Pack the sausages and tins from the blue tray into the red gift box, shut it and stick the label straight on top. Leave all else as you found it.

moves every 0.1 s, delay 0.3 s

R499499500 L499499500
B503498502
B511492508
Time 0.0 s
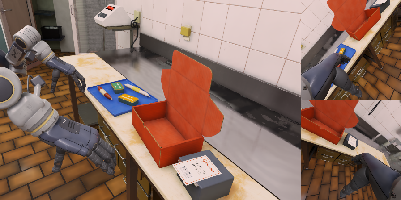C528 R466591338500600500598500518096t515488623i521606624m504606625r487607622l472604602e403588285 L419599448500600500402500482096t515512623i521394624m504394625r487393622l472396602e346592488

L500500499 B522483516
B532475523
B541470528
B547466532
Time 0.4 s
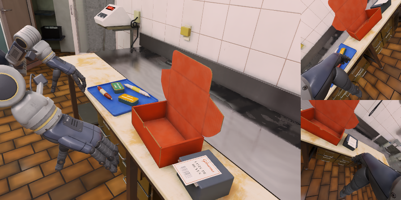C528 R471590339501600500598499520096t515488623i521606624m504606625r487607622l472604602e410588284 L421599448500600500402500480096t515512623i521394624m504394625r487393622l472396602e348592486

B549464535
B549464536
B547466534
B542470530
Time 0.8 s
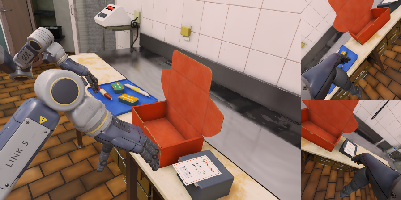C528 R497591342500600500596500529096t515488623i521606624m504606625r487607622l472604602e440588282 L438600446500600500404500471096t515512623i521394624m504394625r487393622l472396602e360592477

B534475524
B525481518
B514489511
hold
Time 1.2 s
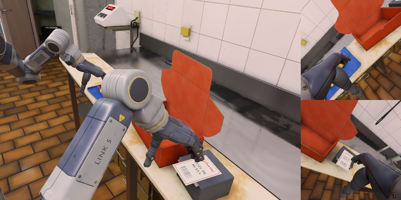C528 R521591348500600500593500538096t515488623i521606624m504606625r487607622l472604602e469588283 L452600446499600500408499462096t515512623i521394624m504394625r487393622l472396602e371592469

hold
hold
hold
hold
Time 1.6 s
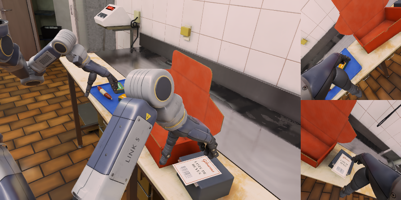C528 R524590350500600500592500540096t515488623i521606624m504606625r487607622l472604602e475588283 L453599446500600500408500460096t515512623i521394624m504394625r487393622l472396602e372592468

hold
hold
hold
hold
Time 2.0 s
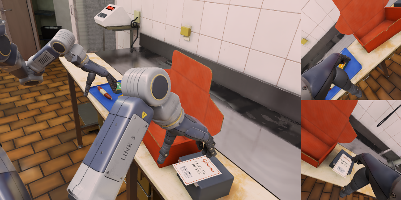C528 R525591350500600500592500540096t515488623i521606624m504606625r487607622l472604602e475588283 L454600446500600500408500460096t515512623i521394624m504394625r487393622l472396602e373592468

hold
R500501500 L500501500
R500507500e501507501 L500507499e501507500
R499515499e501515500 L499515499e501515501
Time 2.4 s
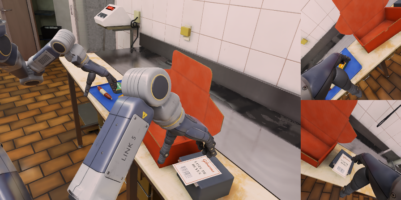C528 R524590350500600500592500540096t515488623i521606624m504606625r487607622l472604602e475588283 L453599446500600500408500460096t515512623i521394624m504394625r487393622l472396602e373592468

R498518499e501519500 L499518500e501519501
R499515500e501516501 L499515500e501517501
R499509500e501510501 L499509499e501510501
hold
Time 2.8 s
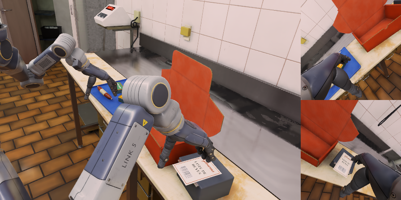C528 R524596350500600500592500540096t515488623i521606624m504606625r487607622l472604602e474593283 L453605446500600500408500460096t515512623i521394624m504394625r487393622l472396602e373597468

hold
hold
L499500500
Rt500501500i500499500m500499500r500499500 Lt500499500i500501500m500501500r500501500
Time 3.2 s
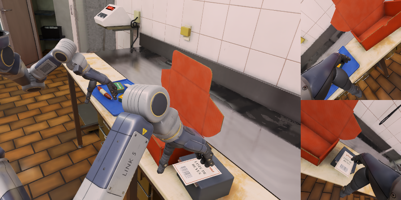C528 R524599350500600500592500540096t515488623i521606624m504606625r487607622l472604602e475596283 L453607446500600500408500460096t515512623i521394624m504394625r487393622l472396602e373600468

R500495498502499497500t500509501i500491501m500491500r500491500l500493504 L503498505500497500500t500491501i500509501m500509500r500509500l500507504
R501487496505497492500t500512501i500487501m500488500r500488500l500491505 L508495512500493500500t500488501i500513501m500512500r500512500l500509505
R502481493507496488500t500515501i500486501m500488500r500488500l501491504 L514493520500489500500t500492501i500507501m500512500r500512500l501509504
R503479492508496486500t500513500i500488500m500488500r500488500l501490504 L519491526500486500500t500494500i500505500m500505500r500505500l501504502
R503479492508495485500t500512500i500489500m500488500r500488500l500492502 L522490529500484500500t500496500i500502500m499500500r500503500l500502501
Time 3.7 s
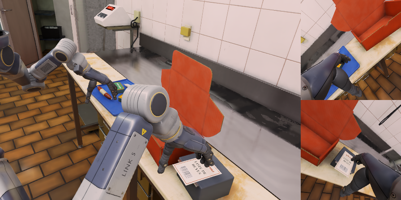C528 R525597349503600502591496541091t515494624i521599625m504601625r488601622l472601604e473597282 L455607448500600500410500457091t515506624i521401625m504399625r488399622l472399604e375599469

R503478493509495485500t500513500i500489500m500488500r500488500l500487501 L522490530501483500500t500486501i500507500m500501500
R503478493509495486500t500512500i500489500m500488500r500488500l500488500 L523493531501483499500t500496500i500501500m500502500e522485508
R503478493509495486500t500510500i500488500m500488500r500488500l500488500 L524497533500483499500t500502500e520486506
R503479492509495485500t500509500i500494500m500488500r500489500 L524505534500485500500e518491502
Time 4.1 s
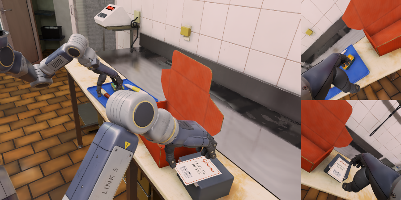C528 R527588347524596514585472545059t515510624i521583626m504585625r488585622l473588609e465602279 L463603459499600499421499439075t515498624i521408626m504406625r488407622l472406607e385594473

R503479492509495485500t500504500i500494500m500495500r500495500l500495500 L524514533501488500500e514496499
R503480493508496486500t500503500i500496500m500496500r500496500l500495500 L520518527501491499500e510500498
R503482494507496488500t500500499i500498500m500499500 L514517519501495499500
R501488496505497491500t500507498i500496499m500497499l500498500 L507512511501498499500
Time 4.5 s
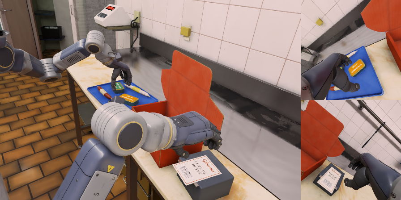C528 R529578344542586529572449546033t515523625i521571626m504570625r488570622l472574609e457608278 L474604474499600499438499422073t515497625i521409626m504409625r488408622l472406608e392589474

R500495497t500502500i500499500m500499500
Rt500504499i500496499m500498499
Rt501509498i500494498m500497499 L499499499500500500500
Rt500499501i500501500m500501500
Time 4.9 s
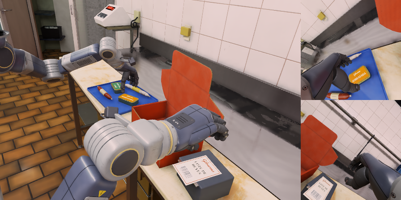C528 R531572343553575539561434544025t515527623i521566625m504567625r488568622l472570609e453611278 L480610481500600500443500418073t515497625i521409626m504409625r488408622l472406608e394590473

Ri500504501
Rm500502501
hold
R498499500 L498499499
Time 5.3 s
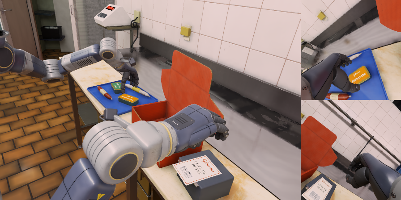C528 R531572343553575539561434544020t515530623i521564625m504566625r488568622l472570609e453611278 L480610481500600500443500418073t515497625i521409626m504409625r488408622l472406608e394590473

hold
R498499499
hold
hold
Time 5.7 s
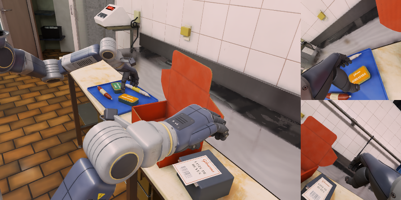C528 R531572343553575539561434544026t515527625i521567625m504568625r488568622l472570609e453611278 L480610481500600500443500418073t515497625i521409626m504409625r488408622l472406608e394590473

L499508499
L499517499500499500500
L499521499
L499519500
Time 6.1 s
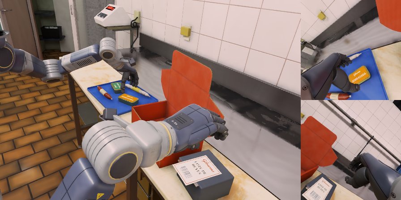C528 R531572343553575538561434544026t515527625i521567625m504568625r488568622l472570609e453611278 L480610481500600500443500418073t515497625i521409626m504409625r488408622l472406608e393591473

L499518499
L499516499
L500514499500500499500e496505497
L499512500e496503498
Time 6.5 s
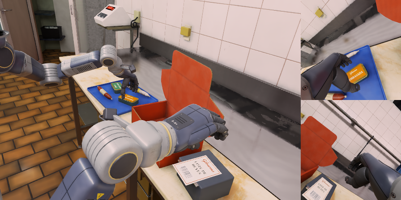C528 R531572343553575538561434544026t515527625i521567625m504568625r488568622l472570609e453611278 L480619481500600500444500417073t515497625i521409626m504409625r488408622l472406608e391596470

Re501498497 L499507500
hold
hold
hold
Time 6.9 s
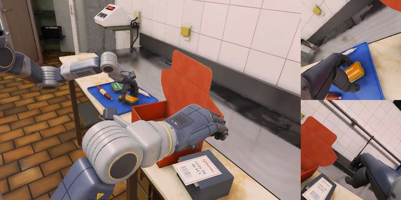C528 R531572343553575538561434544026t515527625i521567625m504568625r488568622l472570609e453611278 L480625481500600500444500417073t515497625i521409626m504409625r488408622l472406608e390598469

Lt500497500i500504500m500505500r500505500l500504501
hold
Lt500497500i500504500m500505500r500505500l500504501
Lt500497500i500504500m500505500r500505500l500507501
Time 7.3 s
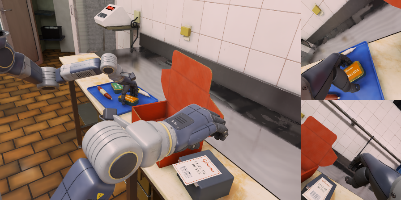C528 R531572343553575538561434544026t515527625i521567625m504568625r488568622l472570609e453611277 L480625481500600500444500417072t515497625i521410626m504410625r488409622l472408608e390598469

Lt500497500i500504500m500505500r500505500
Lt500497500i500504500m500505500r500505500l500505500
Lt500496500i500504500m500505500r500505500l500504500
Li500505500m500505500r500505500l500504500
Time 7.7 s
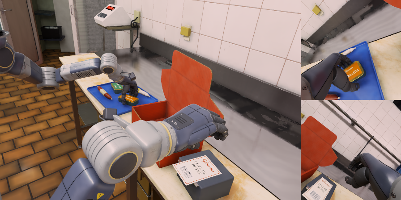C528 R531572343553575538561434544026t515527625i521567625m504568625r488568622l472570609e453611277 L480625481500600500444500417062t515493625i521416626m504417625r488416622l472416610e390598469

Lt500496500i500505500m500505500r500505500l500504500
Lt500496500i500505500m500501500r500505500l500504500
Lt500501500i500505500r500505500l500504500
Lt500495500i500502500m500502500r500501500l500503500
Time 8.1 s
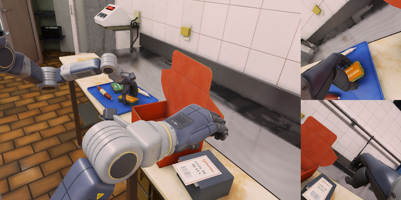C528 R531572343553575538561434544026t515527625i521567625m504568625r488568622l472570609e453611277 L480625481500600500444500417053t515490625i521421626m504422626r488422622l472421610e390598469

Lt500486499i500505499m500504499r500501500
Lt501476497i500509499m500506499r500502500
L499494500t501477496i500510498r500503499
L499484500t501476496i500513498m500508498l500503500
L500473498500502500500t500477496
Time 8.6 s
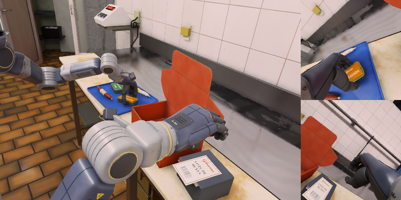C528 R531572343553575538561434544026t515527625i521567625m504568625r488568622l472570609e453611277 L480625481500600500444500417051t516489625i521423626m504423625r487424622l472425609e390598469

L501466495500504500500
L502468492500509500500e507483509
L504476487500515500500e503486508
L506482485500518500500
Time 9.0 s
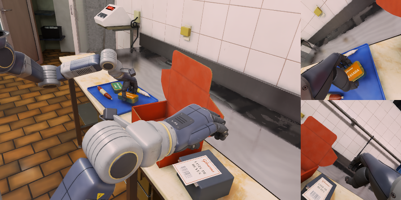C528 R531572343553575538561434544026t515527625i521567625m504568625r488568622l472570609e453611277 L480617480500600500442500418050t516488624i521423626m504423625r487424621l472428609e392594472

L506485484500518500500
R499499500 L507485484500518500500
L507486483500519500500
L507487483500519500500
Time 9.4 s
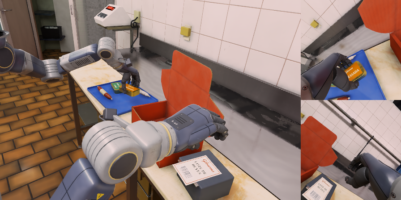C528 R531572343553575538561434544026t515527625i521567625m504568625r488568622l472570609e453611277 L483608475500600500426500433050t516488624i521423626m504423625r487424621l472428610e393589474

L507488483500518499500t499477496l501500500
L507489483500518499500e504491503
L507490482500519500500
L507491481500518500500
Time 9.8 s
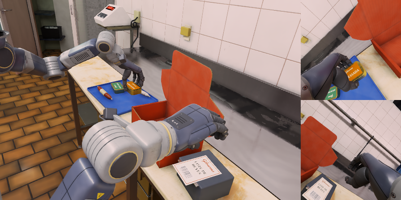C528 R531572343553575538561434544026t515527625i521567625m504568625r488568622l472570609e453611277 L486602468500600500410500456050t516488624i521423626m504423625r487424621l472428610e395587475

L508492481500518500500
L509494481500518500500
L509495481499518500500
L509497481499518499500
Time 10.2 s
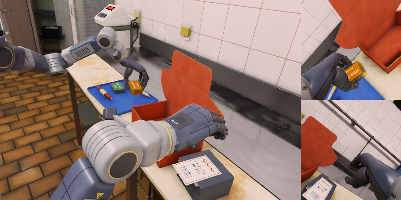C528 R531572343553575538561434544026t515527625i521567625m504568625r488568622l472570609e453611278 L490598460500600500402500483050t516488624i521423626m504423625r487424621l473427609e398583476

L509498480500519499500
L509498480500519500500t499477496m501508498l499500500
L509498480500518500500
L510499480500518500500e515494496
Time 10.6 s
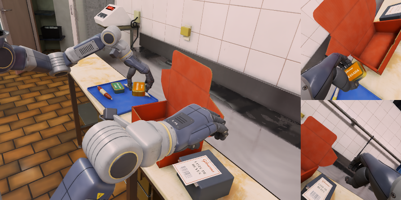C528 R531572343553575538561434544026t515527625i521567625m504568625r488568622l472570609e453611277 L494597452500600500401500511050t516488624i521423626m504423625r487424621l473427609e403582474

L510499481500518499500e516493496
L509500482500518499500
L509501481500518500500
L510501481500519500500
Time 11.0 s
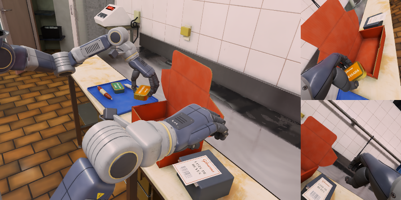C528 R531572343553575538561434544026t515527625i521567625m504568625r488568622l472570609e453611278 L499597442500600500409500541050t515488624i521423626m504423625r487424621l472427609e410580473

L511501482500519500500
L511502483500518500500
L511504483500518499500
L512505483500518499500
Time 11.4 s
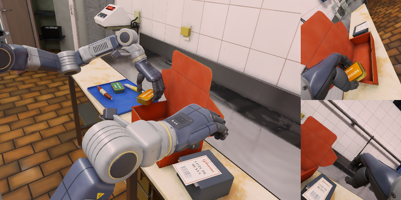C528 R531572343553575538561434544026t515527625i521567625m504568625r488568622l472570609e453611277 L503597435500600500422500563050t515488624i521423626m504423625r487424621l472427609e418578469

L512505484500518500500
L511505485500518500500
L510505487500516499500
L507504491500511499500
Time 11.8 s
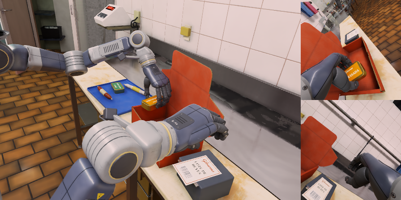C528 R531572343553575538561434544026t515527625i521567625m504568625r488568622l472570609e453611277 L509600428500600500442500581050t515488624i521423626m504423625r487424621l472427609e427576463

L502501496500505500500
L499499499
hold
hold
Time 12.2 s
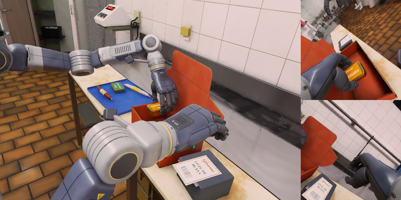C528 R531572342553575539561434544026t515527625i521567625m504568625r488568622l472570609e453611277 L513602423500600500460500591050t515488624i521423626m504423625r487424621l472427609e433573457

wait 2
L498500501
hold
L499499501
hold
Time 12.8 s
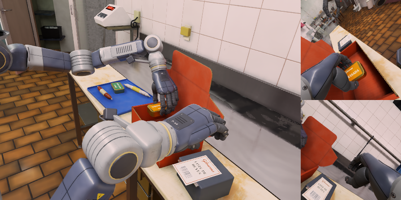C528 R531572343553575539561434544026t515527625i521567625m504568625r488568622l472570609e453611277 L513602423500600500460500592050t515488624i521423626m504423625r487424621l472427609e433573457

hold
L498510500e498502501
L497523500
L497534500
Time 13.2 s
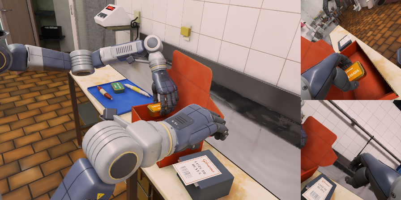C528 R531572343553575539561434544026t515527625i521567625m504568625r488568622l472570609e453611277 L513602423500600500460500592050t515488624i521423626m504423625r487424621l472427609e433573457

L498538500
L498532500
L498523500501500500500
L498517500
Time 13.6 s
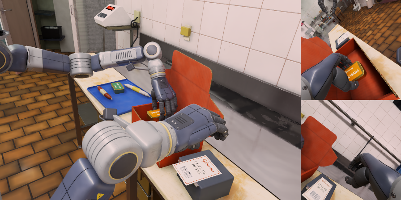C528 R531572343553575539561434544026t515527625i521567625m504568625r488568622l472570609e453611277 L513613423500600500460500592050t515488624i521423626m504423625r487424621l472427609e431580457

L498514499
L499508500
L499502500
hold
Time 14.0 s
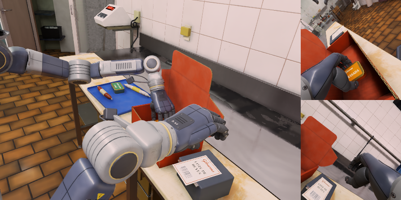C528 R531572342553575539561434544026t515527625i521567625m504568625r488568622l472570609e453611277 L513624423500600500460500592050t515488624i521423626m504423625r487424621l472427609e430584455

hold
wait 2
Lt500488499i499507499m500504499r501502500
Lt499500500i500501500m500501500r500501500
Lt500501500i500498500m500498500r500498500l500498500
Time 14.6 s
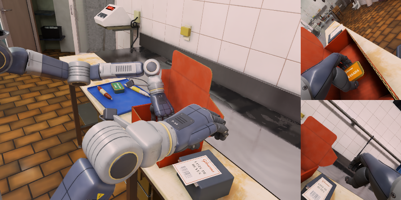C528 R531572343553575539561434544026t515527625i521567625m504568625r488568622l472570609e453611277 L513625423500600500460500592051t515489624i521423626m504423625r488423622l472427609e430584455

Lt500502500i500497500m500497500r500497500l500497500
Lt500503500i500496500m500496500r500495500l500495500
Lt500507500i500491500m500491500r500491500l500488500
Lt500504500r500492500l500487500
Lt500501500i500495500l501491499
Lt500498500l501496499
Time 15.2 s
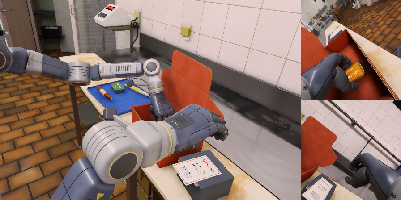C528 R531572343553575539561434544026t515527625i521567625m504568625r488568622l472570609e453611277 L513625423500600500460500592061t515494625i521417626m504418626r488418622l472420610e430584455

hold
hold
L499498500
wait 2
L498493500
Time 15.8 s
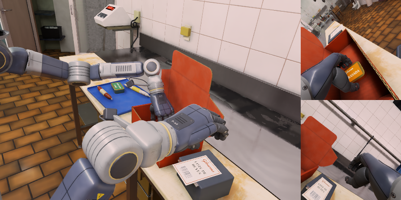C528 R531572343553575539561434544026t515527625i521567625m504568625r488568622l472570609e453611277 L513625423500600500460500592066t515494625i521412626m504412625r488413622l473410609e430584455

L498483500e502490504
L499472501
L499462500
L496456504500498500500
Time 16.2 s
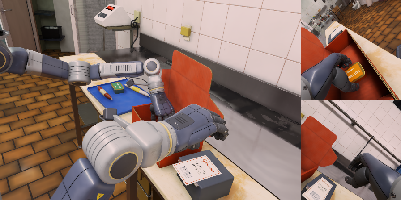C528 R531572343553575539561434544026t515527625i521567625m504568625r488568622l472570609e453611277 L513623423500600500460500592066t515494625i521412626m504412625r488413622l473410609e430582456

L491455513500493500500
L485463522499488500500e485489520
L480476529499484500500
L477487534500482500500
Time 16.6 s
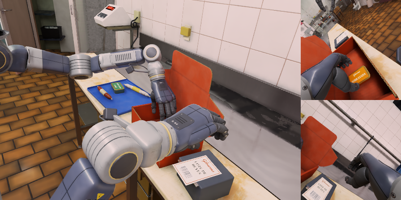C528 R531572342553575539561434544026t515527625i521567625m504568625r488568622l472570609e452611278 L512606424500600501458499591066t515494625i521412626m504412625r488413622l473410609e430575460

L476494535500482500500
L476497535500482500500
L476499535500482501500e468507515
L476500535500482501500e468506513
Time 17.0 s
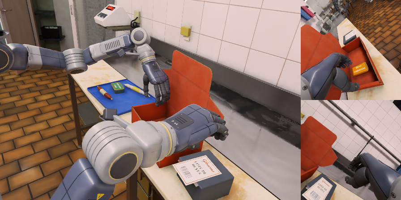C528 R531571343553575539561434544026t515527625i521567625m504568625r488568622l472570609e453611277 L503597439500600500434500575066t515494625i521412626m504412625r488413622l473410609e418577469

L476502536500482500500e469508510
L477502536500482500500e471507508
L478502536500482500500
L478503536500482500500
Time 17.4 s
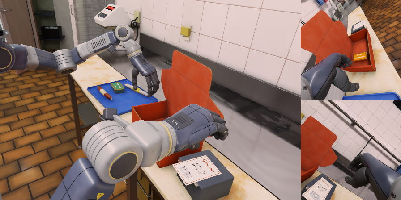C528 R531571343553575539561434544026t515527625i521567625m504568625r488568622l472570609e453611277 L494597453500600500418500557066t515494625i521412626m504412625r488413622l473410609e404580475

L479504536500482500500
L479504536500482501500
L479504537501482501500e478502502
L479504537501482500500e478502501
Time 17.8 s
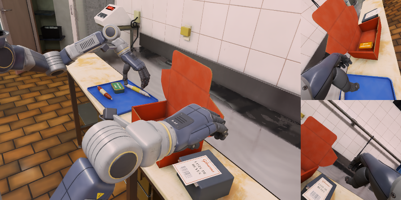C528 R531572343553575539561434544026t515527625i521567625m504568625r488568622l472570609e453611277 L485598469500600500405500533066t515494625i521412626m504412625r488413622l473410609e392584477

L480504536500482500500e480503500
L480506535500482500500
L480508535501482500500
L480510535501482500500
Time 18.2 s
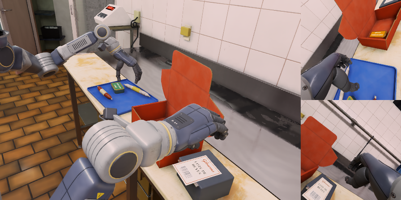C528 R531571343553575539561434544026t515527625i521567625m504568625r488568622l472570609e453611278 L476600485500600500400500506066t515494625i521412626m504412625r488413622l473410609e382586477

L481513534500482500500
L483514530500483500500
L486513524500486500500e491504497
L490510515501491500500
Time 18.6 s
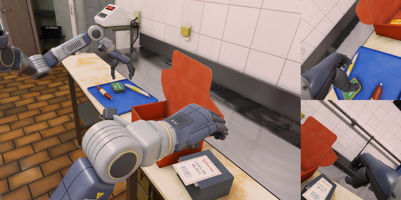C528 R531571343553575538561434544026t515527625i521567625m504568625r488568622l472570609e453611277 L467605501500600500402500478066t515494625i521412626m504412625r488413622l473410609e376589476

L495504506
hold
L500499499500500500500
hold
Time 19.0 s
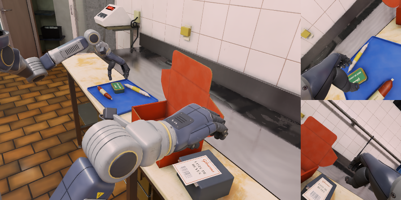C528 R531571343553575538561434544026t515527625i521567625m504568625r488568622l472570609e453611278 L462610510500600500408500461066t515494625i521412626m504412625r488413622l473410609e373591474

L500504499i500501500m500501500l500501500
L500512498500501500500
L499518498
L499520498
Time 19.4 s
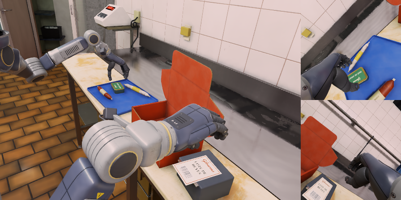C528 R531571343553575538561434544026t515527625i521567625m504568625r488568622l472570609e453611278 L463610510500600500408500461066t515494625i521413626m504413625r488413622l473410609e373591474

L499519498
L500517499
L500515499
L499513499
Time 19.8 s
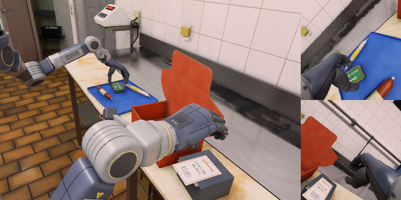C528 R531571343553575538561434544026t515527625i521567625m504568625r488568622l472570609e453611278 L463619510500600500408500462065t515494625i521413626m504413625r488413622l473411609e372595471

L499510499
hold
hold
L499499499
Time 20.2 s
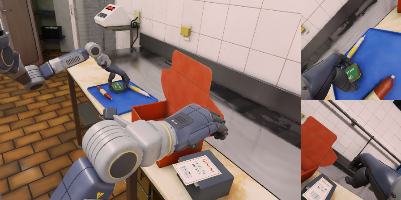C528 R531571343553575538561434544026t515527625i521567625m504568625r488568622l472570609e453611278 L463625510500600500408500462065t515494625i521413626m504413625r488413622l473411609e372598469

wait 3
L500499498
Le499496503
hold
L499499500500500500500
hold
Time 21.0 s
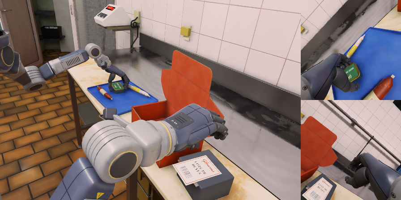C528 R531571343553575538561434544026t515527625i521567625m504568625r488568622l472570609e453611278 L463625509500600500408500462065t515494625i521413626m504413625r488413622l473411609e372598469

Lt500496500i500503500m500504500r500504500l500506500
Li500504500m500505500r500505500
Lt500496500m500505500r500505500l500506500
Lt500496500i500504500m500505500r500505500l500506500
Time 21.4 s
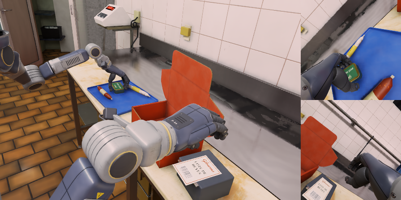C528 R531571343553575538561434544026t515527625i521567625m504568625r488568622l472570609e453611277 L463625509500600500408500462064t515493625i521414626m504414625r488413622l473413609e371598470

Lt500496500i500504500m500505500r500505500l500506500
Lt500496500i500504500m500505500r500505500l500506500
Lt500501500i500505500m500500499r500505500l500506500
Li500505500m500499500r500500499l500506500
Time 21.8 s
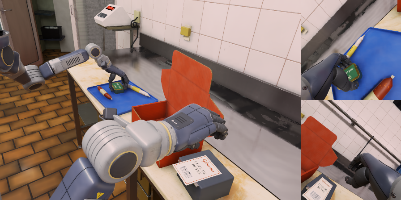C528 R531571343553575538561434544026t515527625i521567625m504568625r488568622l472570609e453611277 L463625509500600500408500462054t515488625i521419626m504420626r488420622l473422609e371597470

Lt500496500i500501500m500502500r500501500l499500500
Lt501485498i500504499m500505499
Lt501477497i500508499m500507499r500502500l500497500
L499499499t501477496i500511498r500503500
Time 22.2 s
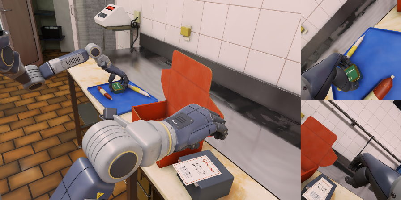C528 R531571343553575538561434544026t515527625i521567625m504568625r488568622l472570609e453611277 L463625509500600500408500462054t515490625i521422626m504421626r488422621l473428609e371597470

L499497499t500477496i500513498m500509498l500501500
L499489499r500504499l500502500
L500477499500501500500
L502466494500503500500
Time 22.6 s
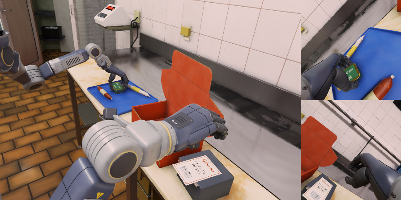C528 R531572343553575538561434544026t515527625i521567625m504568625r488568622l472570609e453611277 L463625509500600500408500462050t516487624i521422626m504422626r487422622l473425609e371597470

L506459487500506500500
L512461476500511500500
L518467466500516500500
L521476459500519500500e517486508
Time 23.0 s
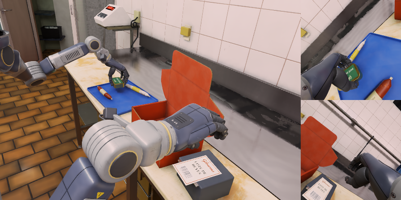C528 R531571343553575538561434544026t515527625i521567625m504568625r488568622l472570609e453611277 L464612507500600500406500466050t516487624i521422625m504422625r487423621l473427609e373592474

L523483456500519500500e518489506
L523489454500519500500e521493503
L524492453500519500500e524495501
L524493453500519500500e526494500
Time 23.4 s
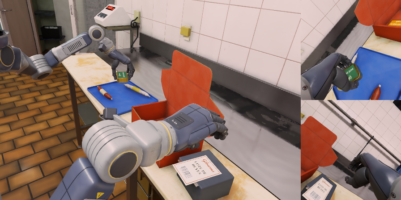C528 R531572343553575538561434544026t515527625i521567625m504568625r488568622l472570609e453611278 L473601491500600500400500492050t516487624i521422625m504422625r487423621l473427609e380586477

L525493453499519500500e528494499
L525494453499519500500e530493498
L524494453500518499500e532493496
L524495453500518499500e533493493
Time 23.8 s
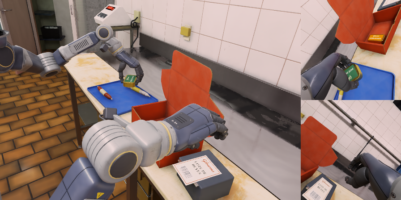C528 R531572343553575538561434544026t515527625i521567625m504568625r488568622l472570609e452611278 L484598470499600500402499521050t516487624i521422625m504422625r487423621l473427609e392584477

L525496453500519499500e535492491
L525497453500519500500e535491489
L525498453500518500500e536491486
L524500453500518499500e536492483
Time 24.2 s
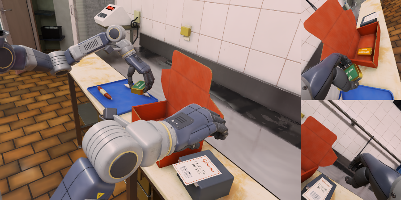C528 R531571343553575538561434544026t515527625i521567625m504568625r488568622l472570609e453611277 L495597450500600500412500547050t516487624i521422625m504422625r487423621l473427609e406580474

L522503453500519499500t499477496r501503500e535493480
L521504453500519500500
L521506452500519500500
L520507452499518499500
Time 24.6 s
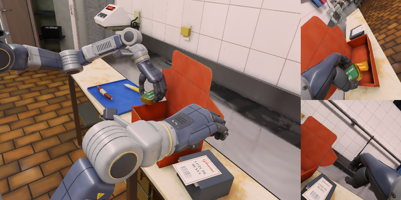C528 R531572343553575538561434544026t515527625i521567625m504568625r488568622l472570609e453611277 L506597429500600500429500570050t516487624i521422625m504422625r487423621l473427609e421577467

L519507454499517499500
L515505463500514499500
L510503474500510499500e518492479
L504501487500506499500e509493490
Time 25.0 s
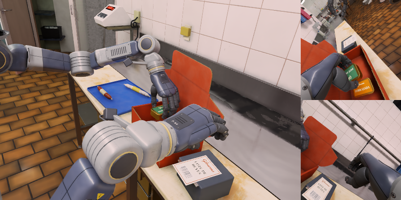C528 R531572342553575538561434544026t515527625i521567625m504568625r488568622l472570609e453611277 L515601408499600499451500587050t515487624i521422625m504422625r488422622l473427609e436574454

hold
hold
hold
hold
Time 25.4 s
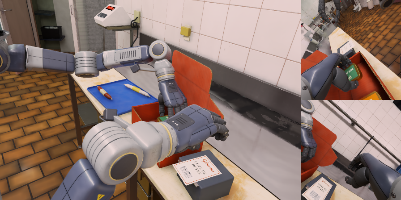C528 R531572342553575539561434544026t515527625i521567625m504568625r488568622l472570609e453611277 L519602401500600500460500592050t515487624i521422625m504422625r488422622l473427609e441571448

hold
L498499501
hold
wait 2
L498511501
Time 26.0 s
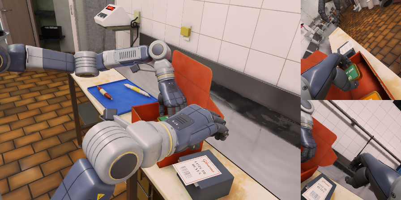C528 R531572342553575539561434544026t515527625i521567625m504568625r488568622l472570609e453611277 L518602401500600500460500592050t515487624i521422625m504422625r488422622l473427609e441572449

L498523501
L498534502
L498538503
L497533502500499500500
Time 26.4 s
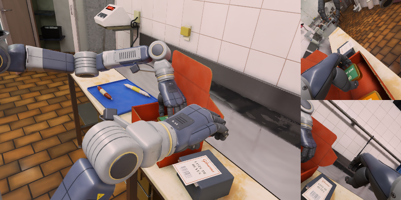C528 R531572342553575539561434544026t515527625i521567625m504568625r488568622l472570609e453611277 L518605401500600500460500592050t515487624i521422625m504422625r488422622l473427609e440574449

L498523501
L499517500
L498514500
L498508500
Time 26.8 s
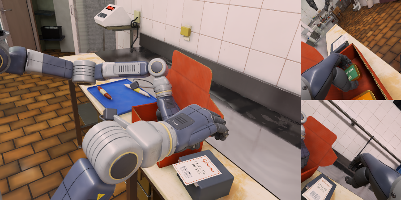C528 R531572343553575539561434544026t515527625i521567625m504568625r488568622l472570609e453611277 L518620402500600500459500591050t515487624i521422625m504422625r488422622l473427609e437582447

hold
hold
L499499500t500483498i499509499m501506499r500503499
Lt500494500i500503500m500502500r500501500
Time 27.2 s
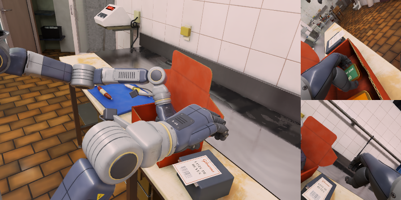C528 R531572342553575539561434544026t515527625i521567625m504568625r488568622l472570609e453611277 L518625402500600500459500591050t515487624i521422625m504422625r488422622l473427609e437584447

Lt500501500i500499500m500499500r500499500l500499500
Lt500502500i500498500m500498500r500497500l500497500
L498498501t500503500i500497500m500497500r500496500l500496500
Lt500503500i500496500m500496500r500495500l500495500
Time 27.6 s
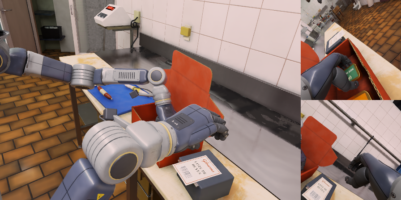C528 R531572342553575539561434544026t515527625i521567625m504568625r488568622l472570609e453611277 L518625402500600500459500591053t515489624i521421626m504421626r488421622l473426609e437584447

Lt500505500i500493500m500493500r500492500l500488500
Lr500494500l500490501
Lt500502500
Ll500499500
Ll500498499
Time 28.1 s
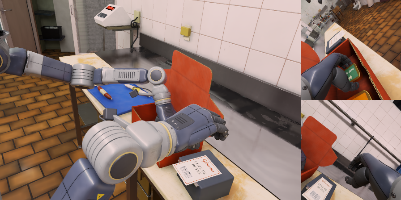C528 R531572342553575539561434544026t515527625i521567625m504568625r488568622l472570609e453611277 L518625402500600500459500591063t515493625i521415626m504415626r488414622l473415609e437584447

hold
L499499500
L499498500
L499496500
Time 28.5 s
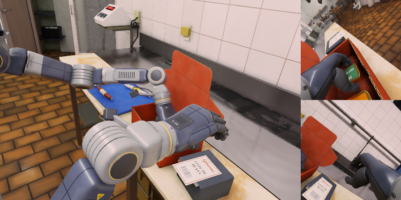C528 R531572342553575539561434544026t515527625i521567625m504568625r488568622l472570609e453611277 L518625402500600500459500591066t515494624i521413626m504413626r488412622l473414610e437584447

L498488500e503491503
L498478500
L498465501
L498456503500499500500
L493457514500494500500
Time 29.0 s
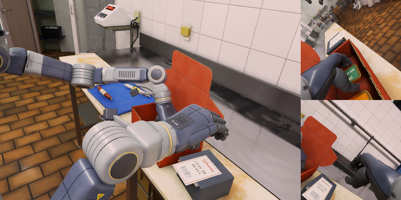C528 R531572342553575539561434544026t515527625i521567625m504568625r488568622l472570609e453611277 L518621402500600500459500591066t515494624i521413626m504413626r488412622l473414610e437581448

L487463526500489500500
L483476536500485500500e479496528
L481486540500482500500
L480492541500481501500
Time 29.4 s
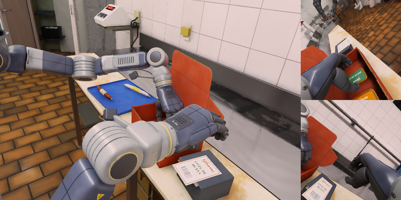C528 R531572342553575539561434544026t515527625i521567625m504568625r488568622l472570609e452611277 L516604406500600500454500589066t515494624i521413626m504413626r488412622l473414610e436575454

L479493540500481501500
L477495539500481500500
L474496537500481500500e467506520
L471497534500482500500e466506518
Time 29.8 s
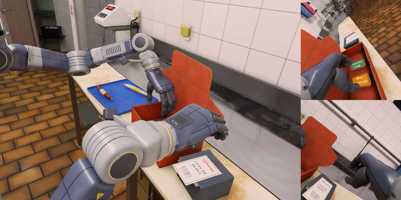C528 R531572343553575539561434544026t515527625i521567625m504568625r488568622l472570609e452611278 L509598423500600500432500573066t515494624i521413626m504413626r488412622l473414610e423577465

L468498533500482500500e464508515
L466499531500481500500
L465500530500481501500
L466501530500482501500
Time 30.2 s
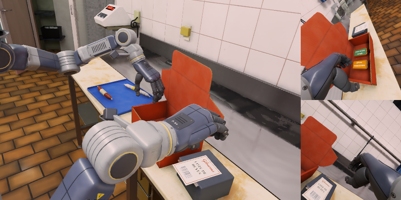C528 R531572343553575539561434544026t515527625i521567625m504568625r488568622l472570609e452611277 L497597439500600500414500551066t515494624i521413626m504413626r488412622l473414610e408581473

L467502531500482500500
L468503533500481500500e465508502
L468504534501481501500
L469504534501481501500
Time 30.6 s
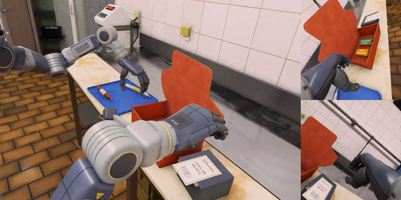C528 R531571343553575539561434544026t515527625i521567625m504568625r488568622l472570609e452611278 L483597453500600500403500525066t515494624i521413626m504413626r488412622l473414610e391586476

L470504534500481500500
L471505534500482500500
L471506534500482501500e474506495
L471507534500481501500e475505494
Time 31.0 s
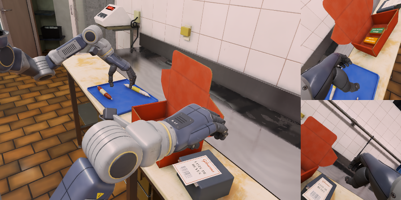C528 R531571343553575539561434544026t515527625i521567625m504568625r488568622l472570609e453611278 L469599468500600500400500495066t515494624i521413626m504413626r488412622l473414610e377590475

L471509534500481500500e478508491
L472513532501481500500e480510488
L473515530501482501500
L478514525500485500500
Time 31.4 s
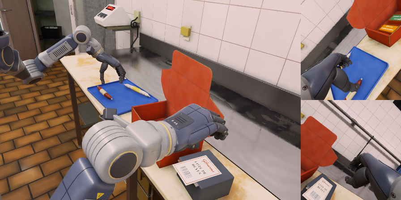C528 R531571343553575539561434544026t515527625i521567625m504568625r488568622l472570609e453611277 L457602483500600499405500467066t515494624i521413626m504413626r488412622l473414610e366594471

L483512519500489500500
L491507510501494501500
hold
L500499499500500500500
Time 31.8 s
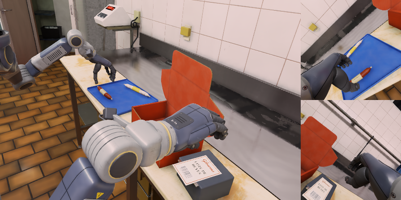C528 R531571343553575538561434544026t515527625i521567625m504568625r488568622l472570609e452611278 L447608496500600499416500445066t515494624i521413626m504413626r488412622l473414610e360599466

hold
L499500499t500496500i500503500m500504500r500504500l499500499
L499502499t500488500i500511500m500512500r500512500l499507499
L500504499i500511500m500512500r500512500
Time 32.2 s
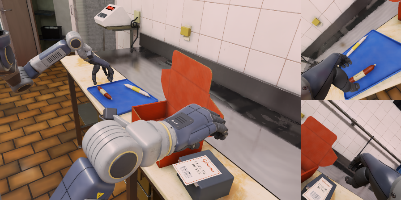C528 R531572343553575538561434544026t515527625i521567625m504568625r488568622l472570609e453611278 L445610497500600500418499442066t515494624i521413626m504413626r488412622l473414610e360599466

L501507499t500491500i500505500m500506500r500505500l499505498
L501509499t500497500i500504500m500503500r500503500
L500509499t500502500i500501500l500502500
L500508499500500499500t500497499i500504499m500503499
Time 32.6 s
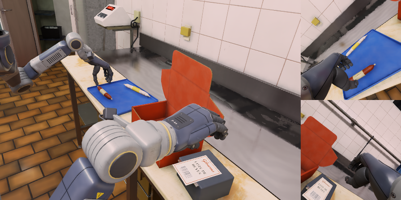C528 R531571343553575538561434544026t515527625i521567625m504568625r488568622l472570609e453611278 L446612497499600500418499443044t515483625i521423626m504425626r488423622l473421609e360600465

L500507499t500498500i500501500m500500499
L500506499t500496500i500503500m500501500
L499508499t499500500i500500501m500499500e498502498
L499511499i500499500
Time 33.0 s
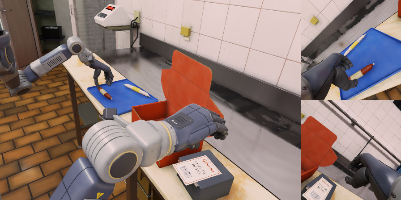C528 R531571343553575538561434544026t515527625i521567625m504568625r488568622l472570609e453611278 L446616497500600500418500443039t515481624i521426625m504427625r488425622l473423609e359602463

L499513499t500501500i500499500
L499514499
L499513500
L499511500
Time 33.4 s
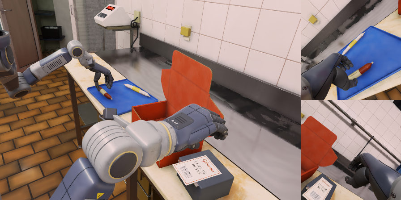C528 R531571343553575538561434544026t515527625i521567625m504568625r488568622l472570609e453611277 L446620497500600500418500443040t515481624i521426626m504426625r488425622l473423609e358604461

L500507499
hold
hold
hold
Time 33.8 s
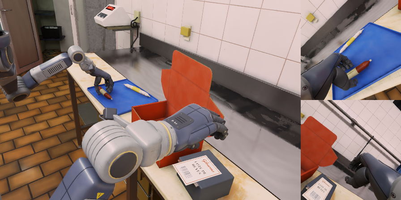C528 R531571343553575538561434544026t515527625i521567625m504568625r488568622l472570609e453611277 L446625497500600500418500443040t515481624i521426626m504426625r488425622l473423609e358607458

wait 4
L499499499t500495500i500506500m500504500r500505500l500505500
hold
Lt500495500i500506500m500504500r500505500l500505500
Lt500496500i500506500m500504500r500505500l500505500
Lt500496500i500506500m500504500r500505500l500505500
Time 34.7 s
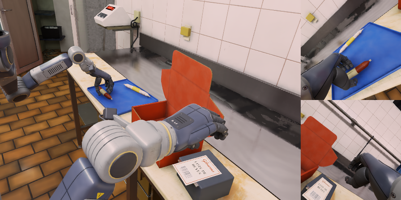C528 R531572343553575538561434544026t515527625i521567625m504568625r488568622l472570609e453611277 L446625497500600500418500443033t515477624i521430626m504429625r488429622l473427609e358607458

Lt500496500i500506500m500504500r500505500l500505500
Lt500496500i500506499m500504500r500505500l500505500
Lt500499500m500504500r500505500l500505500
Lt500501500i500501500m500504501r500505500l500505500
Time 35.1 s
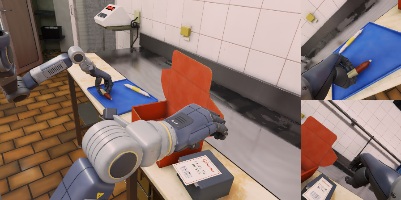C528 R531571343553575538561434544026t515527625i521567625m504568625r488568622l472570609e453611277 L446625497500600500418500443022t515473624i521437626m504433625r488435622l473433609e358607458

Lm500504501r500506500l500505500
Lm500505500r500500499l500505500
Lm500506500r500499499l500505500
Lm500504500l500505500
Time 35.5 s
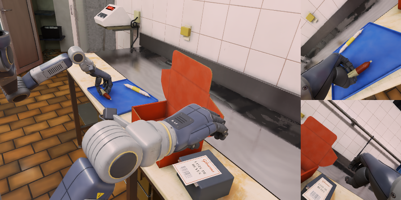C528 R531571343553575538561434544026t515527625i521567625m504568625r488568622l472570609e453611277 L446625497500600500418500443021t515474625i521439626m504438626r488440622l473439609e358607458

Lt500492499i500504499m500502499l500502500
Lt500486497i500507498m500502498
Lt501483496i500508498m500503498r500501500
L500494499t501485496m500505497
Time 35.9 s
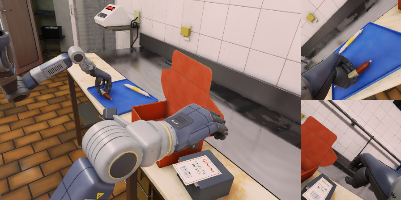C528 R531571343553575538561434544026t515527625i521567625m504568625r488568622l472570609e453611277 L446625497500600500418500443018t516474625i521440626m504441626r488439621l473445609e358607458

L500484499i499508497
L501472498t501487496
L503463493r500501500e506480521
L511461484500501500500e511478524
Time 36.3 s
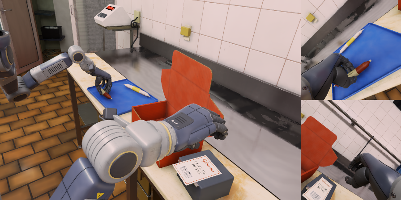C528 R531572343553575538561434544026t515527625i521567625m504568625r488568622l472570609e453611277 L447622497500600500418500443017t516472625i522440626m504440626r488440621l473445609e359606459

L520464474500502500500e520480523
L527471465500503500500e528483520
L531479461500503500500e532485516
L532486459500503500500e535487513
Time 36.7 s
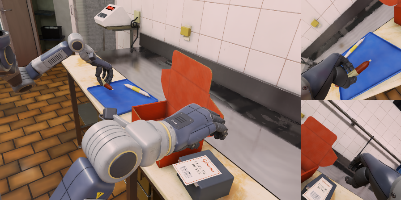C528 R531571343553575538561434544026t515527625i521567625m504568625r488568622l472570609e453611277 L451607490500600500417500444017t516472624i521440625m504441625r488440621l473445609e364597469

L532490459500503500500e538489509
L533492458e541489506
L533493458500502500500e543488503
L534494458500503500500e544488500
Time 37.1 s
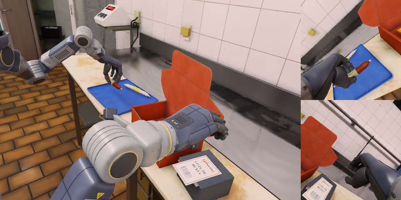C528 R531572343553575538561434544026t515527625i521567625m504568625r488568622l472570609e453611277 L466600473500600500415500448017t516472624i521440625m504441625r488440621l473445609e379592474

L535494460500503499500e545488497
L537495462500503499500e545488493
L539496464500503500500e545487489
L540497465500503500500e544487485
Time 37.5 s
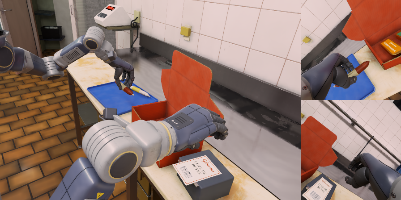C528 R531572343553575538561434544026t515527625i521567625m504568625r488568622l472570609e453611278 L481597455500600500413500451017t516472624i521440625m504441625r488440621l473445609e398586474

L539499465500503499500e542488482
L538501463500503499500e539491479
L535503461500503499500e536491477
L531506459e533492475
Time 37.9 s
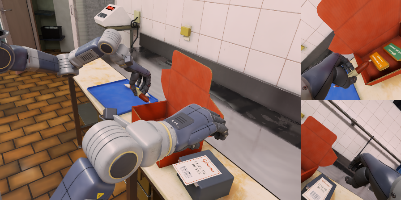C528 R531572343553575538561434544026t515527625i521567625m504568625r488568622l472570609e453611278 L499597439500600500411500455017t516472624i521440625m504441625r488440621l473445609e417580468

L527509457500502499500e530495473
L521509461500503500500e524497475
L515506470
L509504482500501499500t500487497r500502499
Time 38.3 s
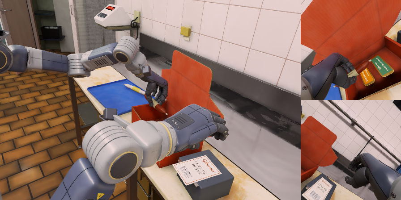C528 R531572343553575538561434544026t515527625i521567625m504568625r488568622l472570609e453611277 L513599421500600500409500458017t516472624i521440625m504441625r488440621l473445609e432577457

hold
hold
hold
Lr501500500
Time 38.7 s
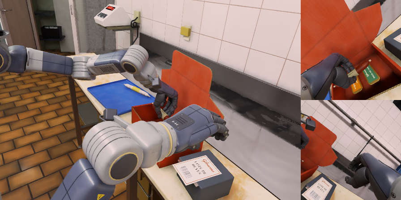C528 R531572342553575539561434544026t515527625i521567625m504568625r488568622l472570609e453611277 L518602412500600500408500460017t515473624i521440625m504441625r487441621l473445609e437577451

hold
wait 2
L498499501
hold
hold
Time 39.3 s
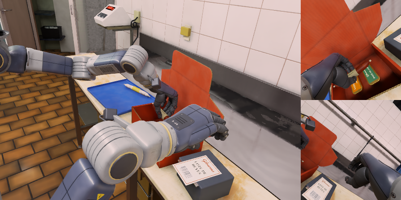C528 R531572342553575539561434544026t515527625i521567625m504568625r488568622l472570609e453611277 L518602413500600500408500460017t515473624i521440625m504441625r488441621l473445609e437577451

hold
L502508502502500496500
L506517504504500492500
L508525506505500489500
L508527506505500487500
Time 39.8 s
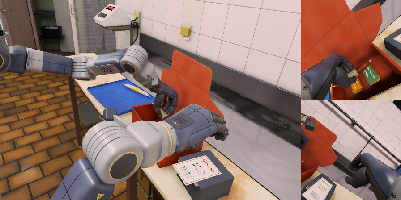C528 R531572342553575539561434544026t515527625i521567625m504568625r488568622l472570609e453611277 L518603413503600501408503460017t515473624i521440625m504441625r488441621l473445609e436578451

L505524504504500490500e489515503
L502519502502500494500
L500515502
L499513501
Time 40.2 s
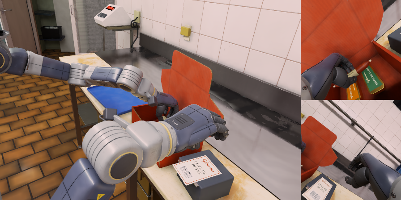C528 R531572343553575539561434544026t515527625i521567625m504568625r488568622l472570609e453611277 L523614415518598508410520461017t515473624i521440625m504441625r488441621l473445609e431586453

L499507501
hold
hold
L499500500t500489498i500505499m500503499r499500500
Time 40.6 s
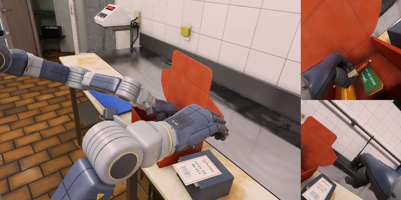C528 R531572342553575539561434544026t515527625i521567625m504568625r488568622l472570609e453611277 L523620416520597509411522461017t515473624i521440625m504441625r488441621l473445609e430588452

Lt500496500i500502500m500501500r499500500
L499499500t500501500i500499500m500499500r500499500l500499500
Lt500502500i500498500m500498500r501498500l500497500
Lt500503499i500497499m500497499r501496500l500496500
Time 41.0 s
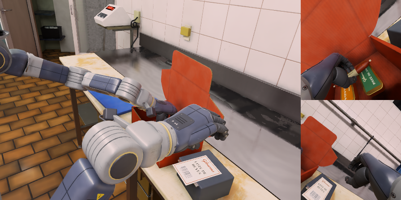C528 R531572342553575539561434544026t515527625i521567625m504568625r488568622l472570609e453611277 L523619416520598509411522461018t515473625i521439626m504440626r488440621l473445609e430588452

Lt500504500i500496500m500496500r500495500l500495500
Lt500504500i500492500m500492500r500492500l500490500
Lt500501500i500494500m500493500r499493500l500491500
Ll500491500
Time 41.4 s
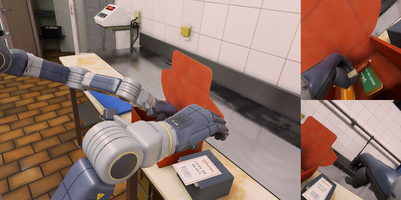C528 R531572342553575539561434544026t515527625i521567625m504568625r488568622l472570609e453611277 L523620416520598509411522461025t515476624i521436625m504437625r488437621l473440609e430588452

Lt500499500l500494500
hold
hold
hold
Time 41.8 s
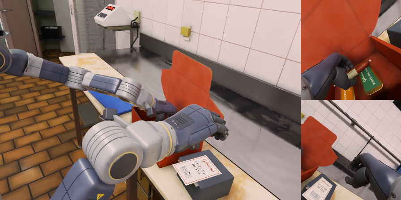C528 R531572342553575539561434544026t515527625i521567625m504568625r488568622l472570609e453611277 L523620416520598509411522461032t515477624i521430625m504430625r488430621l473429609e430588452

L499498500
L499496500
L498488500
L497479500499500501500
L494472499497500507500
L489469499495500512500e513476501
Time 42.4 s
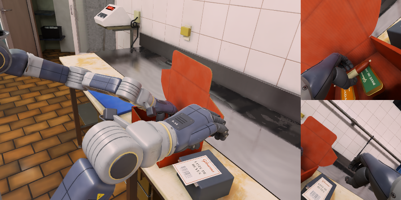C528 R531572342553575539561434544026t515527625i521567625m504568625r488568622l472570609e453611277 L523618416520598509411522461032t515477625i521430625m504430625r487430621l473428609e430588452

L482469506495499513500
L477471517495497511500
L474478531497496506500
L473485542500495501500e477499525
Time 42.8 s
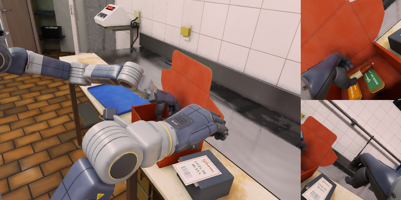C528 R531572342553575539561434544026t515527625i521567625m504568625r488568622l472570609e453611277 L520607415509600504409509460032t515477625i521430625m504430625r487430621l473428609e434579454

L473491547501494499500e472502526
L474493547501494498500e470505523
L475496547501494498500e468507520
L476498547502494499500e468507518
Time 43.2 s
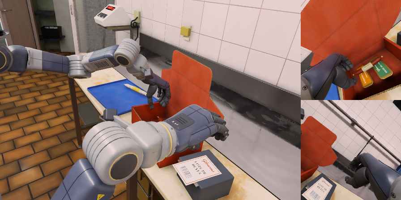C528 R531572342553575539561434544026t515527625i521567625m504568625r488568622l472570609e453611277 L509598430502600501412502453032t515477625i521430625m504430625r487430621l473428609e425578463

L477501548502494499500e468507515
L480503549501494499500e468507513
L485504550501494498500e471506510
L488505551501494498500e475505507
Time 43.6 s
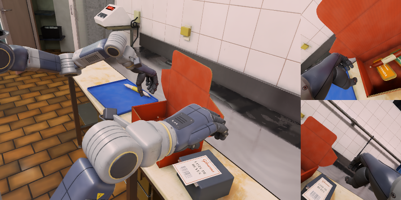C528 R531572343553575539561434544026t515527625i521567625m504568625r488568622l472570609e453611277 L499597450504600503416505446032t515477625i521430625m504430625r487430621l473428609e411582471

L491506551502494499500e479504505
L493507551502494499500e483503504
L494508551501494498500e485503503
L493510551501494498500e487503502
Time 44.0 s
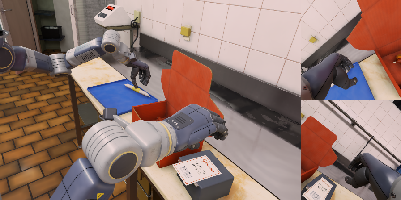C528 R531571343553575539561434544026t515527625i521567625m504568625r488568622l472570609e452611278 L493599473506600505422508438032t515477625i521430625m504430625r487430621l473428609e399584475

L493513549502494498500e489503501
L494515546502494498500e492504500
L495514537502495498500e495504499
L496511525501497499500
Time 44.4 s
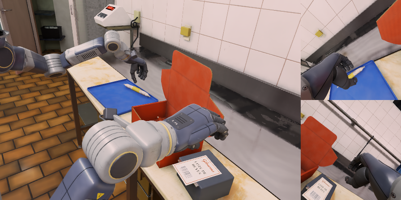C528 R531572343553575539561434544026t515527625i521567625m504568625r488568622l472570609e453611277 L490603495508599507428511432032t515477625i521430625m504430625r487430621l473428609e393585476

L498505512
L499501503
hold
hold
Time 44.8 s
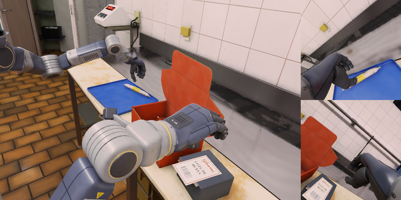C528 R531571343553575538561434544026t515527625i521567625m504568625r488568622l472570609e453611277 L489609510509599509432513428032t515477625i521430625m504430625r487430621l473428609e392586476

hold
L499499499
L500499498
hold
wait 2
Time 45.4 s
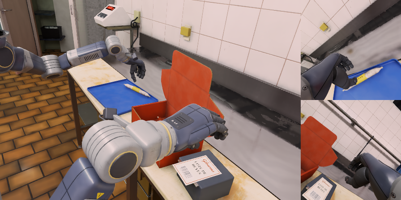C528 R531571343553575538561434544026t515527625i521567625m504568625r488568622l472570609e453611278 L489609510509599509432513428032t515477625i521430625m504430625r487430621l473428609e392586476

L496507502496500504500i500499500m500499500r500499500l500499500
L494515504492500507500
L495518504493500506500
L497518501496500503500
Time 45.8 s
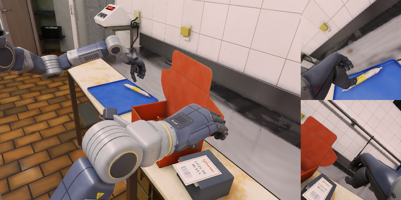C528 R531571343553575538561434544026t515527625i521567625m504568625r488568622l472570609e453611277 L489611510506600507432510428032t515477625i521430625m504430625r487429621l473427609e392586476

L498518500
L498517500
L499517499
L499515499e499504498
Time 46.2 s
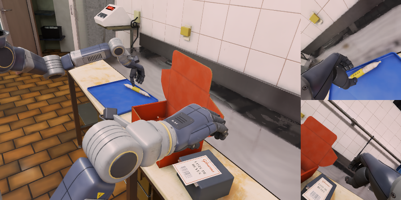C528 R531572343553575538561434544026t515527625i521567625m504568625r488568622l472570609e453611277 L487619511501600500431500427033t515477625i521429625m504429625r487429621l473427609e394587475

L499510499
hold
hold
hold
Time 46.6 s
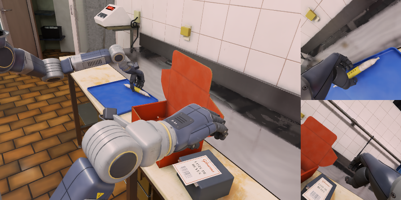C528 R531571343553575538561434544026t515527625i521567625m504568625r488568622l472570609e453611278 L487625511501600500431501427032t515477625i521430625m504429625r487429621l473427609e393589474

Lt500495500i500503500m500504500r500503500l499504500
Lt500494500i500504500m500505500r500504500
Li500504500m500505500r500504500l500505500
Lt500495500i500504500m500505500r500504500l500505500
Lt500495500i500504500m500505500r500504500l500505500
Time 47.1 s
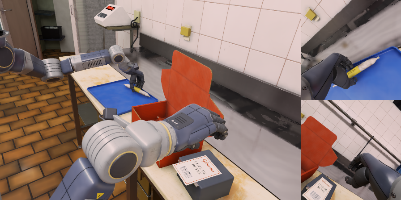C528 R531572343553575538561434544026t515527625i521567625m504568625r488568622l472570609e453611278 L487625511501600500431501427026t515473625i521432625m504432625r487431621l472430609e393590474

Li500504500m500505500r500504500l500505500
Lt500499500i499500500m500501500r500505500l500505500
Lt500493498i500502499m501501499r500505500
Lt501488496i500504498m501502498
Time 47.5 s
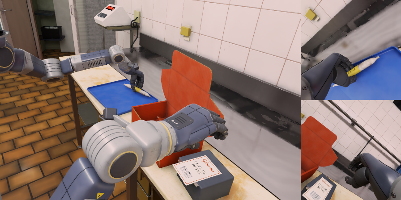C528 R531571343553575538561434544026t515527625i521567625m504568625r488568622l472570609e452611278 L487625511501600500431501427019t515470625i521436625m504437626r487436621l472436609e393590474

Lt501486495i500506498m500503498r500501500
L499497500t500487496r500502500
L499488500i500507498m500504499l500501500
L500477498r501503499
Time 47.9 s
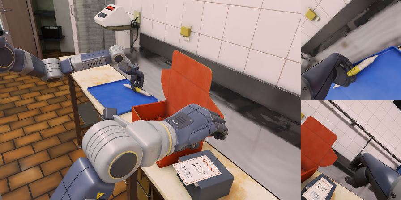C528 R531571343553575538561434544026t515527625i521567625m504568625r488568622l472570609e453611278 L487625511501600500431500427017t516469624i521436625m504437625r487438622l472439609e393590474

L500466492
L501460485500502500500
L503461472500504501500e506484506
L505467459500505500500e507488504
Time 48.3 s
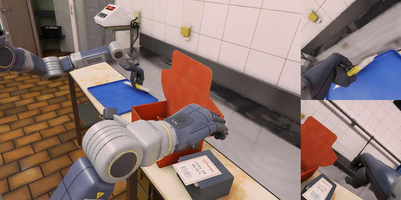C528 R531572343553575538561434544026t515527625i521567625m504568625r488568622l472570609e452611278 L487617510501600500431501427016t516468624i521436625m504437625r488439622l472440609e394586475

L506475450500506500500e509494501
L507483447500506500500e512497498
L507488446500506500500e514498497
L507491445500506501500e517499495
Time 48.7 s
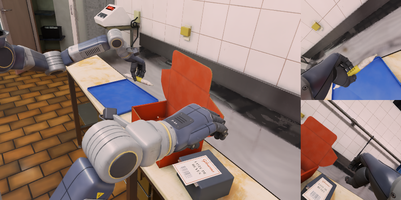C528 R531572343553575538561434544026t515527625i521567625m504568625r488568622l472570609e453611277 L489603494501600500426501432016t516468624i521436625m504437625r488439622l472440609e396582477

L507493445499506501500e520498494
L509493445499506500500e522497493
L511494446500506500500e526497491
L514495447500506500500e530495488
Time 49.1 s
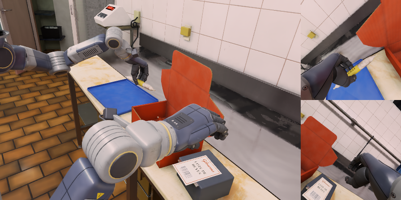C528 R531571343553575538561434544026t515527625i521567625m504568625r488568622l472570609e453611278 L493599470500600500421500439016t516468624i521436625m504437625r488439622l472440609e403581475

L516497447500506500500e531494486
L518499448500506500500e532494483
L520502449499506500500e532496480
L520504449499507500500e531496478
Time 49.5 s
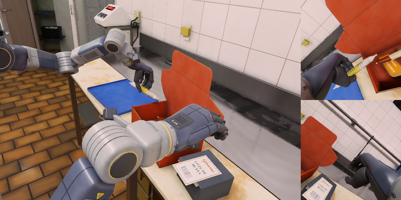C528 R531571343553575538561434544026t515527625i521567625m504568625r488568622l472570609e453611277 L499597447500600501415501447016t516468624i521436625m504437625r488439622l472440609e415579470

L520508450500507500500e529497476
L519510453500506500500e527498474
L516508462500504499500e521498478
L511506473500503499500t498488497m500503499
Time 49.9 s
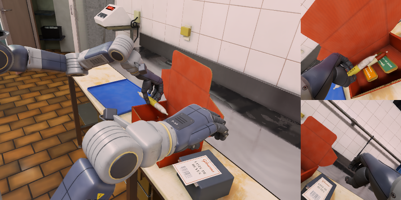C528 R531572343553575538561434544026t515527625i521567625m504568625r488568622l472570609e453611277 L508599424500600500411500455016t516468624i521436625m504437625r488439622l472440609e429577461

L505503487
hold
L498499501
hold
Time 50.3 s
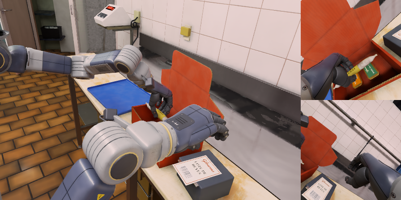C528 R531572342553575539561434544026t515527625i521567625m504568625r488568622l472570609e453611277 L514602412500600501408500460016t516469624i521437625m504437625r488439622l472440609e435577453

hold
hold
L498499501
L498499502
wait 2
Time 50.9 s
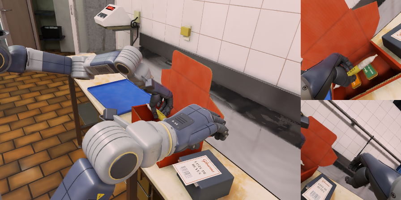C528 R531572342553575539561434544026t515527625i521567625m504568625r488568622l472570609e453611277 L513602412500600501408501460016t516469625i521437625m504437625r488439622l472440609e435577453

hold
L499508500
L499518500i500506499r500503499
L498526500499500500500
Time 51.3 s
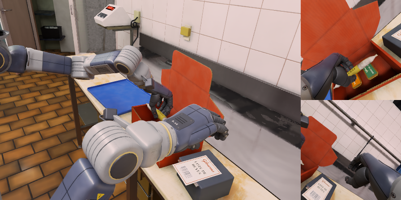C528 R531572342553575539561434544026t515527625i521567625m504568625r488568622l472570609e453611277 L513602412500600500409501460016t516469625i521437625m504437625r488439622l472440609e435577453

L498528500
L498524500
L499517500
L499514500e497504500
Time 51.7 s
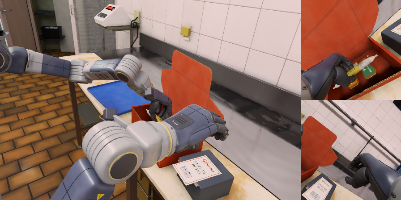C528 R531572342553575539561434544026t515527625i521567625m504568625r488568622l472570609e453611277 L513612412500600500408500460016t516469625i521437625m504437625r488439622l472440609e432583453

L498512501
L498506501
L498502500
hold
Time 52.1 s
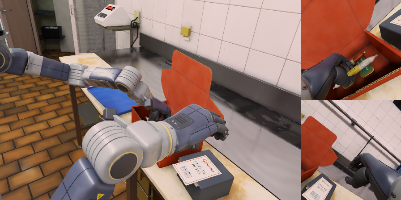C528 R531572342553575539561434544026t515527625i521567625m504568625r488568622l472570609e452611278 L513620412500600500408500460016t516469625i521437625m504437625r488439622l472440609e431586453

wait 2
Lt499491497i500504498m500502499
L499499500t500497499i500502500m500501500r500501500
Lt500501500i500499500m500499500r500499500l500499500
Lt500502500i500498500m500498500r500497500l500497500
Lt500503500i500496500m500496500r500496500l500496500
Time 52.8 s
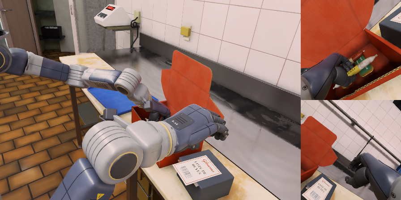C528 R531572342553575539561434544026t515527625i521567625m504568625r488568622l472570609e452611278 L513620412500600500408500460017t516469625i521436625m504437625r488439622l472440609e431586453

Lt500504500i500496500m500495500r500495500l500495500
Lt499505500i500496500m500495500r500494500l500491500
Lt499503500i500498500l500492500
hold
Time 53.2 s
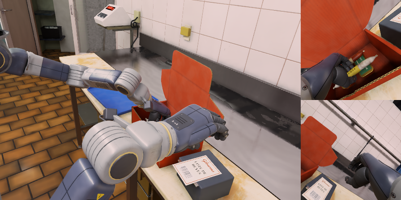C528 R531572342553575539561434544026t515527625i521567625m504568625r488568622l472570609e452611278 L513620412500600500408500460023t516472625i522433625m504434625r488436622l472437609e431586453

hold
R499498502
R500492509499501501500
R502485518498502503500 L499498501
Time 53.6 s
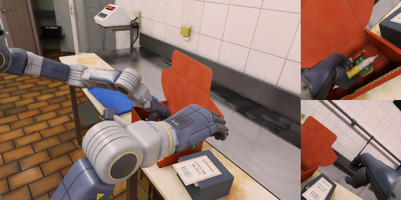C528 R531572342553575539561434544026t515527625i521567625m504568625r488568622l472570609e452611278 L513620412500600500408500460030t515476625i522431625m504431625r488431622l473428609e431586453

R504476528498503504500 L499498501
R505469536497503505500 L499497501
R505466540497504505500 L499489500
R505465540497504505500 L498479500
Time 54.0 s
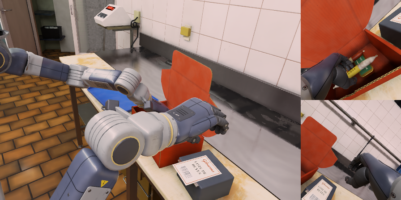C528 R532567348552578536564437544026t515527625i521567625m504568625r488568622l472570609e464603278 L513619412500600500408500460030t515476625i522431625m504430625r488430622l473428609e431586453

R504466540497504505500e542447530 L495468500502501496500
R504467541497504505500e535448534 L491463501504501492500
R503472544497504505500e527453541 L484469504504504488500
R502478548497503505500e519460545 L477479506504508486500
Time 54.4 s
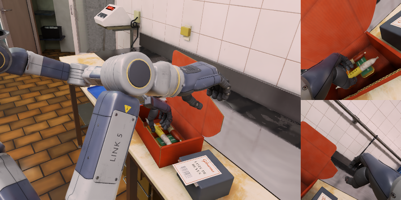C528 R535553364547583530571445543026t515527625i521567625m504568625r488568622l472570609e486581288 L513613412501600500408501460030t515476625i522431625m504430625r488430622l473428609e432583454

R500485551497503505500e513464547 L471489509504510486500
R499491551497504505500 L470494510504511487500e460515524
R499497551497503505500 L470498509504511487500e455515521
R498501550497503504500 L473500507504510487500
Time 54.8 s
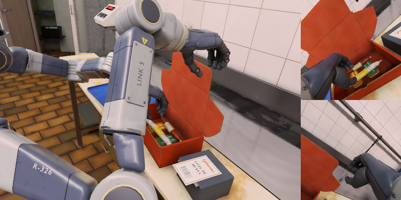C528 R537543384541588524578453541026t515527625i521567625m504568625r488568622l472570609e495562307 L506601414520598505407521468030t515476625i522431625m504430625r488430622l473428609e422585462

R497505549497503504500 L480506504503507486500
R497505547498503504500 L488510502503504486500
R498504538499502503500 L494508500
R499503525499501501500 L498503499500500498500
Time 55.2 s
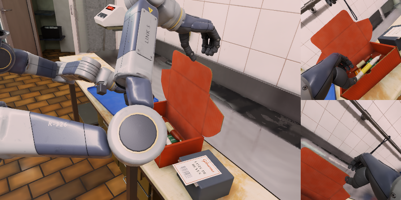C528 R537542406534592517584462539026t515527625i521567625m504568625r488568622l472570609e495553328 L495601418540591507410541484030t515476625i522431625m504430625r488430622l473428609e402593469

R499502511 L500500498
L500500498500500500500
R499499498501500500500 L499499498
hold
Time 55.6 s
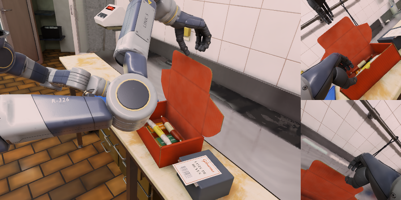C528 R536544421531594513586466538026t515527625i521567625m504568625r488568622l472570609e491549339 L494604419549587507414550487030t515476625i522431625m504430625r488430622l473428609e396597468

R499500499
hold
R500500499 L500500499
L500500498
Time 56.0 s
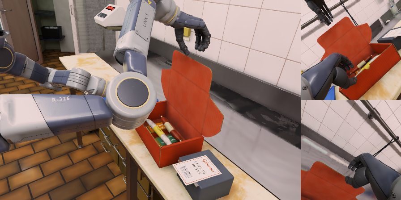C528 R536544421531594514586466538026t515527625i521567625m504568625r488568622l472570609e491549339 L494603418549587507414550487030t515476625i522431625m504430625r488430622l473428609e396597468

hold
R499499498
hold
hold
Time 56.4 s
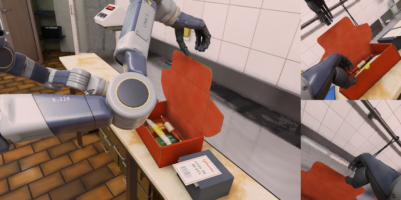C528 R536544421531594514586466538026t515527625i521567625m504568625r488568622l472570609e491550339 L494604418549587507414550487030t515476625i522431625m504430625r488430622l473428609e396598468

hold
Re497510510
Re494518517 Le501500499
Re492519519
Re491517518
R499500499e490515519
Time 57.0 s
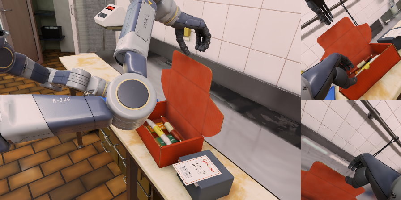C528 R536544421531594514586466538026t515527625i521567625m504568625r488568622l472570609e490554342 L494604418549587507414550487030t515476625i522431625m504430625r488430622l473428609e396598468

Re493509513
hold
hold
hold
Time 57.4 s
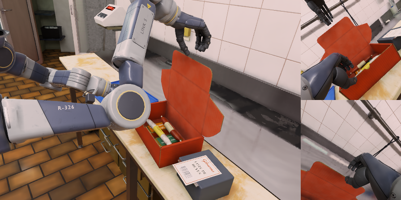C528 R536544421531594514586466538026t515527625i521567625m504568625r488568622l472570609e487560349 L494604418549587507414550487030t515476625i522431625m504430625r488430622l473428609e396598467

R499506498 L499509498
R498513498500500499500 L499519498501500500500e492506497
R498516498 L499522498
R499517499 L500519499
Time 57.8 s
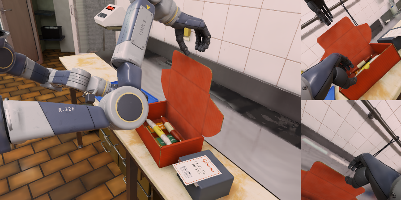C528 R536544421531594514586466538026t515527625i521567625m504568625r488568622l472570609e486561349 L494604418549587507414550487030t515476625i522431625m504430625r488430622l473428609e396599467

R499516499 L499512499
R499513499 L499504499
R499508498
hold
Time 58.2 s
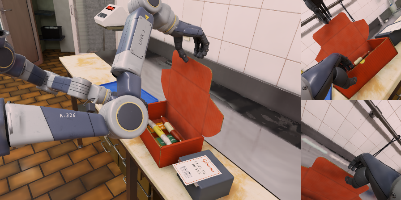C528 R536552421532594514586465538026t515527625i521567625m504568625r488568622l472570609e486567347 L494613418549587508414550487030t515476625i522431625m504430625r488430622l473428609e392602465

hold
hold
hold
hold
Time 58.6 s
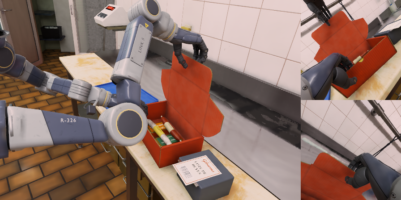C528 R536555421532594514586465538026t515527625i521567625m504568625r488568622l472570609e486569346 L494613418549587508414550487030t515476625i522431625m504430625r488430622l473428609e392602465

R499498499
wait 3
Rt500506500i500495500m500495500r500495500l500495500 Lt500493500i499505500m500505500r500505500l500505500
hold
Rt500506500i500495500m500495500r500495500l500495500 Lt500493500i500505500m500505500r500505500l500505500
Rt500505500i500495500m500495500r500495500l500495500 Lt500495500i500505500m500505500r500505500l500505500
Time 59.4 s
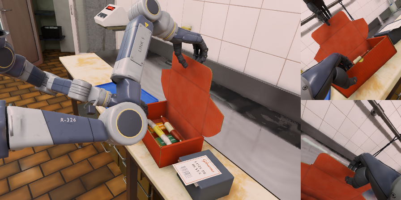C528 R536554421532594514586465538024t515528625i521566625m504566625r488567622l472569609e486568347 L494613418549587508414550487028t515474625i521432626m504431625r488432622l473429609e392602465

Rt500505500i500495500m500495500r500495500l500495500 Lt500495500i500505500m500505500r500505500l500505500
Rt500505500i500495500m500495500r500494500l500495500 Lt500495500i500506500m500505500r500505500l500505500
Rt500505500i500494500m500495500r500494500l500495500 Lt500495500i500506500m500505500r500505500l500505500
Rt500505500i500494500m500495500r500494500l500495500 Lt500495500i500506500m500505500r500505500l500505500
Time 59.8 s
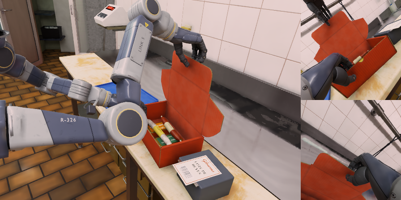C528 R536554421532594514586465538009t515535625i521559626m504559625r488560622l472562609e486568347 L494613418549587508414550487013t515466625i521439626m504438625r488439622l473436609e392602465

Rt500500499i500494500m500495500r500495500l501500500 Lt500499500m500506500r500505500l500506500
Rt500509497i500496498m500499499r500498499l501498500 Li500501499m500506500r500506500l500506500
Rt502523491i499490495m500496497r501496498l501498499 Lt500491497i500507498m500501499r500506500l500506500
Rt504536483i499485492m500494496r501495498 Lt502476491i499513495m501503497
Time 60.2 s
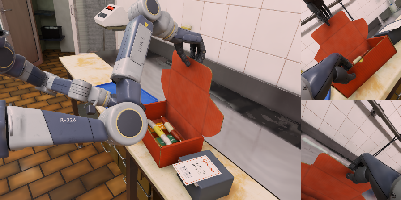C528 R536554421532594514586465538002t515537625i521553626m504554626r487554623l472558610e486568347 L494613418549587508414550487004t515463625i521442627m504445626r487445622l472443609e392602465

Rt505537481i498483492m501492496r501494498l500497499 Lt504465484i498520492m501506496
Rr501494497 Lt504463480i498522490m501507496
R499499499502501497500r501494497 Lt504465481i501522490m500508496r500501499
R497501498503501493500i493483491 Lr501506497
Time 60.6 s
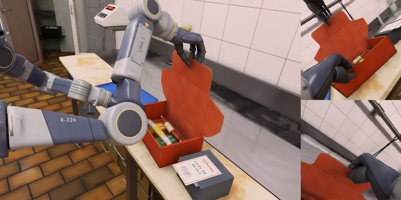C528 R536555421531594514586466538000t516540625i526552625m504553625r488553622l473557609e486568347 L494613418549587508414549487000t516460624i519444626m504447624r487450622l472448610e392602465

R495503497505500490500l500497499 Lt503467482
R495505497506500488500
R497507497506501487500
R498509498506501487500
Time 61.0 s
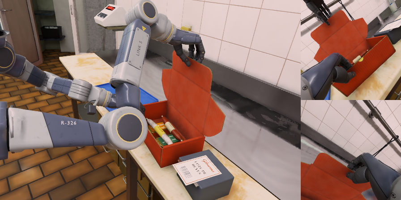C528 R535555421540590517582457537000t516540624i524552625m505553625r488554622l473557609e486573344 L494614418549587507414549487000t516458624i520444626m504448624r487451621l472449610e392602465

R499511498506501487500i496482491l502496499
R500514499506501488500
R501518499506501489500
R501521499505501490500
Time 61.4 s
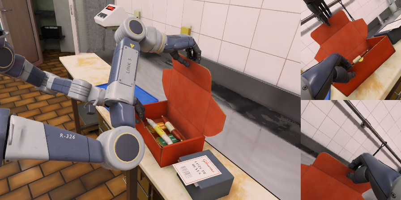C528 R534555420557579525572438532000t515540624i523553625m505553625r488554622l473559610e485582339 L494613418549587507414549487000t516458624i520444626m504448624r487451621l472449610e392602465

R502519499504501493500t505532483i498480490m500490495r501492496
Lt502467482r501504498
hold
hold
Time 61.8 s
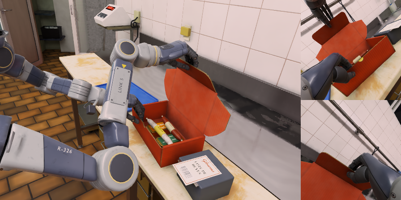C528 R534559420568567530561425527000t515542624i521553625m505554625r488554622l473556609e482592333 L494613418549587507414549487000t516458624i520444626m504448624r487451621l472449609e392602465

R501506499
hold
hold
L501499499
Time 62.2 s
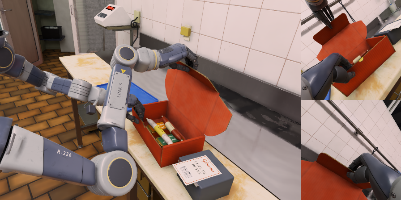C528 R534560421569566531560425527000t515542624i521553625m505554625r488554622l474556609e482592333 L494613418549587507414549487000t516458624i520444626m504448624r488451621l472449609e392602465

Lt501467482m501508495
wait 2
R502507499500501500500t506533482r501494497l500499500 L500498499t500482493i500511496m500504498r500502499
R503509500501501498500 Lt501500500i500501500m499500500r500500501
R503511500501501497500 L500498498t500501500i500499500m500499500r500498500l500498500
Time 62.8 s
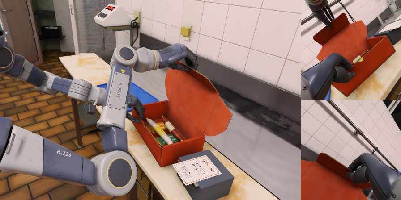C528 R534560420569566531560425527000t515542624i521553625m505554625r488554622l474556609e482592333 L494613418549587507414549487000t516459624i520445625m504448624r488451621l472449609e392601465

R503512500502500497500 L500497498501500498500t500502500i500498500m500497500r500497500l500497500
R503512500502500497500 L499489499501500496500t500502499i500497499m500496500r500497499l500495500
R502511500502500497500 L496480503501499494500t500508499i500493499m500492500r501493499l499489500
R502510500501500498500 L490479517501498496500t499512500i500488499m500488501r501488500l500489500e486492509
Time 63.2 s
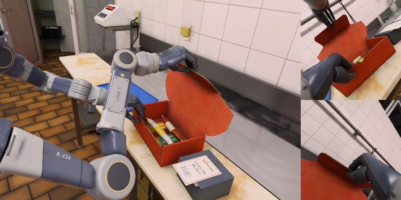C528 R535562421572561532556421525000t515542624i521553625m505554625r488554621l473555609e480595332 L494612418550586508415550487003t516462625i520442626m504446624r487449622l473447609e393602465

R502509500501501497500 L485482532500497499500i501490500m501491501r500490500l500492500e475486516
R501513499503501494500e494510492 L483484542499495502500i501497500r500490501l501492500e472480519
R501518499505501490500 L485485545498494506500i501502500l500495500e478475519
R500521498506501488500 L490484542497492510500m500499500r500496500e493469520
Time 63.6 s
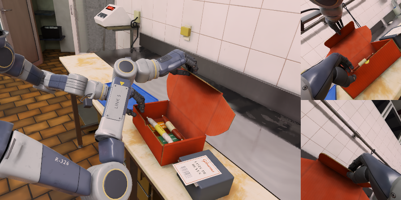C528 R536564421575556534551417523000t515542624i521553625m505554625r488554621l473555609e478598330 L491604425554584510418555485024t515472624i520430625m504434625r488438621l472435609e386599469

R500523498506500487500 L495482537496491513500e507465519
R501523498507500486500 L499482533495491515500e515464516
R501524498507501486500m500492496r500496498l499499500 L502482530494491515500e517466513
R500524499506501487500 L505482529491491513500e516472509
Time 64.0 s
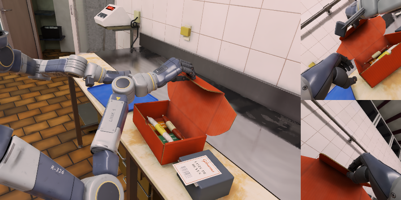C528 R535570421584538538535408516000t515541624i521553625m505554624r488553621l473555609e473605325 L485597444541590511414543474026t515474624i521432625m504433625r488432622l472430610e382586477

R500522499505500489500 L509483529489492510500e514477506
R500516499 L514485527486495506500
R501509499 L518487523483497502500
R500499499497500508500m500489495l501499500 L520490519482497498500
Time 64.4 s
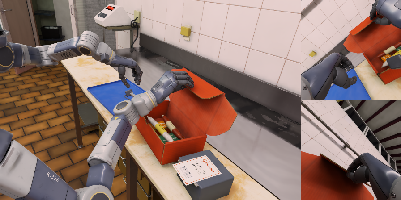C528 R535576421590516540514401506000t515541624i521553625m505555625r487553621l472554609e470609322 L487590457522598503412521458026t515474624i521432625m504432625r488432621l472430610e388573481

R499490498494500515500 L521493516483498496500
R497483496492500518500 L521495514483499494500
R494478495492500518500 L521495512483499493500
R491476494492501517500 L521495511484499493500e510506496
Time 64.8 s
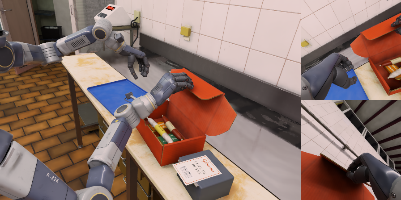C528 R535574421589523540521403509000t515541624i521554625m504555625r487554621l473553609e469609323 L495586466522595479413509451026t515474624i521432625m504432625r488432621l472430610e392574481

R487476493493500515500m500492496l500499500 L521495510484499494500
R483481491495500512500 L521494511484499494500
R482487491497500507500 L520495510483499493500
R488493494499500503500 L518496509485499494500
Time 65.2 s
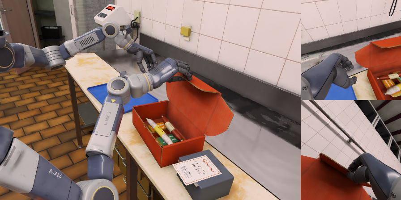C528 R530565419580548536544412520000t515541624i521553625m504554624r487553621l473553609e473605327 L505583470531584456414504448026t515474624i521432625m504432625r488432621l472430610e396577479

L515497508488499495500
L509497504493500497500
hold
R499499498m501492497l500498499
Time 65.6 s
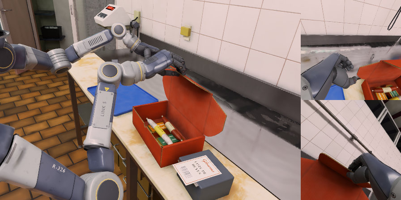C528 R525562417577554534549416523000t515541624i521553625m503554624r487553621l473553609e474604329 L514581474538569438415499447026t515474624i521432625m504432625r488432621l472430610e403580476

hold
hold
hold
R500499498
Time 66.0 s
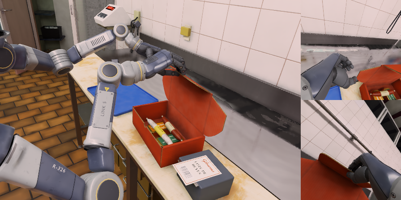C528 R525562417577554534549416523000t515541624i521553625m504553625r487553621l472553609e474604329 L515581475538567437415499447026t515474624i521432625m504432625r488432621l472430610e403580476

L499500498
hold
L499499498
hold
Rt505533483r501497499l501498499
Rt502518493i499490496m500496498r501498499l501499500
R499498498t501500500i500499500m500499500r500499500l499500500
R499498497t500499500i500501500m500502500r500501500l500501500
R498498497t500498500i500503500m500503500r499503500l500502500
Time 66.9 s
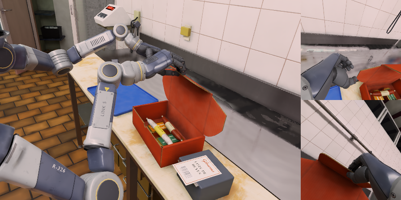C528 R525562417577554535549416523000t515541624i520553625m504554625r488554621l473553609e474604329 L515581474538567437415499447026t515474624i521432625m504432625r488432621l472430610e403580476

R494496495t500498499i500504500m500504500r500504500l500505500e503497500
R486490492t500492499i500508500m500508500r500508500l499509500
R483486486501500502500t500488500i500511500m500511500r500509500l500512500
R485485478502499506500r500509500l500510500
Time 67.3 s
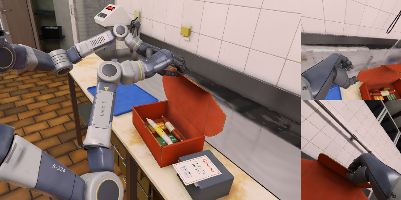C528 R524561416577554534549416522004t515538624i520556625m503557625r487556621l473555609e474603329 L515581474538567437415499447026t515474624i521432625m504432625r488432621l472430610e403580476

R496489469503498510500t500495500i501505500l500507500
R510495463504496514500
R518499460505496516500e504500477
R520500459506496517500e505498477
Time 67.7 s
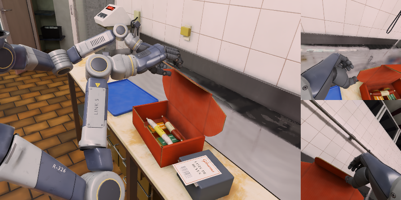C528 R519556407572559537556420521025t515527624i521567625m503567625r487567621l473568609e475603327 L514581474538567437415499447026t515474624i521432625m504432625r488432621l472430610e403580476

R519500460506496517500e504498479
R519500461506496516500e505497480
R519500462506496516500
R520502463506496517500
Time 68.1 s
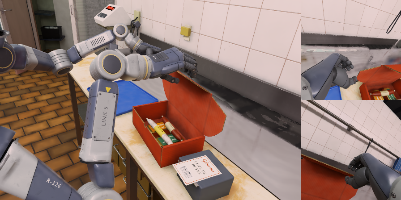C528 R527557391552571547573434518026t515527624i521567625m503567625r487567621l472569609e477603318 L515581474538568437415499447026t515474624i521432625m504432625r488432621l472430610e403580475

R521505468506495517500
R522509473505495516500 L499499499
R523513478505496516500
R525517483506496517500
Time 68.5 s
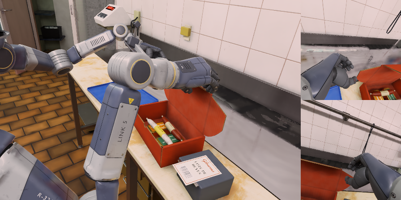C528 R535558376531577556586452518026t515527624i521567625m503567625r487567621l472569609e478601310 L515581474538567437415499447026t515474624i521432625m504432625r488432621l472430610e403580476

R527520489506496517500
R528524494506496516500
R528527498505496516500
R529529501505496516500
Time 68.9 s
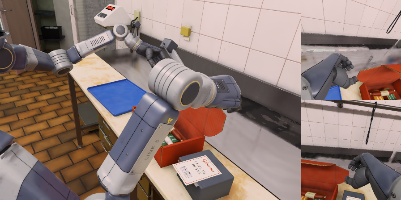C528 R546565368507577564594474521026t515527624i521567625m503567625r487567621l472569609e480599308 L515581474538568437415499447026t515474624i521432625m504432625r488432621l472430610e403580476

R526527502505497515500
R521522501504498512500
R513514500503499507500
R505506500
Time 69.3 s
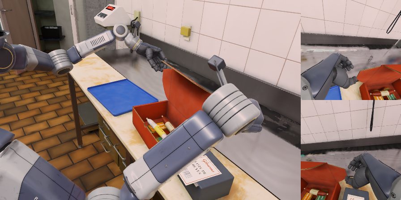C528 R557577369484570570596495526026t515527624i521567625m503567625r487567621l472570609e483595309 L515581474538568437415499447026t515474624i521432625m504432625r488432621l472430610e403580476

hold
R498499499500500500500
hold
hold
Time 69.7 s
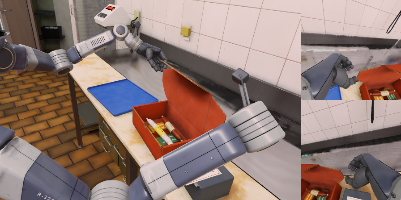C528 R561581369479567572596501527026t515527624i521567625m503567625r487567621l472569609e484593310 L515581474538568437415499447026t515474624i521432625m504432625r488432621l472430610e403580476

R497502508 L502503492499500499500
R495505516499500500500 L505506486
R492504519 L507505482
R491501518 L507501482e505499498
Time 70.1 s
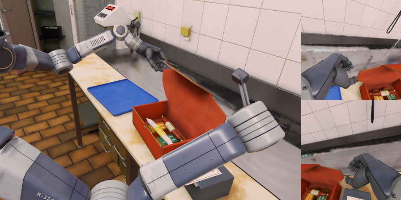C528 R561581370479567572596501527026t515527624i521567625m503567625r487567621l472570609e484593311 L515581473539567437415499447026t515474624i521432625m504432625r488432621l472430610e403581475

R491500517 L506499482e505497499
R492499514 L505498484
R494500508 L503499490
hold
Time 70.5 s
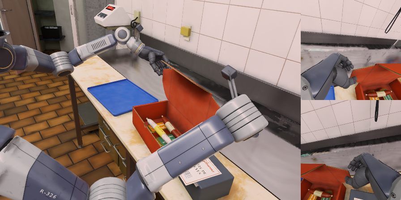C528 R558583379479567571596501527026t515527624i521567625m503567625r487567621l472569609e483595314 L518583466539567436415499447026t515474624i521432625m504432625r488432621l472430610e405582474

hold
hold
hold
hold
L498499500
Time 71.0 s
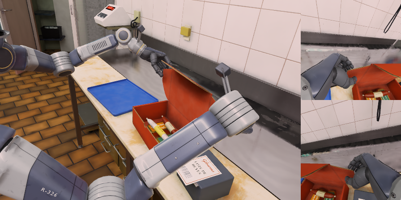C528 R556583381479567571596501527026t515527624i521567625m503567625r487567621l472569609e483595315 L519583463539567436415499447026t515474624i521432625m504432625r488432621l472430610e405582474

R499499500
L499499500
hold
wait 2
Rt500504500i500496500m501495500r500496500l500495500 Lt500494500i500504500m500505500r500505500l500505500
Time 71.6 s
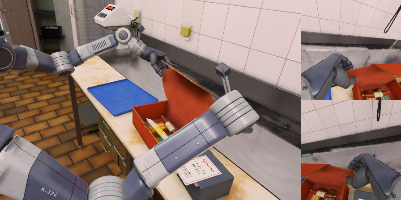C528 R556583381479567571596501527026t515527624i521567625m503567625r487567621l472570609e483595315 L519583464539567436415499447026t515474624i521432625m504432625r488432621l472430610e405582474

hold
Rt500504500i500496500m500495500r500496500l500495500 Lt500495500i500504500m500505500r500505500l500506500
Rt500503500i500495500m500495500r500496500l500495500 Lt500495500i500504500m500505500r500505500l500506500
Rt500503500m500495500r500496500l500495500 Lt500496500i500504500m500505500r500505500l500506500
Rt499503500i500495500m500495500r500496500l500495500 Lt500496500i500504500m500505500r500505500l500506500
Rt499503500i500495500m500495500r500496500l500495500 Lt500495500i500504500m500505500r500505500l500506500
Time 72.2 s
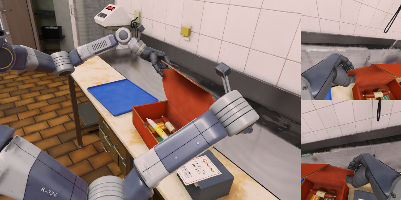C528 R556583381479567571596501527017t515531624i521563625m504562625r487563621l472564609e483595315 L519583464539567436415499447016t515468624i521437625m504438625r488437622l472436610e405582474

Rt500503500i500495500m500495500r500496500l500495500 Lt499495500i500504500m500505500r500505500l500506500
Rt500504500i500495500m500495500r500496500l500495500 Lt499495500i500505500m500506500r500505500
Rt500504500i500495500m500496500r500496500l500496500 Lt500500499i500505500r500500499
Rt500504500m500499500r500496500 Lt500500499i500505500m500500499r500499499
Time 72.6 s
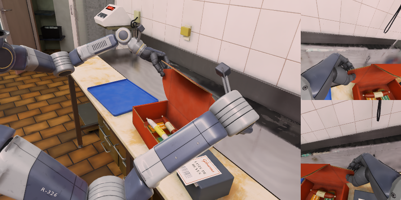C528 R556583381479567571596501527007t515534624i521557625m504556625r487558621l472557609e483595315 L519583464539567436415499447005t515463625i521442625m504444626r488444622l472444610e405582474

Rt501506498i499497499m500498499r500493500l500496500 L499500499t501490497i500502499m500503498r500501499l500503500
Rt502520492i499491495m500494497r501496499 Lt502476492i499508496m500507497
R498500500t504531484i498485492m501491495r501495498 Lt504465484i499514492m501511495r500503499
R496500499500504500500t504533482i498483491m501491494r501495498 L497500498500496500500t504464481i499518491m501513493r501504498
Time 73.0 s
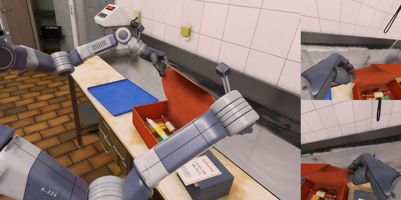C528 R556583381479567571596501527001t515536625i521552626m504553626r487554622l472553609e483595315 L519583464539567436415499447001t515463625i521447626m504447626r488445621l472447610e405582474

R492499497500510500500t504532483i498482491m501490494l500499500e492511496 L493500496500490500500t504466482r501505498
R488499496500515500500m500490495r501495498e488516496 L490499494500485500500
R486499496500518500500e486518499 L488500493500482500500
R486500497500519500500 L488501492500481500500
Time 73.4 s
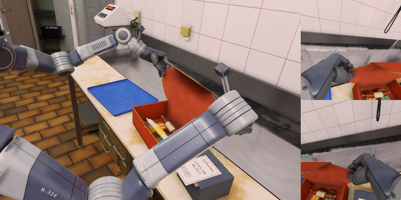C528 R556583381482567572597501523000t516540623i522551625m505552625r487552622l472550609e481598314 L519583463542567438417499444000t515458624i519447625m503446626r488445621l472450610e403583474

R485500499500518500500 L488501490500481501500
R485500500500518500500 L489501489500481501500
R484500501500519501500 L490501488499481501500
R484500503500519501500 L491501487499481500500
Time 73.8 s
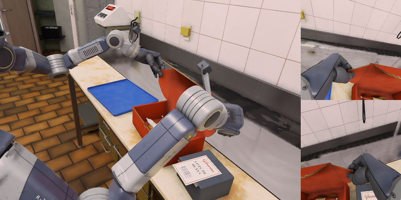C528 R551583380502568574600500497000t515539623i521551625m503552625r487552622l472549609e474605315 L515582461557567451434500424000t514459624i517447624m502447626r488445621l472450610e399586474

R484500505500519500500 L493501485500481500500e516501494
R483500507500518500500 L494501484500481501500e521497493
R483500509501518500500 L496501482499481501500e526497490
R484500512501518500500 L498501480499481500500e531496487
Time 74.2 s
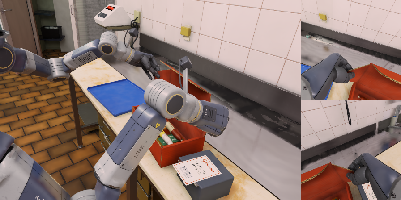C528 R545583380526568569594499466000t515539623i521551625m503552625r487552622l472549609e470610319 L511583456569566472462501408000t514459624i517447624m502447626r488446621l472450610e402588472

R483500516500518501500 L500501477499481500500t504466482i503519491e536494484
R484500519500517501500 L503501476500483500500
R486500521500513500500 L506501476500487501500
R489500518499508500500 L506501480499492501500
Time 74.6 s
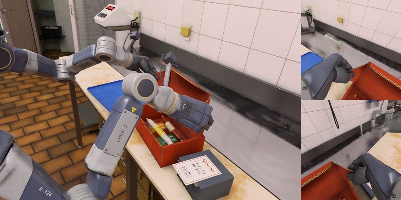C528 R540583383542567562583500444000t516539623i521552625m503551625r488550621l472549609e468610326 L510583450574566490486500401000t514459624i517447624m502447625r488448620l472450610e414587467

Rt501531484i498479490m501493496
Ri499480491 Lt501467483i500520491m502511495
hold
Rt500530484i499477489m502492496 Lt499468483i500519492
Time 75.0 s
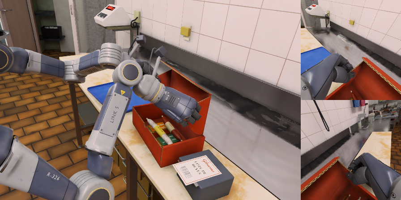C528 R536583388554567552570499429000t517540623i521554626m503550624r488547620l472549609e469607333 L511583444575566504505500400000t517458624i519445625m502448625r488450619l472450610e424585461

hold
R494503504501497500500 L500502492500503499500i499522490
R489506504502497498500 L495506490501503497500t499468483i502523489m503512494
R485510502502497496500 L491510488501503495500
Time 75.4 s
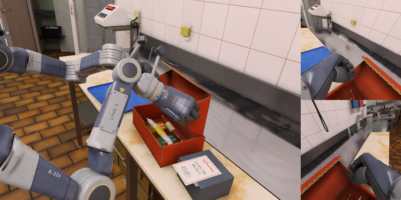C528 R536583389554567551570499428000t516540623i519555626m504551625r488547620l472549609e469607333 L511583444575566505506500400000t517458624i518444625m502448626r488450619l472450610e424585460

R483513501503497495500t499529485m500490495 L489513487501503494500i500520491e488513501
R483516500503497495500i500479490 L488516487502503494500
R483518499503496495500 L489517488502504494500t497469483i499521490m501513493
R484519499503496495500 L489519489502504494500i502524488
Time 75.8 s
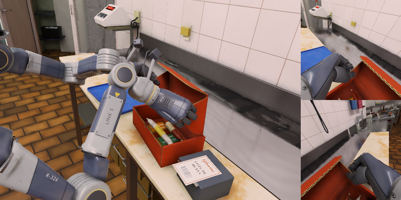C528 R532585388558562553569496428000t517540623i520555626m505552626r488547620l472549609e463613330 L508585442578562507507503400000t517458624i521444626m504447626r488450619l472450610e421589461

R486520500502497495500i499476489m500489494 L490520490502503494500i501522490
R487521500502497495500 L491520491502503494500t495470484i498520492e483513500
R490521498502496495500t499529485i499478490 L492520494502503495500
R494519497502496496500 L492519499501503496500i500524489
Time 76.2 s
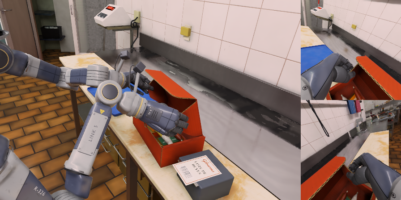C528 R527591385564553556569493428000t516540623i520555626m505552626r488547620l472549609e452620323 L503591439585552510507507401000t518457624i521443625m503448626r488450619l472450610e414596461

R497516495501497497500t498529485i497477489m501491495 L493516503501503498500i502525488
R499511497 L495511503500502499500
Lt495470484i498522490m502513492
R500505501 L500503500t494469483i498520491
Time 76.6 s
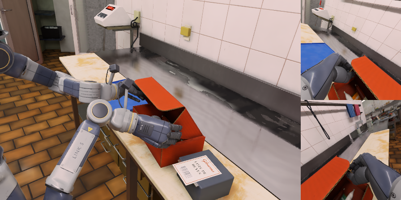C528 R524598382568544558569489428000t516540623i521554626m504551625r488547620l472549609e440625316 L498598439589544511506511401000t517458624i521444626m503447626r488450619l472450610e406600462

hold
L500503500i499521490
R500504502499499501500i496479491 Li501522489
L499502500t497483493i502513495m503507497
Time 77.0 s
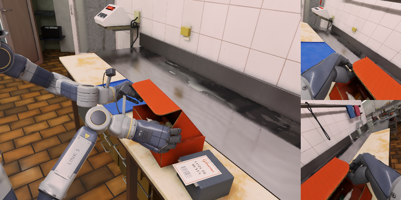C528 R524598381568543559569489428000t516539623i523554626m506551625r488547620l472549609e438626316 L498598439590542510506511401000t516458624i519445625m501448625r488450619l472450610e404601462

L499499500t499500500i499501500m500500501
L499497500t499501500i498499500m499498500r500498500l500498500
R500504502 L498497500t499502499i497497499m499497499r500497500l500497500
L493497497t500502499i498496499m499496499r500496500l500495500
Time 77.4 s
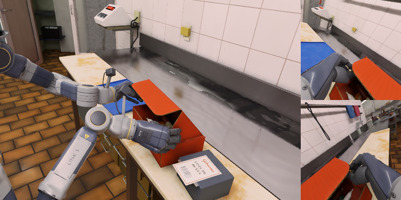C528 R524598381569543559569489428000t516539624i523553626m506551625r488547620l472549609e438626316 L498599439590543510506510401000t517459624i521445625m502448626r488450619l472450610e404601462

L485496493t500507500i499492500m499489501r500492501l500488500e492510495
L479496493t499516500i501485501m499485500r499482502l500482500e487514493
L476495497t499522500i502479500m500483500r499480502l500478500
L476492510t500525500i502475500m500480500r499477502l500475500
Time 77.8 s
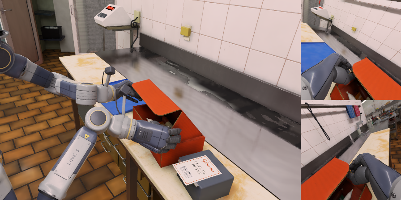C528 R524598381569543559569489428000t516539624i523553626m506551625r488547620l472549609e438626316 L496597438589544509505510401005t516462624i517441625m501444625r488447619l472446610e403602461

L478488528501501501500t500526500i502475500m502480501r499474501l499477498e465493517
L483485535501504505500t500524500i502475499m502474500r500476502l500481495e464484523
L491481528502509509500t500518499m503477499r501481499l501487494e475478523
L499479517502512512500t500511498m502484499r501488499l501491496e490475521
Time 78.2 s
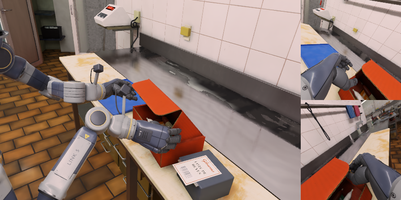C528 R524598381569543559569489428000t516539624i523553626m506551625r488547620l472549609e438626316 L486595440589544509505510401056t515488625i519414626m501421626r487421622l472416610e392604463

L505479507503513514500r501492498l500493496e502472520
L507480502503513514500r500495499l499494497e508471517
L508481500503513513500e510470515
L508482499503513513500r500499500
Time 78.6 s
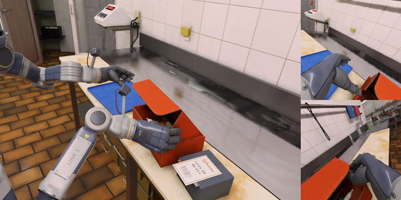C528 R524598381569543559569489428000t516539624i523553626m506551625r488547620l472549609e438626316 L483587451583556499490513401096t515511624i521396625m504394626r487397622l473401605e386593473

L509483497503513514500
Ri496479489 L510483496502513514500
L511484495502513513500
L511486493503513513500
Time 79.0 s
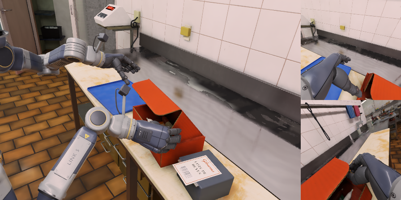C528 R524598381569543559569489428000t516539624i523553626m506551625r488547620l472549609e438626316 L486580451568572487468513406096t515512623i521396625m504393626r487393621l472396602e391580479

L512488490503513514500
L513490487503513514500e524471499
L515492484503513513500e522466498
L517494480503513513500e526471494
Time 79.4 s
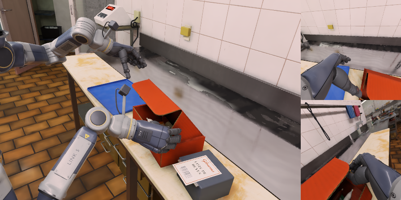C528 R524598381569543559569489428000t516539624i523553626m506551625r488547620l472549609e438626316 L491574448548585478448508415096t515512623i521396625m504393626r487393621l472396602e400568480

L519498476503513513500e532476488
L521501473503513513500
L521501471503513513500
L521502470503513513500
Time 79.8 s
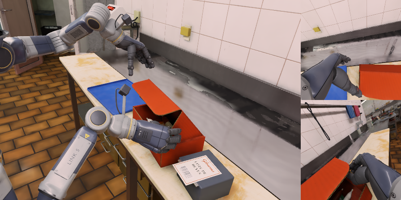C528 R524598381569543559568489428000t516539624i523553626m506551625r488547620l472549609e438626316 L497571440525594475431499428096t515512623i521396625m504393626r487393621l472396602e412555477

L521503470503512513500
L521503470503512513500
L521503470503513513500
L520505471502512513500e530487463
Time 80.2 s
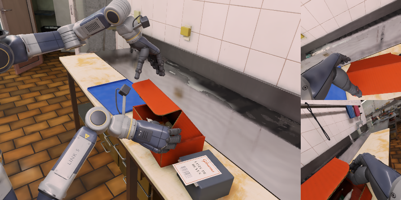C528 R524598381569543559569489428000t516539624i523553626m506551625r488547620l472549609e438626316 L505572428500597477420486442096t515512623i521396625m504393626r487393621l472396602e428549467

L516508473502511511500
L509512480502508508500
L502516488501504504500
L497518494500502501500
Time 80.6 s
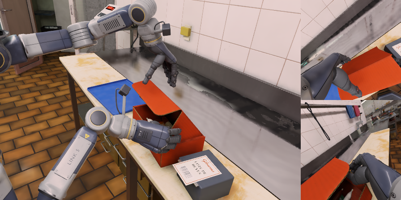C528 R524598381569543559569489428000t516539624i523553626m506551625r488547620l472549609e438626316 L514574415476596483415471457096t515512623i521396625m504393626r487393621l472396602e441544451

L494518497500501500500
L494513499
hold
hold
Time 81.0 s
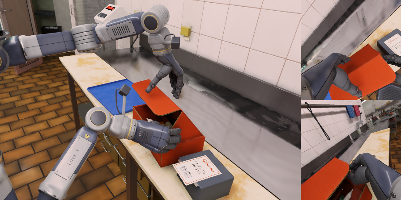C528 R524598381569543559569489428000t516539624i523553626m506550625r488547620l472549609e438626316 L514581410470594486414466462096t515512623i521396625m504393626r487393621l472396602e443547449

hold
R499501501t498516494i498489496m499496498
R499498500t499500500i500499500m500499500 L500499500
R499497500t500499500i500501500m500502500r500502500l500502500
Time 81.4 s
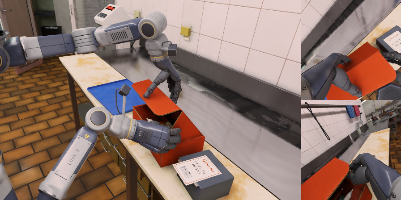C528 R524598381569543559569489428000t516539624i523553626m506550625r488547620l472549609e438626316 L513584410470594486414467462096t515512623i521396625m504393626r487393621l472396602e443549449

R497498499t500498500i500503500m501503500r500503500l500503500 L499499500
R489497496t500497500i500504500m501504500r500505500l500504500
R482496492t499493499i500511500m501510500r500508500l500512500
R479496488499499500500t499491500i499511499m499512500r500512501l500516500
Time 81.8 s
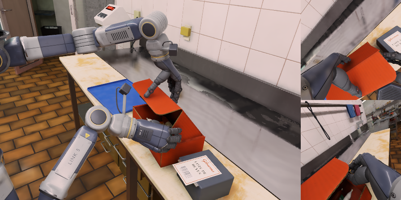C528 R523598381567544559569489429003t517536624i523556626m505552625r488549620l473551609e439626316 L514584410470594486414466462096t515512623i521396625m504393626r487393621l472396602e443548449

R483496483499497501500t499494500i498507499
R496496471497493503500m498505500r499510502l500507500
R508495461495489504500m499502500l500503500
R511495463496490503500
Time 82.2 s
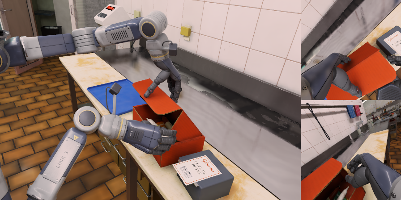C528 R516596376566545560571489431022t516528624i522566625m505564625r488560620l473566609e431627313 L513584410470594486414467462096t515512623i521396625m504393626r487393621l472396602e443548449

R508496472497493502500
R504497486498496501500r500501500
R500498496
Lt501500500
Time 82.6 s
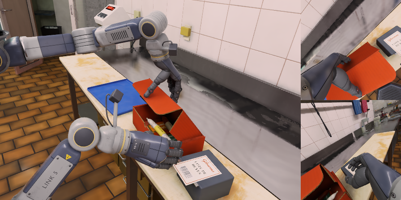C528 R519595362555552566580489442024t515527624i521566625m504566625r487566622l473569609e424628311 L514584410470594486414467462096t515512623i521396625m504393626r487393621l472396602e443548449

hold
hold
hold
R499500501
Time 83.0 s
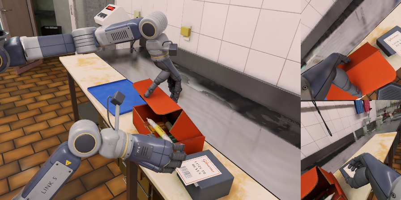C528 R519594361554553566581489443024t515527624i521566625m504566625r487567622l473569609e424628311 L514584410470594486414466462096t515513623i521396625m504393626r487393621l472396602e443548449

hold
Lt500499500
R499500500
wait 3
Lt501499500
Lt501498500
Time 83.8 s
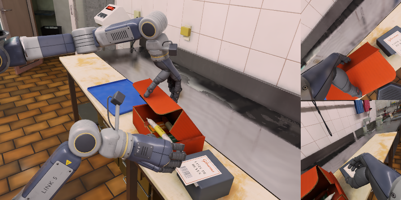C528 R519595361554553566581489443024t515527624i521566625m504566625r487567622l473569609e424628311 L514584410470594486414466462096t515512623i521396625m504393626r487393621l472396602e443548449

hold
Lt500497501
Lt500497501
hold
Lt500497501
Lt500498500
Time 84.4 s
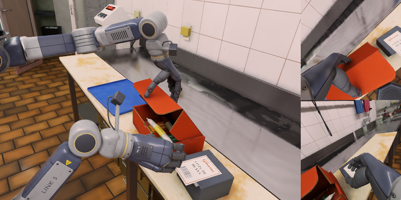C528 R519595361554553566581489443024t515527624i521566625m504566625r487567622l473569609e424628311 L514584410470594486414467462096t516511623i521396625m504393626r487393621l472396602e443548449

hold
hold
Lt500498501
hold
hold
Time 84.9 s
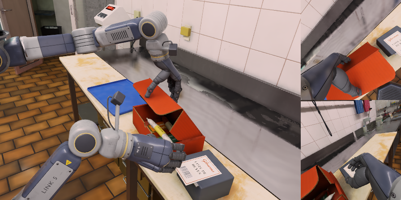C528 R519595361554553566581489443024t515527624i521566625m504566625r487567622l473569609e424628311 L514584410470594486414467462096t516509623i521396625m504393626r487393621l472396602e443548449

Lt500499500
hold
hold
hold
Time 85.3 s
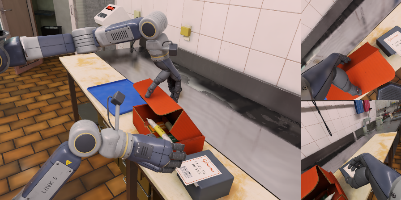C528 R519595361554553566581489443024t515527624i521566625m504566625r487567622l473569609e424628311 L514584410470594486414467462096t516508624i521396625m504393626r487393621l472396602e443548449

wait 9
R497500497496498497500 L499502500502500496500t499495502i500502501m500503500r500503500l500502501
R494501495492497494500 L499503500504500492500t499491502i500511501m500511500r500511500l500508504
R493502493489497492500 L498505500505500490500t500497501m500512500r500512500
R492502492488497490500 L497506499505500489500i500499500m500498500r500504500l500503502e493503511
R492503492488496490500e470497501 L496507499505500488500t500493501i500499501m500495500e491503512
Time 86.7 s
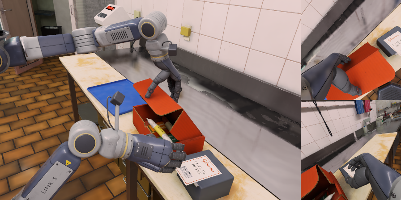C528 R519595360554554565582484445024t515527624i521566625m504566625r487567622l473569609e421628311 L514584410473596488412471462096t515507624i521397625m504395626r487395622l472398603e442549451

R492503492487496490500 L496507499505500488500m500496500r500498500
R493504492487496490500 L497507499504500490500t500492501i500505501m500502500r500501500l500501501
R493503493488496490500 L497506499503500492500r500502500
R494503494490497492500
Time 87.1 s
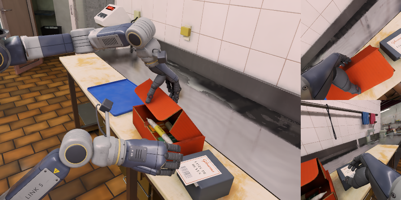C528 R516596357558557558581464454024t515527624i521566625m504566625r487567622l473569609e408627311 L514587410490599495409489460089t515502625i521400626m504397626r487402622l472402606e438551456

R495502494492498493500 L499502500501500499500
R497501496495499496500
hold
L499500500
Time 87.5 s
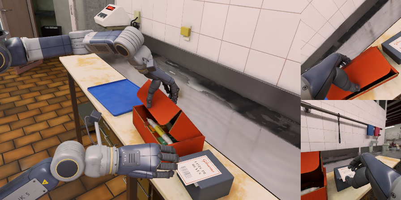C528 R514598354563558551577446466024t515527624i521566625m504566625r487567622l473569609e398624312 L513589410499600499408499460082t515498625i521402626m504400626r487404622l472405607e437552457

hold
R499500499500499499500 L499500500500500499500
R497502497496498497500 L498502500501500497500
R496504496492498494500 L498504499503500494500i500502500
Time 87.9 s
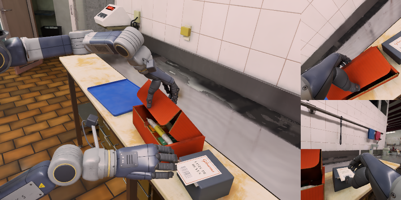C528 R513598353565558549576443468024t515527624i521566625m504566625r487567622l473569609e397624311 L513589410500600499408499460082t515498625i521403626m504400626r487404622l472405607e437552457

R496505495490497491500 L498506499504500491500
R496506495488496490500 L497508499505500490500
R496507495487496491500 L498507499505500490500t500497500r500501500e496504504
R498508494487496491500 L500506500504499490500i500502500
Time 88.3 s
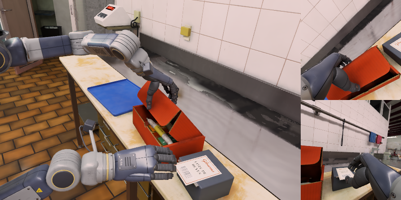C528 R512600351568558546572434477024t515527624i521566625m504566625r487567622l473569609e393622311 L513590410508600503409509460082t515498625i521403626m504400626r487404622l472405607e436553459

R500508495488496490500 L501505501504499491500m500501500l500499500
R501508497488496490500 L500505500504500492500t500497500r500501500
R503510499488496490500 L497508499504500492500i500501500m500502500l500501500
R506510501488497490500 L494511498505500490500i500502500r500501500
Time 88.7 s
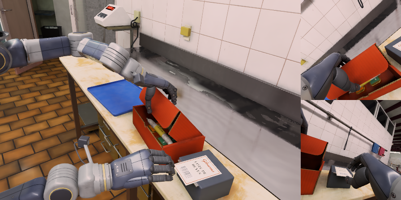C528 R512603349573556539562422495024t515527624i521566625m504566625r487567622l473569609e389621305 L514592410522597509411524461079t515497625i521405626m504400626r487405622l472405607e435555460

R508510503488497491500 L492515497505500489500t500497500i500504500m500502500e498508501
R509509503490497492500 L491517497505500488500t500495500i500506501
R505505502 L492516497505499489500t501493500i500507501m500502500
R501502501498500499500 L494515498504499491500t501492500i500509501m500503500r500503501l500501501
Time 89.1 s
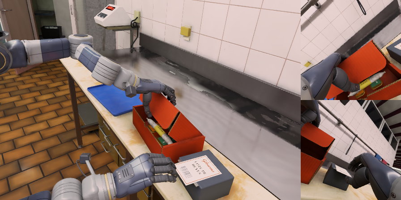C528 R515607349579552533550415514024t515527624i521566625m504566625r487567622l473569609e392621298 L512596410537592516416540463080t515497625i521403625m504401626r487404621l472406607e434558461

L496509499503500495500t501491500i500510501m500504500
R499499500500500500500 Lt500490500i500511501m500505500
L499503500t500489500i499512501
Lt500488500i499512501m500505500
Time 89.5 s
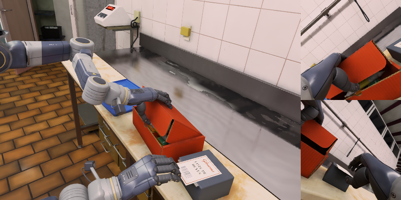C528 R516609350581550531547414519024t515527624i521566625m504566625r487567622l473569609e394621297 L511600409549584521423554466078t515495625i521403625m504401625r488403622l472406607e433562461

Lt500487500i499513501m500506500l500501500
Lt500487500r500504500
Lt500486499i500514501
Lt500485499i500515501m500506500
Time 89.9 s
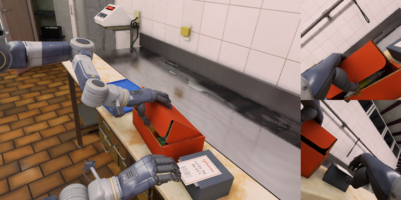C528 R516609350581550531547414519024t515527624i521566625m504566625r487567622l473569609e394621297 L511601409550584522423554466076t515493625i521403625m504402625r487404622l472407608e434563461

Lt500484499m500507500r500505501
Lt500483499i500516501r500506501
L498502499498500503500t500489500i500511502m500505501r500504500
L496501499497500506500t500498500i500502500m500501500r500501500
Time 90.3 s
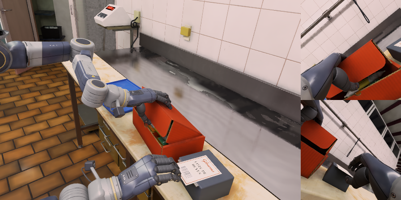C528 R517609350580550531547414519024t515527624i521566625m504566625r487567622l473569609e394621297 L511601409550584522423555466074t515492625i521404625m504403625r487404621l472407608e434563460

L495500498495500510500t500501500i500499500m500499500r500499500l500499500
L495499498495500512500t500502500i500499500m500499500r500498500l501500500e500494501
L496499498495500512500t500501500i500499500m500499500r500498500l500498499e501493500
L496500498495499511500t500504500i500499501m500498500r500498501l500496498e501495500
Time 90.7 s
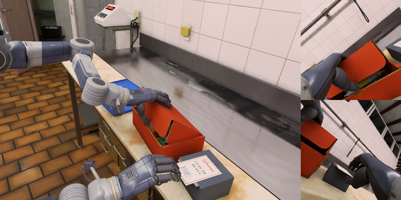C528 R516609350581550531547414519024t515527624i521566625m504566625r487567622l473569609e394621297 L510600409545587519420549465081t515496625i521400624m504399625r487401621l472407607e433562461

L496500498494499512500t500507500m500498501r500498501l500492496e501495500
L495500499494500515500t500507500i500503502l500495498
L495502498493500517500t501504500i500505502l500498499
L494507498493500516500t500495501i500508502l499500500
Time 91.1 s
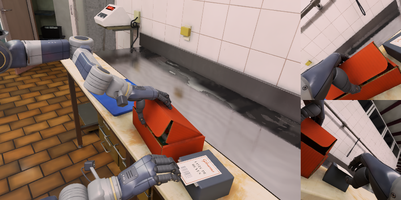C528 R516609350581550531547414519024t515527624i521566625m504566625r487567622l473569609e394621297 L508600407531594513414534462096t515505624i521394624m504393624r487395621l472402605e434559461

L494511498494500513500t500488503i500509503m500504501r500502501l500502501
L495514498496500508500t500489502l500502501
L495514498i500507502l500499500
L496513499t500496500i500507501m501503500l500499500
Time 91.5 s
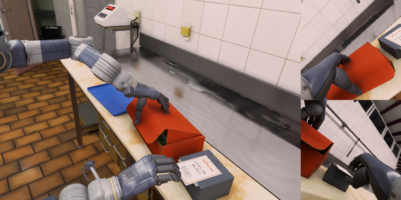C528 R517609350580550531547414519024t515527624i521566625m504566625r487567622l473569609e394621297 L505602406512599505409513460095t515505625i521396625m504394625r487396622l472400604e434559461

L497511499t500497500i500506501
L498510499t500496500i500506501e501502498
L498509499t500510498i500499499m500506500r500502499
L498508499i500498499m500507500
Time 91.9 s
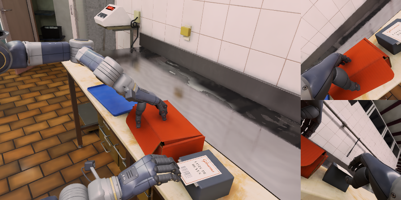C528 R516609350581550531547414519024t515527624i521566625m504566625r487567622l473569609e394621297 L504606406510599504409511460084t515496626i521401626m504394625r487397622l472400605e433562461

Lm500508501
Lm500510502
L498506500m501511502
L498504500t500505499i500495500m501507503r500495500l500496498
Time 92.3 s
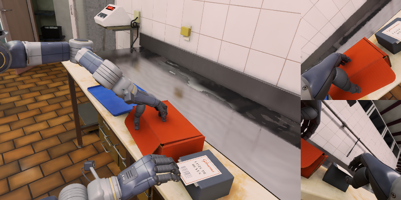C528 R516609350581550531547414519024t515527624i521566625m504566625r487567622l473569609e394621297 L504607406511599504409512460093t515505624i521399625m504394624r487399621l472401605e433562461

L497499499m501508503
L497493499
L498485500499500503500
L501479501i500501500m500501500
L505477502499500503500m500497499l500499500e503485499
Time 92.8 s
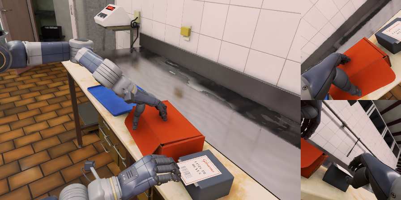C528 R517609350580550531547414519024t515527624i521566625m504566625r487567622l473569609e394621297 L504605406509600504409510460096t515511623i521395624m504400626r487395621l472397603e434562461

L508477504497500506500m500495499
L510477505496500510500
L511479505495500512500m500497499
L511481505494500513500
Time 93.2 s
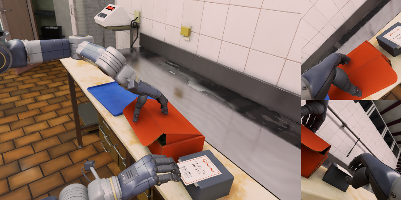C528 R516609350581550531547414519024t515527624i521566625m504566625r487567622l473569609e394622297 L506597407504600501409504460096t515511623i521396624m504398626r487395621l473398603e435556460

L510483505494500514500
L509485505494500513500
L507488503495500510500
L504493502
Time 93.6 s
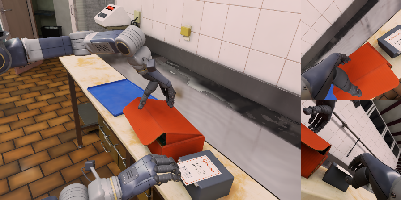C528 R517609350581550531547414519024t515527624i521566625m504566625r487567622l473569609e394622297 L510589409484598493410483460096t515511623i521396624m504395625r487395621l473398604e439552455

hold
L498500500500500500500
hold
hold
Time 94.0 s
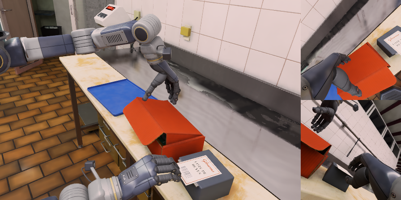C528 R516609350581550531547414519024t515527624i521566625m504566625r487567622l473569609e394622297 L512585409475596489412472461096t515511623i521396624m504395625r487395621l473398603e441550452

hold
hold
L499499500
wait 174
R489498504501499498500t500494500i500506500m500506500r500506500l500506500e494494494 L499499501500500501500t500502500i500498500m500499501r500499500l499498499
R477496509502499496500t500489500i500511500m500511500r500511500l500511500e487489486 L500498501499500502500
R463496516503499494500e481484478 L501497500498500503500
R453496523503499492500e479482475 L501496500498500503500
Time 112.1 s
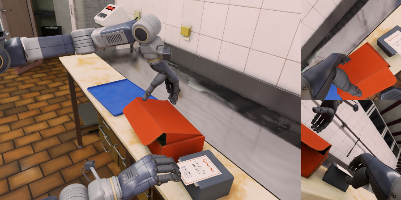C528 R516609350580550532547413519024t515527624i521567625m504566625r487567622l473569609e394621297 L512585410475596489412472461096t515511623i521395624m504395625r487394621l473398603e441549452

R456497529503500493500e486488486 L501496501499500503500
R464497538503499493500 L501496501498500504500
R473499544502499494500 L502496502498500505500
R480499546502499495500 L502496502498500504500
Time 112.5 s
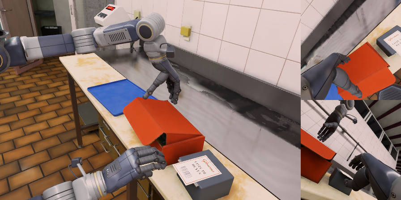C528 R502606358584541536538409516045t515517624i521577625m504577625r487578622l473580609e386615289 L513584410470595486413467462096t515512623i521394624m504394626r487394621l472396602e443548450

R490499542502499496500 L501497501498500503500
R499499534501499497500 L500498500499500503500
R510499524 L500498500
R518498515 L500498500499500502500
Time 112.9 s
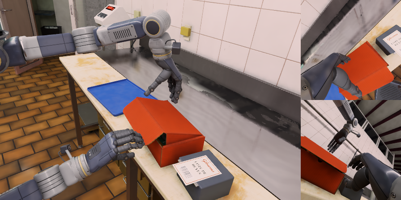C528 R491606379587532537530405513046t515516624i521577625m504577625r487578622l473580609e390619295 L514583411464592483416460463096t515512623i521394624m504394626r487394621l472396602e444547447

R518493509 L500498500
R513487506
R507481503
R502478501
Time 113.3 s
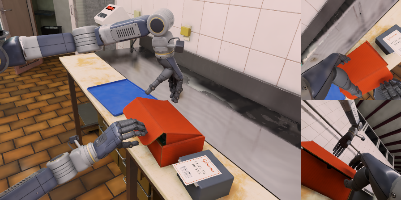C528 R497605386587531538529405513046t515516624i521577625m504577625r487578622l473580609e399624302 L514582411461590482417457464096t515512623i521394624m504394626r487394621l472396602e445547445

R500477501
R502476501500500501500
R504476501
R505476501499501502500
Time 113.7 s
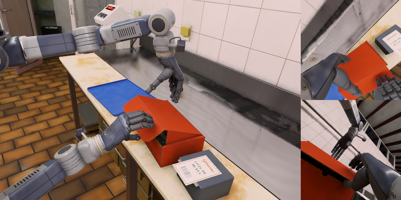C528 R500597388587532538529405513046t515516624i521577625m504577625r487578622l473580609e402625305 L514582411461590482417457464096t515512623i521394624m504394626r487394621l472396602e445546445

R505477502499501503500
R506478503499500503500
R506480503499500502500
R506482503499500502500
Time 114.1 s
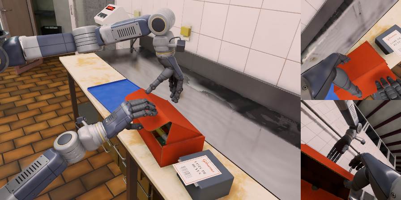C528 R502587389586534537531406513046t515516624i521577625m504577625r487578622l473580609e409627308 L514582411461590482417457464096t515512623i521394624m504394626r487394621l472396602e445546445

R503489502499499501500t499500500
hold
hold
Rt500501501
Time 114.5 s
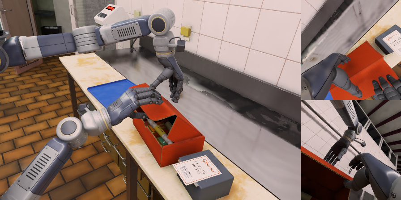C528 R505579390585538537535407515046t515516624i521577625m504577625r487578622l473580609e421628310 L514582411461590482417457464096t515512623i521394624m504394626r487394621l472396602e445546445

hold
hold
R490501496t500501500 L497502499502500497500
R481503491 L494505497503500493500
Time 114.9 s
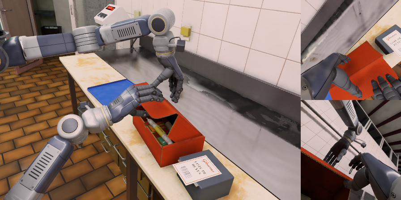C528 R505579390585538537534407515046t515516625i521577625m504577625r487578622l473580609e421628310 L514582411461590482417457464096t515512623i521394624m504394626r487394621l472396602e445546445

R475506486499500502500 L491506497504500492500e491504515
R475509483498500504500 L491505497503500493500
R480509483498500504500 L495503498
R486508485498500503500
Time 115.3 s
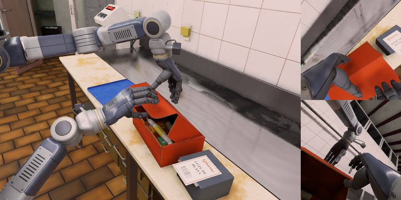C528 R499581387584539537536408516045t515517625i521577625m504577625r487578622l473580609e410627308 L513584410468594486414465462096t515512623i521394624m504394626r487394621l472396602e443548449

R493505491499500502500 L500500499500500500500
hold
R499500500
hold
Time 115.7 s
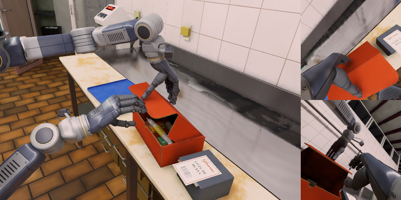C528 R493584381582544536540410518045t515517625i521577625m504577625r487578622l473580609e396623305 L512585410471595487413468462096t515512623i521394624m504394626r487394621l472396602e442549451

R498500500 Lt500495501i500504501m500504499r500505500l500503502
L499500500501500497500t500487501i500512501m500512499r500513500l501509505
L499502499503500495500t500485501i500513501r500513500
L498504499504500493500i500512500m500512500r500513500l501509504
L498504500504500491500i500511500m500512501r500511500l500508503
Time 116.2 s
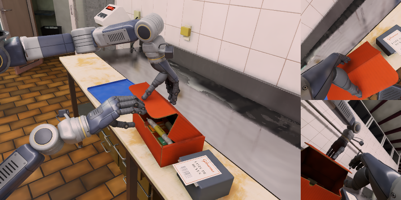C528 R493584381582544536540410518045t515517625i521577625m504577625r487578622l473580609e395623305 L512585409472595487413469462096t515510623i521397625m504397625r487397621l472398603e441549451

L498505500504500491500t500504499i500501500m500502500r500505500l500508502
L498505500504500491500t500502500i500501500l500503501
L499504499504500490500
L500504500504500490500t500492501i500507500m500505500r500505500l500505500
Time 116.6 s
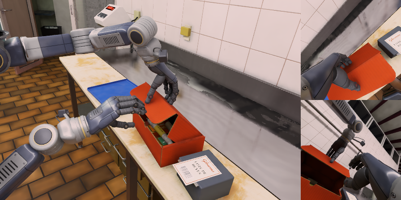C528 R492584381582544536540410518045t515517625i521577625m504577625r487578622l473580609e395623305 L512587410485599493410483460072t515499625i521413625m505412625r487414621l473412609e439550455

L500505500504500491500t500492500e495500506
L500505500504500491500e496502506
Re503500498 L500504500504499491500e496503505
L501505500504500491500t500494500i500502500m499502500r500502500l500501500
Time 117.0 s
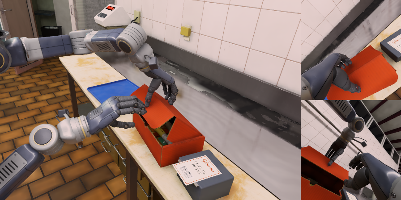C528 R492584381582544536540410518045t515517625i521577625m504577625r487578622l473580609e395623305 L513589410497600498408497460071t515500625i521415625m505412625r487416621l473416610e437552458

L501504500504500490500i500502500m499503500r500503500l500502500
L501504501504500491500t501494500i500503500m500503500
L500503501t501494500i500503500m500503500r500503500l500502500
Lt501494500l500502500
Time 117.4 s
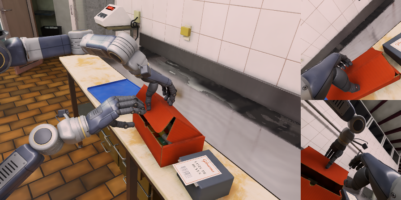C528 R492584381582544536540410518045t515517625i521577625m504577625r487578622l473580609e396623304 L513591410511599504409511460065t514497625i521419625m504416625r487420621l473418609e435553460

hold
L500499500
hold
Lt500492500i500504500m500504500r500504500l500504500
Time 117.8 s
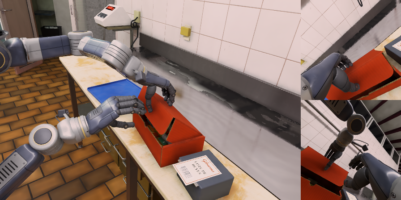C528 R492584381582544536540410518045t515517625i521577625m504577625r487578622l473580609e396623304 L514591410516598507410518460059t515495625i521422625m504419625r487423621l473421609e435554460

hold
Lt500492500
Lt499496500i500492500m500494500r500490500l500492500
L499500500501500499500t500495500i500502500m500501500r500499500l500499500
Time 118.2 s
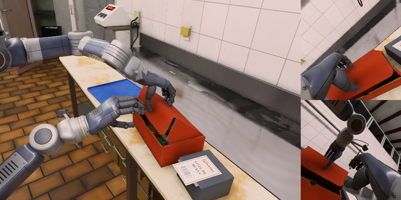C528 R492584381582544536540410518045t515517625i521577625m504577625r487578622l473580609e396623304 L514591410516598507410518460055t515493625i521424625m504421625r487425621l473423609e435554460

L499502499502500497500t500491500i500506500m500503500r500505500l500504500
L499503499503499494500t500492500i500508499r500508500
L499504498503499493500l500504500
L498506498504499492500r500501500
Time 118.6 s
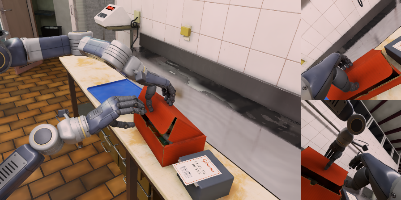C528 R492584381582544536540410518045t515517625i521577625m504577625r487578622l473580609e396623304 L514591410518598508410519461055t515492625i521422626m504421625r487423621l473421609e435554460

L497507498504500491500i500502500
L497507498504500492500t502494500r500501500
L498506499503500494500
L499504499502500496500
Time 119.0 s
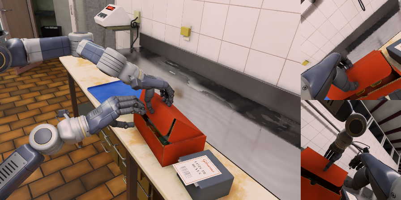C528 R492584381582544536540410518045t515517625i521577625m504577625r487578622l473580609e396623304 L513593410528595513413531461049t514490625i521426625m504424625r487428622l473427609e434556460

Lt502497500i500500499
Lt502499500i500499500m500499500
hold
Lt501500500
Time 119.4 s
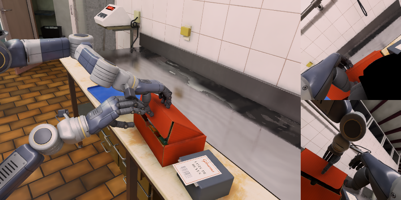C528 R492584381582544536540410518045t515517625i521577625m504577625r487578622l473580609e396623304 L513595410536592516416539462048t514489624i521427625m504424625r487429622l473427609e434557460

hold
hold
Lt500499500
R499501499t500505499i500497500m500497500r500496500l500497500 Lt500499500m500499500
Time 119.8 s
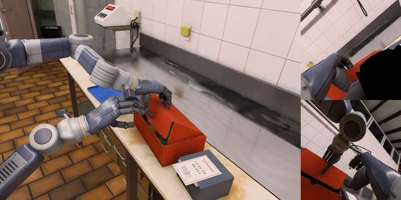C528 R492584381582544536540410518045t515517625i521577625m504577625r487578622l473580609e396623304 L513595410536592516416539462051t515491624i521426625m504423625r487429622l473427609e434557460

R500509497t500506499i500489500m500489500r500489500l500489500
R501519493r500493500 Lt501498500
R504528484t500504500i500495500m500495500r500494500l500496500 L499501500t501496500i500501500m500501500
R508532475500500501500i500498500m500498500r500497500l500498500 Lt501494500
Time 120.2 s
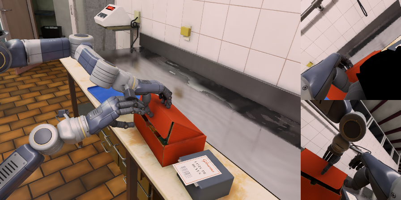C528 R492585381582544536540410518041t515519624i521576625m504575625r487576622l473578609e394623304 L513595410536592516416539462053t514492624i521426625m504423625r487429622l473427609e434557460

R513527467500501502500t500503500 L498505499502500496500e499500500
R518519460500501502500t500501500i499500500 L497510499504500492500t500496501
R521514456499501502500t500505499i500497499m500498499 L496513498505500490500t500497500
R522513456499501502500t500502500i500499500m499500500 L495512498504500491500t500498500
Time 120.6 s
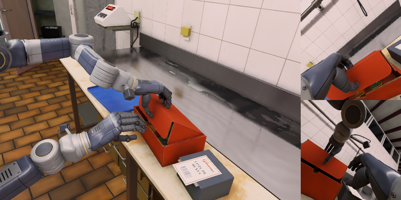C528 R496598370582545535541411518028t515524624i521567625m504567625r487567622l473569609e385618300 L513595409537591517417541463051t515491624i521426625m504424625r487429622l473427609e434557460

R526514462499502502500t500504500i500498500m500499500 L497508499502500494500i500499500m500499500
R530515470500502502500t501509498i500496499m500498499 Lt500499500
R530513483500502502500t500500501i500501500m500501500
R525509497t500497501 Lt501497500i500501500
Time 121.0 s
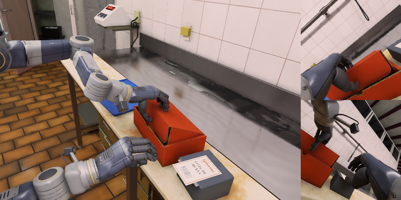C528 R504603355581548534544412519023t515527624i521565625m504566625r487567622l473569609e388617291 L511599409547586521422552465052t515492624i521426625m504424625r487429622l473427609e434561460

R514505501t499495501i500503501 Lt501495500m500501500
R504502501499501500500 Lt501494501i500502500
L499500500
Lt500496500i500501500
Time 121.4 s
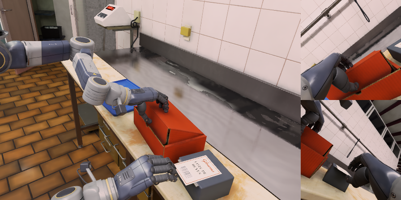C528 R516608349580550533546413518023t515528624i521566625m504566625r487567622l473569609e396621293 L511600409548585521422553465053t514492624i521426625m504423625r487429622l473427609e434561460

Lt500497500
L499501500499500503500t500499500
L498500499497500507500t500501500i500499500m500499500r500499500l500499500
L497500499496500509500t500502500i500498500m500498500r500498500l500498500
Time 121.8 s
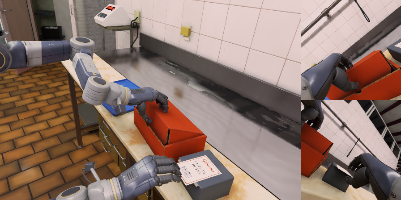C528 R517609349580550532546413519024t515527624i521566625m504567625r487567622l473569609e395621295 L511600409548585521422553465051t515491625i521426626m504424625r487429622l473427609e434561460

L497500499496500509500t500502500i500497500m500496500r500497500l500496500e500494501
L497501499495500510500t500503500i500497500m500495500r500496500l500495500
L496502498495500510500t500509500i500484500m500485500r500486500l500482498
L495501498495500512500t500516499i500474499m500478500r501472499l499477495
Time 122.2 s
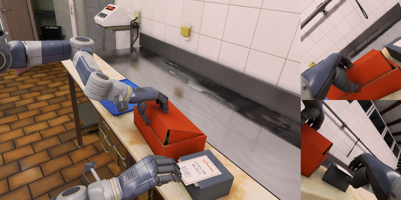C528 R517609349580550532546413519024t515527624i521566625m504567625r487567622l473569609e395621295 L510600408539590518418543463057t515494625i521423626m504422625r487426622l473426609e434560460

L494501498494500514500t501511499i500475497m500480499r501473498
L494502497493500514500t501503500i500489498m500491499r500485498
L494506497494500513500i500503501m500499500r500499500e502499498
L494511497496501508500i500502501m500504501r500504501e500501500
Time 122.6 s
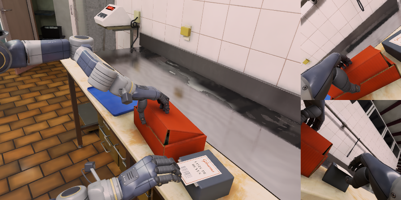C528 R517609349580550532546413519024t515527624i521566625m504567625r487567622l473569609e395621295 L508601408523597511412526460091t514507624i521400626m504402626r488404622l472404606e434559460

L495514498i500503500m500505501
L496514499499500501500i500503500m501506501
L497511499i500505500m501507501
L498510499500500501500m501508501
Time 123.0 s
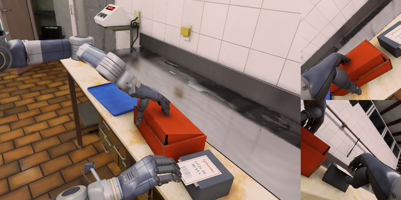C528 R517609349580550532546413519024t515527624i521566625m504567625r487567622l473569609e395621295 L506604406509600504409510460096t515507625i521396625m503395625r488398621l472400605e434560460

L498510499i500501501m501509502
hold
L498504499i500499500m500508501
hold
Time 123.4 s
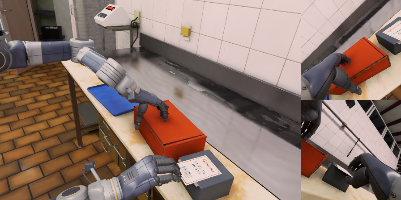C528 R517609349580550532546413519024t515527624i521566625m504567625r487567622l473569609e395621295 L506608406509600504409510460093t515507625i521401625m504397625r488399621l472400605e434562460

Lm500509501
R500500500 L498503499
R505502502 L497497499
R511504505 L497489499m501509501
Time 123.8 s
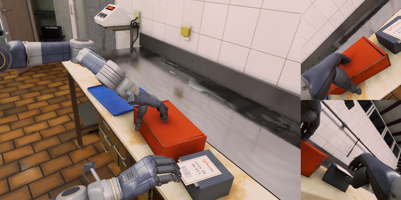C528 R517609349580550532546413519024t515527624i521566625m504567625r487567622l473569609e395621295 L506608406509599504409510459093t515507625i521400625m504398625r488399621l472400605e434562460

R513504506501501500500 L499483500m500504500
R513503506 L500481500m500496499e502489499
R511501505500500500500 L499488500m500494499e501491500
R510501504 L498495500m500495500
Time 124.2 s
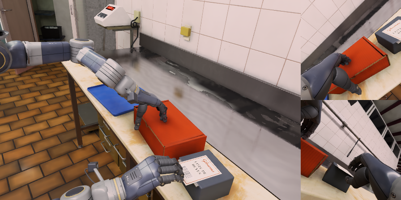C528 R520610351581550532546413518024t515527624i521566625m504567625r487567622l473569609e399623298 L505605406508600504409509459089t515507625i521400625m504406626r488399621l472400605e434560460

R506500502 Lm500497500
hold
hold
hold
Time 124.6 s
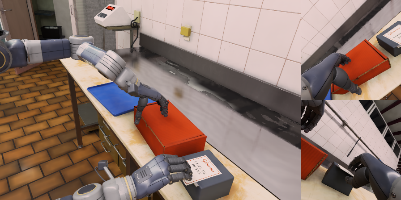C528 R525611353581550532547413518024t515527624i521566625m504567625r487567622l473569609e403625301 L505601406508600504409509460091t515507625i521400625m504401625r488399621l472400605e434558460

R499499500
Rt500504500i500497500m500497500r500496500l500496500 L499499500t500498500i500504500m500504500r500504500l500498499
Rt500505500i500495500m500495500r500494500l500495500 L499497505500505500500t500490500i500513500m500512500r500512500l501504502
Rt500505500i500495500r500494500l500495500 L499494511500510500500t500489500i500512500m500512500r500512500
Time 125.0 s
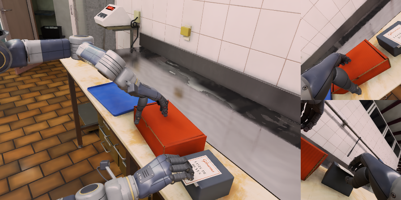C528 R526611353581550532546413518024t515527624i521566625m504567625r487567622l473569609e403625302 L505601406508600504409509459092t515507625i521400625m504400625r488399621l472400605e434558460

Rt500504500i500495500m500495500r500494500l500495500 L499492515500514500500t500491499i500512500m500512500r500512500l500506503
Rt500504500i500495500m500495500r500494500l500495500 L499492516500515500500t500491499i500512500m500512500r500512500l500508503
Rt500504500i500495500m500495500r500494500l500494500 L499492517500516500500t499489500i500512500m500512500r500512500l500509503
Rt500504500i500494500m500495500r500494500l500494500 L499492516500516501500t499488500i500512500m500512500r500512500l500510502e480498516
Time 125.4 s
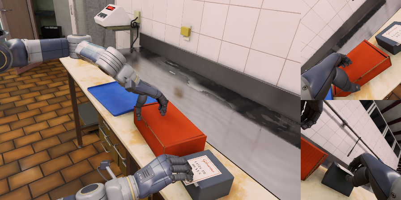C528 R526611353581550532547413518013t515533624i521561625m504561625r487560622l473563609e403625302 L505599410508600503404508472067t516496625i521414625m504413625r488412621l473404607e429558465

Rt500504500i500494500m500495500r500495500l500494500 L499492516500516501500t500489500i500511500m500512500r500512500l500513500e481498514
Rt500504500i500494500m500495500 L500492516500516500500t500490500i500505500m500505500r500505500l500511500e481501512
Rt500501500i500498500m500499500r500497499l500496500 L500493516500516500500t500495500i500501500r500504500l500510499e484502510
Rt500506498i500497498m500500499r500497499l500496500 L500495515500516501500i500503499m500502499l500508500
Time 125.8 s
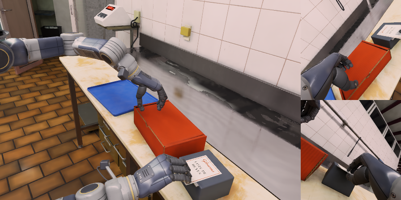C528 R526611353581550532547413518003t515537625i521554626m504555625r487552622l473555610e403625303 L505596417507600501400507495038t515482624i521429625m504428625r488428622l473418610e421557472

Rt501510496i499495497m500499498r501498499 L501496515500516501500t500499500i500502500m500503500l500502500
Rt501511496i500497498 L502497515500516501500t500499500i500501500m499500500l500502500
R497495498i500497498 L502498514501516501500t501494499i500502500m500501500
R494489497t501508497i500497498 L503498514501516501500t500498500i501500500l500502500
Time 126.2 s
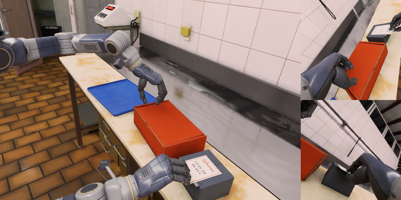C528 R526610353581550532546413518001t515537625i521552626m504554625r487551622l473551610e403625302 L506594424506600499402506519029t515477624i521433625m504432625r488432622l473429609e415559476

R490480496i499497498 L503498514501516500500t500495499i500502500m500502500
R486472494 L501499513501516500500t500500501i500499500m500500501e504501498
R488463497501500499500t501506498i500500499m501498500 L502499512501516501500
R493456502501499498500 L504500512501516501500t500501500
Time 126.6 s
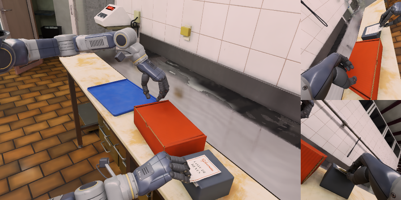C528 R524606352581550532546413518000t515539623i521550625m504553624r488550621l473550610e400625307 L508593431505600498409505542025t515473624i521434625m504433625r488432622l473430609e414562476

R497462514501499498500 L504502512501515501500m500500499
R498473528 L504501512501514501500
R498482536501499499500 L503500511501514501500
R498489539 L502500510501513501500
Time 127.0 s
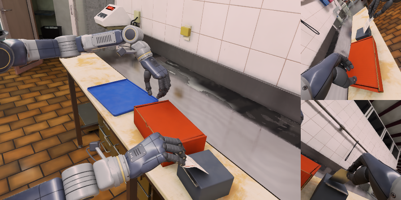C528 R520590354581548533545412518000t515539623i521550625m505553625r488550621l473550610e403626313 L509594436503600499422503562025t515473624i521433625m504433626r488432622l473430609e417562474

R498494541500498499500 L502500509501512501500
R499495545 L503500509501511501500
R499494550500498500500e561498490 L502500508501511501500
R498494552e564493498 L501500504501507500500
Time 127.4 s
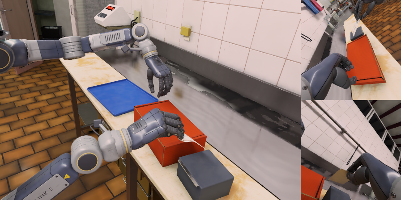C528 R520584371581547534544412518000t515539623i521550625m505553625r488550621l473550610e415628311 L511594441501600499435501576025t515473624i521433625m504433625r488432622l473430609e422562471

R497496552e557489509
R492499552501499500500e546488518
R489502549t502506498i500500499m500498498e537488523
R490504540
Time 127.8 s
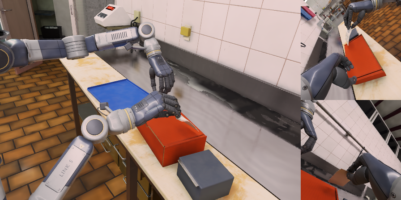C528 R520583394581547535543412519000t515539623i521550625m505553625r488550621l473550610e441625310 L512594443500600500444500583026t515473624i521433625m504433625r488432622l473430609e425561469

R493503528
R496502514
hold
R499499499
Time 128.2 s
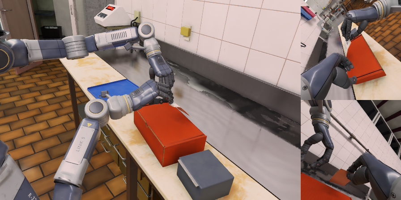C528 R517584412580547536543412519000t515539623i521550625m505553624r488550621l473550610e453621319 L511594444500600500444500583026t515473624i521433625m504433625r488432622l473430609e425561469

hold
hold
hold
hold
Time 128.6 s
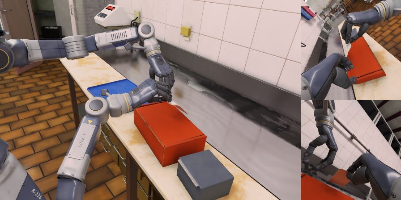C528 R517584413580547536543412519000t515539623i521550625m505553624r488550621l473550610e453620320 L511594444500600500444500583026t515473624i521433625m504433625r488432622l473430609e425561469

R500500498
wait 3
R496509499500502499500 L500501498
R493518499499504499500 L501503495
R491522497499503500500 L502505493
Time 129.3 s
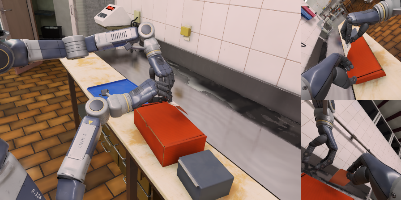C528 R517584413580547536543412519000t515539623i521550625m505553624r488550621l473550610e453620320 L511594444500600500444500583026t515473624i521433625m504433625r488432622l473430609e425561469

R490521495500502501500 L502505492
R490520495500501502500t503506498i500500499 L503507490500501500500
R490519495499500502500 L503507489
R492517495499500502500 L503507490e506500496
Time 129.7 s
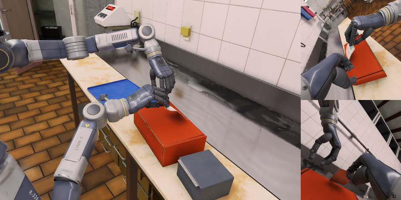C528 R514592412582547533544412518000t515539623i521550625m505553624r488550621l473550610e447623318 L512596442500600500444500583026t515473624i521433625m504433625r488432622l473430609e426562468

R494514496499500502500 L503505492
R494513497499500502500 L502504494500500500500
R495511497499500502500 L501503495
R497507498
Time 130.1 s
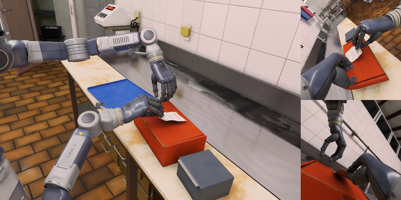C528 R510600411581550532546413518000t515539623i521550625m505553624r488550621l473550610e442625316 L514599438500600500444500583026t515473624i521433625m504433625r488432622l473430609e427563466

R498502499500500501500
hold
hold
R500498499t502505499m500499500 L504500488
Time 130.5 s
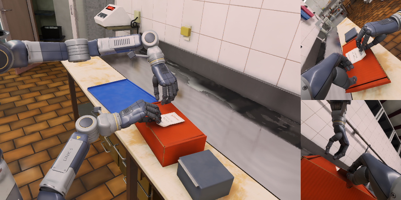C528 R509604410579552531548415519000t515539623i521550625m505553624r488550621l473550610e440626315 L515600437500600500444500583026t515473624i521433625m504433625r488432622l473430609e428563466

Rt501502500 L509501476
Rt500499500i500501501m500501500r500501500l500501500 L514503466
R500498498t500498500i500503501m500502500r500503500l500503500 L516504462e519498481
Rt500497500i500504501m500504500r500504500l500504500 L514505465e517498482
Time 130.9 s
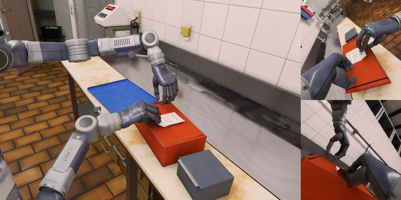C528 R509604410579553531549415519000t515539624i521550625m505553624r488550621l473550610e440626315 L516601433500600500445500583026t515473624i521433625m504433625r488432622l473430609e430563464

R499498499t500495500i500505501m500505500r500505500l500505500 L510506474e514499485
R499498500t500493500i500510500m500505501r500509500l500509500 L505507485500500500500e507503490
R499498500t500493500i500509500m500504501l500506500 L501509494
R499498500t500494500i500506499l500506500 L499510498
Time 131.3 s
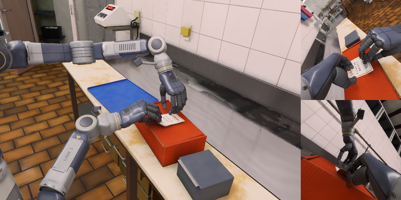C528 R509603410579553531549415519003t515536624i521553626m505556624r488553621l473553609e440625315 L523603419500600500444500583026t515473624i521433625m504433625r488432622l473430609e437563457

R498498499l500504500 L499510499
R494498497t500498501r500501500 L498507500m500500501
R489498495m500501500 Lm500499500
R485497493t499501500 Lt500496499i500501500m500500501
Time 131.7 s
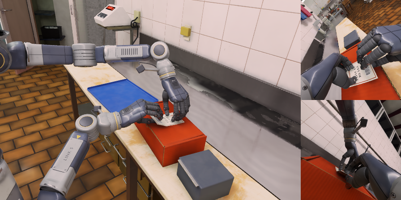C528 R509603410579553531549415519018t515528624i521561626m505560625r488561621l473562609e440625315 L524606416500600500444500583025t515473624i521433625m504433625r488432622l473430609e438565455

R483497493t499501499 Lt499492498i500503499m500501500
R484497494t499502499 Lt498493499
R485497494t499503499
R489497496t499504499 Li500500501
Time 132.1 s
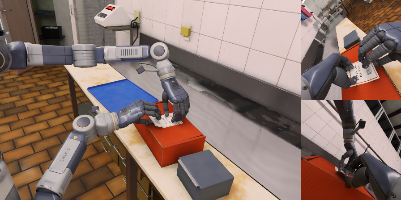C528 R506603408579552531549415519020t516526625i521562625m504561625r488562621l473564610e436626314 L524606416500600500445500583022t517472623i521435625m504434624r488432622l473430609e437565456

Rt499504499 Lt498501501i500499501
Lt498503501i500498501
Rt500503500 Lt498504501m500498501
Lt498505501i500497501
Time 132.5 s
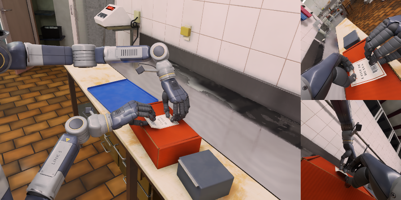C528 R502602407579552531549415519018t515528624i521562625m504561625r488562621l473564610e433627313 L524607416500600499445501583013t517465622i521437624m504436624r488432622l473430609e437565456

Lt498506501m500497501
R501501500
R501501501 Lt498506501i500496501
hold
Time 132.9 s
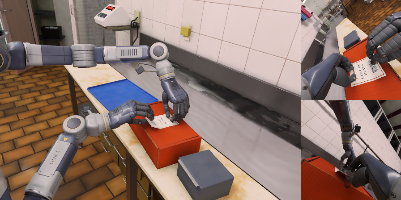C528 R501602406579552531549415519015t515532624i521562625m504561625r488562621l473564610e433627313 L524607416500600499445501583014t517466623i521437624m504436624r488432622l473430609e437565455

hold
hold
L500506501t499505501
L500507501
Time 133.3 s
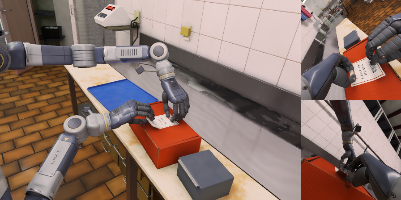C528 R502602407579552531549415519014t515532624i521562625m504561625r488562621l473564610e433627313 L524607416500600499445501583016t516468623i521437624m504435624r488432622l473430609e437565455

R500501500
R500501499 Lt499504501
R498500499 Lt499502501i500497501m500498501
R497500498
R496500498
R496499497
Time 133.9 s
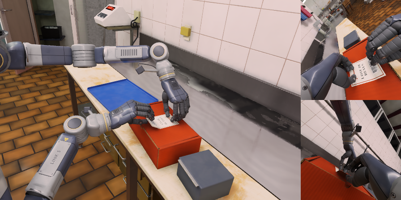C528 R501603407579552531549415519014t515532624i521562625m504561625r488562621l473564610e433627313 L524607416500600499445501583017t516468622i521437624m504435624r488432622l473430609e438565455

R496499497 Lt499503501
R496500498 Lt499504501
R498500499
Li500496501
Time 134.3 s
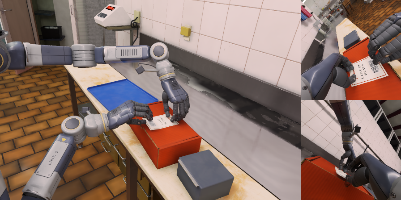C528 R500602406579552531549415519014t515532624i521562625m504561625r488562621l473564610e431627312 L524607416500600499445500583016t516468623i521437624m504435624r488432622l473430609e438565455

hold
Lt499505501
hold
Lt499504501
R499500499 Lt499503501i500497501
Lt499502501
hold
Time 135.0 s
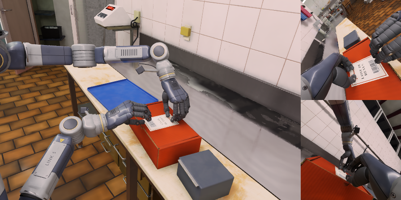C528 R499602405579552531549415519014t515532624i521562625m504561625r488562621l473564610e430627312 L524607416500600499445500583017t516468623i521437624m504435624r488432622l473430609e438565455

hold
R500494490499498502500 L499499501
R500487480498497504500 L496491500t499503501
R504481469497497506500 L485487494t499503501
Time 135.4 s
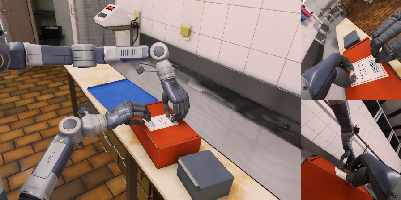C528 R499602405579553532549415520014t515532624i521562625m504561625r488562621l473564610e430627312 L524606416500600500445500583017t516468623i521437624m504435624r488432622l473430609e438565455

R509477462497496508500 L473488487500499500500t499504501i500498501m500499501e483499519
R517477460497497508500 L464494484
R525480462497499507500 L464497483500499500500i500499500
R531484464496500507500 L474502487t500501500
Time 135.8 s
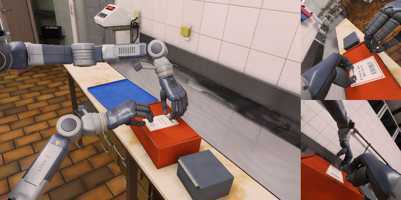C528 R502594391571562533556422526014t515532624i521562625m504561625r488562621l473564610e421628309 L516603413500600500444500583024t515472624i521433626m504433625r488432622l473430609e434564460

R532485465496500507500e538496497 L484506492
R531484465497500507500 L492508496
R528484467497500507500 L496508497
R521487474497499505500 L498509499
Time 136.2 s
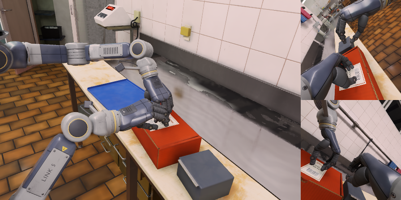C528 R513588377565570530563428529014t515532624i521562625m504561625r488562621l473564610e431627309 L507603408500600500443500582026t515474624i521433625m504433626r488432622l473430609e427567466

R514491482498500504500 L498508500
R506496491 L498505500
R501499498 L498503500
L498498501e502495500
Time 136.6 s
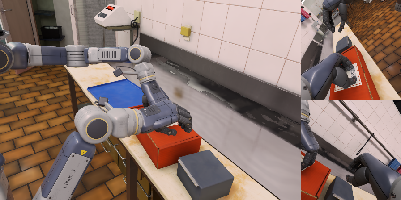C528 R523583365559576527569435532014t515532624i521562625m504561625r488562621l473564610e446623306 L506607408500600500443500582026t515474624i521433625m504433625r488432622l473430609e426569466

L498492500m499499500
L499488500
L499487499
hold
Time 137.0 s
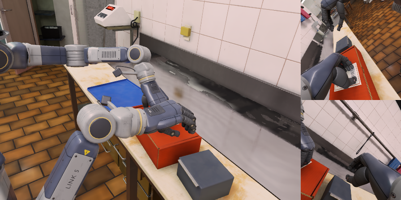C528 R524583365559576527569436532014t515532624i521562625m504561625r488562621l473564610e446623306 L506606408500600500443500582026t515474624i521433625m504433625r488432622l473430609e426568466

L499497500m501500500
L499499500
hold
hold
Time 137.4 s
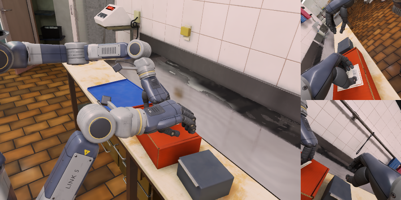C528 R523583365559576527569435532014t515532624i521562625m504561625r488562621l473564610e446623306 L506602408500600500443500582026t515474624i521433625m504432625r488432622l473430609e427566466

hold
hold
R498499499
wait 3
R499499500t500491500i500509500m500509500r500509500l500508500 L494489505500499500500t500509500i500491500m500492500r500491500l500491500
Rt500483500i500517500m500518500r500517500l499515500 L488479512499497499500t500515500i500485500m500486500r500488500l500487500
R499498500t500484500m500515500l500515500 L481476523498492497500r500488500e474494520
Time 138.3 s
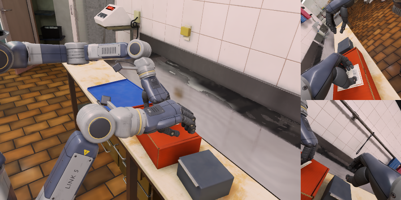C528 R523583365559576527569435532014t515532624i521562625m504561625r488562621l473564610e446623306 L506602408500600500443500582026t515474624i521433625m504432625r488432622l473430609e427566466

Ri500509500m500509500r500509500l500510499 L475477533497487496500i500493500r500493500l500494500e462497525
R498498500 L472478538496484496500l500497500e454502525
R498498500 L471479539495484496500l500498500e453503521
L472480538495484495500e452503517
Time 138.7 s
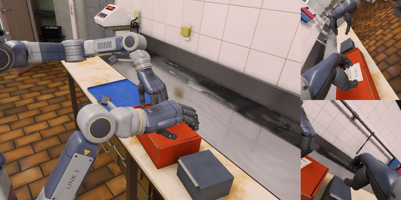C528 R524582365559576527569435532046t515517624i521578625m504577625r488578621l473579610e447623306 L500594415503600498436503577053t515487624i521419625m504419625r488420622l473418609e416564474

R500498499 L474481535496485496500
L479485527497488497500
L485489519498492498500
L492494509499496499500
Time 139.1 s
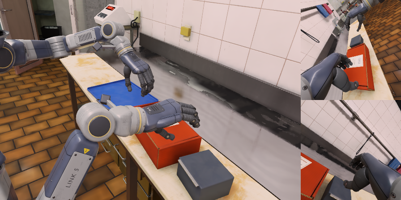C528 R523582365559576527569435532050t515514624i521579626m504579625r488579621l473581609e447623306 L488585432511599493420513559056t515489624i521418625m504418625r488418622l472415609e395566482

hold
R499499499
R499499499
hold
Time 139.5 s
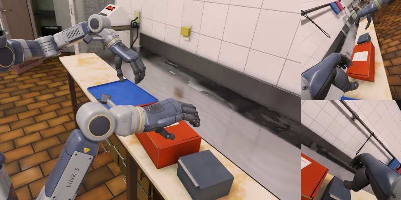C528 R523582365559576527569435532050t515514624i521579626m504579625r488579621l473581609e448623306 L483581439515598491415517550056t515489624i521418625m504418625r488418622l472415609e389567483

hold
hold
hold
hold
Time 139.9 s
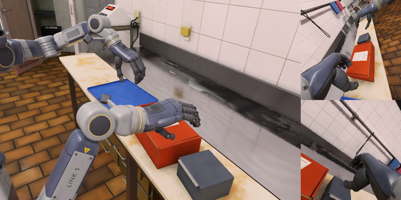C528 R523582365559576527569435532050t515514624i521579626m504579625r488579621l473581609e448623306 L483581439515599491415517550056t515489624i521418625m504418625r488418622l472415609e389567483

hold
hold
hold
hold
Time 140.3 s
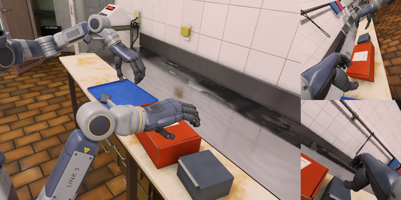C528 R523582365559576527569435532050t515514624i521579626m504579625r488579621l473581609e448623306 L483581439515599491415517550056t515489624i521418625m504418625r488418622l472415609e389567483

hold
hold
hold
hold
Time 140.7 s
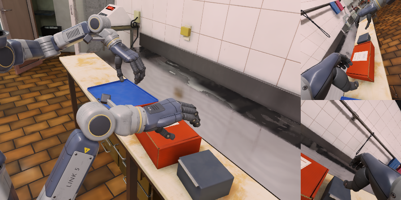C528 R523582365559576527569435532050t515514624i521579626m504579625r488579621l473581609e448623306 L483581439515599491415517550056t515489624i521418625m504418625r488418622l472415609e389567483

done
